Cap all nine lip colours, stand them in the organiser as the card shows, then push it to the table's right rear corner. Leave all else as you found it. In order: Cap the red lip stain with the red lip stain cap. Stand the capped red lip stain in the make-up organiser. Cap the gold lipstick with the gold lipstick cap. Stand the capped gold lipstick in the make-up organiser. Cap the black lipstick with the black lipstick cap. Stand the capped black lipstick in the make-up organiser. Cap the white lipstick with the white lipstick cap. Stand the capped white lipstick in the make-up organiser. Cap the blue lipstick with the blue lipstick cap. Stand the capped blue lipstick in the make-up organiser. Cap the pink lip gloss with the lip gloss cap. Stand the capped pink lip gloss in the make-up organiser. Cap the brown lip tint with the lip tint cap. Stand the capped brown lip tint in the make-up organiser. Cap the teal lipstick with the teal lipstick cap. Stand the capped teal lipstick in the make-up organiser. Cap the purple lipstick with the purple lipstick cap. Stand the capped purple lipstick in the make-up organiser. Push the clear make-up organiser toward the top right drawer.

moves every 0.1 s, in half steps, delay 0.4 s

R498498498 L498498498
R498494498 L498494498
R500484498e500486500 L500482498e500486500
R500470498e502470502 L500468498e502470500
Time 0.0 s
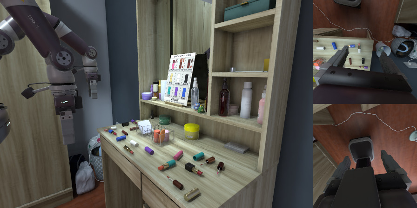C511 R433551372500600500547500412094e403438341 L413536478500600500452500587094e370444435

R498456498e500458500 L498456498e500458500
R498446498e494454496 L498446498e498456498
R498448498e496456496 L498448498e498456498
R498456498e500458500 L500456498e500458500
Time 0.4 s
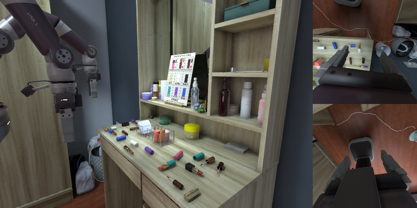C511 R433549372500600500547500412094e403437341 L413533478500600500452500587094e370443435

R500458498e502458502 L500456498e502458500
R500456500e502458502 L500454500e500458500
R498458500e502458502 L498456498e500458500
R498458498e502458502 L498458498e500458500
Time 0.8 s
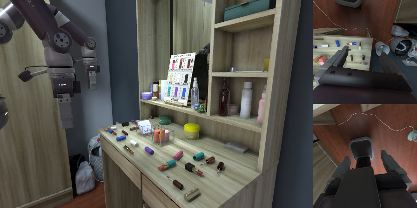C511 R432539372500600500547500412094e402428340 L413523478500600500452500587094e370434435

R498456498e500458500 L498456498e500458500
R500458498e500458500 L498458498e500458500
R500462498e504460502 L498462498e502460502
R498472498e508464508 L500470498e504464504
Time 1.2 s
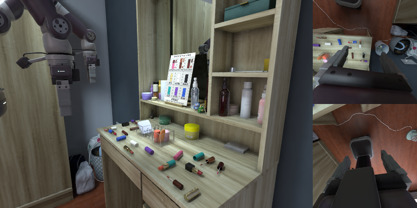C511 R433530372500600500547500412094e403419341 L413514478500600500452500587094e370425435

R498484498 Le504478504
L498494498
hold
L498496498
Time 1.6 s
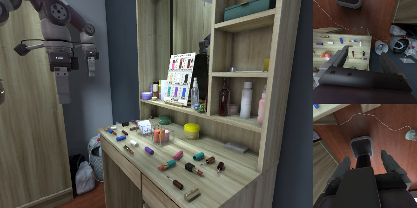C511 R433521372500600500547500412094e403410341 L413506478500600500452500587094e370416435

hold
hold
B505500502
B515501505
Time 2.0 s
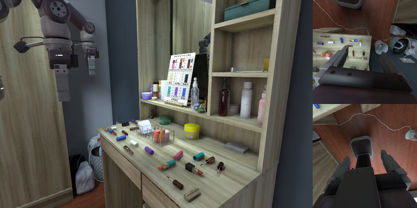C511 R433521372500600500547500412094e404408342 L413505478500600499452500587094e370414435

B528502509
B540503513
B549504516
B556504518
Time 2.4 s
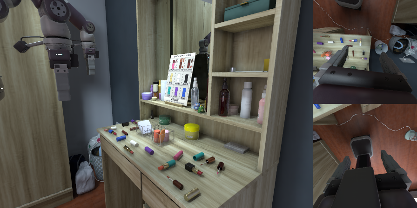C511 R433520372500600500547500412094e404408342 L413505478500600500451500587094e371414436

B560505520
B562505521
B558505520
B554504518
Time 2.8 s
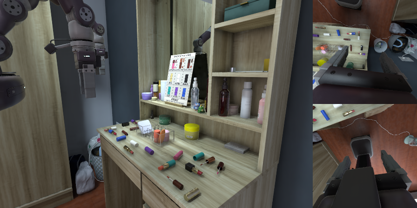C511 R448521386500600500551500414094e418408353 L424505491500600500448500585094e381414445

B547503515
B537502512
B525502508
B512501504
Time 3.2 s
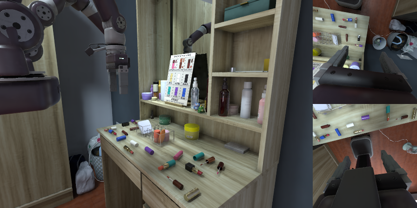C511 R467521406500600500556500417094e439408371 L437505509500600499443500582094e396414461

hold
hold
hold
hold
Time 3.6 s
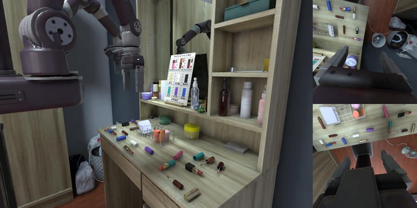C511 R477521418499600500558500419094e451407382 L444505520500600499440500580094e406413471

hold
hold
hold
hold
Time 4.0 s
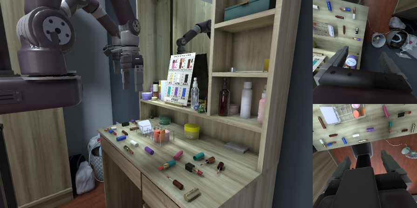C511 R476520417500600500558500419094e452407383 L443505519500600500440500580094e406413472

hold
hold
R509510486500510500460 L503514488502490500460
R518524469502522502460 L505532472504478502460
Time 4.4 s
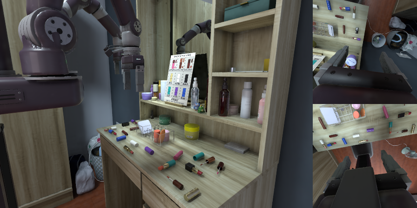C511 R477521417500600500558500419094e452407383 L443505520500600499440500580094e406414472

R533544448504538504460 L508556452506462502460
R546560430504550504478 L513574437508450502471
R554570419504560504500 L518588427508442502500
R556574415504564504500 L518594423510438503500
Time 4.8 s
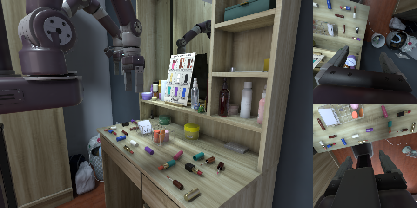C511 R478522416500600500554500416067e453408383 L444507518500600500436500577076e407414472

R557576411502566504500 L516596423510434501500
R557576411502566506500 L516596423512434499500
R557576411502566506500 L516596421512436499500
R556576413500566506500 L516596421512436497500
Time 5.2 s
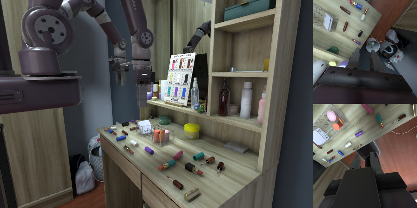C511 R488535401496600504519505402032e465413383 L447524505496600505412494548032e413416469

R559578411500566508500 L516598421512434497500
R558576413500564508500 L516598423514436495500
R554572419498562508500 L514592429514440495500
R550566424498556508500 L511584434514446495500
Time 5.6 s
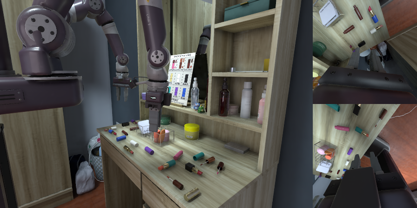C511 R501552383493599509471507405032e483426374 L451546489491599512400490501032e425426466

R537550444498542506500 L508564452510458495500
R524530463498528504500 L506540470506472494500
R511512483 L501520486502486496500
R502502496498504500500
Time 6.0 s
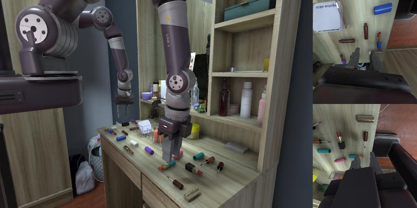C511 R513568365490599513431503428032e498442359 L455566474486597518410495456032e438442457

hold
hold
R498498500500500498500
hold
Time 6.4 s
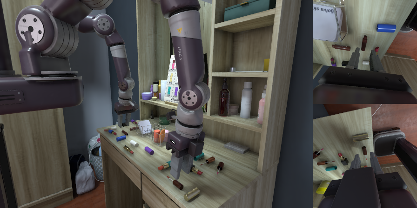C511 R517574358489598514420500440032e503451352 L456574468485597520419500441032e442452451

hold
hold
hold
R498510502500502500500 L498508504496498498500
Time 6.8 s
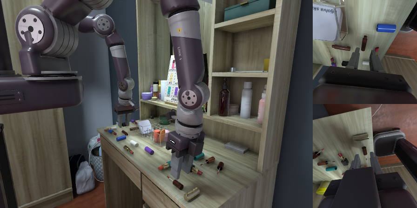C511 R517574358489598514420500440032e503451352 L456574468486597520419500441032e442452451

R496522506 L500520508494498494500
R494536510500502500500 L499536510494498494500
R494544510498502500500 L498544508494498496500
R494538506 L494540506
R496524504 L496526504498500498500
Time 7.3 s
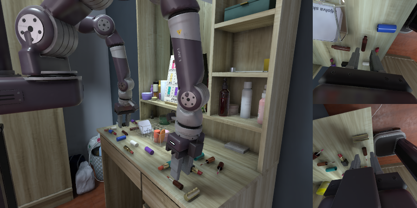C511 R517576359490598514419500441032e504451352 L456575468486597518420500441032e442453452

R498510502 L496512502
L498504502
R498498500
hold
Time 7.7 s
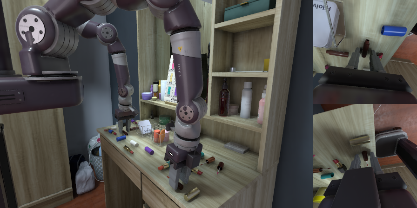C511 R517584360489598513419499442032e506459353 L456584470488598514420499440032e443460456

L498498500
R498498500500500500468 L498498500500500500468
hold
hold
hold
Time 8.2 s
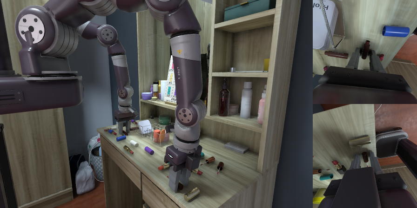C511 R516585360490599514419499442032e506461353 L456585470489598514420500440032e443461456

hold
hold
hold
hold
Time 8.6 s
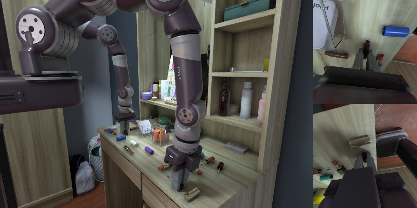C511 R517585360489599514419499442015e506461353 L456585470489598514420500440014e443461456

R496496502
hold
R496496500
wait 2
R498488500 L498486498
R500474500502498500500 L500472496500498498500
R497456512504492500500 L504454492498494496500
R494446534508482498500 L509442486494486492500
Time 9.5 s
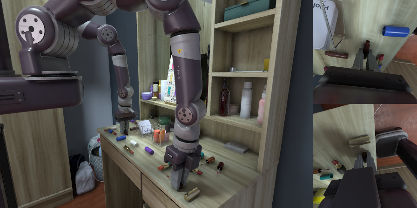C511 R516585360489599514419499442015e506460353 L456585470489598514420500440014e443461456

R487448567514466499500 L511434481489474485500
R481452597520454499500 L513432477483464481500
R478456613524448499500 L515434479479460481500
R476460619528444497500 L515438479477458483500
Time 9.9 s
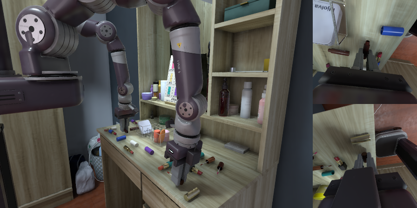C511 R517580361489598515420500440015e505456354 L457579469490599514421501439014e442456455

R476460625532444494500 L515444477475456483500
R474458627534444492500 L517448471473454483500
R473456629535442490500 L520456469469452484500
R475456631535442488500 L520464469465452486500
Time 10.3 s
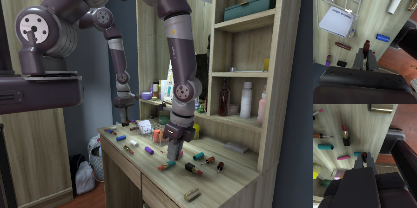C511 R513570379485596522441509420015e501448364 L460566464501600502437502422014e439442457

R475456631537444486500 L520474469463454486500
R475456631537446486500 L520482469461454488500
R475456631539446482500 L520492467460456492500
R475456629539448480500 L522502467458458494500
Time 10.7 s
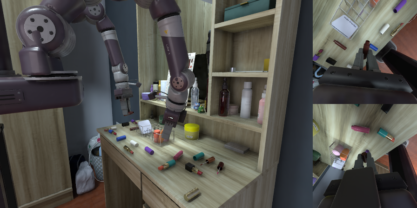C511 R508562405479591535479531407015e495445377 L464555458515598485465491407014e429435457

R476458627539450478500 L522508469456458494500
R474458625539452478500 L519510471456460496500
R471466603535460482500 L519506479464468498500
R470476575529470483500 L519502487472476499500
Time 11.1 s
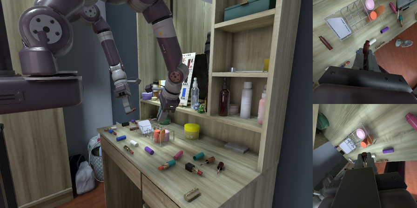C511 R504554430473585545515550415015e489445389 L468551452529590468492469405014e424437458

R474488539519482489500 L516498495482486499500
R481496513510492495500 L510496501
R488500499 L506496502
hold
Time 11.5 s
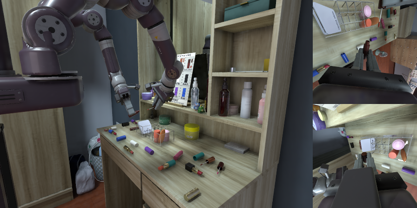C511 R498545458466575557553565446015e484447398 L473553446543576452518440422014e425444462

hold
hold
hold
hold
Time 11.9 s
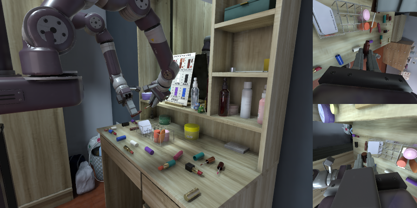C511 R494544463465572561561566456015e482448400 L476552446546572448522434428014e426447463

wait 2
R498502494500502502500
R496504492500504502500
R493506490500504502500
R487508485
R481508485500502502500
R477508485
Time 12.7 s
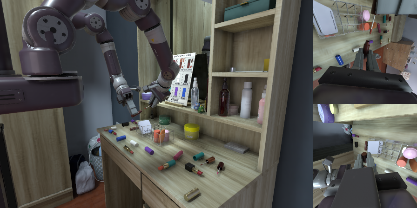C511 R494544462465571561560567456015e482448399 L476552446546572448522434428014e426447463

R475506485
R475508483
R473508483500498500500
R471510481
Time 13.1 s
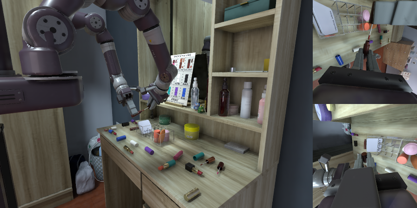C511 R491546460466571562558568454015e482448398 L476552446546572448522434428014e426447463

R475508483
R477506485
R485504489
R492500496
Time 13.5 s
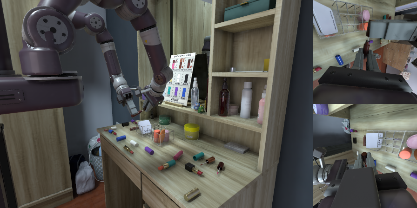C511 R487548457465571561558568455015e480448398 L476552446546572448522434428014e426447463

hold
hold
R498498498
R500498500500500500517
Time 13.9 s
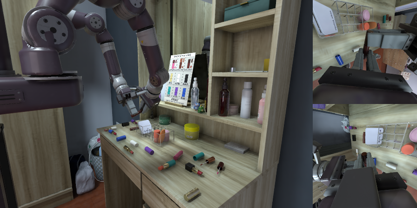C511 R483550454466571562558568455015e478447397 L476552446546572448522434428014e426447463

hold
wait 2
R500496498
R502490492
R507482484502498498500 L498498498500502498500
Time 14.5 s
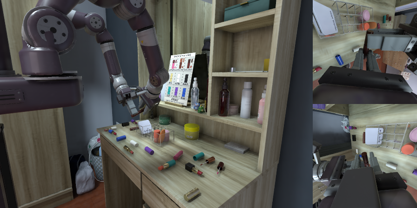C511 R483550454466571561558568454032e478447397 L476552446546572448522434428014e426447463

R509474476503490490500 L498498498506516490500
R512468469505478480500 L498498498515534483500
R510468462510464468500 L500496496523554473500
R504472460514452461500 L500496496530572463500
R496476460516448459500e487474477 L500496496532580460500
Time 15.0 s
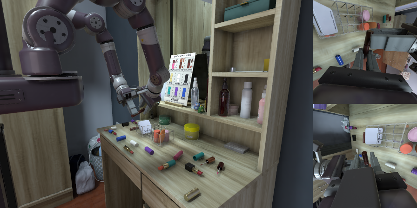C511 R484548453466571562559568455032e479446395 L476552446546572448521434428014e426447463

R488478459520446461500e489474475 L498496498534582460500
R480484459526444463500 L498496498534582460500
R472492463530442463500 L500496498532578462500
R471502479532442462500 L500496498524560469500
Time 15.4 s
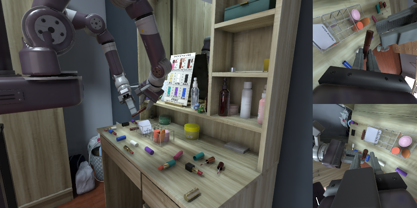C511 R486542447467573559576558471032e476440390 L476552446542572445489444418014e427448464

R472512495530444459500 L498498500517540479500
R480518507526452465500 L498498502509522488500
R485516511517466475500
R492508508509482484500
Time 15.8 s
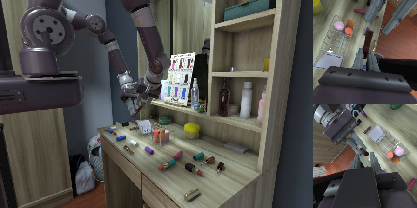C511 R482539437465573559594530519032e474437384 L476552445528577442425481437014e427448462

hold
R498498498
R498500498500500500468
hold
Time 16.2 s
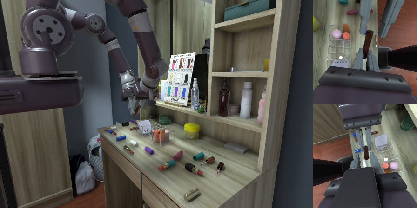C511 R478542438462571559585501553032e472441384 L476552445525578443412493452014e428448461

hold
hold
R494498496
hold
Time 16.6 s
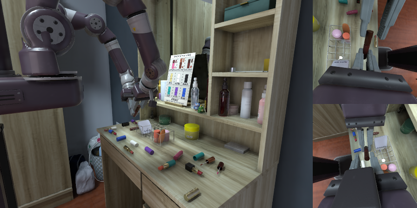C511 R478542438463572559583497555024e471441384 L476552445525578443413493452014e428448461

L502498502
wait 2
R494498498491516516500 L502498502502496498500
R494498498480536531500 L502498502504494496500
R494498498470556549500 L502498502504492496500
R494500496463568558500 L502498502504490494500
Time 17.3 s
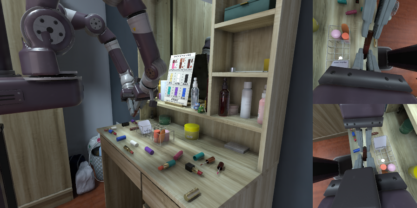C511 R479542439464572560584497555015e471441384 L475552445525578443412493453014e427448461

R494500498461576564500 L502500502506488492500
R494498498461578566500 L502498502506488492500
R494498498461576566500 L500498502506488492500
R494498498459576566500 L500498502506488494500
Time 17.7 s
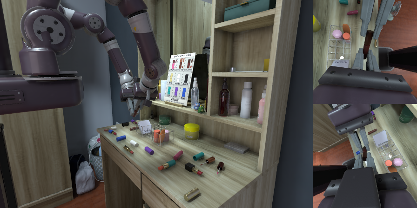C511 R479542439464572560592519533015e473440385 L475552445528578444413496451014e426448461

R494498498459576564500 L500500502504490494500
R494498498459578566500 L502500502504490494500
R494498498461578566500 L502500502506488492500
R494498498461578564500 L500500502506488492500
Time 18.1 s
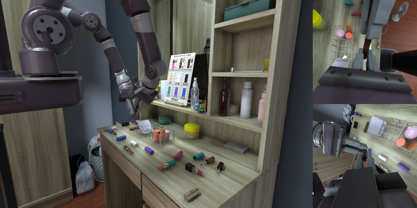C511 R479542439464571560574561472015e476438387 L476552445536578450417503445014e423446459

R494496498461576564500 L500500502506490494500
R494496498461576564500 L500500502506490494500
R496496498459578566500 L502500502506488494500
R496498498461578564500e506496504 L500502502506488494500e493498490
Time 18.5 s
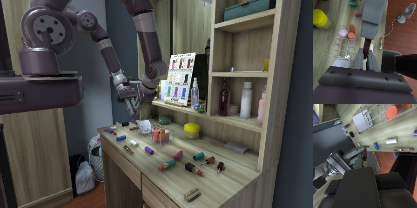C511 R479543439463572559513567427015e479437389 L476551445543578454421509439014e420446457

R494498498461578564500 L500502502506490494500
R496496498459578564500 L500502500506490494500
R496496498459578564500e504494504 L500500500506490494500e493500488
R496496500461578564500 L498502502508490494500
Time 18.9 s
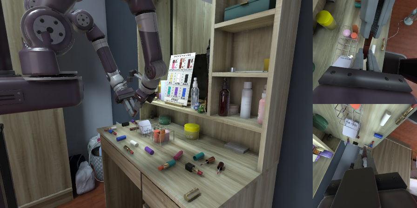C511 R478543439463572559444534424015e481436391 L476551445551576460426515435014e416446454

R496496500461578564500e502498502 L498502502506490494500e493500490
R496496500461576564500 L498502500506490494500
R498496498461576564500e502498502 L498502500506490494500e493502488
R498496498461578564500 L498502500506490494500
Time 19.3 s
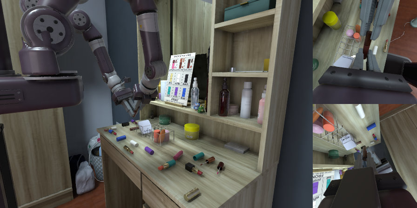C511 R478543439463572559408481466015e483435392 L476551445557575466431521430014e414446452

R498496500461576562500e521492515 L498502500506492494500e492504492
R498496500461578562500 L498502500506492494500
R498496500461576562500 L496504500506490494500
R498496498461576562500 L496502498506490494500
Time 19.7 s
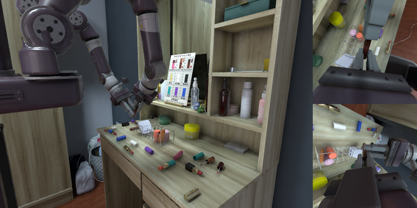C511 R478543439463572559426439528015e483435392 L476551445563573473438527427014e412447450

R496496498461578564500 L496502498506492494500
R498496498463574560500 L496502500506492494500
R498496500470560549500 L496502500504492496500
R500496500476544537500 L496502500504494496500
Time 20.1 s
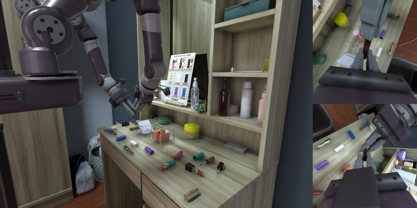C511 R478543439463572559487433573015e487434395 L476551445569570480444533424014e411447448

R500496500487524521500
hold
hold
R500496498500502500500
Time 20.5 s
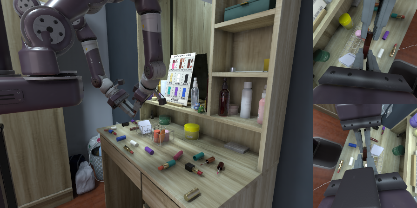C511 R478543439463572559551462577015e487434395 L476551445573567487451538422014e412447446

hold
L496502502502498500517
R500498500
hold
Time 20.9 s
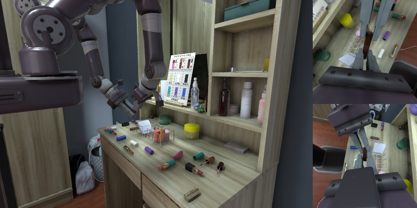C511 R478543439462571559561472574015e488434395 L476551445574566488452539421014e412447446

L500498500500500500500
hold
hold
hold
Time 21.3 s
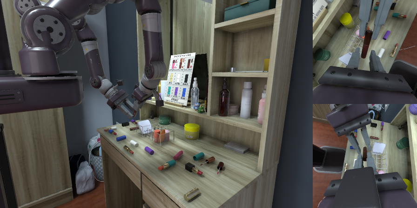C511 R478543439463571559562472573015e488434395 L476552446574566489452539421031e412447446

R502500502503488488506 L488492499e498492502
R510502504505476476500e496496506 L478482501e498478504
R519504511508456458500e484492509 L467470510502500504500e494460510
R527506515509438444500e484496505 L459460522503502510500e493442516
R531504520509426438500 L456458536507504520500
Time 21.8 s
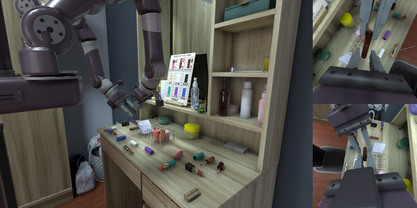C511 R478543439463571559562472573015e488434395 L476551446574567488452539421031e412447446

R533504520507418436500 L456460546509506528500
R535506520505414438500 L455466554510508535500
R537506522505410442500 L455472560512508539500
R537506520503408448500 L455486566512508539500
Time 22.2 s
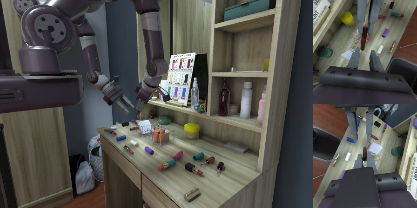C511 R481544441466577554535457583015e485433397 L471547447572568489451539422031e411439448

R537506520498408452500 L455500566512508539500
R535504520496406456500 L455508566512510541500
R533504520494408460500 L457510564510510539500
R529502515494420470500 L465514554508506532500
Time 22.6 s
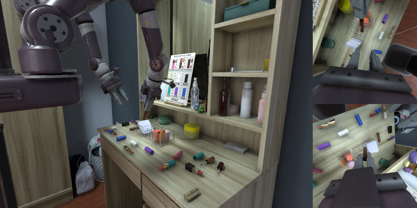C511 R489546445476589538453455576015e481432402 L461539459553584491439531428031e408426452

R522502509493438480500 L476516539507504522500
R518502507493446482500 L481516529507504518500
R518502509491444482500 L483520525505504516500
R523504511489428481500 L481538527505506516500
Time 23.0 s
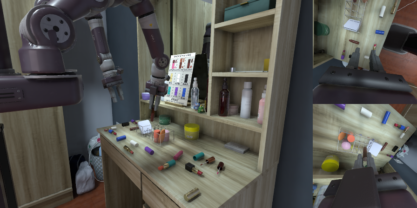C511 R497547450486597522405481525015e479434408 L451540472527596495427517434031e417419463

R525508513487424483500 L483552527503506516500
R521514511487436487500 L485552521503504514500
R514514507490460492500 L489538513503502510500
R506510500496482496500 L492520504502500506500
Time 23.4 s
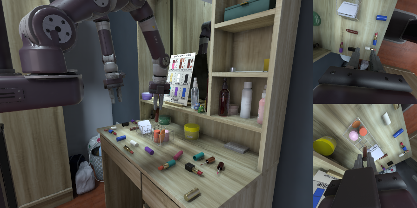C511 R501548452493599511402495481015e478437412 L446545480512599498423508437031e424420469

R500504498 L494508500502500504500
hold
hold
hold
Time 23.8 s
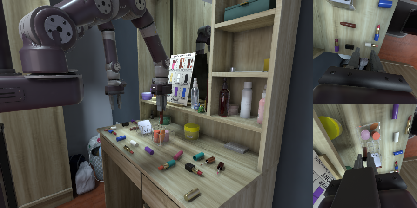C511 R506551455500600500420500440015e477443416 L443555485502600499420501440031e429429475

L500498498
L500498498
R498500498
R496502498
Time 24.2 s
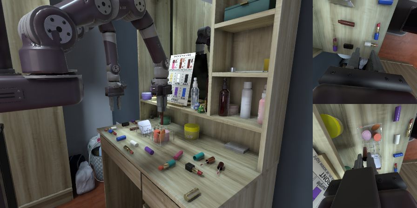C511 R506551455500600500421500438015e477443416 L442556485500600500420500440031e430431476

R496510498500502500500
R496520498
R498534498
R498548498
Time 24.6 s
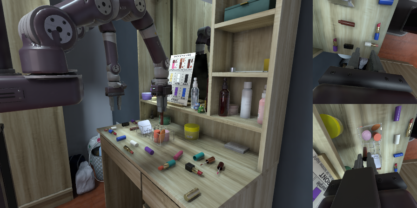C511 R506552455500600500421500439015e478443416 L442556485500600500420500440031e430431476

R498552496500500500500
R498548498
R498538498
R500522498
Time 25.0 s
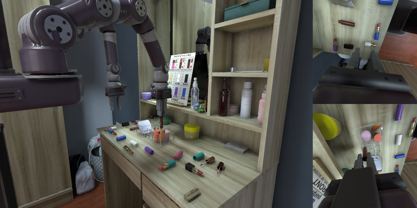C511 R506558455500600500421500439015e478447418 L442556485500600500420500440031e430431476

R500508498
hold
hold
R498498498500500500510
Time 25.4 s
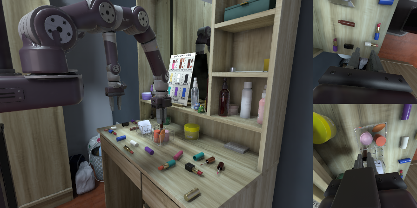C511 R506567455500600500420500439015e480455420 L442556485500600500420500440031e430431476

R498498498500500500507
hold
hold
hold
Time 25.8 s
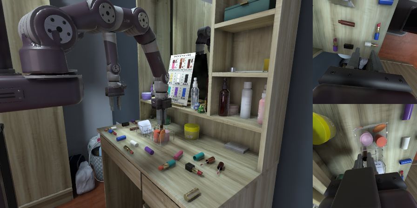C511 R506568455500600500421500439018e480456420 L442556485500600500420500440031e430431476

hold
R500488496 L503498486
R500474492500504500511 L509498472
R503460474500512500500 L516498455
R507452448500520502500 L523498437502500502500
R512460417498534502500 L526498425
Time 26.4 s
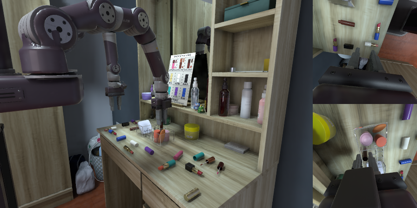C511 R506568455500600500421500439022e480456420 L442556485500600500420500440031e430431476

R518472391496546502500 L528500421504500502500
R518492375496552502500 L526506421
R519504369496554504500 L526510421504500502500
R519512369496556504500 L524516423
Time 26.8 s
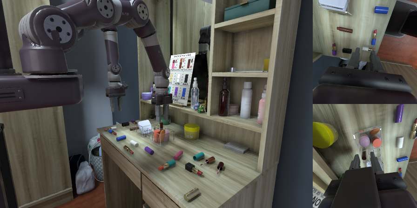C511 R506561450500600500416500446033e480448416 L446556477499600501420500440031e434430469

R521514369494556502500 L524520423502500502500
R519516369494556500500 L524522427
R519516369494556500500e546504426 L524524427502500500500
R519518369492556502500e548508422 L524528429502500500500e514516463
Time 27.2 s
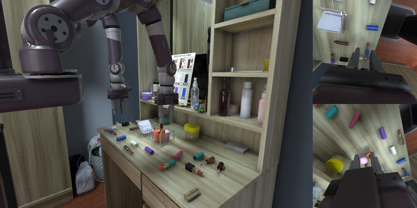C511 R511558425497600499402497479033e486440404 L452557461497600504420500439031e441431455

R519522369492554502500 L524532431502500502500e519538441
R518528373492554500500 L523536433e521542443
R518532375492554500500 L523536433502500500500e519540445
R516534377492554500500 L523534437502500500500e515540447
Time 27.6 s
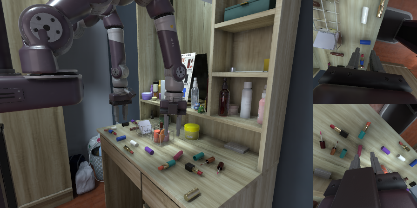C511 R515561401496600498401496514033e495439388 L458561447496600505420500439031e446436441

R516532383492550500500 L521532445
R513524409492538498500 L514522461500500500500
R509516436494526498500 L507514476
R504508466496516498500 L503506488
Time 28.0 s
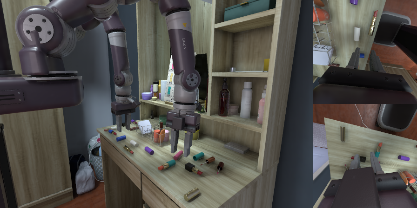C511 R520568371493600496417496556033e504444370 L464569430494600508421500439031e450444428

R503502486496506500500
hold
hold
hold
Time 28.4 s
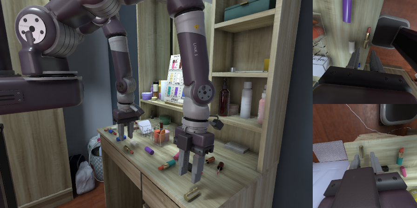C511 R523573352491599495435498576033e507449355 L467573422493599509421500439031e452450420

R498510500 L498510500
R496522500500502498500 L498524500
R494538498 L498538500500498500500
R496544498 L498544502
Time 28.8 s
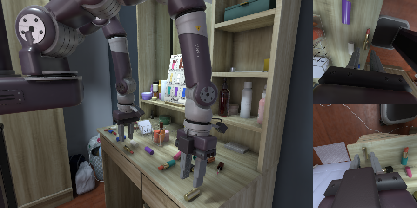C511 R523574349491599493439500579033e507450354 L468574421493599508421500439031e452450420

R496538498 L498538502
R496526500 L496526502
R496512500 L496512502
hold
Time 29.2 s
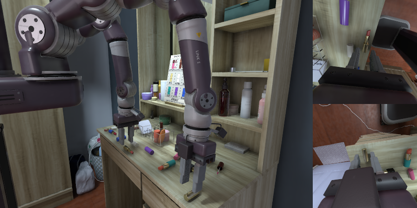C511 R523579349491599493440500580033e508455354 L468579421493599508421500439031e453455420

hold
R498496500500502500500
R498498500500502500467 L498498500500500500469
R498498500
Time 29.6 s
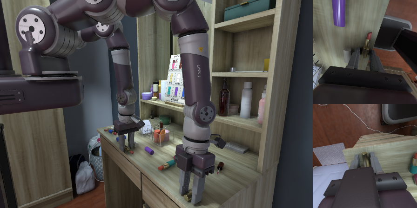C511 R523585349491599493439500580033e510461354 L467585421493599508421500439031e455460420

hold
hold
hold
hold
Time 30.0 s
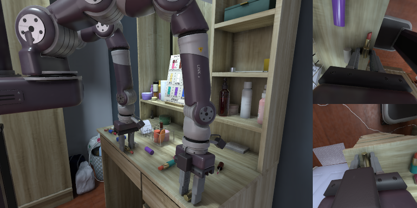C511 R523585349491599494440500580033e510461354 L467585421493599508421500439031e455460420

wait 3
R496498502
hold
hold
R498496500
R498494500 L498496500
R500486502 L498488500
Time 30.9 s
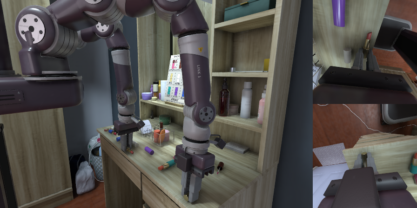C511 R523585349491599493440500580016e510461354 L467585421493599508421500439015e455460420

R500474504502498500500 L500474500
R495460516504488500500 L504460502500498498500
R490452534508476502500 L510450508498494496500
R483456559516456505500 L519450517496488494500
R478464581524438505500 L527454527494484494500
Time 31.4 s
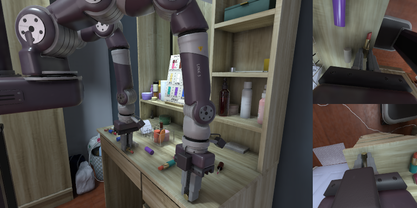C511 R523585349491599494440500580016e510460354 L468585421493599508421500439015e455460420

R473468597530426502500 L528460531492480492500
R471470603534420500500 L526464533489476489500
R471472603534418496500 L519468529487470489500
R471472605536418494500 L511470527485466487500
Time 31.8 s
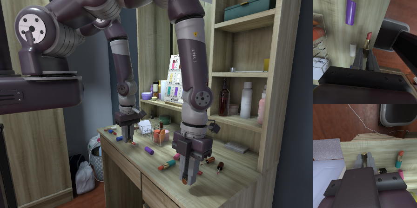C511 R521576356491600498427495568016e508451357 L470575422496600507424501435015e452451422

R473472601535424490500 L501476526483464489500
R473474595535428488500 L497478526482464491500
R473474597535428486500 L495478522478462491500
R473472599535426482500 L495478520476460491500e476486545
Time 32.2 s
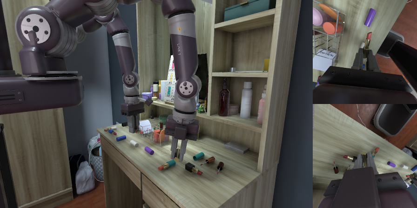C511 R516570377489598513402487516016e504446367 L476568429502600498437499423015e451444431

R471470603537424478500 L497476520474460491500
R471470605539424474500 L497476520472460493500
R471470605540426470500 L495478516470460494500
R471470605540428468500 L493480514468462496500
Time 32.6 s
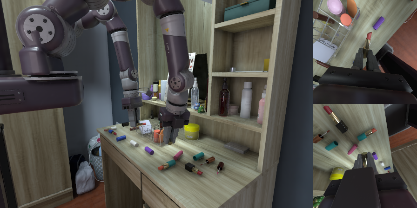C511 R512565395486595527406496467016e498444375 L477563433511599487456493411015e447440440

R471470605540430464500 L489482511466462496500
R471470605542430460500 L484486507466462498500
R471468605542434458500 L478488503466464500500
R471468605540436456500 L476490501466466502500
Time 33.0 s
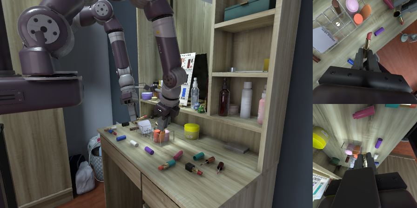C511 R505559419483588544444528422016e491443383 L477558437524593471485474405015e442438450

R471470597538440456500 L478492503466468502500
R469474589538444456500 L482492505468472502500
R469480565532458464500 L492492506474480501500
R470486537521472473500 L500492506484488501500
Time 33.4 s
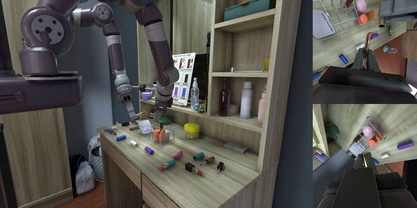C511 R500554438481580557491556418016e484446390 L475555439534585459507454412015e438439459

R477494515513484485500 L504494506492492502500
R484498501 L504496504
hold
hold
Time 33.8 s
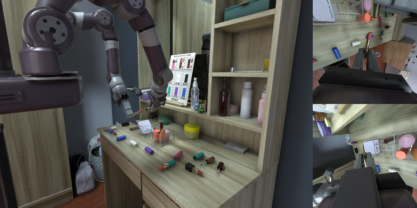C511 R493548459479569569545570444016e478449395 L471553441543573447527434430015e436442467

R498498498
hold
hold
hold
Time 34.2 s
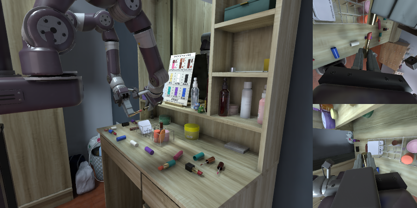C511 R490547461479567571554569452016e476450395 L472552442545571446530431434015e436443468

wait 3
R498500494500502500500
R497500490500502502500
R491502488500502502500
R485502485
R479504483
R475504483
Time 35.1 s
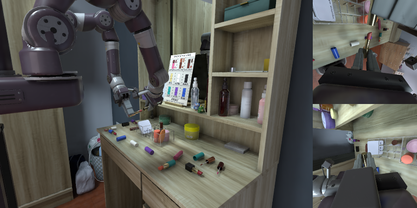C511 R490547460479567571553569451016e475450395 L472552442545571446530431434015e436443468

R473504483
R473504483
R471506481
R471506481500500502500
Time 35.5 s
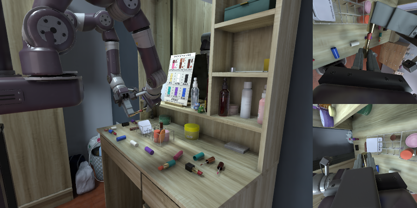C511 R488548457479567572552570451016e474449393 L472552442545571446530431434015e436443468

R475504483
R477504485
R483502489
R484502491
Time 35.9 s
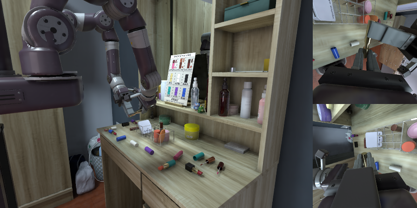C511 R483549454479567572552569451016e472449392 L472552442545571446530431434015e436443468

R490502496
R496500498
R500498500
R504498502
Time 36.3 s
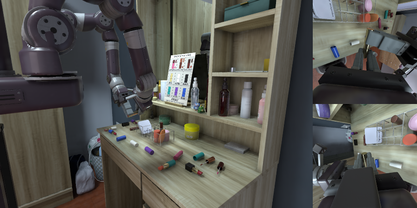C511 R479550451480566572552570450016e470449390 L471552442544572445530431434015e436443468

R504498504
R504498502
L498498498500502498500
R500498500 L498498498
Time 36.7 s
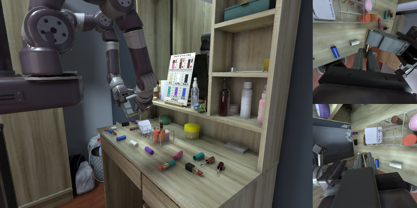C511 R479550452479566572552570451016e470449391 L471552442544572446530431434015e436443468

hold
hold
R498498498
R496498498500500500517
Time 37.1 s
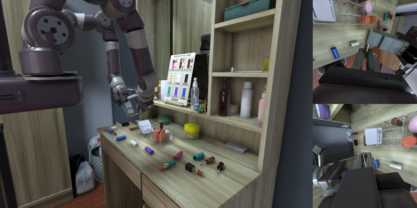C511 R480550452479566572552570451016e471449391 L472552442545571446530431434015e436443468

R494500498
hold
hold
R500496498 L498498500502502498500
R502492494498500500500 L498498500508512490500
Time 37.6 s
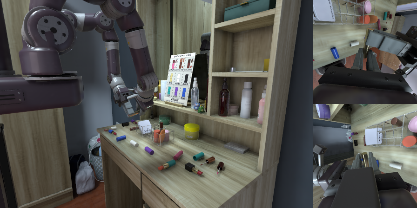C511 R480550452479566572552570450033e471449391 L472552442545571446529431434015e436443469

R503486486 L498500500517528481500
R503480476496502500500 L498500500530548467500
R502474468496502502500 L500498502540566456500
R496472464496502504500e501468480 L500498502547576450500
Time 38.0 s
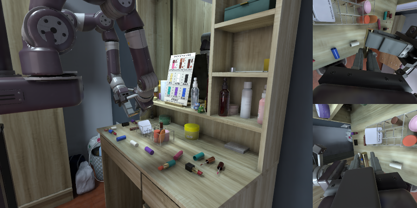C511 R480550452479567572551570450033e471449391 L472552442545571446527432432015e436443469

R490476459496502506500e501470482 L500500502549578448500
R478484459496502506500 L500500502549578448500
R470488458498502506500 L500500504549578448500
R468492464500502506500 L500498502542570454500
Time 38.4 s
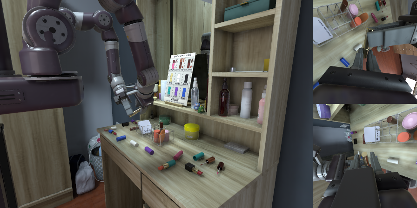C511 R480546446479568570550569448033e470444388 L472552443543573447481449416015e435442468

R471498473500502506500 L500498502534556464500
R479502485 L500498502523536477500
R488500493 L500500502511518489500
L498500500
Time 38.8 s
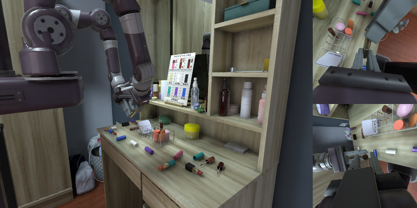C511 R476543438478569569547570445033e469439383 L473553443543575450426497432015e433442465

R498498498500500500467
hold
hold
L498498498502500500500
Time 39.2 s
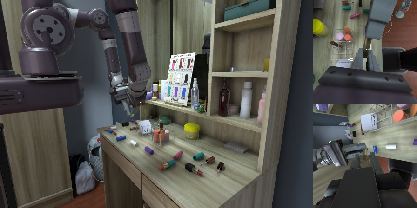C511 R473543435477568569545571445033e467438381 L473553444543576451414517452015e431442464

L498498498502500500518
hold
hold
hold
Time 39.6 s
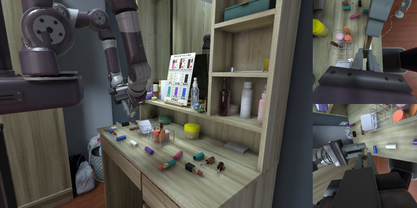C511 R473543435477568569545571445016e467438381 L473553444543576451414517452015e431442464

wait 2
R504500508494498498506 L494490506
R509504516486498495500 L487482513502502500503
R518506531474498491500 L480480533508510498500
R528506541467498486500 L473488555518520497500
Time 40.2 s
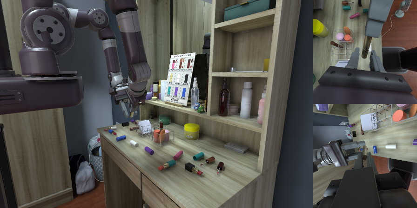C511 R473543435477569569545571445016e467438381 L473552444543576451414518452033e431442464

R534508548461498482500 L468512582534538496500
R536508550459498482500 L465536604548556494500
R537506552459496482500 L464550616554568499500
R537504554461496482500 L466556622556574501500
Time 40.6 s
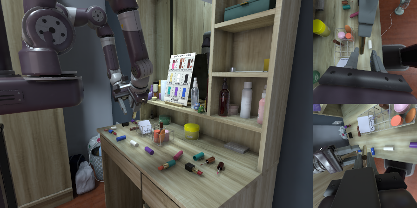C511 R476544440479578559548561437016e467436385 L470549449541578453412520457036e429439465

R535504554461498484500 L468560623554578507500
R535504552461498484500 L466558622552582511500
R534510542465498484500 L468554617543580514500
R527512529473498487500 L473548605537572516500
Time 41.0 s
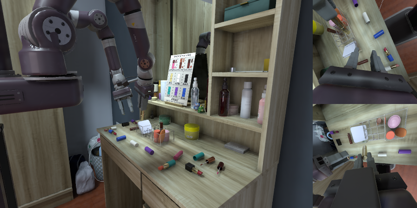C511 R483546451488594532556533424016e469432402 L463557471527591467405530504036e426440473

R515512515484500491500 L480536577527554513500
R508510504492500496500 L487522551520536509500
R502504498 L491510522512518507500
hold
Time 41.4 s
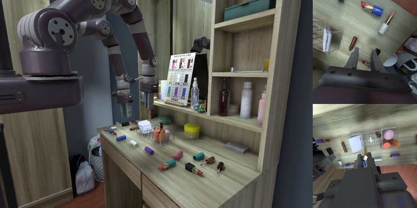C511 R490548461497600506560506420016e469437417 L456570496508599489423513562036e429448482

hold
hold
L500498500
hold
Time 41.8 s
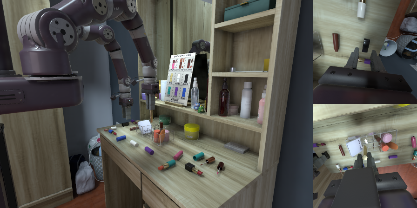C511 R492550463500600500560500420016e469442420 L453574506500600500439500579036e431454485

hold
R498500496
R496504494
R494510492502500500500
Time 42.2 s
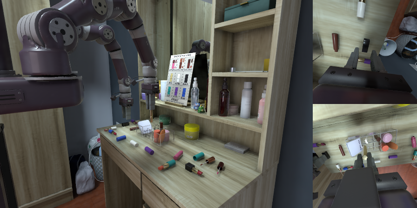C511 R492550463500600500560500420016e468442420 L453574506500600500439500579036e431454485

R496522492
R498538496
R498550498
R498556498
R500550498
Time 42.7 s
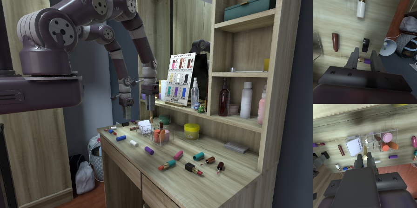C511 R491552462500600500560500420016e469442420 L453574506500600500439499579036e431454485

R500540498
R498526498
R498512496
hold
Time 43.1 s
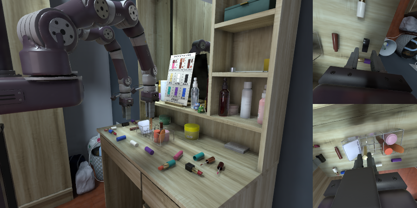C511 R491562462500600500560500420016e470450423 L453574506500600500439499579036e431454485

hold
R500500498
hold
hold
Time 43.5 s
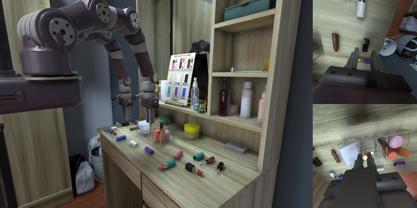C511 R491568462500600501560501420016e471454425 L453574506500600500439499579036e431454485

R498500498500500498510
R498500498500500498507
hold
R500498498
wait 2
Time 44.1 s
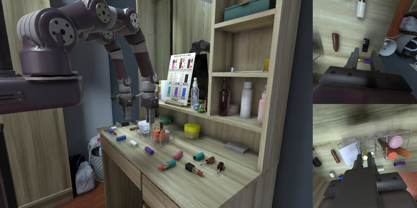C511 R491568462501600501560500420027e471455425 L453574506500600500439499579036e431454485

hold
R500486496
R500470492502498500513
R507448480500490500500
R516434465500480500500
R529436439500466502500
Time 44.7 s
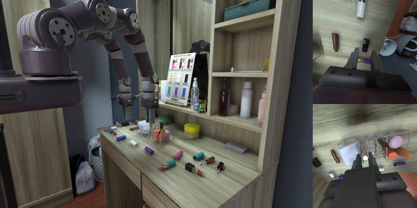C511 R491568462501600501560500420023e471455425 L453574506500600500439499579036e431454485

R538448416498452502500
R547474396498442500500
R554498385498434500500
R556512381498432500500
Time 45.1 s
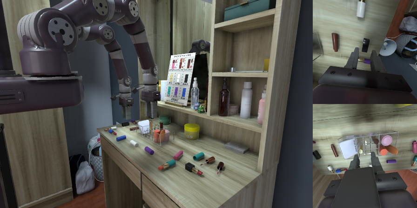C511 R493557457501600502568501427036e471446420 L453574506500600500439500579036e431454485

R556518379498430500500
R554524379498432500500
R554528381498432498500
R552538384498434498500
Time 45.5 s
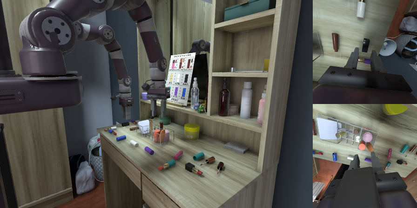C511 R504553435500600501592501462036e478437409 L453574506500600500439500579036e431454485

R552550388498436498500
R549558392498440498500
R547558400498444498500
R538550416498452498500
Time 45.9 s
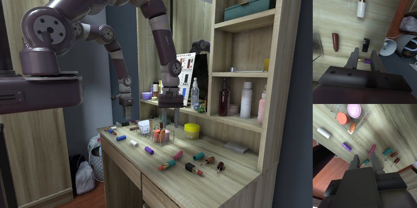C511 R515559411500600501599500511036e489438395 L453574506500600500439499579036e431454485

R527536439498466498500
R514520465498480498500
R505506484
R500500496
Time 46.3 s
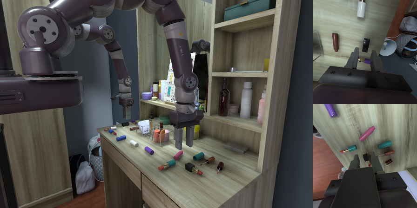C511 R526571389499600501586500550036e501447382 L453574506500600500439499579036e431454485

hold
R500500500500498500500
R500498498
R498498498500500500500
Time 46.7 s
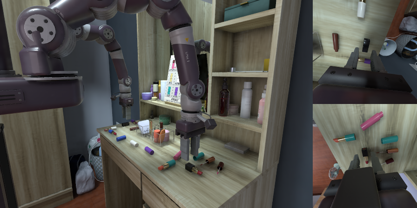C511 R529575383500600500579500561036e504452376 L453574506500600500439499579036e431454485

R498500500 L498500500
R498510500500502500500 L496510500
R498522498 L496524500
R498536498500502500500 L496538500498500498500
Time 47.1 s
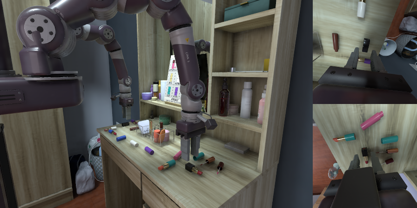C511 R529575383500600500579500562036e504452376 L453574506500600500439499579036e431454485

R498544500 L498544500
R498538500502502498500 L498538498
R498524500 L498526498
R498510498 L498512500
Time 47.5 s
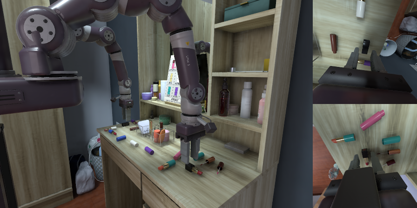C511 R529578383499600500579500561036e505455376 L453578506500600500439500579036e431456485

hold
hold
R498498500500500500464 L498498498500498500464
hold
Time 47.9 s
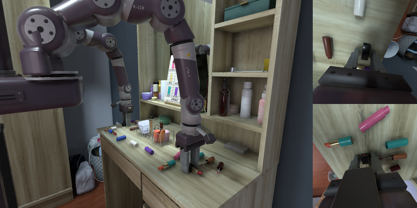C511 R529586383500600501580500560036e507462376 L453586506500600499439501579036e432463487

L498498500500500500500
hold
hold
hold
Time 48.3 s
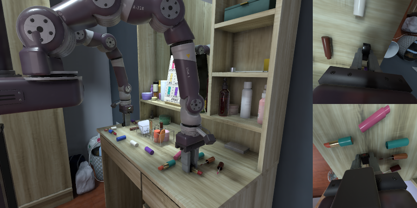C511 R529586383500600501580500560019e507462376 L453586506500600499438501579019e432464487

R498486500 L498486498
R498472502500502500500 L498474496500498500500
R493458512502508502500 L503460490498486498500
R485450527506514504500 L505452478494470496500
R475450551514526509500 L510454458486444491500
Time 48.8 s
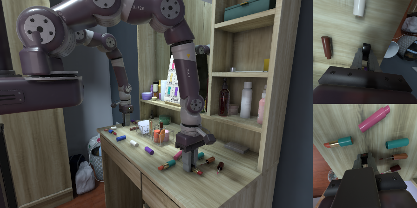C511 R529586383500600501580500560019e507462376 L453585506500600499438501579019e432464487

R466456572519538511500 L515464443481422489500
R462460588521546515500 L519468433475406489500
R459462594521548519500 L520470427470400492500
R459464596523550523500e487484529 L520472425466400494500
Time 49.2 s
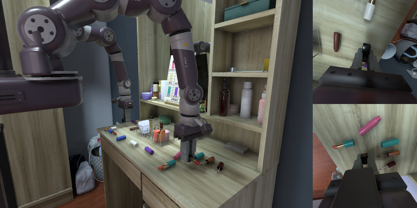C511 R527577387498600504585499553019e505455377 L454577502503600497427504568019e431457485

R459464596523550525500e487488529 L520472423462400496500
R459464596521548525500e483490529 L522472423458400500500
R457464596521548527500e480492531 L522472421454402504500
R457460596518546531500e484492531 L522470423450404507500e498494492
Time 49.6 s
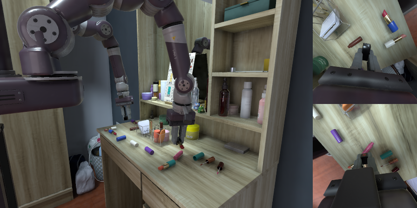C511 R519569405491598519597504523019e500449383 L458570488516598485402517505019e430450481

R459462596518546533500 L522470423447406509500
R459462596516546535500 L522470423445408513500
R459462594516544537500 L524470423443412515500
R457460596516542539500 L524468423437414519500
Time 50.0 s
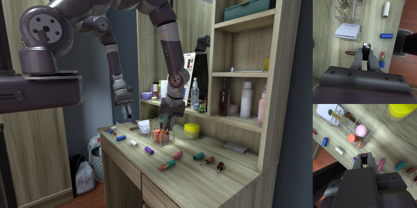C511 R511561425484591537597522490019e496445390 L463564472530591472424505436019e429446476

R457460594514540539500 L524468425435418521500
R460466580512534537500 L525470441443430519500
R461472564510528533500 L528474455451444518500
R468482536507518520500 L527480477467466510500
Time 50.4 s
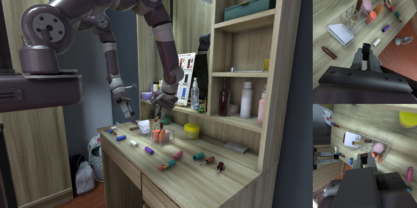C511 R502553446476581553580547464019e492444396 L469558456543581460480466408019e430444471

R479490515505510510500 L520488493482484505500
R488496503 L510494501494494502500
hold
R496498500500500502500 L500498500
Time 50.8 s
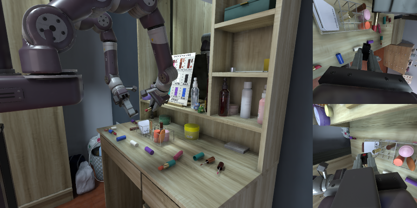C511 R494547461471571564557567452019e488444403 L474552445552571452525434430019e434443468

hold
hold
hold
L500496500500498500500
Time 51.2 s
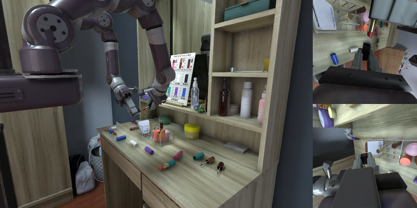C511 R492547462471569566554569452019e487444403 L476551445553569451529431434019e435443468

L504496502
L510494506500498500500
L514494509500498500500
L517492513
L521492515
L523492517
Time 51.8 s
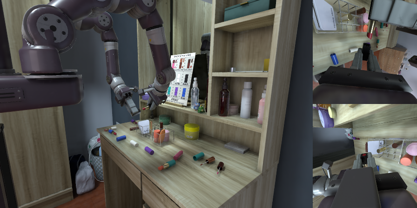C511 R492547462470569566553570452019e487444403 L477551445554569451530431434019e435443468

L523494517502498500500
L523492519
L525492519
L523492517
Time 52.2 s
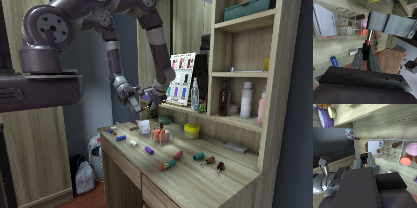C511 R492547462470569566553570452019e487444403 L481550448554569452530431435019e435443468

L519494515
L513494511
hold
L504498502
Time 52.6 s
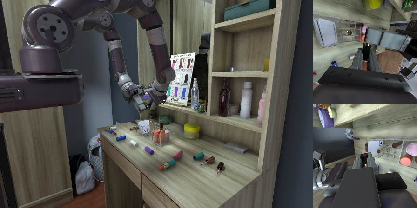C511 R492547462470569566553570452019e487444403 L486549452554570452531431435019e436443469

L498498500
L494500496
L492500494
R496500496 L492500494
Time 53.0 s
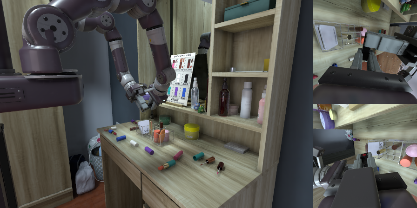C511 R493546463472569567553569451019e487445404 L488548453553570452531431434019e436443470

hold
L494500496
hold
hold
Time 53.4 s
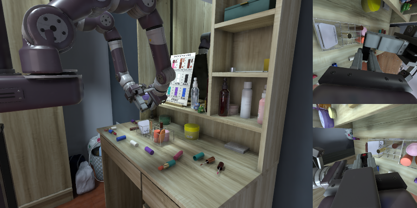C511 R492547462470569566553570452019e487445404 L487548453554569452531431434019e436443469

L496498500
L498498500500502500517
L500498500
hold
L498498500
R498498498500502502500 L496496500
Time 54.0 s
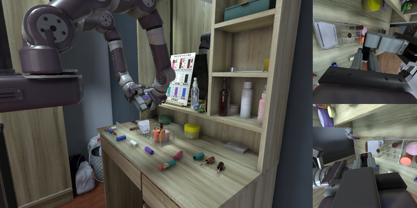C511 R492547462470569566553570452019e487445403 L487548452554570453531431434019e436443469

R496496496495512512500 L492492500
R492496492489526525500 L486486499
R489496487480546543500 L478476501500498498500
R487496483473562559500 L474468505
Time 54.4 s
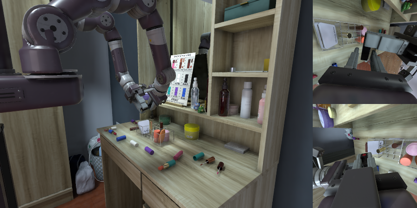C511 R492547462470569566553570452019e487445403 L487548453554570452531431434036e436443469

R485496481471570567500 L477464511
R485496481470572569500 L485464515502500500500
R487496481469572568500 L495466516
R487496481471570567500 L503470516502500498500
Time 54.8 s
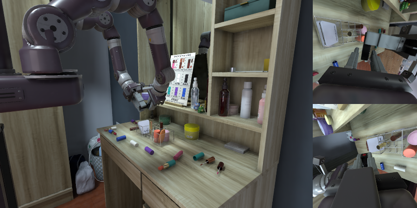C511 R491547461470569566529573438019e487444403 L485546453554569453531431434036e434440469

R487498483475558557500 L507476514
R491498488482544543500 L507482510
R494498492489526523500 L506490506
R496498496496510510500
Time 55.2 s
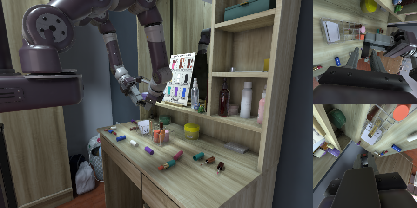C511 R489546457471569567459554426019e487441402 L481538456555570454531432434036e429433470

hold
R498498500500500500500 L498498498500500498464
hold
L498498500500500500500
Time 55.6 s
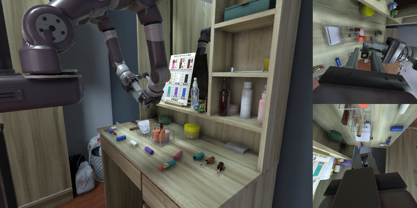C511 R487546454471569567423525441019e488440401 L483535459555569454530432433036e428431470

hold
R500498498500500500517
hold
hold
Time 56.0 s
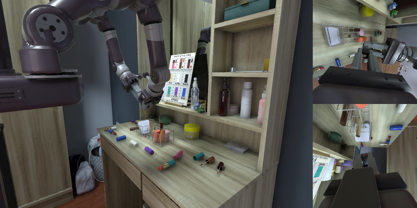C511 R487546454471569566422523441019e487440402 L483535459556569454530432433019e428431470

R498498500 L498498498
hold
hold
hold
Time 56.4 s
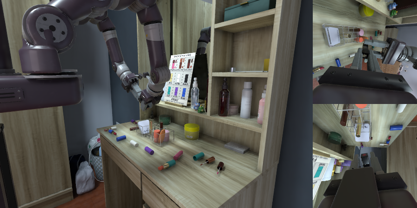C511 R487546454471569566422523441036e488440401 L483535459556569454530432433019e428431470

hold
hold
L498498498
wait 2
R503490490 L502500496510510497505
R505484480 L506502494522524491500
R512480465496500498500 L510506493541544486500
R517484449492500498500 L514508493555562483500
R519498435484502495500 L516510491563574481500
R522518427478502493500 L518510491563582483500
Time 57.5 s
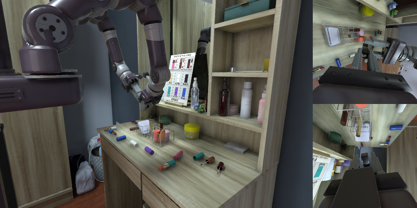C511 R487545454471569566422523441036e488440401 L483535459555570454528433431019e428431470

R522530425474502491500 L518510491559586485500
R520536421470502490500 L520510491557588487500
R520536421470502490500 L520510491553590489500
R520538419470502490500 L520508491550594493500
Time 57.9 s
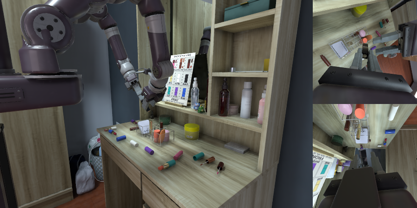C511 R491543444473573563422521441036e489435395 L486537457546579461487463408019e430430464

R520538419470502490500 L519508489546594494500
R522536419469502488500 L519508489542596498500
R522536419469502488500 L519508489538598502500
R520536421471502488500 L518508491534600504500
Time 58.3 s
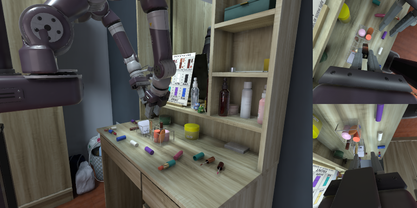C511 R496550428478585548422515439036e491434390 L491540455533590472430504429019e435430457

R520534423471504488500 L518508491532602508500
R518528431472504491500 L516508491528598509500
R513522447478502493500 L514514491521588511500
R506516464486500493500 L512518495515572511500
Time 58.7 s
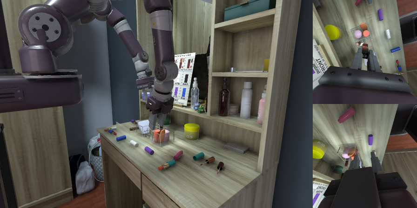C511 R500558411485594530422507438036e494436386 L495542452518597484402518495019e440433451

R501508482 L506516496510546508500
L500512498506522504500
L496506500502508500500
hold
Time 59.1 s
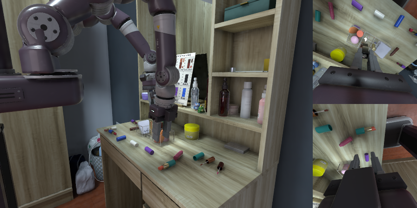C511 R505564397491599513421501439036e498439384 L498545451504600496423506563019e446439446

L498498500500500500500
hold
hold
hold
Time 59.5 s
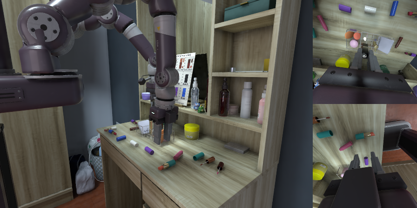C511 R505565395493599510421501439036e498439384 L500548450500600500439500580019e449443444

hold
L496498502
R496500500 L496498504
hold
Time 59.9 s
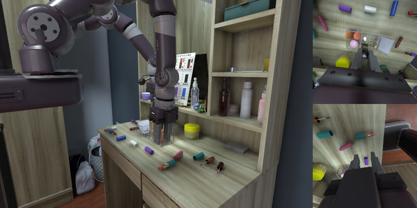C511 R505565395493599510421501439036e498439384 L500548450499600500439499580019e449443444

R496498500
hold
hold
L498500498498500498500
L498502496
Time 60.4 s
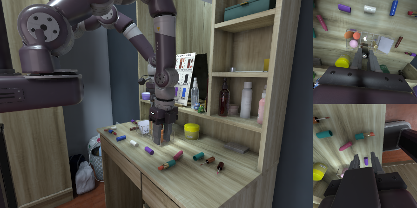C511 R505566395493599510421501439036e498440384 L500548450499600500439499580019e449443444

L498508496498498498500
L500518494498498496500
L500532496498498496500
L498540498
L500534502
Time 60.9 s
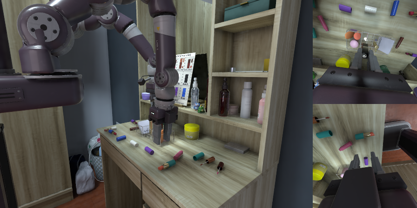C511 R505565395493599510421501439036e498440384 L500548450500600500439501579019e449443444

L500526502
L500526502
L500534500
L498540500
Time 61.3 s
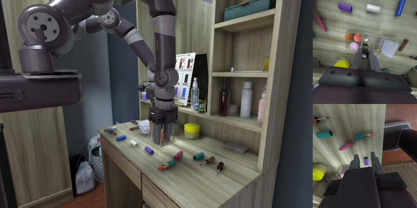C511 R505565395493599510421501439036e498440384 L500556449502600499438502579019e450447444

L496542500
L496534500
L498522500
hold
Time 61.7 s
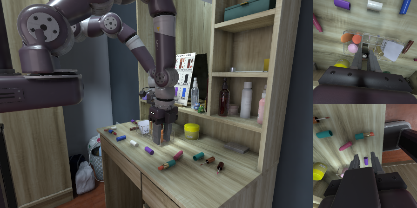C511 R505565395493599510421501439036e498439384 L501563449502600499438502579019e452453445

hold
hold
hold
L498498500500500500510
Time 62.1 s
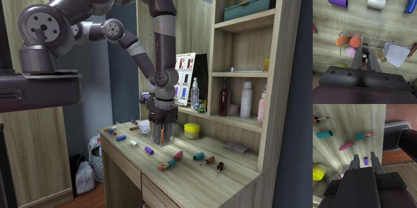C511 R505565395493599510421501439036e498439384 L501569449502600499438502579019e454459445

L498498500500500500507
hold
hold
hold
hold
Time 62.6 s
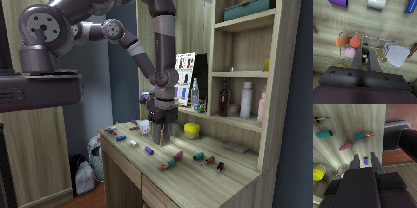C511 R505565395493599510421501439036e498440384 L501569449502600499438502579030e454459445

R490502509 L496486502
R479504521500500502500 L494474504500500500510
R464508536502500502500 L479462511
R455510550504500502500 L461458522498500502500
R449514559506500504500 L432464539496500506500
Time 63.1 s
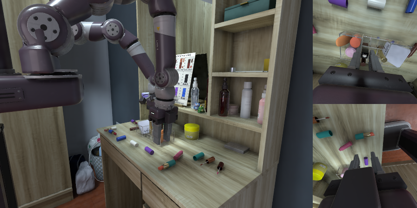C511 R505565395493599510421501439036e498440384 L501569449502600499438502579026e454459445

R445514563506500504500 L407478553496500508500
R445514563506500504500 L393492561496500510500
R445514563508500504500e466520544 L385502564496500510500
R445516563508500504500e468520544 L383514566496500510500
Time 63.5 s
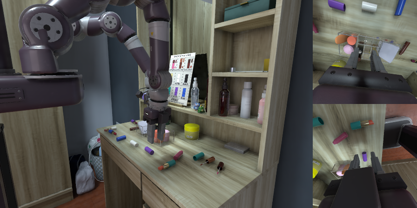C511 R498568404491599512421500439036e494441390 L495561453501600498438503579036e451451446

R447516561508500504500 L385524566496502510500
R455512552 L389534564496502510500
R464508540504500502500 L391540561496500510500
R477504525504500502500 L399544555498500508500
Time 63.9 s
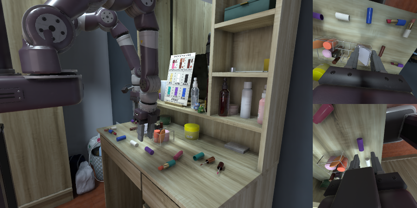C511 R486571417488598515421500439036e487446400 L473561466496600494438502579036e444443456

R489502511 L411542548498500508500
L438530533
L463518518500500504500
L482506507
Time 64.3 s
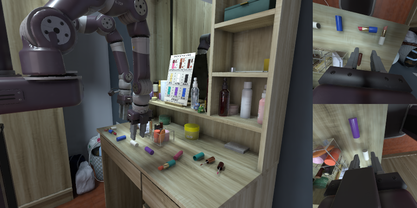C511 R478574427486597518421500439036e480449408 L451568480490599490439502579036e437445470

hold
R498498498
hold
hold
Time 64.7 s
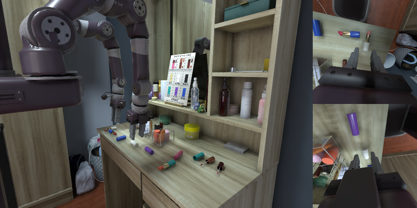C511 R477574428486597519421500439036e479450409 L440574486487598488439501579036e432450480

hold
R500500498 L500500498
R500500496 L502500496
hold
R500498498
hold
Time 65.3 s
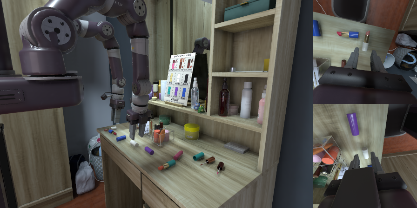C511 R477574428486597519421500439036e479450409 L439574486487598489439501579036e432450480

hold
R494508502500502500500 L496510500
R492520508500504502500 L492522500
R489534511 L490536497502500500500
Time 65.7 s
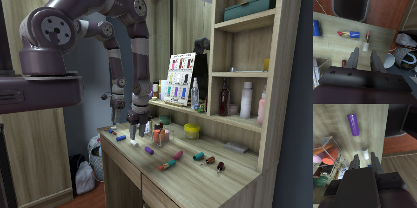C511 R477575428486597519421500439036e479450408 L440574486487598489439501579036e432451480

R489542511 L492544496
R492536508 L492538494
R494524504 L494524496
R496510500 L496510496
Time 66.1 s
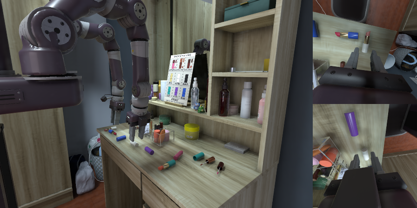C511 R477578429485597519420500440036e479452410 L439578486487598489439501579036e433453481

hold
hold
L500498500
R500498500500500500464 L500498500500500500464
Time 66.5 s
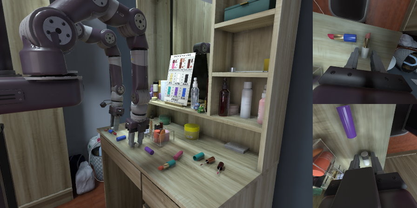C511 R475585431485597519420499440036e478459412 L438585486486598489439500579036e434460482

hold
hold
hold
hold
hold
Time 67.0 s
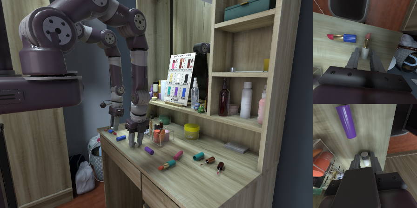C511 R475585431485597519420500440020e478460412 L438585486486599490439500579020e434460482

R500488496 L502488500
R502474492502502500500 L506474500
R502460492504512502500 L518456493496500496500
R504450492506524504500 L537446484492500492500
R502450496511544511500 L566444469487504485500
R502454500517562519500 L588446454479504479500
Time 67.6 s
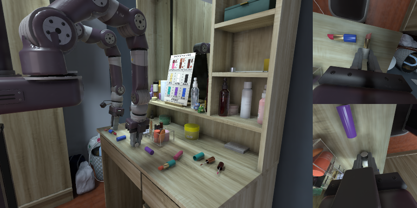C511 R475584431485597519420499440019e478459412 L438584486486599490439500579019e434460482

R502458504523572525500 L607448445475506475500
R502460506525576529500e520486463 L617448440473506471500
R500460506524574535500e524492467 L617448438472506469500
R500460506524572539500e526496469 L617448440474504467500
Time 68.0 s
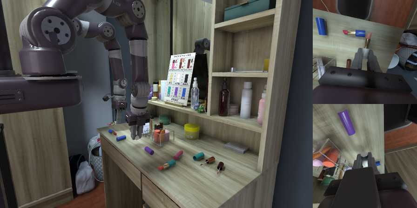C511 R476574430486595527410499456019e478451406 L446574482492599485440507579019e434451478

R500458506526570545500e528502469 L615448440474504467500
R500456506528566549500e531504472 L617446438474504467500
R504458508526560549500 L615446438474504467500
R507462510524552547500 L605448441478504467500
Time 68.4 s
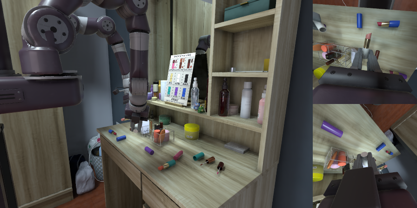C511 R477566431487586549402482506019e481447398 L470563470510594468447532578019e437447472

R511470513518536537500 L577460450481502473500
R513478513513522525500e499504484 L550472460485502481500e508510494
R511488511505510512500e491500488 L523486475491500488500e510504497
R506494506 L503494488496500494500
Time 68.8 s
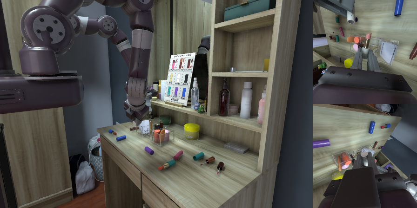C511 R478558432489573567422452540019e486447392 L491554459526584453458554573019e440449467

R502496504 L496498496
hold
hold
hold
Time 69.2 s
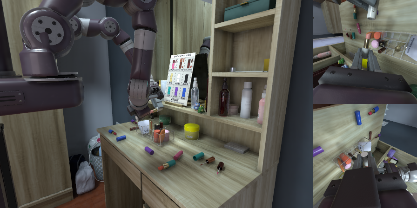C511 R481552435490562578447431549019e487447389 L506546448538572443470569566019e443451464

hold
hold
hold
L496496500
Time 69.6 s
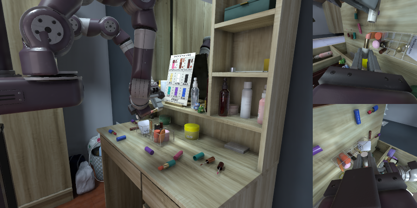C511 R481552435490562578447431549019e487447389 L506546448539572442470569566019e443451464

hold
R496498500
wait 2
R502500500502502498500
R506500500
R512498505
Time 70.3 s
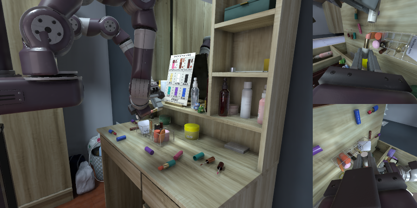C511 R481552435490562578447431549019e487447389 L505546448539572442470569566019e443450464

R518496509
R519494513500502498500
R519492515
R519492517
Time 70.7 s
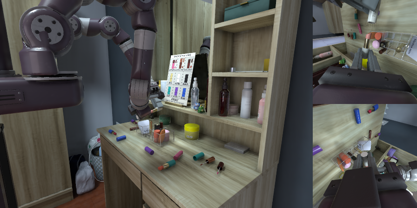C511 R482552435491562578447431549019e487448389 L505546448539572442470569566019e443450464

R521492515
R523492515
R525492517
R523492519
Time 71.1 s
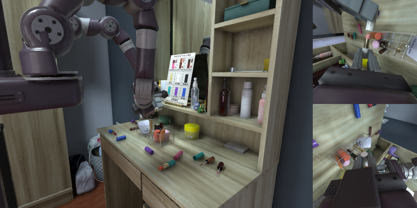C511 R486551438492562578447431549019e487447390 L506546448539572442470569566019e443450464

R523492517
R519494515
R515494511
R512494509
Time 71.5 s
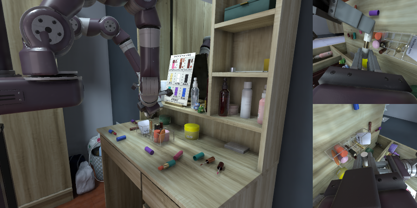C511 R491550441492562578447431549019e488446390 L506546448539572442470569566019e443450464

hold
R502498502
R496500498
R492500496
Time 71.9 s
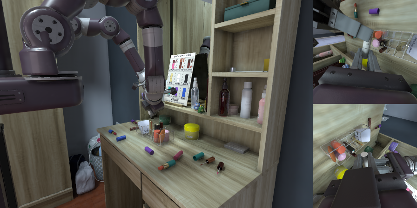C511 R495549444491562578447431548019e488446391 L506546449540572443470569566019e443450465

R492500496
R494500496
R494500498
R496500498 L498498500
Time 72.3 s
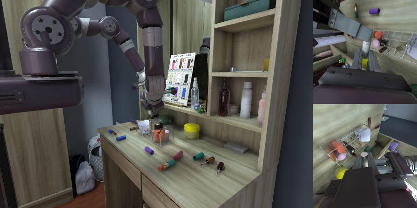C511 R494549444491562578447431549019e488446391 L506546448540572443471569566019e443450464

hold
hold
R498498500
R500498500500500500517
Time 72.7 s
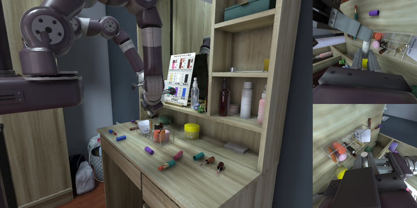C511 R494549443492562578447431549019e488446391 L505546448539572442471569566019e443450464

hold
R500498500
hold
R498498498 L498498498498498502500
R501496484498498498500 L499500488490488507500
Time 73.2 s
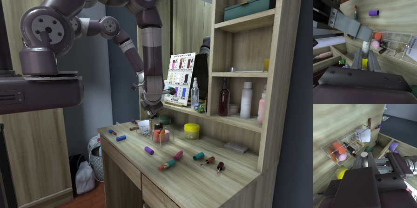C511 R494549443492562578447431549034e488446391 L505546448539572442471569566019e443450464

R504492466496496498500 L497504476479474513500
R511486442494492498500 L496508458465456524500
R516484427492490500500 L497510444450440534500
R522482423490488499500 L497512440444432537500
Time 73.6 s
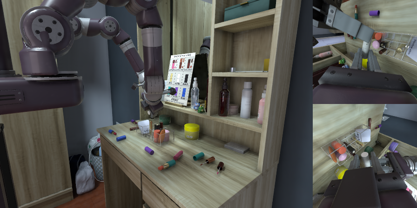C511 R494549443492562578447431549036e488446391 L506546448539571442469570565019e443450464

R528482427490488497500 L497514440442430539500
R533482438492486498500 L497514442442432537500
R535486448494486500500 L499514444444434537500
R532490460494488500500 L498512452450440532500
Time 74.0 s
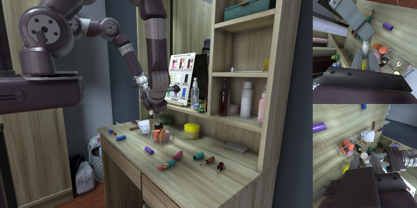C511 R497547430488565575443434549036e491442383 L506548438546563437437573527019e444452462

R528492469496490500500 L498510462461450526500
R515494483498492500500 L497504478475468517500
R504498494498496500500 L497500490488486507500
R500498500e504500502 Le494504494
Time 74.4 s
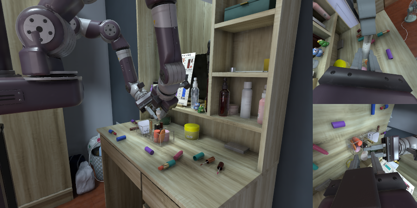C511 R504544418482569570438437547036e494438373 L506551426560552439421550465019e446456456

R498498500500500500464e502500500
Re500500500 L498498500500500500500
hold
hold
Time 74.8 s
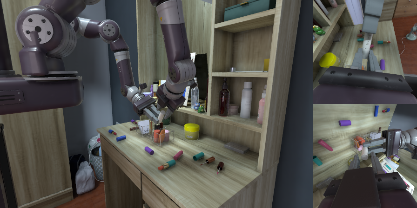C511 R507543415479570568436438545036e496438370 L506553422566549443426535443019e448458451

hold
hold
L498498500500500500518
hold
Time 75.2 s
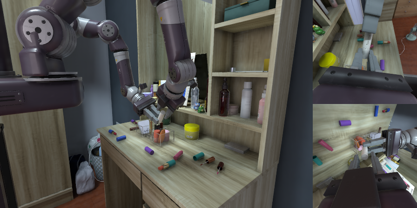C511 R507543415479570568436438545034e496437370 L506552422566549443426534443019e447458451

L496498500
hold
hold
hold
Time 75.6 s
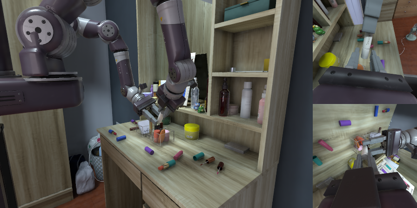C511 R507543415479570568436437545019e496438370 L506552422566549443426534443037e447458451

hold
R498498502500500500506 L490492507
Re504502502 L481486515e482488509
L467484522502500504500
L456486530503500510500
L450496534505502520500
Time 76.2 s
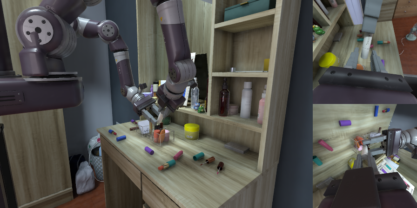C511 R507543415479570568436437545019e496438370 L506552422566549443426534443037e447458451

L448508533507502528500
R498498500 L448518531508502532500
R498498502498498498500 L446520531508502534500
R493498512497492490500 L446522531508502536500
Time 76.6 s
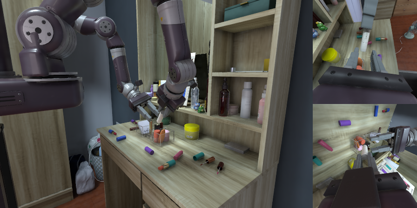C511 R507543415479570568436437545020e496438370 L499550427564553444424532443037e442454454

R489500525491480478500 L446522531510502537500
R484500547484464463500 L444522533512502537500
R481500567478448451500 L444520535514500535500
R478500577473436447500 L444520539516498533500
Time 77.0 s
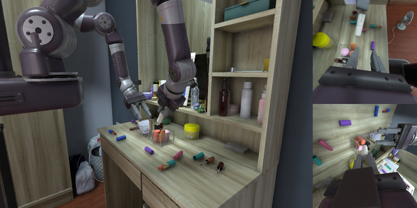C511 R507543415479571567435438545020e496437370 L488554434549569447418516445037e440448458

R476498579471428448500 L442522539518498531500
R478496581468424454500 L440522539521498529500
R478496583468422458500 L440522539523496529500
R478498583468422466500 L440522541525496529500
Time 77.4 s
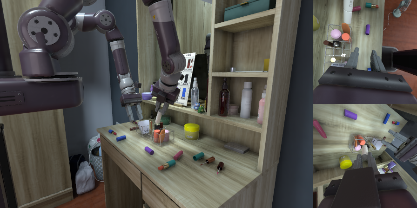C511 R504544426483584552410466526020e489433381 L477559441529584453416499446037e440445460

R478500577465424472500 L440522539525496529500
R485506559471438481500 L440520539525496529500
R490510540479456487500 L442520537525496527500
R495510520488474493500 L442520535525496525500
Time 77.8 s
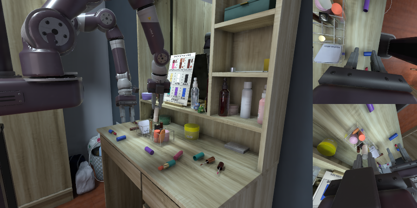C511 R499544444492597523403498476020e478430400 L465564450511594466418489443037e441443462

R496508506 L444520533525496523500
R498504498500498500500 L448518533527496517500
L454516530529496512500
L463512524528496503500
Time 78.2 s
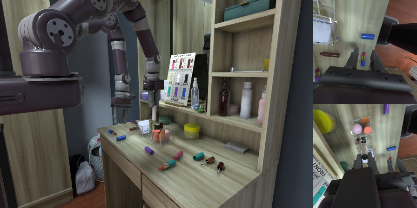C511 R496545456500600501420500440020e471436414 L453568458491598483423482439037e443443463

L471510521528498497500
L477508515522500495500
L483506511518500497500
L490502507
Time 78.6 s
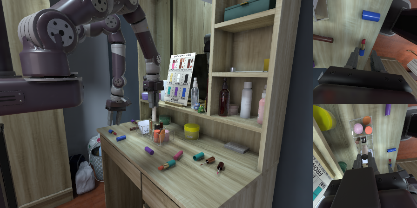C511 R496546456500600500422500438020e471437416 L443572466481598499427485434037e445446462

hold
hold
L498500498
hold
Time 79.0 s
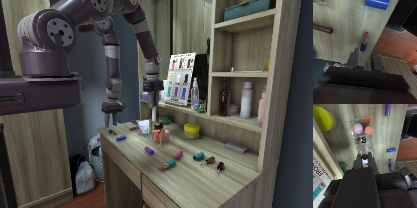C511 R496546456500600500422500438020e471437416 L438574470483597517427499432037e439449457

L498498498502500498500
hold
hold
hold
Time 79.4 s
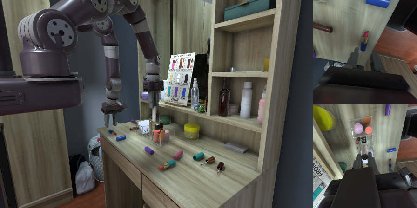C511 R496546456500600500422500438020e471438416 L438574471483597517427499432037e438450457

hold
hold
hold
R500498498
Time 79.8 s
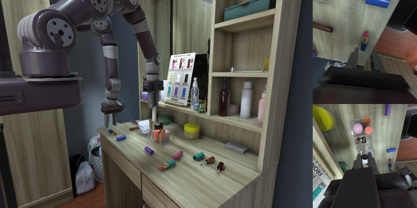C511 R496546456500600500422500438020e471437416 L438574470484597518427500432037e437450456

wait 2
R498498500
R496500502
R494506504500502498500
R494514504500504498500
R494528502
R496538500
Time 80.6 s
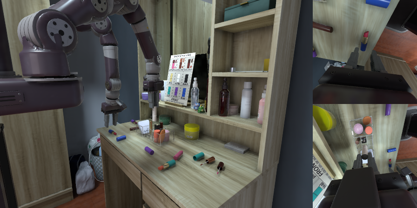C511 R496546456500600500422500438020e471438416 L438574470484597518427500432037e437450456

R498538498
R500532500
R500528500
R498528498
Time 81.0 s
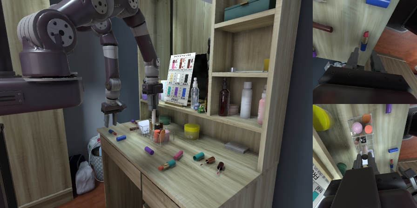C511 R495551457501600500420500439020e471440418 L438574470484597518427500432037e437450456

R498536498
R500544498
R500540498
R500528500
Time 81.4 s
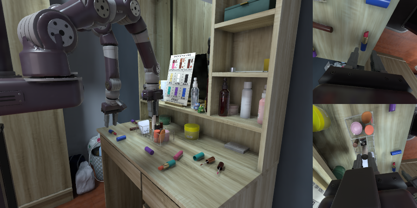C511 R495558457501600500420501439020e472446420 L438574470484597518427500432037e437450456

R498514498
R496506498
hold
hold
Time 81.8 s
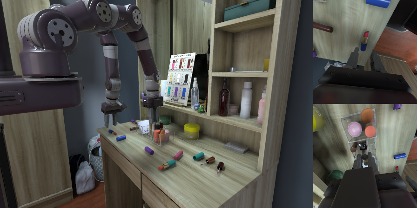C511 R495567457501600500420500439020e474452422 L438574471484597518427500432037e437450456

hold
R500500498500500500510
R498500498502500500507
hold
hold
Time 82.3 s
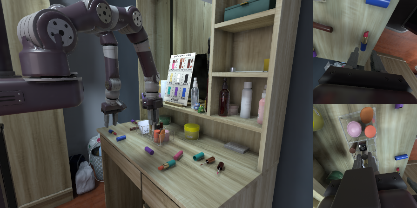C511 R495568457501600500420501439020e474454423 L438574470484597518427500432037e437450456

hold
hold
hold
hold
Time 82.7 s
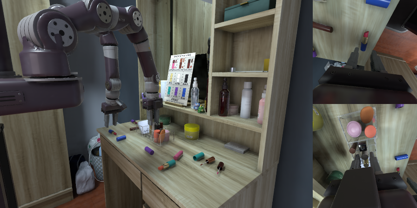C511 R495569457501600501420502439030e474454423 L438574471484597518427500432037e437450456

hold
R500488498
R500474496500496500510
R501456490500482500500
R501446482498462500500
R502446470498436500500
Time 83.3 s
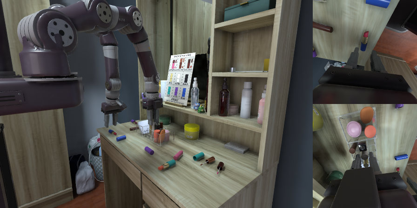C511 R495568457501600501420501439027e474454423 L438574470484597518427500432037e437450456

R502454458498414500500
R504468452498400500500
R507480450498394500500
R505488450498394502500
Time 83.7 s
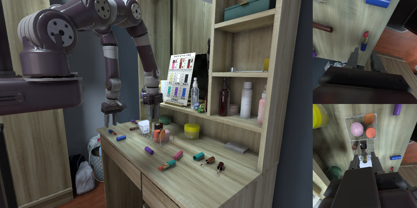C511 R495561455501600501429501429037e473447420 L438574471484597518427500432037e437450456

R505494450498394502500
R505494450498394500500
R505494450498392500500
R505494450498392500500
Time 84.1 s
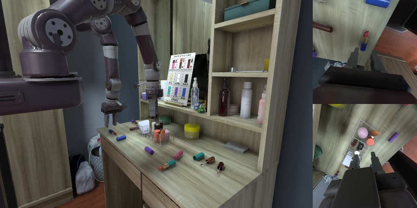C511 R496554446501600501491501400037e473438414 L438574470484597518427500432037e437450456

R505494450498394500500
R503494450498394500500
R504496452498394500500
R503500450498392500500
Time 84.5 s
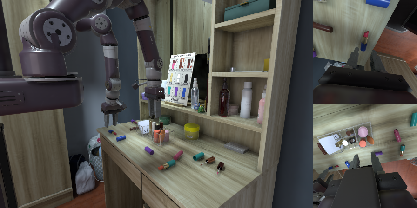C511 R498552436500600501564501423037e476435408 L438574470484597518427500432037e437450456

R505502450500394500500
R505506450500394500500
R505508450498392500500
R505510450498392500500
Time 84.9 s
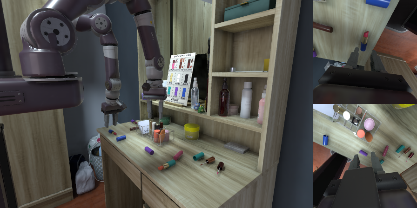C511 R499552427500600501598500480037e477432403 L438574470484597518427500432037e437450456

R504510452500394500500
R502510456500404500500
R502508462500420500500
R501504476500446500500
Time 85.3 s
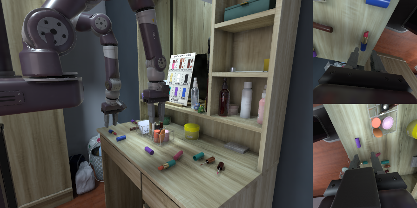C511 R500553415500600500578500563037e480431398 L438574470484597518427500432037e437450456

R501500486498470500500
R498498494498488498500
R498498498500496498500
hold
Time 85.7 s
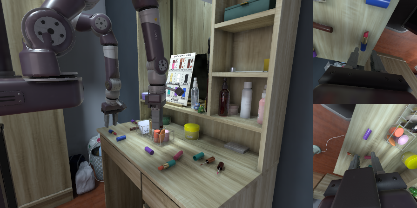C511 R501555407499600500526500597037e484432393 L438574470484597518427500432037e437450456

hold
L498510504500498500500
Re502500500 L498522508e498524508
L495536512
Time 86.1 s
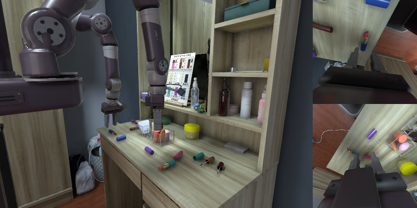C511 R502556404500600500506500600037e484432393 L438574470484597518427500432037e437450456

L493542512500498500500
L494536508
L496526504
L496514502
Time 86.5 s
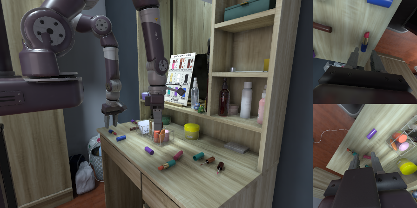C511 R502556404500600500506500600037e484432393 L438577471483597518428500431037e437452457

hold
hold
hold
hold
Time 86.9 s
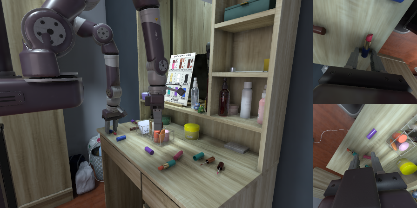C511 R502556404500600500506500600037e484432393 L437584473482597517429500430037e437460459

L500498500500500500463
hold
hold
hold
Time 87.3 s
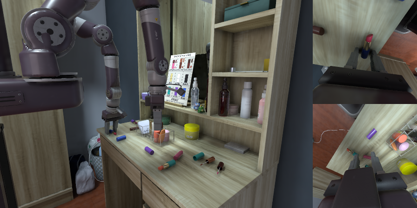C511 R502556404500600500506500600037e484432393 L437585473483597518428500430037e436461459

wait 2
R490502507500496502500 L500488498
R479506517500490502500 L502474496
R464512530498482502500 L512462501500498498500
R450516542498478502500 L522458509498492496500
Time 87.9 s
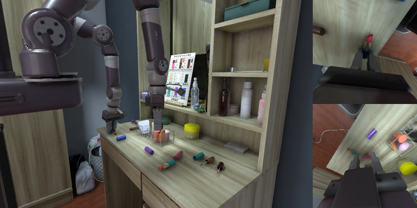C511 R502556404500600500506500600037e484432393 L437585474483597517428500430019e437461459

R443518549498474502500 L531462522496482494500
R441520551498472504500 L538470534495474490500
R439522551500470504500 L534474536491466486500
R439520553500470504500 L524474533489458483500
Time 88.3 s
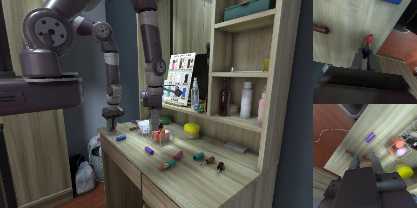C511 R498558408499600499499501600037e483433396 L438580473484597518429501430019e436456458

R437520551500470504500 L515470529487452483500
R439520553500470504500 L507468524485448485500
R439520551500472504500 L501468520481444487500
R441520553500470506500 L499466518479444489500
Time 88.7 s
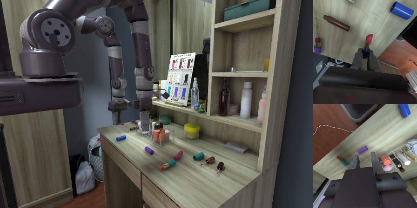C511 R486562419497600497479503598037e476437407 L445574479488599510442501418019e438449466

R439520553500470506500 L495466514476444491500
R441520551502472506500 L490466507476446493500
R441520551502472506500 L482466499474446495500
R448518545502474506500 L476466495474448497500
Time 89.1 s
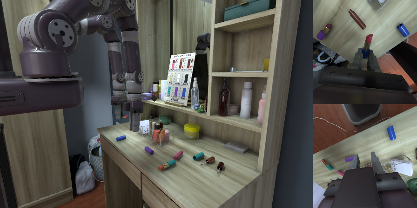C511 R473567430496600495458503591037e467442417 L447567484498600495476494403019e434442476

R458514536502480504500 L476470493476454499500
R473508525502486502500 L480476493478466501500
R487504513 L488486495486480501500
R496500502500498502500 L494492496494490502500
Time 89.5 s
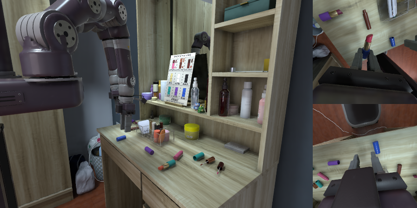C511 R461571441494600493440502580037e458448425 L446560486510597478515477404019e424438482

hold
R500498498 L498498496
hold
hold
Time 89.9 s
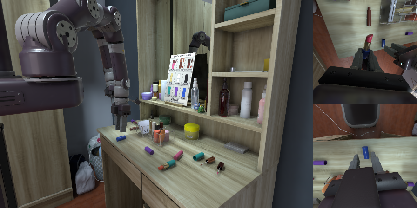C511 R454574447493599492431501573037e453451428 L442555486517593467538463415019e418436486

hold
hold
hold
R500498496 L500498496
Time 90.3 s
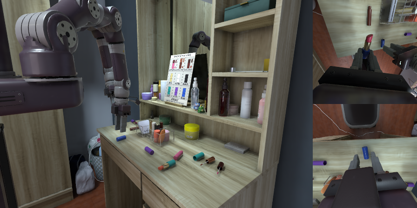C511 R454574447492599492431501572037e453451428 L441555485517593467540463416019e417436486

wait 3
R498510498502500500500
R496524498502502500500
R496538496
R494546496502502500500
R496540496
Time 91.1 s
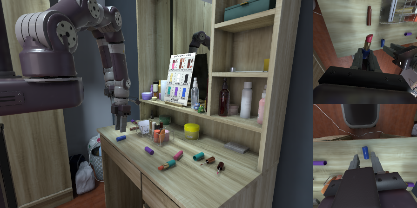C511 R454574447492599492431501573037e453451428 L442555485517593467540463416019e417436486

R496528494
R498514496
hold
hold
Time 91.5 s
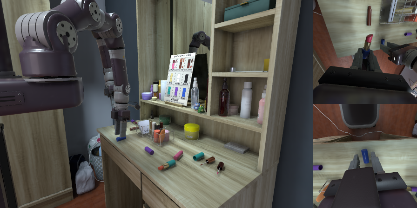C511 R454581447492599493432500573037e453458430 L442555485517593467540463416019e417436486

R500498498500500500463
hold
hold
hold
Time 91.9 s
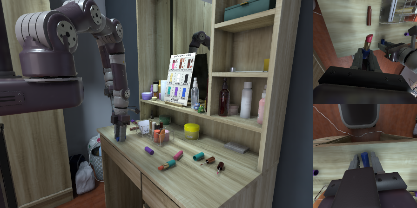C511 R453585446492599493432499573037e453461431 L442555485517593467540463416019e417436486

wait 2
R500486500
R502474500500502500500
R508460502502514500500
R516452505506532500500
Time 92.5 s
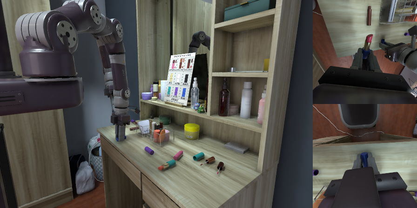C511 R453585446492599493432500573019e453461431 L442555485517593467540463416019e417436486

R528452509510556503500
R535458514514580507500
R541464514515594511500
R543468516515600513500e529484447 Le500500502
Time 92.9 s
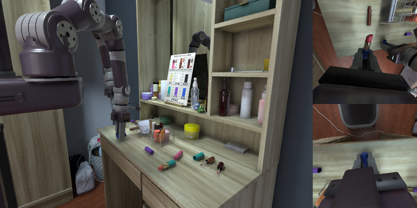C511 R454581447492600494435499576019e454457430 L442555485517593467540463416019e417436486

R543468516513602519500e527492443 Le502500504
R543468514513600525500e529492449 Le502500504
R543466514512598531500e532492460 Le502500504
R543466516512598535500e532492464 L500498496e502502504
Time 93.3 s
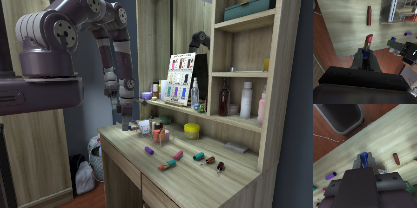C511 R461572450488599509483489598019e460449423 L442555485517593467540463416019e417436486

R543466516512596541500e534494470 L504498492500500498500
R543466516510594545500 L509498484498500498500
R543466516510590549500 L522496461492500496500
R543466516509588553500 L539496434486500493500
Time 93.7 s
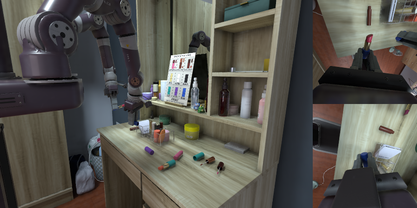C511 R470565454485595528555484582019e465447412 L441555485517593467540463416019e418436487

R543466516509586559500 L557496407481500489500
R543466514509582563500 L568494391475500487500
R539466512507576564500 L574492384473498485500
R534468510507568562500 L574492386473498485500
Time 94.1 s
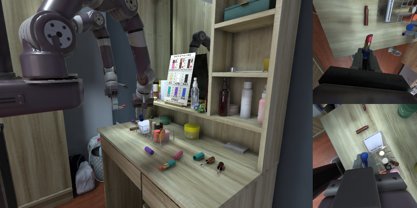C511 R480558458482586547596507525019e472445406 L444555481519592465539460417019e419436485

R518476503505552550500 L567492399477500485500
R504486496504536536500 L562492419481500487500
R494494492501518520500 L546492452486498491500
R490498492 L529492477492498494500
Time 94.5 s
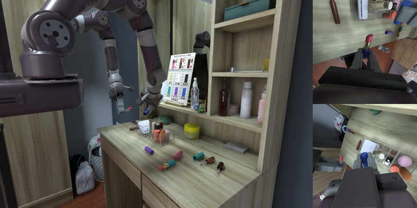C511 R488552461479576562586544475019e480446403 L456554463524585453536447423019e429439477

L512494495
hold
hold
hold
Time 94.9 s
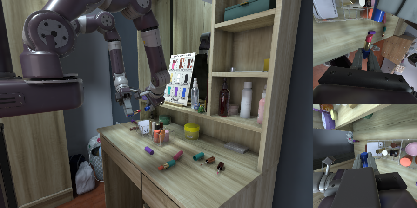C511 R491548461478566572554570452019e483446400 L471553443531574440531432433019e437443470

hold
hold
R498498500500502500500
R496498500 L498500500
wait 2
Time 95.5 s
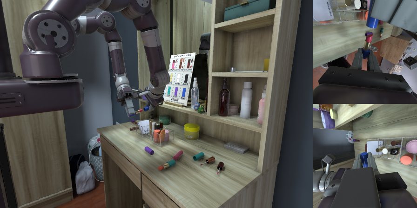C511 R491548460478566571553570452019e483446400 L472552442533572439530431434019e437443469

hold
R496498496
R492498494
R488500491500500502500
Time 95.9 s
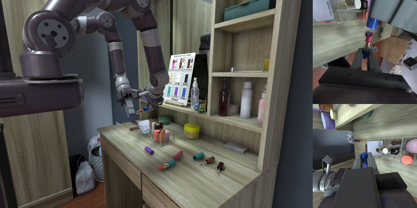C511 R490548460478566572553570452019e483446400 L472552443533572439530431434019e437444469

R483502487
R479504483
R477504483
R473504483
R471504483
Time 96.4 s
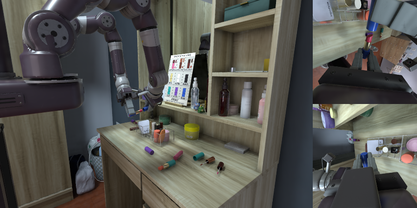C511 R489548460478566572553570451019e482446400 L472552442533572439530431434019e437444469

R473504481
R473504481
R473504483
R477504485
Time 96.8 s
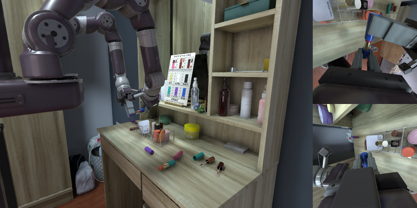C511 R485549456478566572552570451019e481445399 L472552442533572439530431434019e437444469

R483504489e502500504 L502498500500500500500
hold
R492500496
R494500498
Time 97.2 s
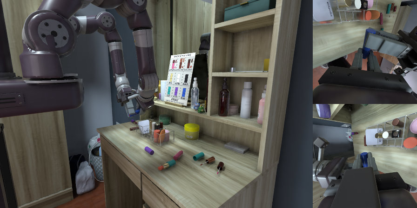C511 R480550453478566572552570451019e479445398 L472552442533572439530431434019e437444469

R500498502 L506496504
R502498504
R504498502
R502498502
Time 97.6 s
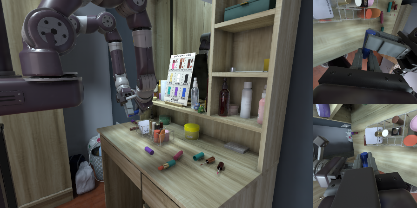C511 R479551452479566572552570451019e480445399 L472553442532572439530431434019e438444470

hold
R500498500
hold
R500498500
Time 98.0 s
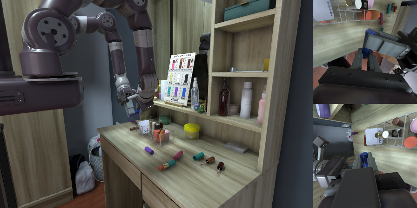C511 R480550453478566572552570451019e480445399 L472552443533572439531431434019e438444470

hold
R498498498
R496500498500500500517
R494500498
R496498498
hold
L498498498502502498500
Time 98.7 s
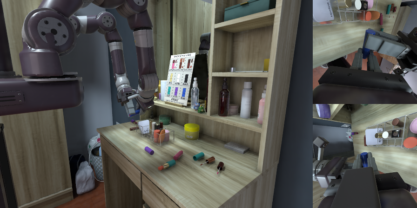C511 R480550453478566572552570451019e480445399 L473552443533572439530431434019e438444470

R500494494 L498500500510512491500
R503488486 L498500500521526479500
R501480476500498498500 L498500502536548466500
R500474468 L498500504548564454500
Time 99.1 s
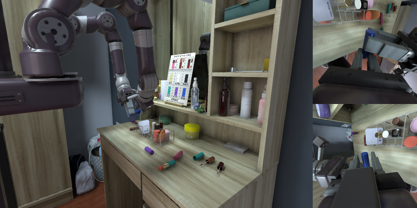C511 R480550453478566572552570451036e480445399 L472552443533572439530431434019e438444470

R494472464500498498500 L498502504555574449500
R488476459500496496500 L498502504557578445500
R480482459 L500500504559578445500
R472488459498498498500 L500500504559576445500
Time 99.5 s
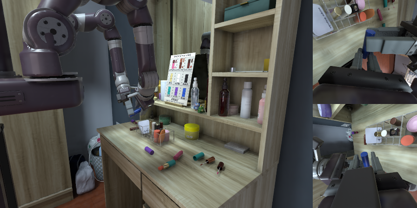C511 R480548449478566572553570452036e480443397 L473553443533577446498443418019e437442467

R470494464498498498500 L500500502550566452500
R473500475 L500498500540552464500
R483502487 L500498500523532479500
R492500494 L500498500510514491500
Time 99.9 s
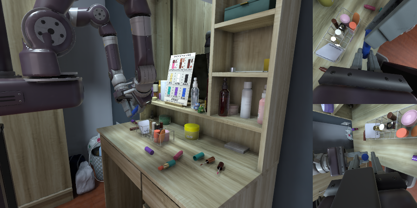C511 R478543441478567571555569452036e479437391 L473553444541583461438494422019e433439460

hold
R498498498500500500464
hold
hold
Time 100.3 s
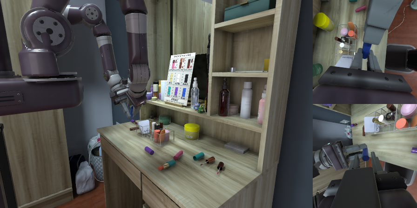C511 R473543436478568571556568452036e477436388 L473553444549581468420527447019e427440456

hold
L498500500500500500518
hold
hold
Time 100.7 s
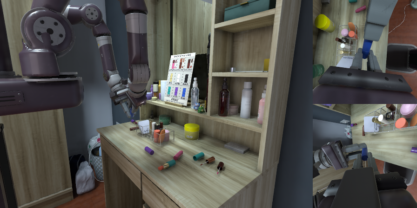C511 R473543436478568570556568452020e477436388 L474553444549581468420528447019e427440456

hold
hold
hold
R502496502496500498506 L494488502
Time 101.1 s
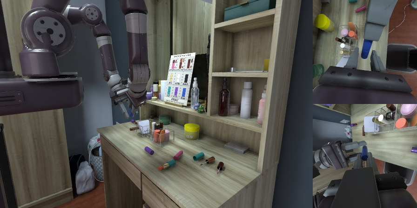C511 R473543436478568570556568452019e477436388 L474553444549581468420528447037e427440456

R508492504490500496500 L488478507500500500497
R514488509482500495500 L485472519504504500500
R519484513476502495500 L488472531510510503500
R523482513470502492500 L500484546520518503500
R525480513468502490500 L513498557528524505500
R527484513470502490500 L521510561532528508500
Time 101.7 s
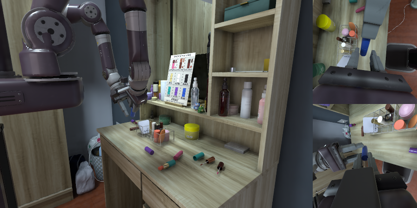C511 R474543436479570568557565450020e476434389 L472551445549581468420528447034e425438456

R527490515470502490500 L525512563534532508500
R527496515470502490500 L521514563536536510500
R525500513470502490500 L513514561536538510500
R525506513470502490500 L505514556535540512500
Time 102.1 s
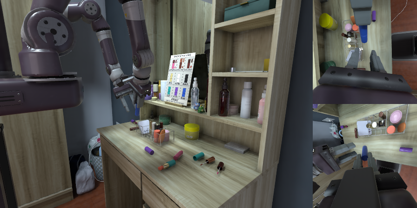C511 R479539439483583553559551438020e471426392 L472548454544586473414532461034e425434459

R525510515472502491500 L501514552533542514500
R525514513474502491500 L500512548531540516500
R525516511474504491500 L498512542529538515500
R524518509474504491500 L490514532525538515500
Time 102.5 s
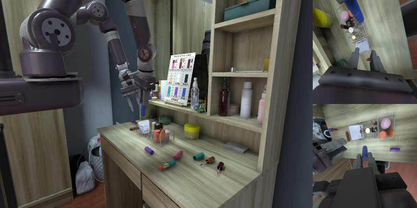C511 R485539443490595531561530427020e470422399 L476552469531594488405531497034e431435462

R520522509476502491500 L477514521523538517500
R516522505482502493500 L466510508519532515500
R508520502490502496500 L462506498513524511500
R502514500496500498500 L470504492510514508500
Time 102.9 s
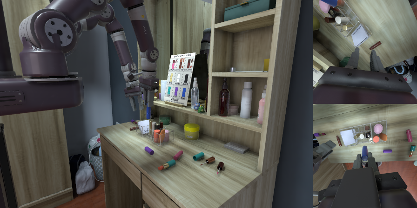C511 R491542446496599512561512422020e470426407 L476555479518598502406516530034e438435465

R500506498 L482502493506508506500
L492500498
R498500498
L496498498
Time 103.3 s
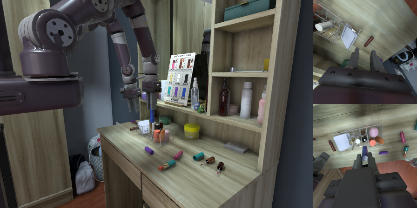C511 R494546447500600501560501420020e471432413 L470557482510599511413503549034e439436464

hold
hold
hold
R500500496
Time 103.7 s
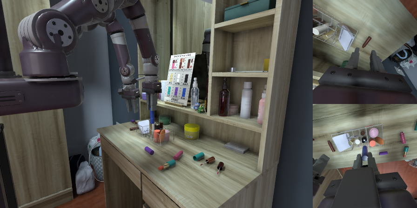C511 R494548447500600501560500420020e471433413 L468558481508599513414499552034e440436463

R500508496
R498520494
R498534496
R498546496
R500544498
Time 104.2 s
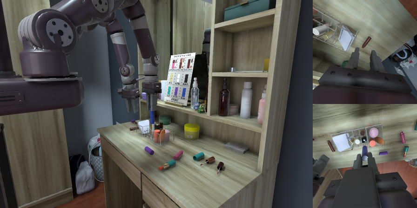C511 R494548447500600501561501420020e471433413 L467558481508599513414499552034e439436463

R500538498
R502530500
R502530500
R500532500
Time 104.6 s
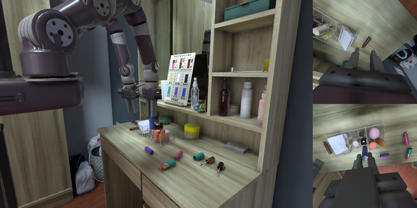C511 R494556446500600500560500420020e473438416 L467558481508599513414499552034e439436463

R500532500
R498526498
R498516498
R498506498
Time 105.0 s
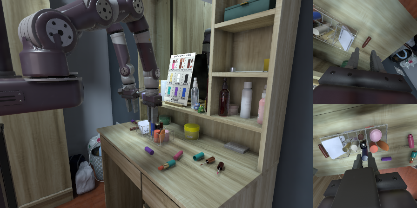C511 R494564447500600500560500420020e475444418 L467558481508599514414499552034e439436463

hold
hold
R498498498500500502510
R498498498500500500507
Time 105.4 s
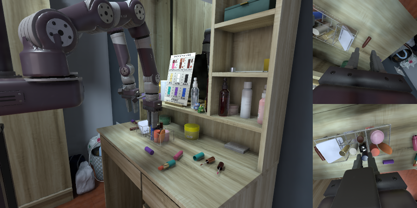C511 R494569447500600501560500420020e476449420 L468558481508599513414499552034e439436463

R500498500500500500500
hold
hold
hold
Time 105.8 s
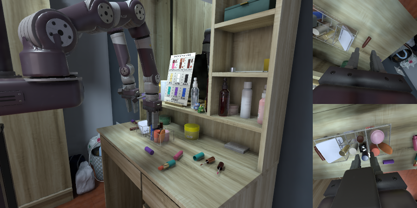C511 R494569446499600501560501420030e477449420 L467558481508599513414499552034e439436463

R498488496500502500500
R500474494500506500507
R507458486500522500500
R513452475498542500500
R520460461496568500500
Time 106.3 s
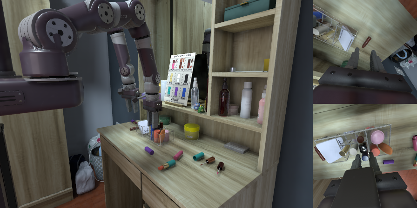C511 R495569447500600501560501420027e477449420 L467558481508599513414499552034e439436463

R527476449496590502500
R531496445496600502500
R533508442494604500500 L502500496
R533514442492606498500 L513500487
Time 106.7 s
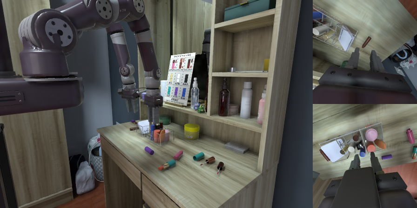C511 R496561444500600500547501412034e476443416 L467558481508599513414499552034e439436463

R533514442494606498500 L527500471502500498500
R533516442494604496500 L553500449504500498500
R533518440492606496500 L574500430504500498500
R533524440492606496500 L588502418506500496500
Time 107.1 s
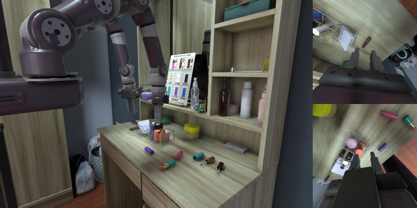C511 R503559433498600498479497402034e482440410 L468558481508599513414499552034e440436463

R533528442492604496500 L592502417506500496500
R531534443490604494500 L586502420504500496500
R531536445490602494500 L574502430502500496500
R524532453492586494500 L550500452502502496500
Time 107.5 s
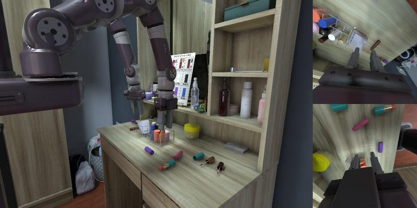C511 R510563421497600495416494447034e489443404 L478558471508598516414499552034e444438454

R520522465494566494500 L527498473
R509512480494540494500 L511498489
R502504492496518496500 L500498498500500498500
R498500498
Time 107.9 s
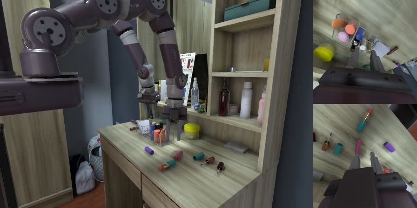C511 R517571408494600492402496520034e497449398 L497559454510598519414498551034e451445440

hold
hold
hold
hold
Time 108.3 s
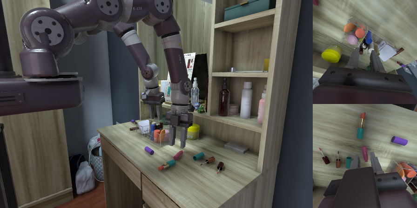C511 R520574403495599491414500551034e500453395 L501559450511597520415499552034e452447437

hold
R498498502 L498500502
hold
L498498502
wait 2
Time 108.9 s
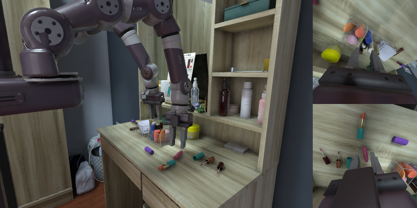C511 R520574403495599491414500551034e500453395 L500559450511597520415499552034e452447437

R498508500500502500500
R498522500500504502500
R496536498
R496544498502502500500
R496538498
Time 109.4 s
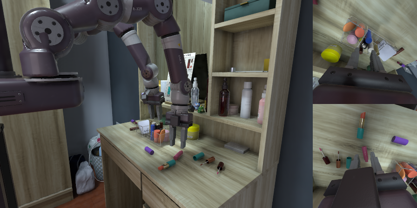C511 R520574403495599491414500551034e500453395 L501559451511597520415499552034e452447438

R498524498
R496510498
R498502500
hold
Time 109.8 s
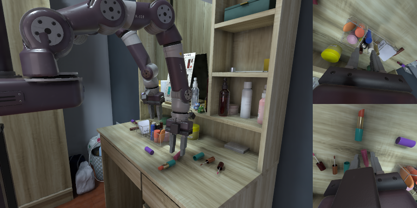C511 R520583403493599491415499553034e502459395 L501559451511597520415499552034e452447438

R498498500500500500466
hold
hold
hold
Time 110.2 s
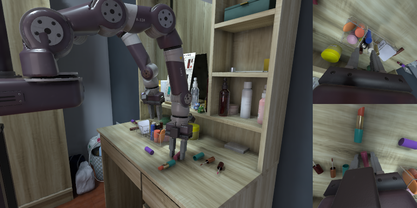C511 R520585403494599492415499553034e502463396 L501559451511597520415499552034e452447438

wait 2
R498486502 L506498494
R500472500 L519496485502500498500
R501450490504504500500 L535496472504500498500
R499434474508510502500 L550494462504500496500
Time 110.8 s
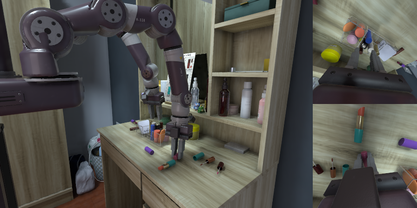C511 R520585402493599492415499553017e502463395 L501559451511597520415499552034e452447438

R498422452514518503500 L558494457504500496500
R496416430520524505500 L564494453506500496500
R494418420522526507500 L560494457506500496500
R494428426522524509500 L550494464504500494500
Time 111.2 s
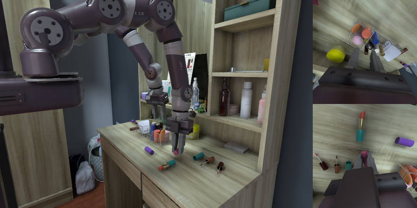C511 R520580402494600493416499554017e502457394 L505559447512597521415499552034e453449435

R495446446516518507500 L535496476
R496464466510512504500 L519498487502502498500
R497482484 L506498496
L500498500500500498500
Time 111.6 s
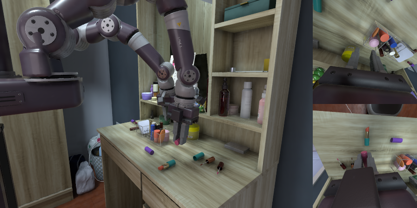C511 R520562387491599509427487567017e501441377 L519557437514596526414498551034e456459428

hold
hold
hold
B500494500
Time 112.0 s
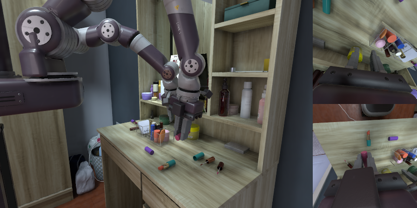C511 R520555380489598517432480571017e499435367 L523557434515595527415499552034e457464426

B499482500
B498470500
B498459500
B498450500
B497444500
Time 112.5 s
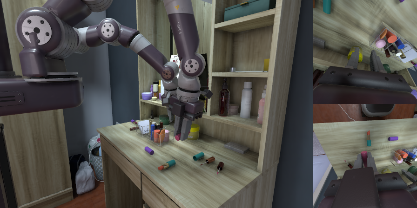C511 R520555380489598516432481571017e499435366 L523557434515595526414499552034e457464425

B496440500
B497439500
B497442500
B497447500
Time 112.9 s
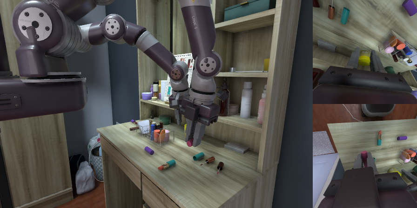C511 R529555366489598516432481571017e508435353 L532557420515595526414499552034e466464412

B497455500
B498466500
B499477500
B500489500
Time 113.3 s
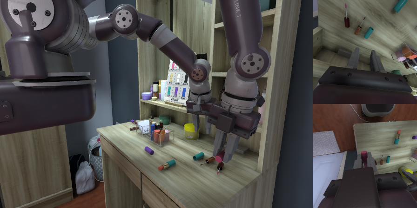C511 R543555345489598517432480571017e522435332 L546557399515595527414499552034e480464391

hold
hold
hold
hold
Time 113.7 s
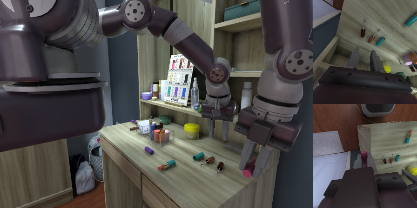C511 R552556332489598517432480571017e530435319 L555557386515595527414499552034e488463378

hold
hold
hold
hold
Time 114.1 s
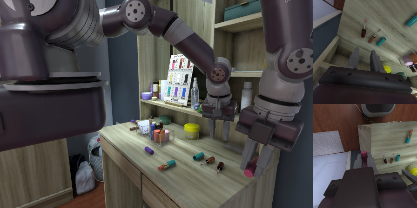C511 R552555332489598516432481571017e530435318 L555557386515595526414499552034e488464377

R498498496 L498516498
R501498490 L500538494
R503498490 L501564490
R502498492500500498500 L503574490500500498500
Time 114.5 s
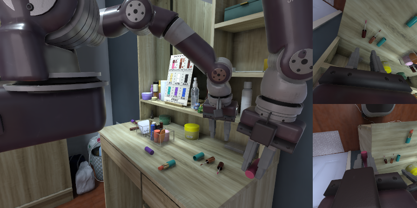C511 R552555332489598516432480571017e530435318 L555557386515595527414499552034e488464377

L500560494
L500536496
R496498500 L500514498
hold
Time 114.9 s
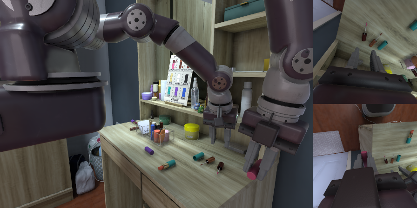C511 R552555330489598517432480571017e531435317 L555563385515595527414499552034e489471377

hold
hold
L496502496508500492500
L494510494519498487500
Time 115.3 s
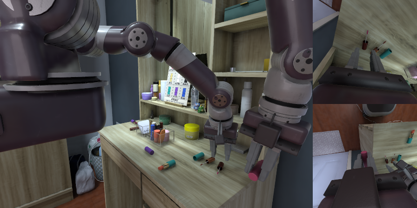C511 R553555330490598516432481571017e531435317 L556574383515595527414499552034e490481376

L498522498521498487500
L502534506517498489500
L505536512510500493500
L505530514
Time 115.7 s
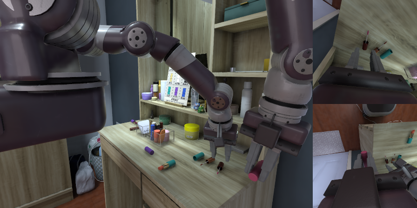C511 R553556330490598516432481571017e531435317 L556575383519593531414500551034e489480375

L503518510
L500508504
hold
hold
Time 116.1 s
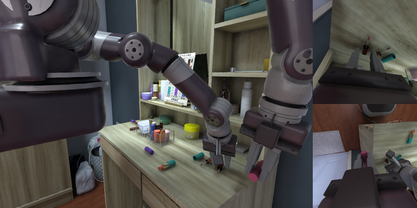C511 R553556330490598517432481571017e531435317 L557582384524588540414500551034e488488371

L498498502500500500466
L496498502
hold
hold
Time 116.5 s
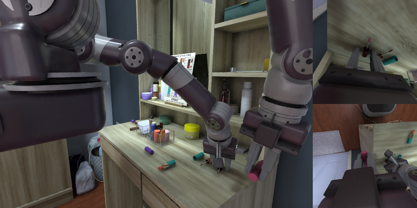C511 R553556330490598516432481571017e531435317 L558584385524588540414500551034e488493372

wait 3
L494486496
L490474492498500500500
L487462487494500502500
L483456489490502503500
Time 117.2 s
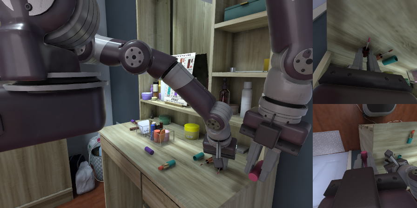C511 R553556330490598517432481571017e531435317 L558584385524588540414500551017e488493372

L478460499482504507500
L478466509474506509500
L479470515467508510500
R496498504 L479472519465508510500
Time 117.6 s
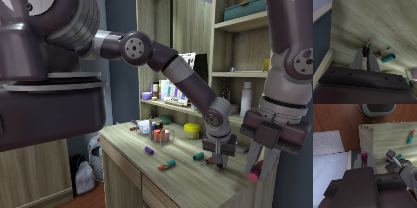C511 R553556330490598517432481571017e531435317 L557580384524589539414501551017e489485372

R485496517504500504500 L481472521466508508500
R470494535508502508500 L481470521466508506500
R449494561513502513500 L481468523466510498500
R430492587519502517500 L481466527468510490500
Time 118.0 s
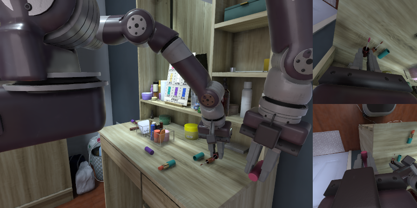C511 R553556330490598517432481571017e531435317 L553573384521595522416506554017e489471378

R417490604523502521500 L480462531473510483500
R412488610525502525500 L480460533477510477500
R410488612527502525500 L482462533483508471500
R414488608527504525500 L482466531490506469500
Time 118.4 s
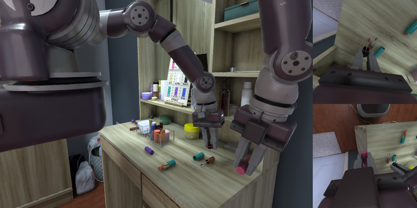C511 R547555337484596521434474570017e530435320 L549567388518598497420516557017e488462389

R414486608527504525500 L485470527496504466500e472474531
R421486606525504523500 L487474523500502464500
R437488591521502519500 L489476523504500464500
R460490570517502515500 L491474522504500464500
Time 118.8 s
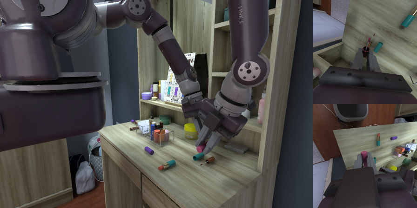C511 R530554359470588536441453565017e527436331 L546560394533592478429539558017e484452400

R482492543 L491472520504500462500
R497496520506502504500 L491474518502500464500
L485478511502500470500
L482484503503500478500
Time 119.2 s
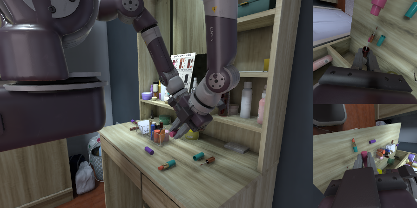C511 R514551381457576550451434557017e524441343 L545553399556580476443558558017e476448404

R498498500 L482492495503500486500
L482496491500500494500
L488498491
hold
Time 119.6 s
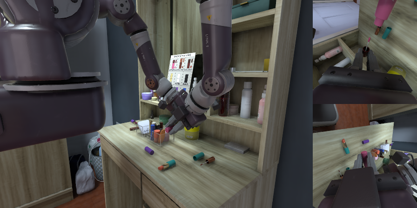C511 R512551387454571554455429554017e524443345 L543548404574563478459569559017e469450407

L496500498
hold
hold
hold
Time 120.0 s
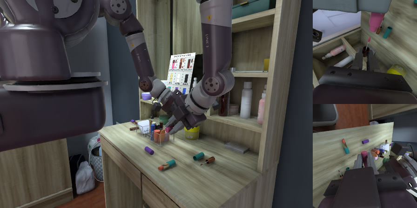C511 R512551387454571554455429554017e524443346 L540547403578559479463571560017e467450406

hold
hold
L500498498
R498498498 L500498496
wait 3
L492500500500498500500
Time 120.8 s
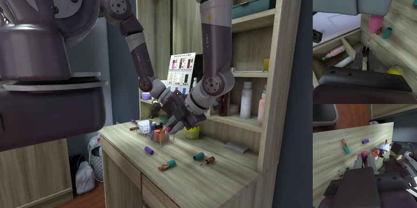C511 R512551387454571554455429554017e524443346 L540547403578559479463571560017e467450406

L488500499498496500500
L484498497498496500500
L480498493
L477500485
L477500483
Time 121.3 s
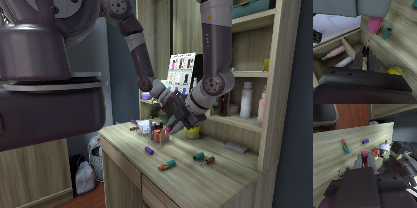C511 R512551387454571554455429554017e524443345 L539547402578559480462571560017e467450406

L477500481
L473502481500500502500
L473500479
L471500479
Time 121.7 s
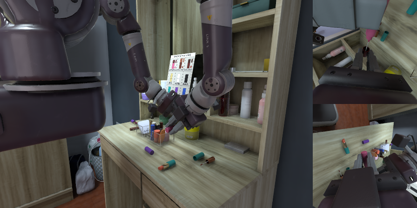C511 R512551387454571554455429554017e524443345 L535547400579559481461571558017e466449405

L475498483
L479500485
Re502500500 L488500491e490502494
L494500496e492502496
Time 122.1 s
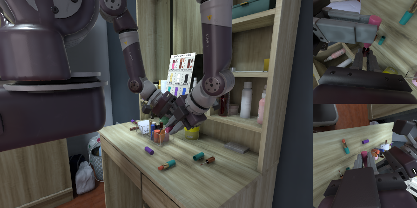C511 R512551387454571554455429554017e524443345 L530548396578559481461571558017e464448402

Le496500498
R502498502
hold
hold
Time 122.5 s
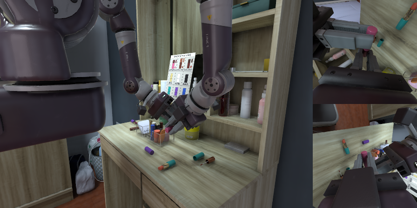C511 R512551386454571554455429554017e524443345 L527548394578559481460571558017e462447400

L498498498
L500498500500500500517
hold
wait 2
L496498502
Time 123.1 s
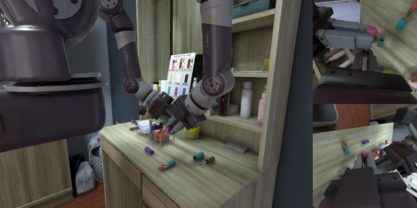C511 R512551386454571554455429554017e524443345 L527548394578559481460571558017e462448400

L490492501
R498498500500498496500 L482484503496498500500
R498498500507488486500 L474476507480490503500
R498500498513478473500 L469470510460480506500
R498502498522464455500 L467468512435464515500
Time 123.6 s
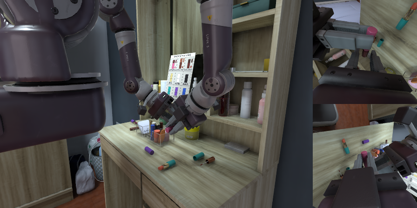C511 R512551387454571554455429554017e524443346 L527548394578559481460571558034e462447400

R496500498529454439500 L467468512415454522500
R496500498533446432500 L466470508406448529500
R496498498536442428500 L462472502404446535500
R498498500536442428500 L456476496408444539500
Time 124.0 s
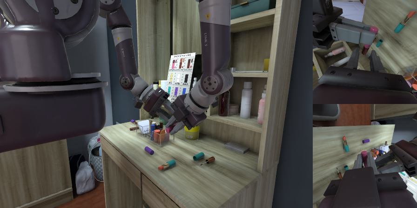C511 R512551387457573554443432547017e523442346 L522544396578558478455577544034e459443403

R498498500536442428500 L450480489412444546500
R496496500536442428500 L449486483417442550500
R496496500534446430500 L451492479423440552500
R498496500529454439500 L457498478427436552500
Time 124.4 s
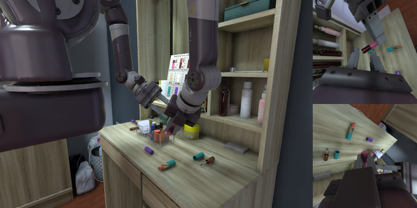C511 R512551386473577558407463505017e517439344 L515537398576556467435572473034e457438410

R498496500522462451500 L465500480431434551500
R498496500514476469500 L477502487434434547500
R496498500507488484500 L488500491432432545500
R498498500504496494500 L494498496430430543500
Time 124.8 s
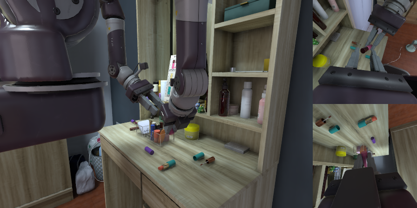C511 R512551387486571569408517464017e511441340 L505535395570560461443514419034e454432413

R498498500502498498500 L498498498432430541500
L498498500432430541500
L498498498432430541500
L498498498434430541500
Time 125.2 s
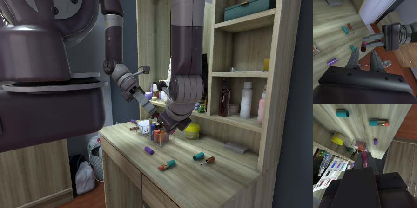C511 R512551387490567574424543451017e509444338 L500535393566564462484462409034e456429412

L498500498434430541500
L498498500432428541500
L500498500432430539500
L500500498432430541500
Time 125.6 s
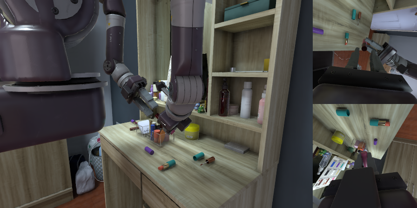C511 R512551387490566575425545451017e509444337 L500535392566564461541426447034e458429414

L502502498434432539500
L508510492438434539500
L517516489444442533500
L517516489459458524500
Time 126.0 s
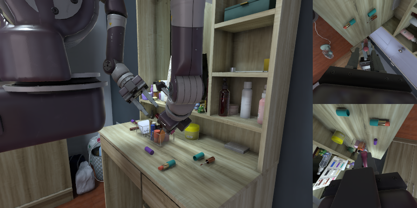C511 R512551387490566575425545451017e509444337 L500535392566564461575438524034e460429415

L510512493473472515500
L504504496488486507500
L500500498496496502466
hold
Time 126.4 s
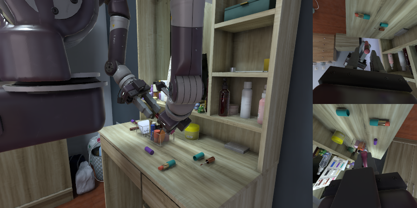C511 R512551387490566575425545451017e509444337 L502537391566565461562482576034e464431414

hold
hold
hold
hold
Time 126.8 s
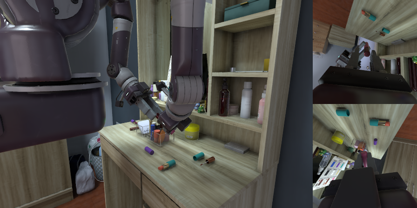C511 R512551387490566575425545451017e509444337 L504539390566564461552497585032e466433413

R502496502498500502500 L496500496516518493500
R502496502496498502500 L496500496533536482500
R502498502494496504500 L496500496550552470500
R500498500494494506500 L494500496562566465500
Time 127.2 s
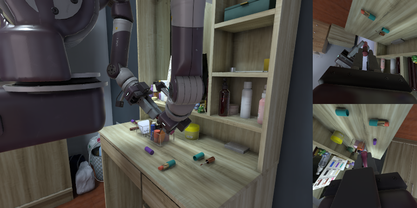C511 R511551386490566574426545450017e509444337 L504539390567564462552497585017e466433413

R500498500494494506500 L496500498568572459500
R500498500492494506500 L496500498568574459500
R500498500492494506500 L496500498570574459500
R500496500492494506500 L496498498568572459500
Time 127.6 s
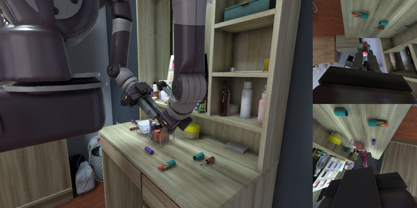C511 R511551386486568572427541446017e510443338 L504539390567564462569466564017e465433413

R500498500492492506500 L496500498568572457500
R500498500494492506500 L496498498568572457500
R500498502494494506500 L498498498568572459500
R500498500492494506500 L498498498566572459500
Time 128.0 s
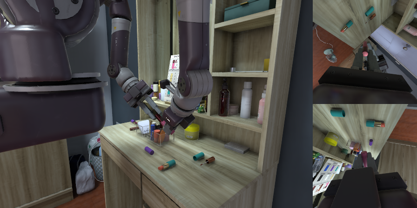C511 R511551386480572567428535440017e511442339 L504539390566565462569428496017e464433412

R500498500492492506500 L498498498566572457500
R498498502492492506500 L496498498566572459500
R498498502492494506500 L498498498568574459500
R500500502492494504500 L498498496568574459500
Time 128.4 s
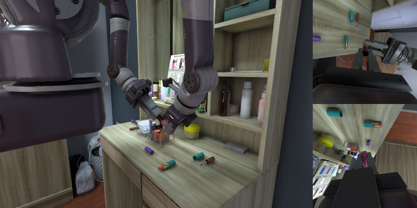C511 R511551386473574561431529434017e513441340 L504539390566565462528432432017e462433411

R500500502492494504500 L498498496566574459500
R500500502492494504500 L496498496566572459500
R500500502492494504500 L496498496566574459500
R502500502492494504500 L496498496566574459500
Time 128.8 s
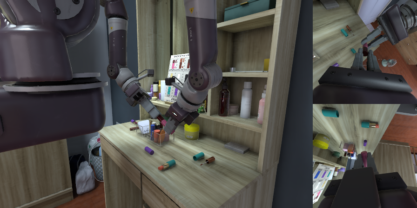C511 R511551386466577554434522428017e514440342 L504539390566565463471477407017e459433410

R502498502492494506500 L496498496566574459500
R502498502492494504500 L496500496566572461500
R502498504492494504500 L494500496568572461500
R502498504492494506500 L494500496568572461500
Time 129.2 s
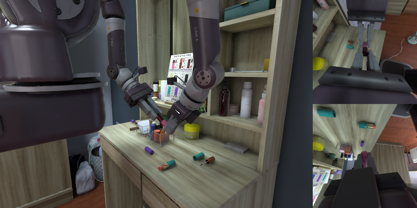C511 R511551386460579548438516423017e515440344 L504539390567565463431535437017e456434408

R502498502492496506500 L494500496568574461500
R502498502492496506500 L494500496568572461500
R502496502492496506500 L494502496568572461500
R502496502492496506500 L494502496568572461500
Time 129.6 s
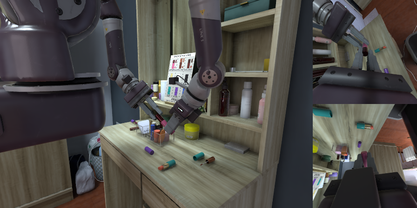C511 R511551386455580540444509418017e516440347 L505539390567564463432573503017e452435407

R504496502492496506500 L494502496568572461500
R504496502494494506500 L494502496566570463500
R504496502494496504500 L494502498556558469500
R502496502496498502500 L494502498541542478500
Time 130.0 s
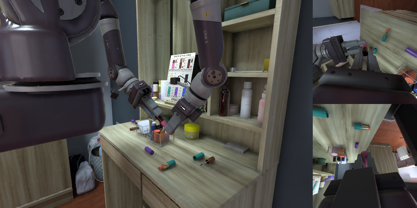C511 R511551386450580532448502415017e517441349 L505539390567564462472569567017e448436404

L494500498523524489500
R500496500498500502500 L494500496508510496500
hold
L496500498
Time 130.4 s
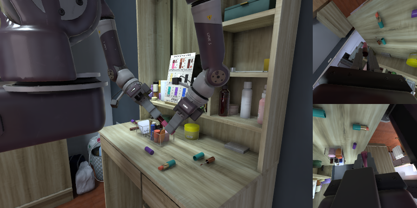C511 R511551386446580526452496412017e518443351 L505539390567564462521533592017e443438402

R502496502500502500518
hold
R500498500
hold
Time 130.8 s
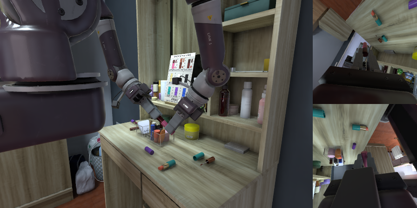C511 R511551386446580525453495412017e518443351 L505539390567564462529526592017e442438402

hold
hold
R504488496 L498498498500500500506
R512480493500498500500
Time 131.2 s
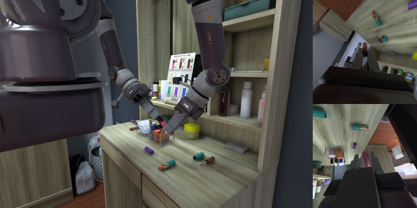C511 R511551386446580525452495412035e518443351 L504540390566564461529526592017e442438402

R530482496503488490500
R550494501507476480500 L498498502
R570524512512456465500 L497498520500496508500
R583556522515436451500 L496500544499490518500
R593574531513422443500 L494502576498482530500
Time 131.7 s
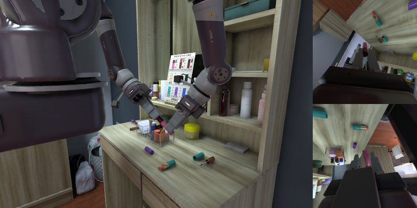C511 R513549385446580525452495412035e518442350 L504540390566564461529526592017e442438402

R596580535509414442500 L493504606498474540500
R594578535501414446500 L492502628502468546500
R586572532496420452500 L489502638503464550500
R561552523496440464500 L491502638508462548500
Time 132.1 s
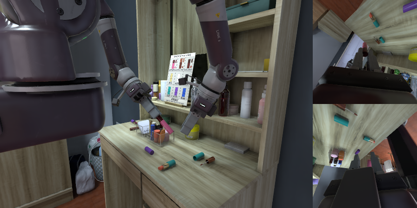C511 R524552387456588519474508404035e519445353 L504539392564567462526527593017e443437404

R539532514495460476500 L491500640510460547500
R518514505497482486500 L493500636512458543500
L491500634514458541500
R500498500 L492504628516460539500
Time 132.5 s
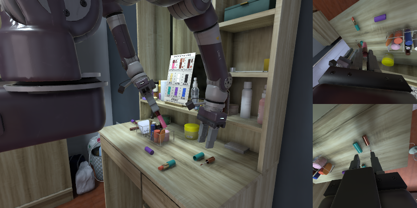C511 R546570394488599503544508410035e520459361 L502541419544585473495532595017e449430415

L490508612518464535500
L492512580515474525500
L496512546509486514500
L497508518506494506500
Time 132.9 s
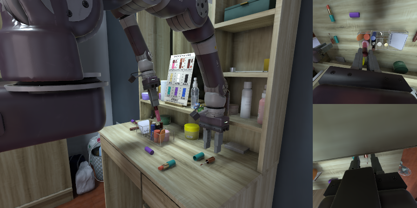C511 R551575396500600500560500420035e520464364 L500542448519597488459519589017e456431427

L498502504
hold
hold
hold
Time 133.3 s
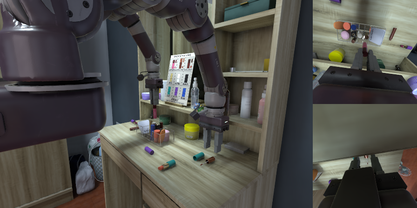C511 R551574397500600500559500420035e519464364 L498544465502600498441503581017e460438433

hold
hold
R498498496 L500498496
hold
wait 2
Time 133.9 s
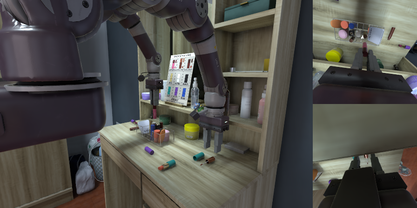C511 R551574397500600500559500420035e519464364 L498545467500600500440500580017e460439433

L500498496500498500500
L500502496500496502500
L498512494500496502500
L498526494500496502500
L498542496
L498554498
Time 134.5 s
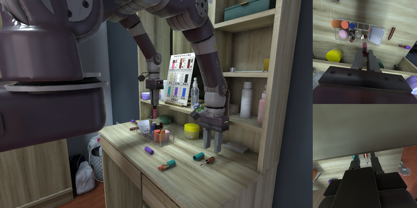C511 R551574396500600500559500420035e520464364 L498545466500600500440500580017e460439432

L498558498
L498556498
L500546498
L498534498
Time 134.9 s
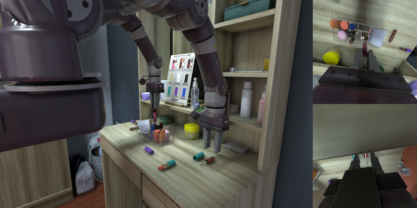C511 R551574396500600500559500420035e520464364 L498550466499600500438499578017e462443433

L498520498
L498508498
hold
hold
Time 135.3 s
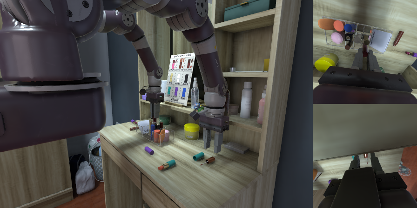C511 R551574396500600500559500420035e519464364 L498563466498600499438499578017e465452436

L500498498500500500510
L500498498500500500507
hold
hold
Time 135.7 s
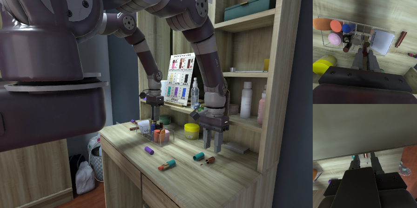C511 R551574396500600500559500420035e520464364 L498566466499600500438499578017e466454436

hold
L498498500
hold
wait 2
L498488498
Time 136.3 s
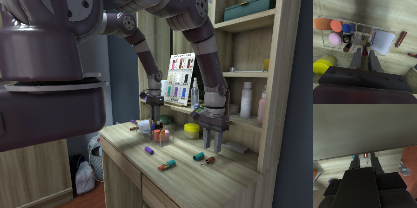C511 R551574396500600500559500420035e520464364 L498566466499600500438499578024e466454436

L496476498500496500509
L492466502500478500500
L484464507500458500500
L473474513500432500500
L467486518500410500500
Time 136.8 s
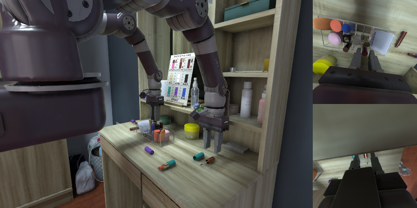C511 R551574396500600500559500420035e520464364 L498566466499600500438499578024e466453436

L461494518500398500500
L461496520502394500500
L461500520502394500500
L461504520502394500500
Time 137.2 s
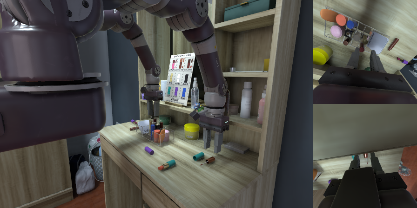C511 R551574396500600500559500420035e520464364 L495559467499600500418499557033e463448437

L461510518500394500500
L459514518500394500500
L461516520502396500500
L461516520502394500500
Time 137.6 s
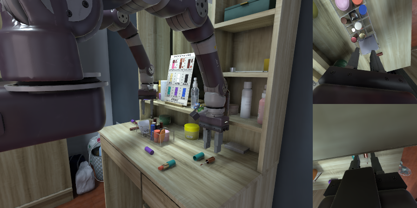C511 R551574396500600500559500420035e520464364 L488558471499600500400499494033e458447440

L461516518502394500500
L459518518500394500500
L461526518500396500500
L463536518502398500500
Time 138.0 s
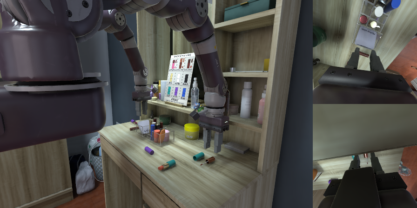C511 R551574396500600500559500420035e520464364 L479562477500600499441499419033e454448444

L469538514502416500500
L477534511502438500500
L488522505502466500500
L496508500502486500500
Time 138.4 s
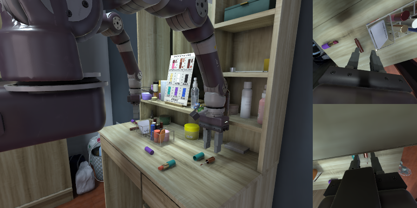C511 R551574396500600500559500420035e520464364 L472565481500600499505499400033e449451448

hold
hold
hold
R498510496 L498510498500500500500
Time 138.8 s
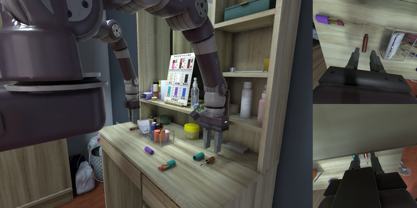C511 R551574396500600500559500420035e520464364 L466574484500600500558500419033e447457452

R496524494 L498522498
R494538494502502500500 L498538498
R496544496 L500544500
R496540496 L498538498
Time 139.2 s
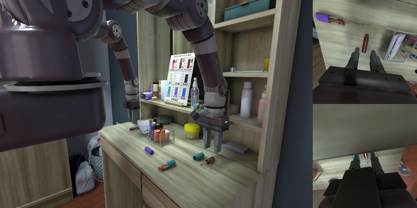C511 R551574396500600500559500420035e520464364 L466574484500600500559500420033e447457452

R498528498 L498524498
R500512498 L498510498
L500502498
R500498498
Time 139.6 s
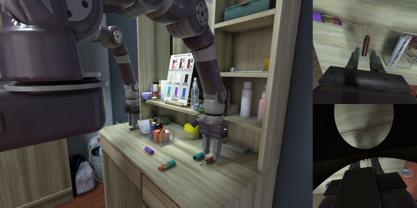C511 R550582396500600500559500419035e520470364 L466582484500600500560500420033e448464453

hold
R498500498500500500466 L500498498500498500467
hold
hold
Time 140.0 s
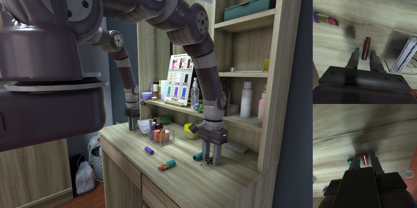C511 R551586396500600500559500419035e521473365 L466585484500600500560500420033e448467454

hold
hold
hold
R500486496 L498486496
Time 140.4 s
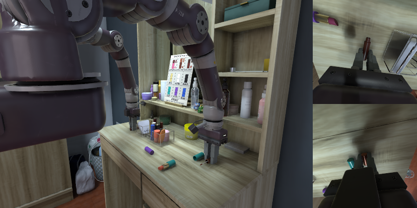C511 R550586396500600500559500419016e521473365 L466585484500600500560500420015e448467454

R498472498 L498470496
R494454506506500502500 L503446488498502498500
R485444515512498505500 L507426476496502496500
R474440531520496509500 L516412455492502492500
R462444544527496513500 L523408433487502487500
R455446552531496516500 L533420410481504481500
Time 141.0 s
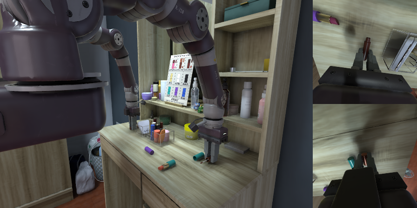C511 R550583396500600500559500419016e520471364 L466583484500600500560500420015e448465453

R453446558535496516500 L540434392477504477500
R451446560537496516500 L544448378473504475500
R453446558537496516500 L544458374473504473500
R453444558539496516500 L547464368473506471500
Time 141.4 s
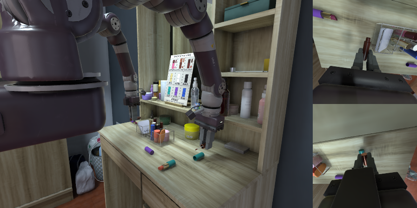C511 R545572402495599513560514421016e518460363 L469566476506600496559493419015e447448447

R453444558539494516500 L547468370474506469500
R453444558539494516500 L549480368472504469500e517502473
R453448552535496514500 L547492372474504469500
R458458538529498512500 L548502380476504469500
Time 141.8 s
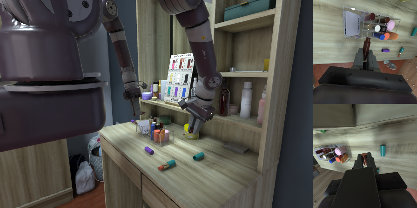C511 R535561414484592537559539429016e515454361 L478554452523595479553470421015e446437438

R459470522522498509500 L545508394479504471500
R468486504514498505500 L538506426485502479500
R478496495 L528502455489500485500
R488498493 L515498481
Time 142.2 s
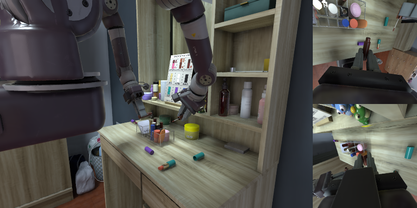C511 R526550426474577558556561444016e512452359 L488550425541583462541446427015e449437431

R494500498500500502500 L506498492
R498498500
hold
hold
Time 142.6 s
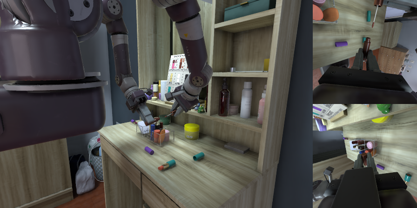C511 R519546428471569566554569452016e509451358 L497552409552571452531432433015e455443427

hold
R498500494
R495502490500502502500
R491502488
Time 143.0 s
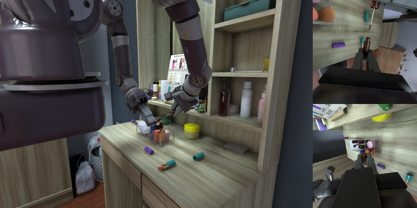C511 R519546428470569566553569452016e509451358 L498552408553569451530431434015e455444426

R485502485498502502500
R479504483
R477504481
R475504483
R473504481
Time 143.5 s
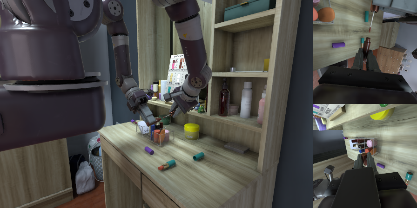C511 R518547427470569566552570451016e509451358 L498552408553569451530431434015e455444427

R473504481
R473504481
R473504481
R477504483
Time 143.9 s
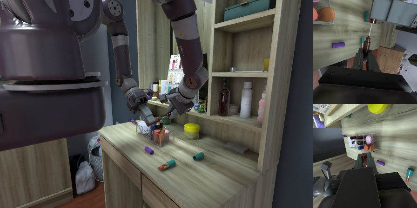C511 R513548423470569566552570450016e507450357 L498552408553569451530431434015e455444427

R483504487
R490500494
hold
hold
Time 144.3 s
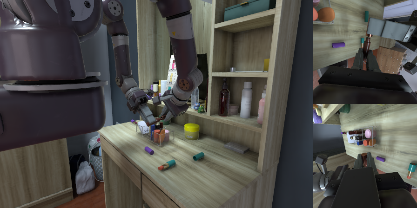C511 R508549420470569566552570450016e504449355 L498552408553569451530431434015e455444427

R500498498
R502498500500500500517
hold
hold
hold
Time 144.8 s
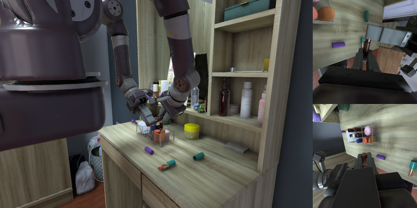C511 R506550419470569566551570450016e503449355 L497552408553569451530431434015e455444426

hold
R502492492
R505484482502498498500 L498498500500504498500
R506474470502492492500 L494498498504516492500
R502468464501484484500 L488498497511532487500
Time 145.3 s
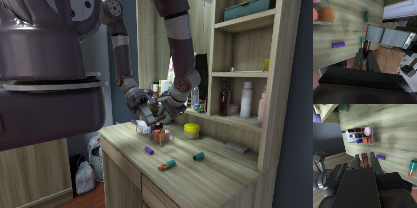C511 R506550419470569566551570450033e503449355 L498552408553569452530431434015e455444427

R492466460503474474500 L480496497515554477500
R482470455506466468500e481460471 L474496497520572467500
R474474453510462468500e479466471 L470496496522580463500
R466478454513460471500e479474471 L470498498522580463500
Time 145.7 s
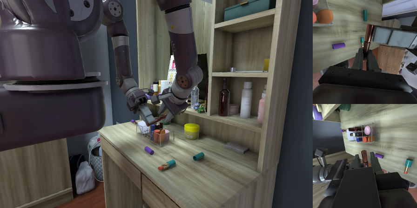C511 R508546414471570565556568453033e503446352 L497552408552569449522432430015e455444427

R454480452519460471500 L470498500522582463500
R444484453523460471500 L468498500522582463500
R438490457528458469500 L468498500522580465500
R436496465532456468500e477504477 L472500501520574467500
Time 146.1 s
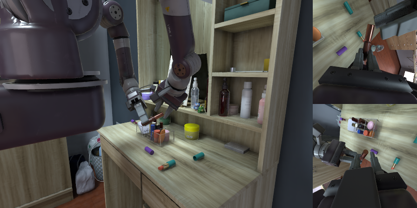C511 R504540405471573562579555472033e499438346 L491551407538567436468444423015e454446430

R445504483532454462500 L480500501515558475500
R458514502530454457500e486520503 L486500501511538485500
R473516511524462463500e493520512 L492498502506518492500e502498494
R485512511515472473500
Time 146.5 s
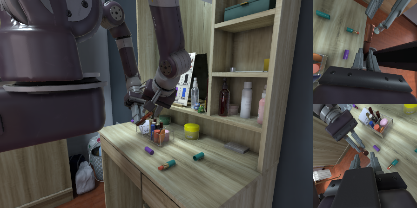C511 R493538396469568567593537506033e492435338 L485551408517571431418471450015e455447430

R494504506509486486500 L500498498
R496502500502496496467
hold
hold
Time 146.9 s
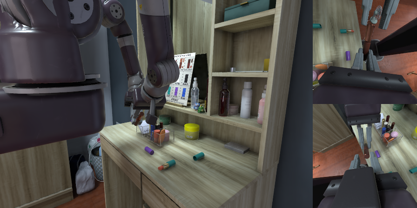C511 R485540397467564570592507538033e489439337 L482551409508574433406483470015e456446429

hold
hold
hold
R494500496491514518500 L504498500500494500500
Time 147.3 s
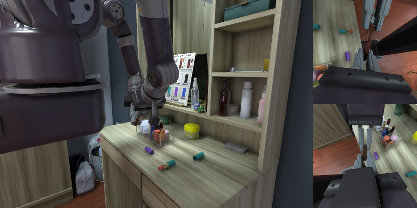C511 R485541398467563570591502541016e489440338 L482552408507574433406483471015e456446428

R494500496482530537500 L504498500502492498500
R494500498473548555500 L504498502504490494500
R494500498467560566500 L502498502504488492500
R492500498462566574500 L502498502504488492500
R494500496462568576500 L502498500506488492500
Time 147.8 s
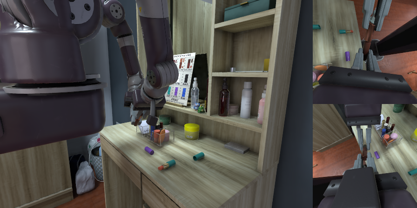C511 R485541398467563570593511534016e489439338 L482552408508574433406484471015e456446428

R494500496462570576500 L502498500506490492500
R494500496464568576500 L502498500504490492500
R496500498462568576500 L502498502504490492500
R496500498462568576500 L502498502504488492500
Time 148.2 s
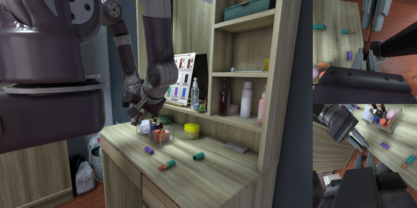C511 R485541398467563570586551494016e492438342 L482552408515575435407489466015e454444428

R496500496462568574500 L500498502504490492500
R496500496462570574500 L500498500506490492500
R496500496462570576500 L500498500506490492500
R496500496462568576500 L500498502504490492500
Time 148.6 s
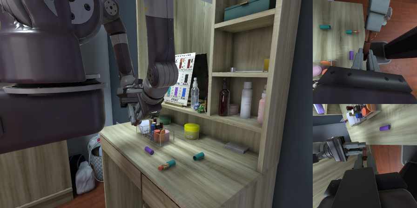C511 R485541398466563570523577441016e495437345 L482552408525575439409497459015e451443427

R496502496460568576500 L500498502504490492500
R496502496460568574500e513496519 L500498502504490492500
R496500496460570576500 L502496502504490492500
R496500496462568574500 L502496502506490490500
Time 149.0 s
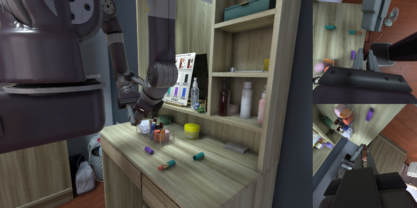C511 R485541398467563570460558429016e498436349 L482552408532576443411504454015e448442426

R494502494462568574500 L500498500506490490500
R494502496462568576500 L500498500504490492500
R494500496460568576500 L502498502504490492500
R496500496460568576500 L502498502504490490500
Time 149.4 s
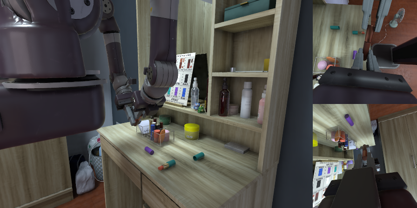C511 R485541398467563570408497460016e501436352 L482552408541575448415511449015e446442426

R494500496462570576500 L502498502504490490500
R494500496462568576500 L502498500504490492500
R496500496462568576500 L502498500504490492500
R494500498462568576500 L502498500504488492500
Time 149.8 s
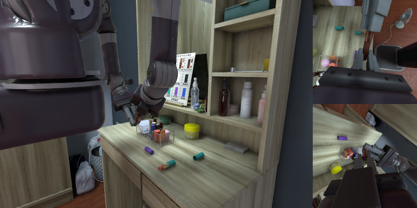C511 R485541398467563570419443513016e503436355 L482551408549573453419519445015e443442424

R494500498462568576500 L502498500504490492500
R494498498462568574500 L502498500504490492500
R496500498462570576500 L502498500504490492500
R496500498464566572500 L502500500504490492500
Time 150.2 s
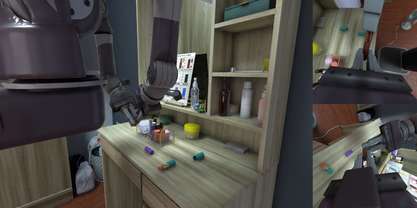C511 R485541398467563570476423559016e505436357 L482551408556571458424526441015e440443423

R496500498471554561500 L502500498504492492500
R496498498478540545500 L502498500504494494500
R496498498487524527500
L500498498
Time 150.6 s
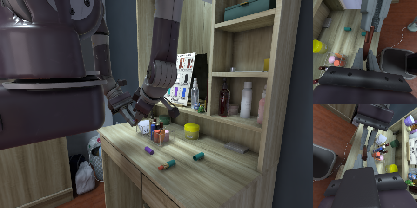C511 R485541398467563570548447570016e506436358 L482551409563569464429532437015e438443421

hold
hold
R496500498 L500498500502498498518
hold
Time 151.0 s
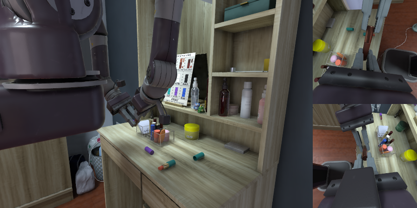C511 R485541398467564570575472560016e506436359 L483551409566568467432535435015e437444420

hold
hold
hold
hold
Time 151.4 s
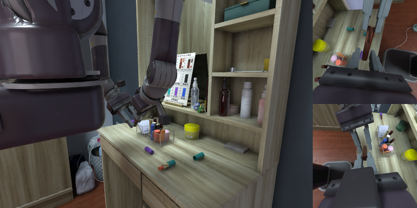C511 R485541398467564570575473560016e506436359 L483551409566567467432535435030e437444419

R508498502503490488506 L492492502
R516496507503478472500 L484482505500502500503
R529496513504460454500 L483478513506506502500
R539496518503444438500 L489480517516512503500
R549496521504432430500 L507492524530524506500
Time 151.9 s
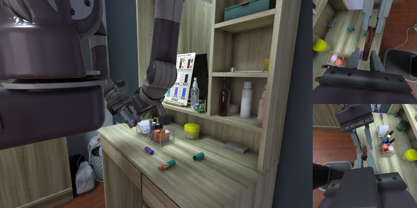C511 R485542398467564569575473561016e506436359 L483551409567567468433536435033e437444419

R551494523504424428500 L527506525540536510500
R553494523501418432500 L539516526545544512500
R555494523499416434500 L543518526547548514500
R555492523497414440500 L537518522545550514500
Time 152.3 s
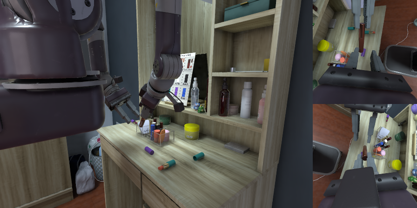C511 R491541402470574561536450579016e504431358 L480547412564571470429540442036e434440419

R553492523495412444500 L529518513541550514500
R551492525493408448500 L522516509539552516500
R551492525490406453500 L520516507537556520500
R553492523488404459500 L518516505533556520500
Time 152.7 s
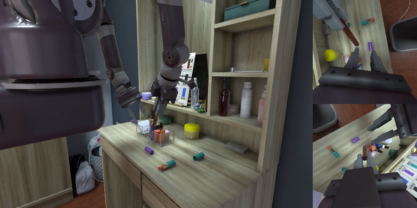C511 R503540407478586545461450577016e500427358 L489551417548585477412545483036e440438415

R553492521486404463500 L518516503529556521500
R551492519484404469500 L508514496527556521500
R547492516481408473500 L499512488523554521500
R541492514483418479500 L489510477517546519500e555498483
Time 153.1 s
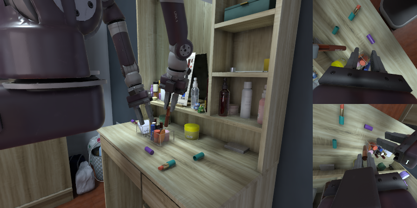C511 R514539412486595527408478532016e499427361 L493555419529595487410531530036e451437413

R535494512483428485500 L479510471511540515500
R522494507486450491500 L479504477507526510500
R510496504492472494500 L485502485504514506500
R504498502498490498500 L492500494502506504500
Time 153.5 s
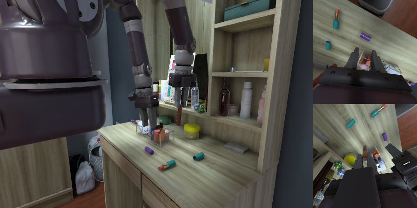C511 R525537417496600509406499466016e500433366 L494559418509600497426509567036e467435412

hold
R498498498500500500500 L500498498500500500500
R498498496
hold
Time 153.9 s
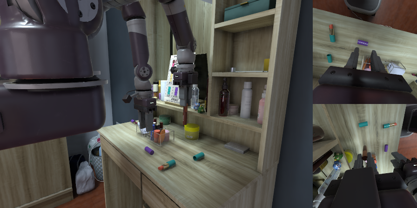C511 R529536419501600500421501438016e501437370 L490561414502600502438500578036e472436408

R498498498
L498498500
B500506500
B500518501
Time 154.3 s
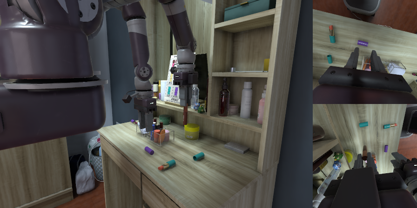C511 R529536419500600500422500438016e501438370 L490561414502600502438500579036e472436407

B501532501
B501544501
B501555502
B501560502
L498498498 B502561502
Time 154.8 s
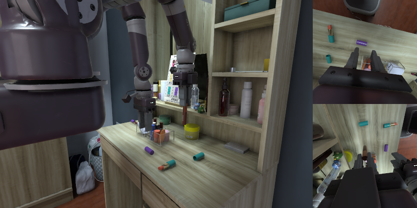C511 R528536420500600501422500438016e499438373 L489561416501600502438499579036e470436410

B502558502
B501551502
B500541501
B500527501
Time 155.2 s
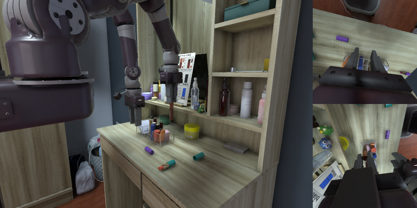C511 R514536440500600500422500437016e486438391 L475561435502600502438500578036e457436428

B501512501
hold
hold
hold
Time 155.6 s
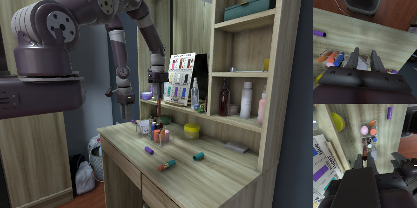C511 R501537458501600500422500437016e474438409 L462561454502600501437500578036e444436446

hold
hold
hold
hold
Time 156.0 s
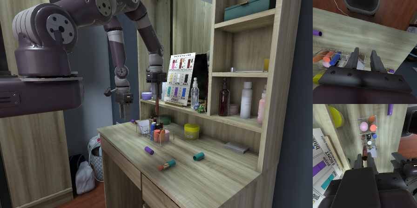C511 R500536460500600500422500437016e472438411 L461561455501600502437499578036e443436448

hold
hold
hold
R500508498
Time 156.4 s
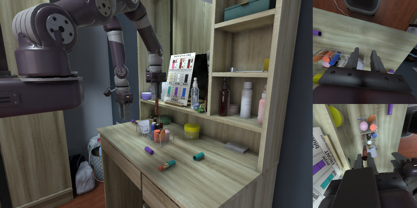C511 R500536461501600500422500437016e472438412 L461561456502600502437500578036e442436448

R502518496500502500500
R502522494
R502520494
R500512496
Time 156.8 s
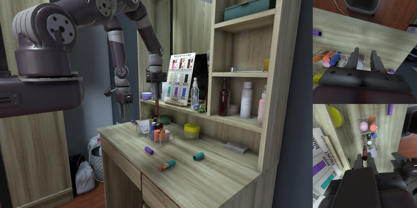C511 R500536460500600500422500437016e472438411 L461561456502600502437500578036e443436448

hold
R498498498
hold
R500498498
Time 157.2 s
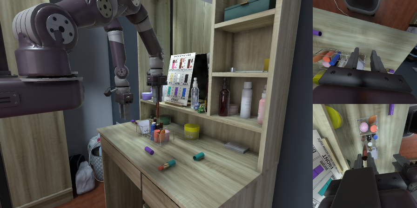C511 R500540460500600500422500438016e473440412 L461561456502600502437500578036e443436448

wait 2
R498500500500502500500
R498502502
R500506504498502498500
R500512504498502496500
R500528504498502498500
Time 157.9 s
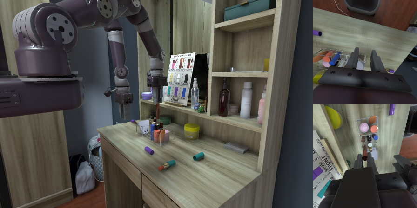C511 R501541460500600500422500438016e473440412 L461561456502600502437500578036e443436448

R498544502
R498554500
R498556498
R498558498
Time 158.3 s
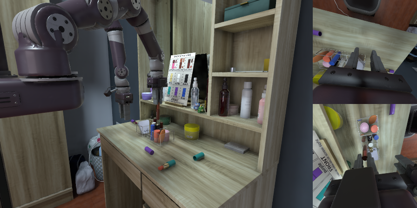C511 R501543461501600499421500439016e473442414 L461561456502600502437500578036e443436448

R500554498
R498544498
R498530498
R498516498
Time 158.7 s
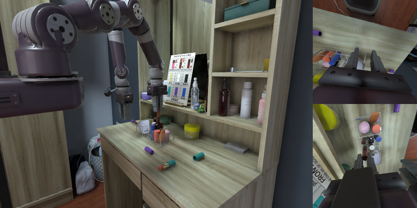C511 R501553461501600498420500439016e475450417 L461561456502600502437500578036e443436448

hold
hold
R500500498500500498510
R500500498500500498507
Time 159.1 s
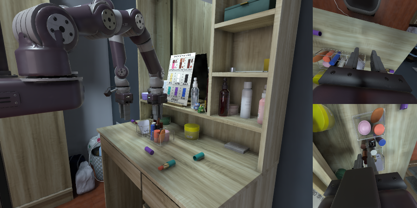C511 R501564461501600498420500439016e476457419 L461561456502600502437500578036e443436448

hold
hold
hold
hold
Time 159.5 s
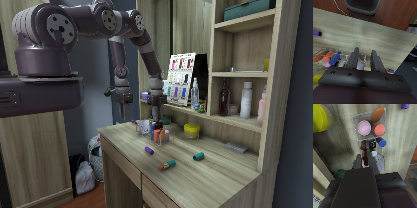C511 R501565461502600498420500440026e476458419 L461561456502600502437500578036e443436448

R498486498
R500472494500498500513
R505456476500490502500
R512448453500482502500
R522448423500468502500
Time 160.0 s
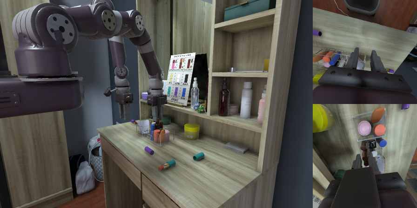C511 R501565461502600498420501439023e476458419 L461561456502600502437500578036e443436448

R529458395498458502500
R534474380498450502500
R536486374498448502500 L500498496
R537492372498446502500 L511502485
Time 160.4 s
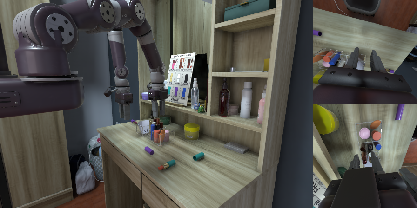C511 R502557456502600499425501434036e477450415 L461561456502600502437500578036e443436448

R537496370498446502500 L526506467
R537496370498448502500 L545510442502500498500
R537496370498448502500 L564514421502500496500
R537500370498446502500 L573516406
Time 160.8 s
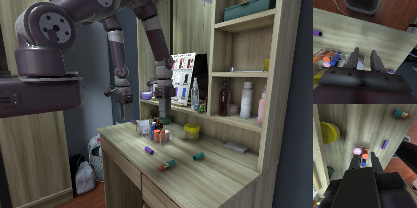C511 R509551433502600500451500413036e482437403 L461561455502600502437500578036e443436448

R537502370498446502500 L579520398500500496500
R536506374498446500500 L581520398500502496500
R536510374498446500500 L581520398500502494500
R536514374498448500500 L579518400
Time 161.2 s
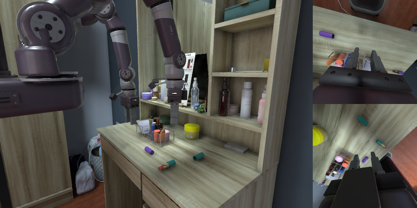C511 R519551403500600500492500400036e490432388 L472563442503600503437499578036e447439439

R534516374498448500500 L583518398500500496500
R530516389498454500500 L583518398502500496500
R525512407498460500500 L581520398502500494500
R515508439498474500500 L573518410
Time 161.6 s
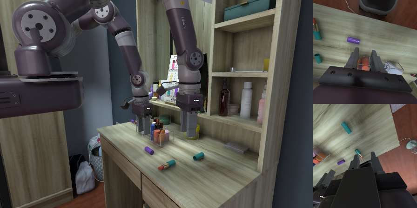C511 R527553377500600501531501405036e498431371 L489568420505600505438499578036e453448422

R508502468498488500500 L560514425498502496500
L541508450498502496500
R498498498498498500500 L521504473
L509500488
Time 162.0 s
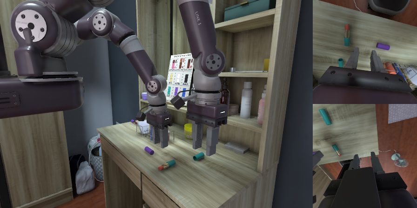C511 R533556355499600501559501419036e503435355 L506572398506600507438498578036e456462408

hold
L498498500500500498500
hold
hold
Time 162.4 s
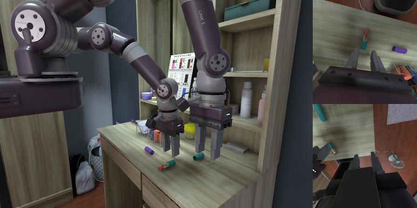C511 R534556353499600500562501421036e504436352 L514574389507600507438499579036e457474403

hold
hold
R496498502 L498498502
R496496504 L498498504
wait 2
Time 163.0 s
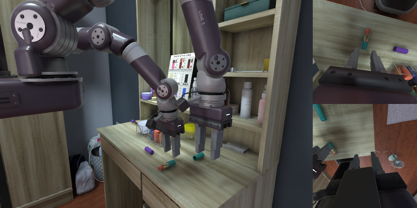C511 R534556353499600500562500421036e504436352 L514574389508599507438500579036e457474402

hold
L494508496
L494522494500498500500
L496536494
L498544496
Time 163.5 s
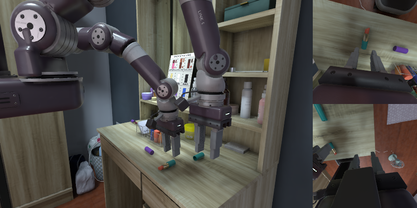C511 R534556353499600500562500421036e504436352 L514574389508599507438500579036e457474403

L498540500
L500528502498500498500
L500514502
L498504500
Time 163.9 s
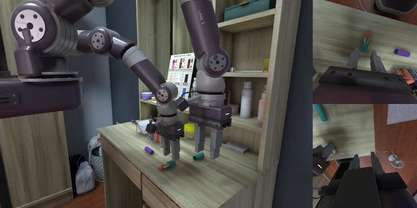C511 R534556353499600500562500421036e504436352 L514578388508599507438499578036e457478402

hold
L498498500500500500464
hold
hold
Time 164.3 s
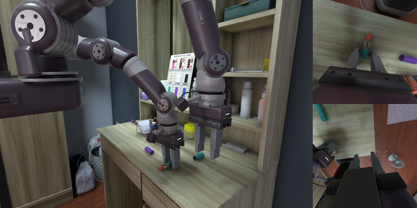C511 R534556353499600500562500421036e504436352 L514585388508599506437500578036e457485402

hold
hold
hold
R499502512 L496486500
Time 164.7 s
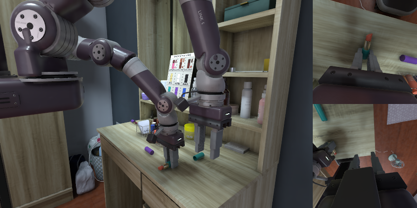C511 R534556353499600500562500421036e504436352 L514585388508599506438500578019e457486402

R501508526 L494472500500498498500
R504514544 L490458503496488498500
R509518559 L483452513492476496500
R510524571 L473456525486456493500
R510526577 L466466536478438493500
R508526579 L462472544472428493500
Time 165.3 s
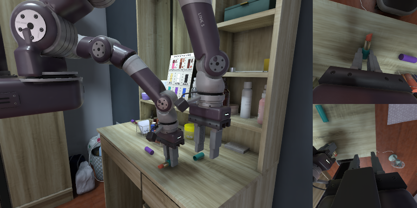C511 R534557355499600500562501421036e504437354 L514584388508599506437500578019e457482402

R510524577 L462474548470424492500
R512524577 L460476548470420496500
R512526577 L459476550470420500500
R510526577 L459478552468422502500
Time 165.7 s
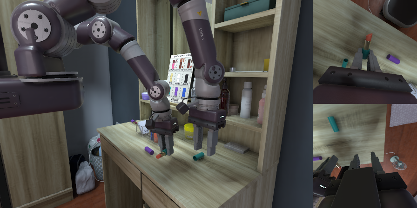C511 R537562369499600499562500421036e507442364 L510575393513599499417511555019e456466406

R510526575 L457480550466424504500
R510522571e499526526 L456480548464424506500e459484556
R509518561e498532536 L456478546462424508500e459484554
R506512540 L458480544459426512500e469484555
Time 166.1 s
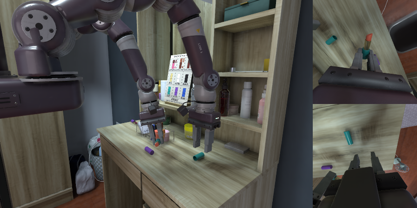C511 R539568386499600499562500421036e508450375 L502570402521597486402520498019e454454416

R503508524 L458480542457426514500
L460478542455428516500
L460478542455430518500
R498496500500500498500 L460478542453432520500
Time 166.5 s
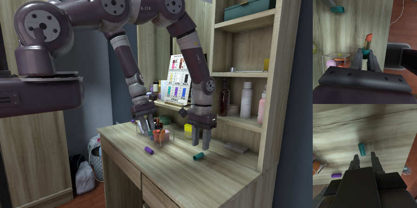C511 R542573400499600499562500421036e508458384 L495565412528592474418509443019e445450428

L462476542451434522500
L462476544451436524500
L462478542451438526500
L466480534455448524500
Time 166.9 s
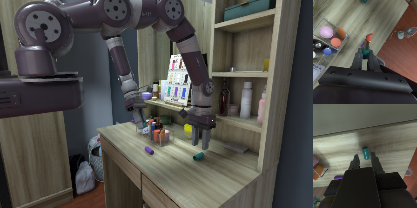C511 R542575403499600500562501421036e507460385 L487560422536585462459477412019e439447439

L475484527465462520500
L483490517477476513500
L492494508490488507500
hold
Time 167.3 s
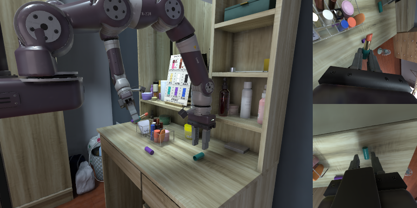C511 R542575403499600500562500421036e507459386 L479555432543576451508443418019e436445453

hold
hold
hold
hold
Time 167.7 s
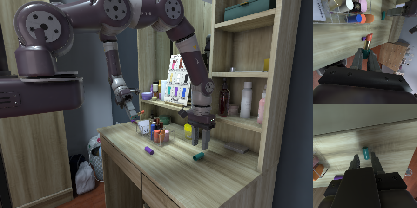C511 R542575403499600500562500421036e507459386 L476553437545571446530431434019e434445459

R498510498
R498524498
R500538498 L498498500498500500500
R500544498502500498500
R500538498
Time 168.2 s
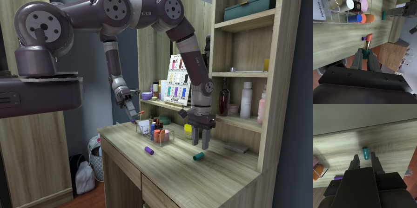C511 R542575403499600500562500421036e507459386 L476553437545571446530431434019e434445459

R498526498
R498512500
hold
hold
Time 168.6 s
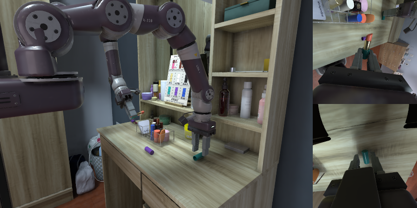C511 R543582403500600500562500421036e509466386 L476553437545571446530431435019e434445460

R498498500500500500464
hold
hold
hold
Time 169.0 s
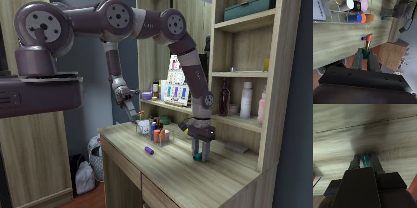C511 R543586403500600500562500421036e509469386 L476553437545571445530431435019e434445460

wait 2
R498486500 L498498496
R496472502 L500498492
R485454513506500502500 L504496494
R471444529512500507500 L506496496
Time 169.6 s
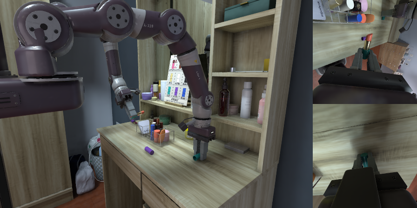C511 R543586403500600500562500421019e509469386 L476553437545571445530431435019e434445460

R451438556521498511500 L504496500
R432440579531498516500
R421442594537496518500 L500498502
R415442600541496518500
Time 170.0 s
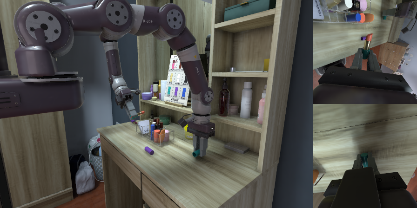C511 R542581404500600502562502421019e508464386 L476553436545571445530431435019e434445459

R415442600543496518500
R413440602543498520500
R413438602543498520500
R413438600543496518500
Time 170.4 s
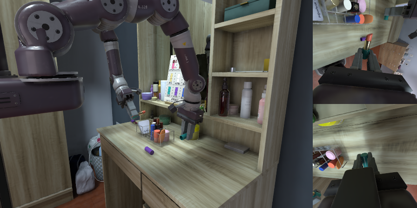C511 R529569419491597521562522424019e503453388 L477553436545571445530431435019e435445459

R420448582539496516500e479490523 Le498500500
R427460560533498514500
R446474531522500509500
R465488510512500505500
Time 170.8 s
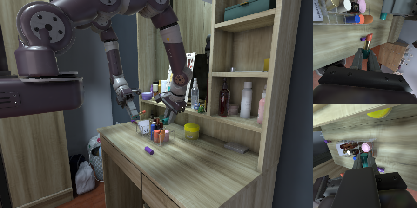C511 R511557440479585548558550436019e496447393 L477553436545571445530431435019e435445459

R480496499
hold
hold
hold
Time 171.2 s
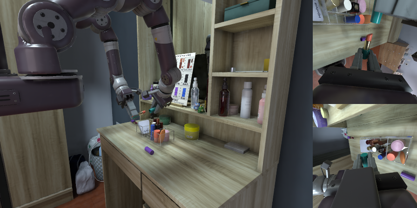C511 R497548453471571564554568450019e492445396 L477553436545571445530430435019e435445458

hold
L498498498
L498498496
hold
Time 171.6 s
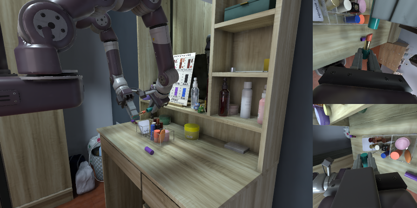C511 R495548453470569566553569451019e491445397 L477553436545571445530431435019e435445458

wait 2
R496500498
R492500496500500502500
R486502491
R483502489
R479504485
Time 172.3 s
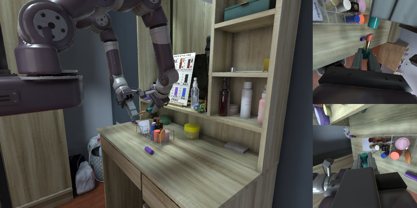C511 R494548453470569566553569451019e491445397 L477553436545571445530431435019e435445458

R475504483498500500500
R473504481
R473504481
R471506481
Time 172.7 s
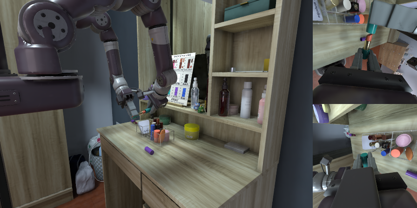C511 R492549452470569566553570451019e491445397 L477553436545571445530431435019e435445458

R471506481
R475504483
R481502485
R485502489500498502500
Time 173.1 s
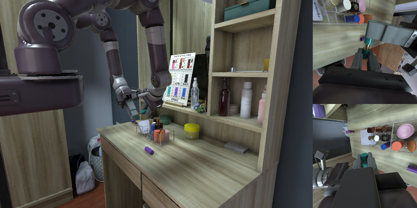C511 R487550448470569565553569451019e490444396 L477553436545571445530431435019e435445458

L506498504502498498500
R494500496
R500498500 L508496504
R502496502
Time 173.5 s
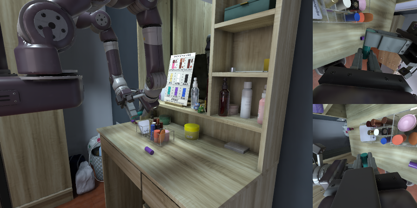C511 R483551446471569566553569451019e489444396 L476553435544571445530430435019e435445458

R504496502
R504496502
hold
hold
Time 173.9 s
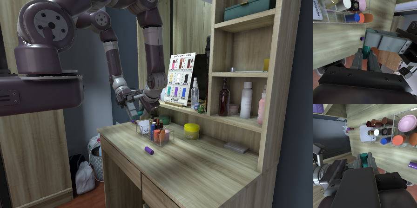C511 R484551446470569566553569451019e489444396 L477553435545571446530431434019e435445458

R500498500
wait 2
R498498498
R496498498500500500517
R496498498
hold
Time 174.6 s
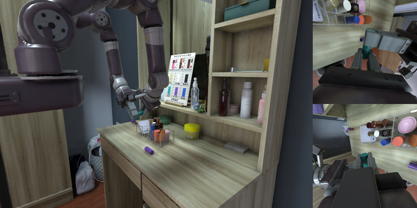C511 R484551446470569566553570451019e489444396 L478552436546571446530431435019e435445458

hold
R498498498 L498498500502502498500
R500494494 L498498500510514491500
R503486486 L498500500521528481500
R503478476502498498500 L498500502536546468500
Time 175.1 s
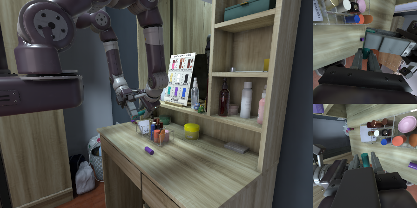C511 R484551446470569566553570451036e489444396 L477553436545571446530431434019e435445458

R502472468 L500500504548562456500
R496472462 L500500504557572449500
R488476459500498498500 L500500504559576447500
R478482457 L500500504559576447500
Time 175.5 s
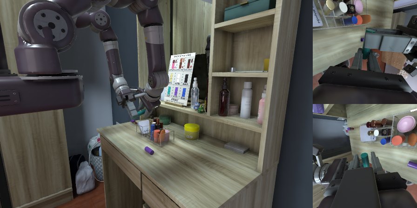C511 R484550446470569565553570451036e489443395 L477553436545572446522433429019e434445457

R472488459500498498500 L500500504555572451500
R474494467 L500500502546560458500
R479498477498498498500 L500500502534544470500
R487500487498498500500 L500498502519524483500
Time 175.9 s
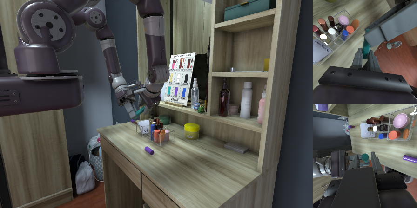C511 R484544437470569566554569452036e489437389 L478553437547575454459472413019e430444453

hold
L498498500502502498500
R498498498500500500464
L498498498500500500500
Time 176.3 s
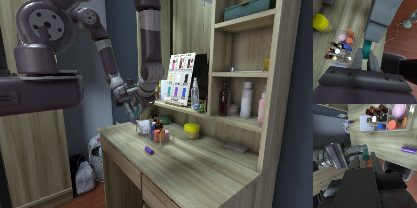C511 R479543430470570565556568453036e488434386 L478553437552575459424517437019e425446450

hold
hold
L500500500500500500518
hold
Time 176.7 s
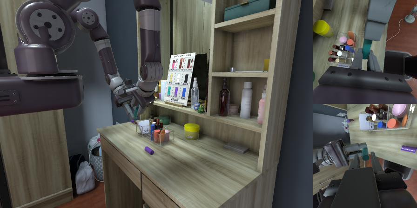C511 R479543430470570565556568453023e488434385 L478553437552575459422522441019e424446450

hold
hold
hold
hold
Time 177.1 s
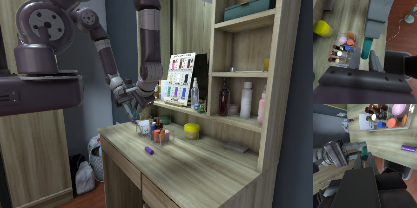C511 R479543430470570565556568453019e488434385 L478553437552574459422522441027e424446450

R500500506496500498506 L492490504
R501500514490502496500 L483482511
R505500526480502493500 L476478531504500504500
R506502532473502489500 L473482553508500508500
R508502538469502486500 L474502581511498515500
R510500543469504486500 L475522605515498521500
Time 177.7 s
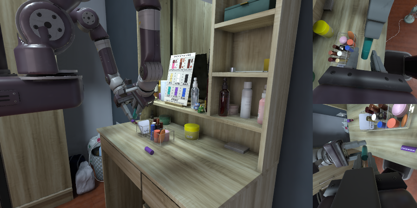C511 R479543430470571564556568452020e487434386 L478553438552575459422522441037e424445450

R510500543469504486500 L478536621519500525500
R510500543469504486500 L480540627521500527500
R510498543469504486500 L479542629523500527500
R510496543469504486500 L479542631523498527500
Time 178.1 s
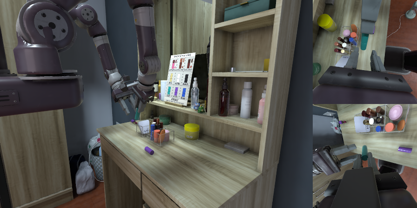C511 R480544437476583551559554440020e480430393 L473550449548579463422520441037e421441455

R510498543469504484500 L479542629523498527500
R512498541469506484500 L479542629525498527500
R512502535473506485500 L479540629525500525500
R513506529477506487500 L482538625523500525500
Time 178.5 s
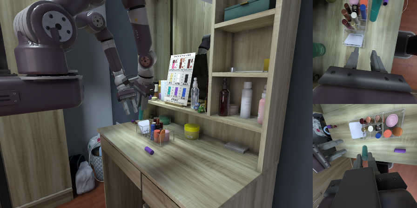C511 R482544446485594530562533428020e473428402 L468559475532591474418513444037e426444468

R509510518483504489500 L483534605521498523500
R504510508490502494500 L486526581517498519500
R500508500 L492512548511500511500
R500502498500500500500 L497504520
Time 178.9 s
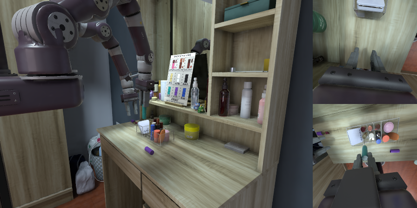C511 R484544454494599511562513422020e468432411 L464567499516598487417506444037e429453480

L498500504
hold
L500498500502500500500
hold
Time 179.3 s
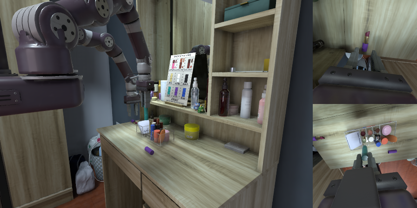C511 R485547458500600500560500420020e466437415 L461573520501600499417500444037e430463485

hold
hold
L500498496
R500498494 L502496496
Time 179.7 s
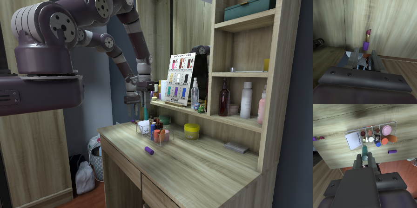C511 R486547458500600500560500420020e467438415 L460574521500600500417500444037e430464485

hold
hold
hold
R498500496
R496502496
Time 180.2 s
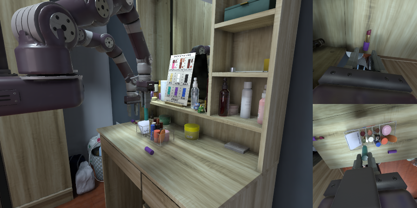C511 R486547458500600500560500420020e467437415 L461574521500600500417500444037e430464485

R496512494498500502500
R496522494
R498538494
R500548496
R500546496
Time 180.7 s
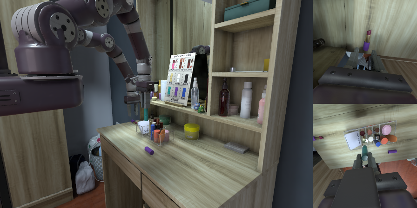C511 R485547458500600500560500420020e467437415 L461574521500600500417500444037e430464485

R500536500
R500530500 L498498496
R500528500
R500532498
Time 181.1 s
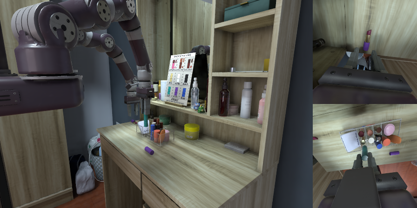C511 R485556457499600499560500420020e468443417 L461574521500600500417500444037e430464485

R500534498
R500526498
R500514498
hold
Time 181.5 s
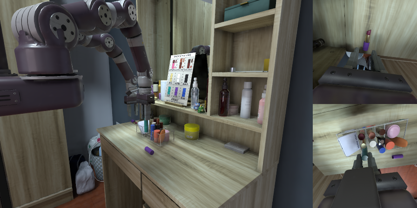C511 R485563458499600499560500420020e469449420 L461574521500600500417500444037e430464485

hold
hold
R500498496500500500510
R500500498500500500507
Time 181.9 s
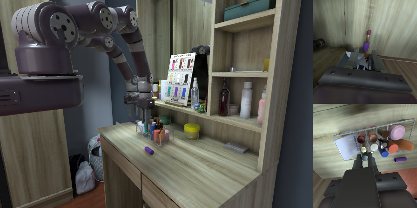C511 R485568458499600499560500420020e470454421 L461574521500600500417500444037e430464485

hold
R498498498
hold
hold
hold
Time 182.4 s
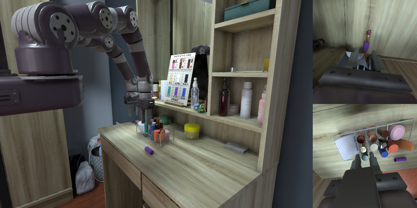C511 R485568458499600499560500420028e470454421 L461574521500600500417500444037e430464485

R500486496
R500474494502502500510
R503464482504516502500
R506462464504534504500
R511470440506556506500
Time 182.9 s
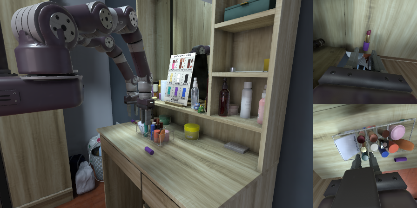C511 R485568458499600499560500420027e470454421 L461574521500600500417500444037e430464485

R514482419506574508500
R517496407505588510500
R517508405505592514500
R517522403505592516500
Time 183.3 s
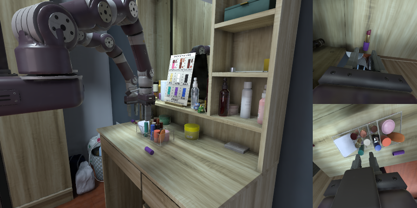C511 R486561453498600502546503411027e470447418 L461574521500600500417500444037e430464485

R517534403503590516500
R515544405501588518500e559532449
R513548411501584520500e561542447 Le500502500
R510542426501568516500
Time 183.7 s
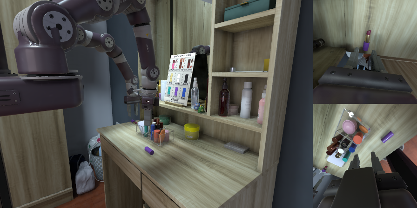C511 R490562434492599510483509402037e478439409 L461574521500600500417500444037e430464485

R507530448499550512500
R503516472500526506500
R499506490500510502500
R498500498
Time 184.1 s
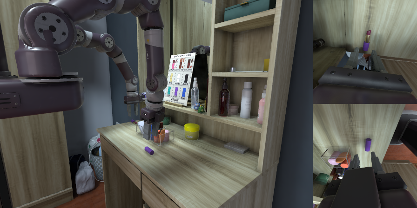C511 R494571415487598518428504431037e491445398 L461574521500600501417500444037e430464485

hold
hold
hold
hold
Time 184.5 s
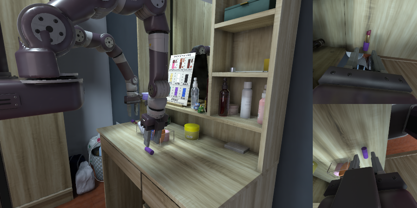C511 R495574410487597521417500444037e495449392 L461574521500600500417500444037e430464485

hold
R498498500
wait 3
R496500500494500502500
R496500500490500503500
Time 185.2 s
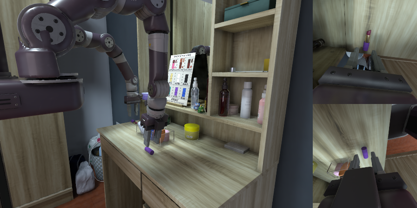C511 R495574410487597520417500444037e495449392 L461574521500600500417500444037e430464485

R494500500484498507500
R492498502478498509500
R490500501474498507500
R490500501470498502500
R494500502472498495500
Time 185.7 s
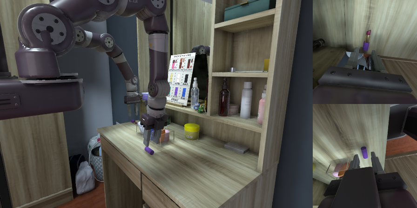C511 R494574410485598517417497444037e495449394 L461574521500600500417500444037e430464485

R498498504475498485500
R500498508483498475500
R502498508492500470500
R500498508498500470500
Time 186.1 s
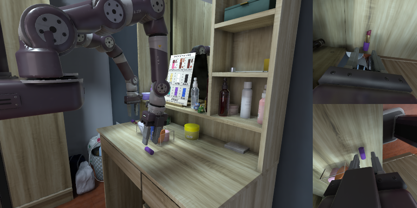C511 R492574411480598498419482444037e493450402 L461574521500600500417500444037e430464485

R500498508499498474500
R498498506501498482500
hold
R500498500500500496500
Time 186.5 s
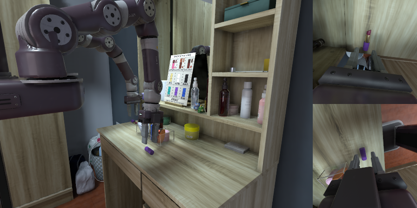C511 R492574413495599485417488446037e486450409 L461574521500600500417500444037e430464485

hold
hold
hold
hold
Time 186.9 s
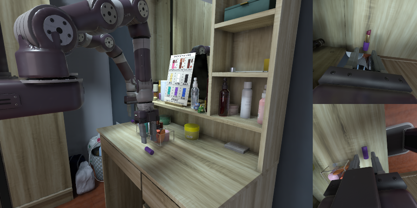C511 R492574414508599485416499445037e480449412 L461574521500600500417500444037e430464485

R498500496
R500500494
hold
hold
hold
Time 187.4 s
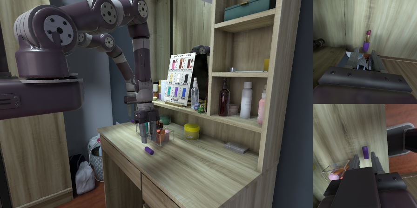C511 R492574414509598485416499445037e480449413 L461574521500600500417500444037e430464485

R498510494 L498508496
R500524492 L498522494500498500500
R502536492 L498536494
R503544490502500500500 L498546496
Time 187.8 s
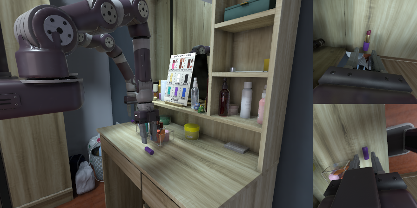C511 R493574414509598485416499445037e480449412 L461574521500600500417500444037e430464485

R501538490 L498542496
R500526492 L498528496
L500512498
R500502498 L500506498
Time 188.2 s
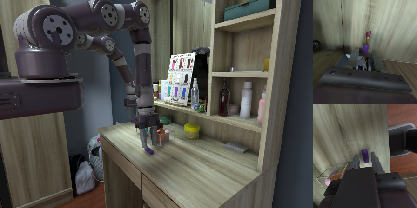C511 R493580413509598485416499445037e482453413 L461580520500600500417500444037e431468486

R500500498
hold
hold
R498498498 L498496498
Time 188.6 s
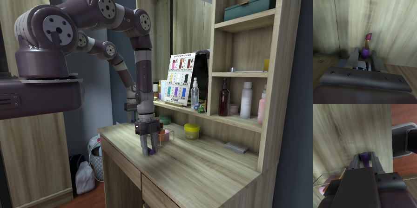C511 R493585412509599485416500445037e482460412 L460585520500600500417500444037e431474486

R498498498500500500463 L498496498500500500463
hold
hold
hold
hold
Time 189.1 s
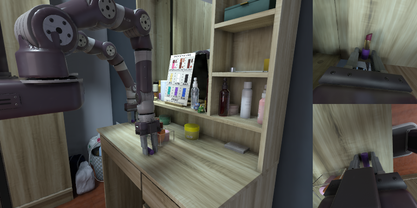C511 R493585412509599486416500445037e482460412 L461586520500600500417500444037e431474486

hold
R498488498 L500486498
R496474500 L500472496500498500500
R494452506500496504500 L499458486498492498500
R494438510499492510500 L499452472496486496500
R493428514499486518500 L502456452490474492500
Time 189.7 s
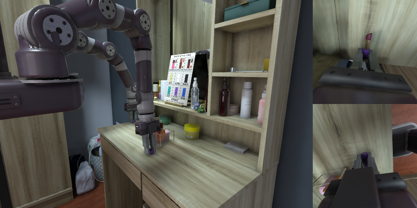C511 R493585412509599485416500445019e482460412 L460586520500600500417500444019e431474486

R493428518499480524500 L503464436485464489500
R490432530505472528500 L502470424481458487500
R488438539513466529500 L502474418477454487500
R489446552525456523500 L502474414475452487500
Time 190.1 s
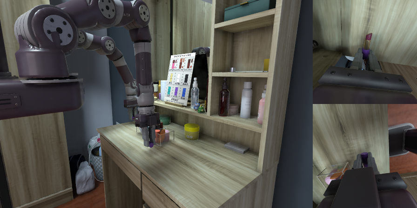C511 R493576414507599486418497443019e481451411 L461578518502600499421501439019e431466485

R493456560535450518500 L502474414473452487500
R495462564541446512500 L504474412471452488500
R495464566546446508500 L504474412470454490500
R495464566548446504500 L504474412468456492500
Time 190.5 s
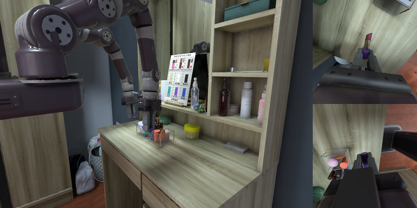C511 R491562420492599489432486428019e481440407 L462572503512599489441498419019e429456481

R497464566548448500500 L502474414466456494500
R497468566550450495500 L502472414464456496500
R497474564551452489500 L504472414464458496500
R497484562553454481500 L504472412464460496500
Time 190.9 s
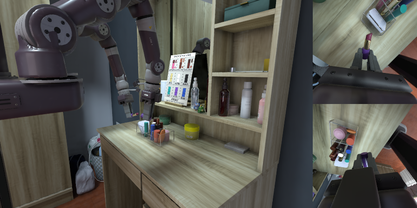C511 R489554433483598511465504406019e480435403 L463566485527594477471485405019e427450476

R497492562553458477500 L504472414462460498500
R499498562556462471500 L504472416460462500500
R499500560554466465500 L506474422462466500500
R496502546548474466500 L511478442468474500500
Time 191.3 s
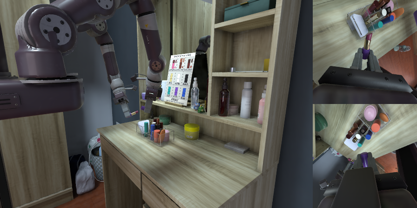C511 R488547447478590536501538407019e481434401 L464561467539585465500462408019e425446472

R490502534540480470500 L514482465478482501500
R485504517527486479500 L511488483486490501500
R484504501515492489500 L506492494
R486502493
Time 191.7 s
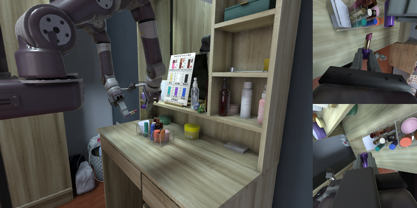C511 R488547460481576562536564433019e482439403 L465555451550575456524439424019e425445467

R492500496 L500498500
hold
hold
R498498498
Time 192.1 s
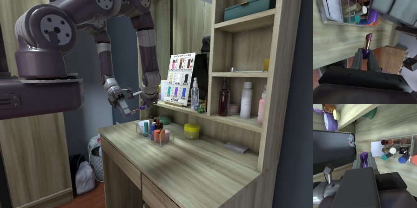C511 R486548465484565575553569451019e483444406 L468553446553570452530431434019e426445466

hold
hold
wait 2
R498498500 L498500498
hold
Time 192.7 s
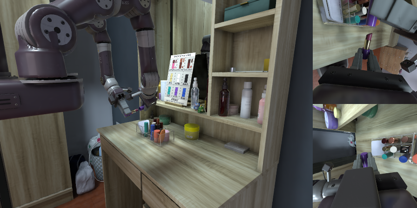C511 R485548464484564575553569451019e482444406 L468553447553570452530431434019e426445466

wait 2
R498498494
R497500490
R491500488500500502500
R485502485
R481502483
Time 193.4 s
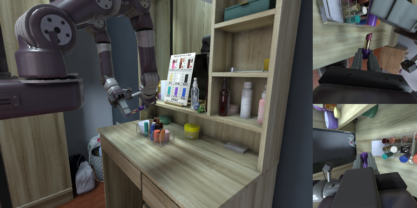C511 R485548465484564575553569451019e482444406 L468553446553570452530431434019e426445466

R477504483
R475504483
R473504481
R473504481
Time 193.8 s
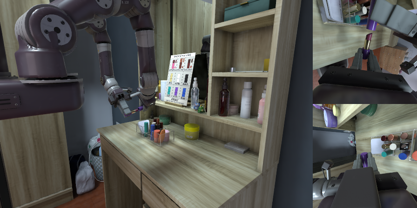C511 R483548462484564575552570451019e482444405 L468553446553570452530431434019e426445466

R473506481
R475504481
R477504483
R483502487
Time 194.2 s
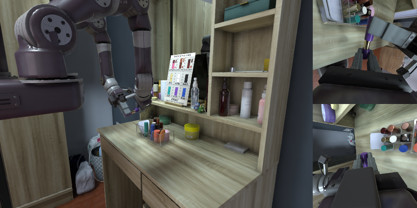C511 R479549459484564575553570451019e481444406 L468553446553570452530431434019e426445466

R487502489498498502500
R490500494
R496500496
R500498500 L508498504502498498500
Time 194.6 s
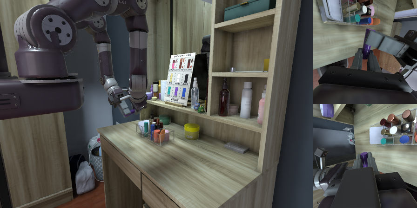C511 R474550456485564575553570451019e480445407 L467553446553570451530431434019e426445466

R504496502
R504496502
R504496500
R502496500
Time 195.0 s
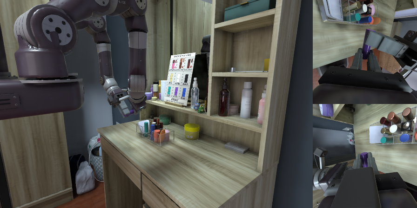C511 R473551456485564575553569451019e479445407 L467553446552570451530431434019e426445466

hold
hold
R498498498
R496498496500500500517
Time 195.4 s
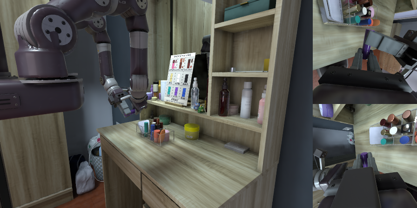C511 R474551456484565575552570451019e480444406 L468553447554570452530431434019e426445466

hold
hold
hold
L498498498502502498500
R500494492 L498498498508514492500
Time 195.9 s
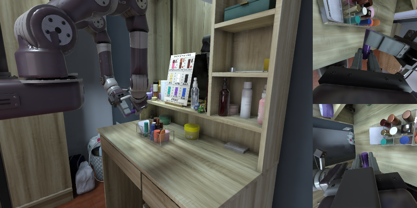C511 R474550456484565575553570451037e480444406 L468553447553570452530431434019e426445466

R503488486498502502500 L500498500517528483500
R505480476496504502500 L502498500528548469500
R506474470496506504500 L502498502538566460500
R500474464496506504500 L502498502544574454500
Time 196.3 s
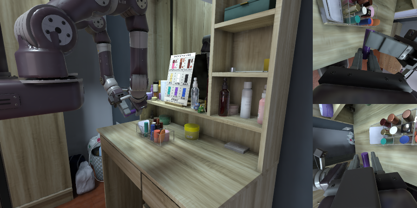C511 R474550456484565574553569451036e480444406 L467553446553570452528432432019e426445466

R492478462498504506500 L500498502546576452500
R484484461500504506500 L500498502546576452500
R476488463500504506500 L500498502546576452500
R470494464500504508500 L502500502544576454500
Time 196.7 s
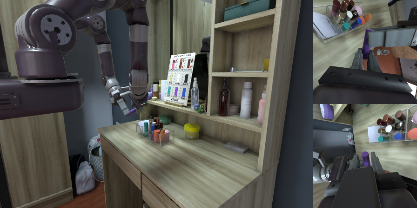C511 R475546451485566573549569447036e480440403 L468553447550569448484449416019e425446466

R467500470502502508500 L502500504540570458500
R473502481 L500500504532552470500
R483502489502500502500 L498498500519530481500
R490500494 L498498498508514490500
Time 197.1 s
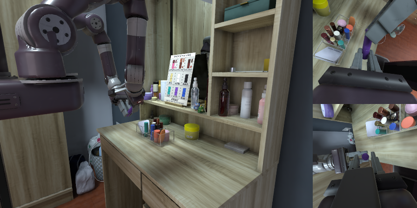C511 R472543443485566573545571445036e480436399 L468553447546571446428493431019e424447465

R496498496500500502464
R498498498
hold
hold
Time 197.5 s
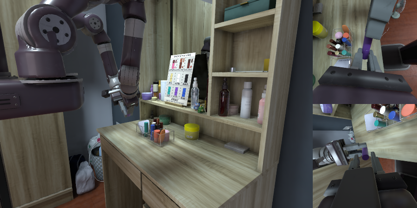C511 R467544439483565574542573446036e480437399 L468553448542573446411521459019e423447463

L500500498502500500518
hold
hold
hold
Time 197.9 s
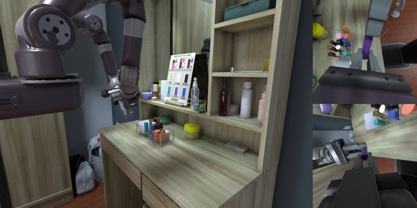C511 R467544439483565574541573445019e480437398 L468553448542572445411522460019e423447463

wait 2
R502500500494504504506 L494490506
R506500502487508511500 L489480513500500500519
R510500504477512519500 L483474529502498502500
R514500507467516526500e482472493 L480476545508496506500
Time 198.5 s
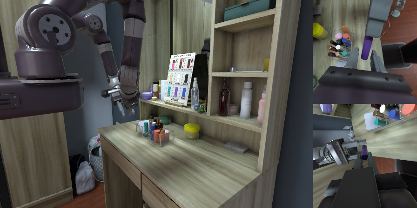C511 R467544439483565574542573445019e480437398 L468553448542573446411522460037e423447463

R516500509461522528500 L483486563513494511500
R520500509459526528500 L486498575519490515500
R519500511457528528500 L490508584523488517500
R521500511457530524500 L490512586525486517500
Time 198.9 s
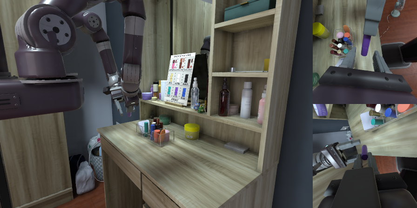C511 R468544440481570569533571437020e479434398 L466550451542573447411522460056e421444464

R523500511457534520500 L489514590525486517500
R525498511459538514500 L489512590527486517500
R525498511459542510500 L489512590527486515500
R525498511460542506500 L490510588527484515500
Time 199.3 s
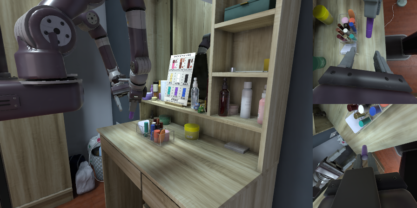C511 R471544442475582552509556418020e476430399 L463549464539581457412519457056e418440467

R525498511464544500500 L490510588527484515500
R527498513466546494500 L492510588529484513500
R529498513471548488500 L492510588529484512500
R529496513475548485500 L492508584527486511500
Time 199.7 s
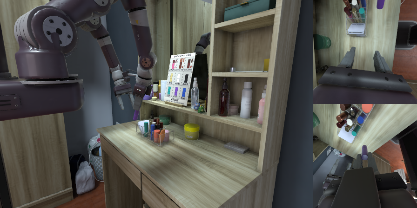C511 R477544445474592530477524406020e474429402 L461552486530593478415516450056e419440471

R527498513479548483500 L495506568524488509500
R527500513481546481500 L496504548518492505500
R522506509487536483500 L497502524512494503500
R514510505491524488500 L497500510
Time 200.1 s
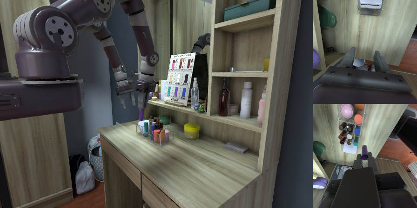C511 R483544449483598513448502415020e472432406 L459555504522598499419518444056e421441475

R506510500494512494500
R502508498498506498500
hold
hold
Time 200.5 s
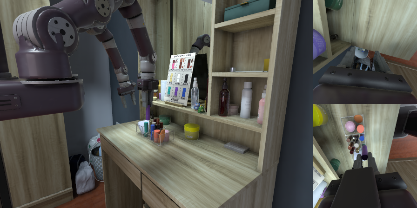C511 R489545452497600502424500435020e469434410 L458556515517598512422521441056e422443477

hold
hold
R498500498
R498506500502498500500
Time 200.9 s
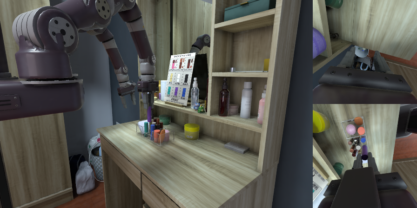C511 R490547452500600500420500440020e469437411 L458557516517598513422521441056e422443477

R498518500
R498532498
R498544498500500502500
R498548498
R500542498502500500500
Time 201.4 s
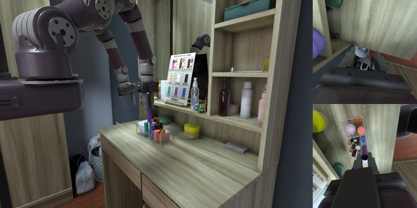C511 R489548453500600500421500439020e469437412 L458557516517598513422521441056e422443477

R500534498
R500528498
R498524496502500498500
R496522494506500490500
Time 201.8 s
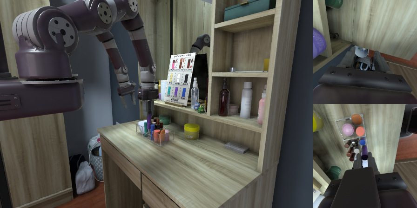C511 R489557453499600500421499439020e471443415 L458557516517598513422521441056e422443477

R492522492511500487500
R492520494511500489500
R494518496506500492500
R498512498
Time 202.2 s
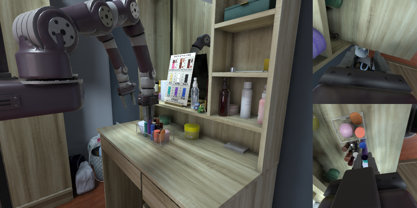C511 R489564453501600501421501439020e472448417 L458557516517598513422521441056e422443477

R498506498
hold
hold
R500500496500500500510
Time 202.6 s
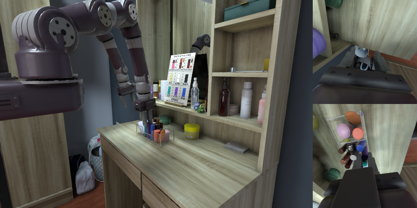C511 R488568452508599507421511440020e470449418 L458557516517598513422521441056e422443477

R500500496500500500505
hold
hold
R498498498
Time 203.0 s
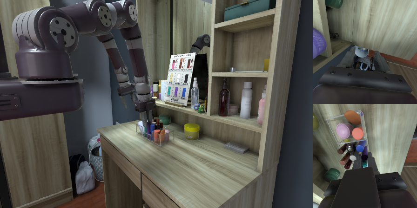C511 R488569452509599507421511440021e470449418 L458557516517598513422521441056e422443477

hold
hold
hold
R500486496 L500506506
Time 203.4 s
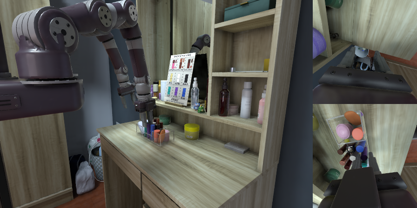C511 R488569452509599507421511440025e470450418 L458557516517598513422521441056e422443477

R500474492500496500535 L501516516502500498500
R505464474500486500500 L500530530504500494500
R515462451498472500500 L500538538506500492500
R528468421494452500500 L500534534506500494500
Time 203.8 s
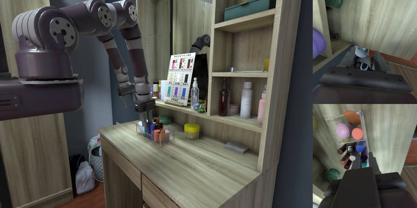C511 R488569452509599507421511440025e470450419 L458557516517598513422521441056e422443477

R539478396492436500500 L501526526506500496500
R546486382490426499500 L501512512
R550490374490422501500
R551490372490420501500
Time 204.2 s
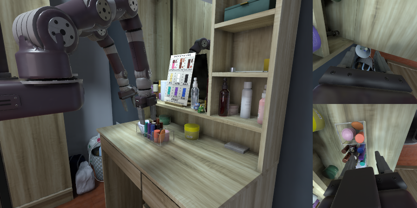C511 R490562445508599508431511428060e471443414 L458564523520597515423526441056e422450481

R550490374492420502500 L498498498
R550490374492420502500
R548492376492420502500
R544492384494426504500
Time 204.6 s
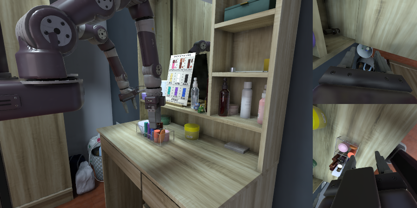C511 R500559421504600505477506403060e481436402 L458566526521596517423527442056e422454483

R539492402496438504500
R528494429496456502500
R514498459496474500500
R507498482
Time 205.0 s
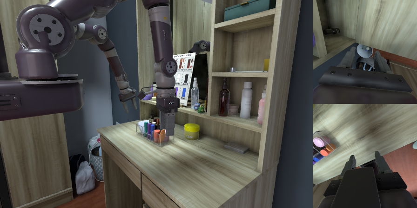C511 R511557395501600502534502406060e492433386 L458566526521596517423528442056e422454483

R502498494
hold
hold
B499497500
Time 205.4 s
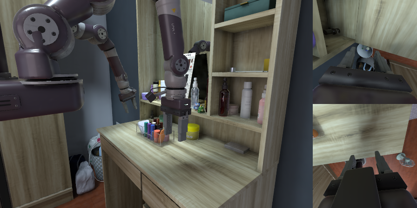C511 R516556383499600501559501419060e497432375 L458566526521596517423528442056e422454483

B495487500
B490473500
B486460500
B483450499
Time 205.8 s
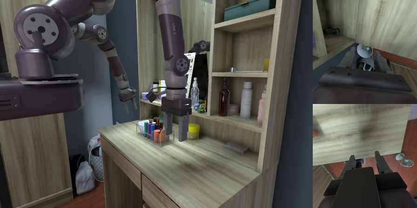C511 R516556382500600500559500419060e497432374 L458566526521596517423528442056e422454483

B481444499
R500500498 B480443499
B481446499
B484454499
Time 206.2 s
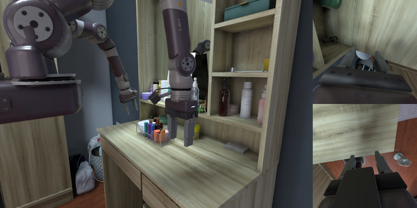C511 R519556373500600500559500419060e500432364 L461567516522596517423528442056e425453473

B488466500
B492479500
hold
hold
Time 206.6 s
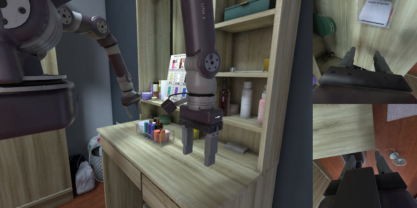C511 R528556345500600500559500419060e508432340 L470566489521596518423528442056e433454450

hold
hold
hold
hold
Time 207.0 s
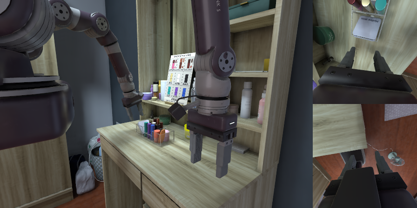C511 R530556338500600500559500419060e511432331 L473566481521596518423528442056e436454440

hold
hold
Re508498504 L506500506
L513500513
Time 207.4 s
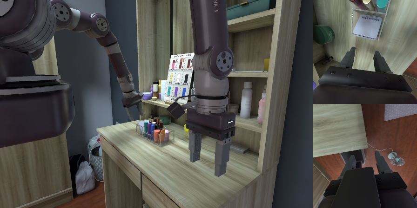C511 R530556338500600500559500419060e511432331 L472566482521596517423528442056e436454440

L519500515500500498500
L515502511498500498500
L510498506
hold
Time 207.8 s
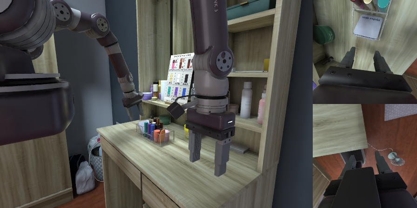C511 R530556338500600500559500419060e511432331 L473567482521596517423527442056e436454440

hold
hold
L498510498
L500526498
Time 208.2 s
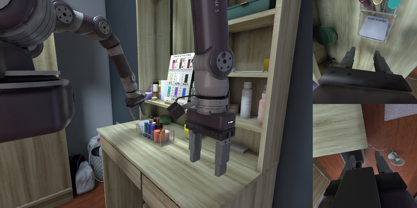C511 R530556338500600500559500419060e512432331 L476567485522596516423527442056e438456441

L500544494
L504554492502500500500
L507552486
L511538483
L515520479
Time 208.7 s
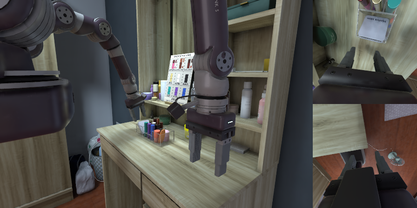C511 R530556338500600500559500419060e512432331 L476570485522596516423527442056e438459442

L521508475
L532502466
L542500456500502500500
L551498448
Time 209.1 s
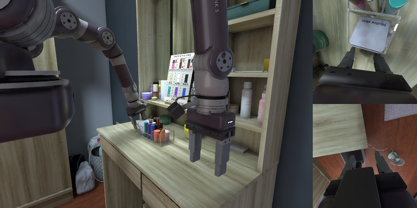C511 R530556338500600500559500419060e512432331 L478580483522596517423527442056e441467442

L555498443
L557498441
L557498441
L557498443500502498500
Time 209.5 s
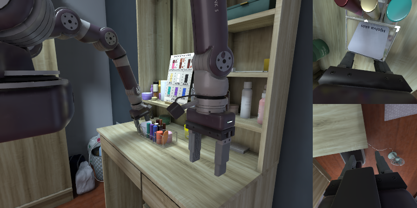C511 R530556338500600500559500419060e512432331 L485582476522596517423528442056e446468438

L557498443
L557498443
L557500441
L555500443
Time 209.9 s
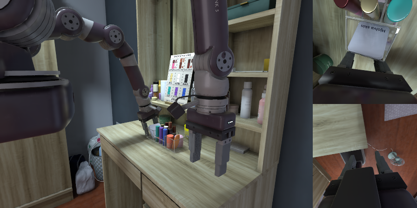C511 R530556338500600500559500419060e512432331 L496582464521596517423527442056e454468431

L555498443
L555498443498502500500
L555498445
L557498443
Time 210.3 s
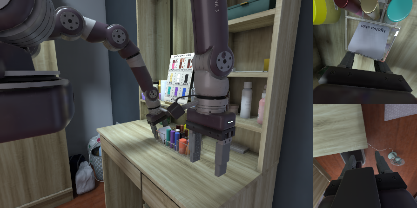C511 R530556338500600500559500419060e512432331 L509582452522596518423528443056e461470422

L555498445
L557498443
L555498445500502498500
L551498448
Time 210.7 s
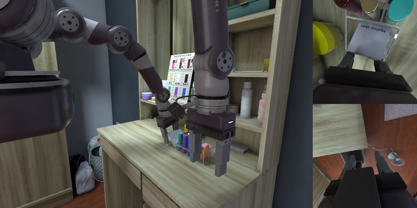C511 R530556338500600500559500419060e512432331 L519582442521596517422527443056e466474413

L546500454
L536500464
L527498473
L515496485
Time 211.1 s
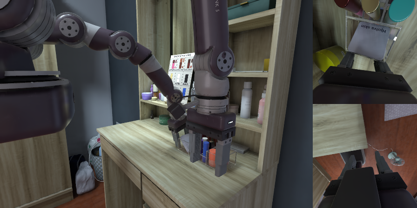C511 R530556338500600500559500419060e512432331 L533582428521596517422527443056e470480405

L502492496
L481480511
L463464522
L443440523
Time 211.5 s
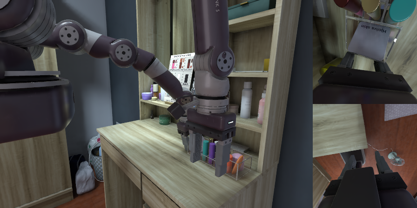C511 R530556338500600500559500419060e512432331 L541582420522596517422527444056e472488399

L429420518
L425416512
L433426509
L456452506
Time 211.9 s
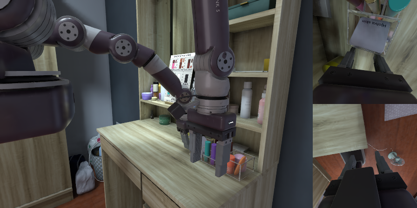C511 R530557338499600500559500419060e512432331 L539579421522596517422528444056e471481400

L476474505
L488490501
hold
hold
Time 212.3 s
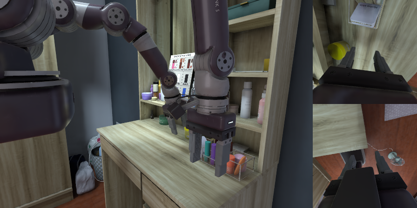C511 R530556338499600500559500419060e512432331 L525563424523596517422529444056e465457402

hold
hold
hold
L498498502
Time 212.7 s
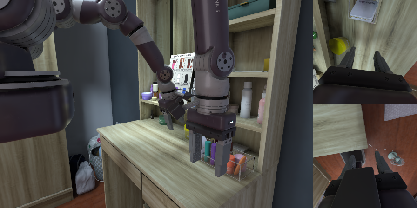C511 R530557338500600500559500419060e512432331 L522560425522596517422528444056e464453403

hold
hold
hold
hold
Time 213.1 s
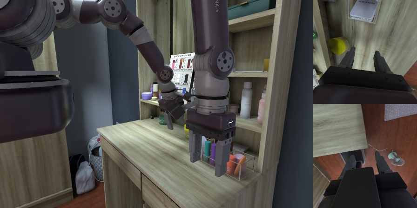C511 R530556338500600500559500419060e512432331 L522560425522596517422528444056e464453403

hold
hold
hold
hold
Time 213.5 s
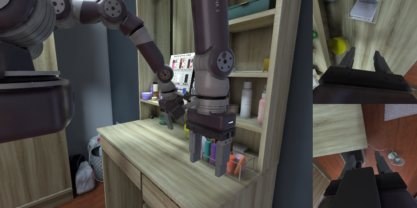C511 R530556338500600500559500419060e512432331 L522560425522596517422528444056e464453403

done
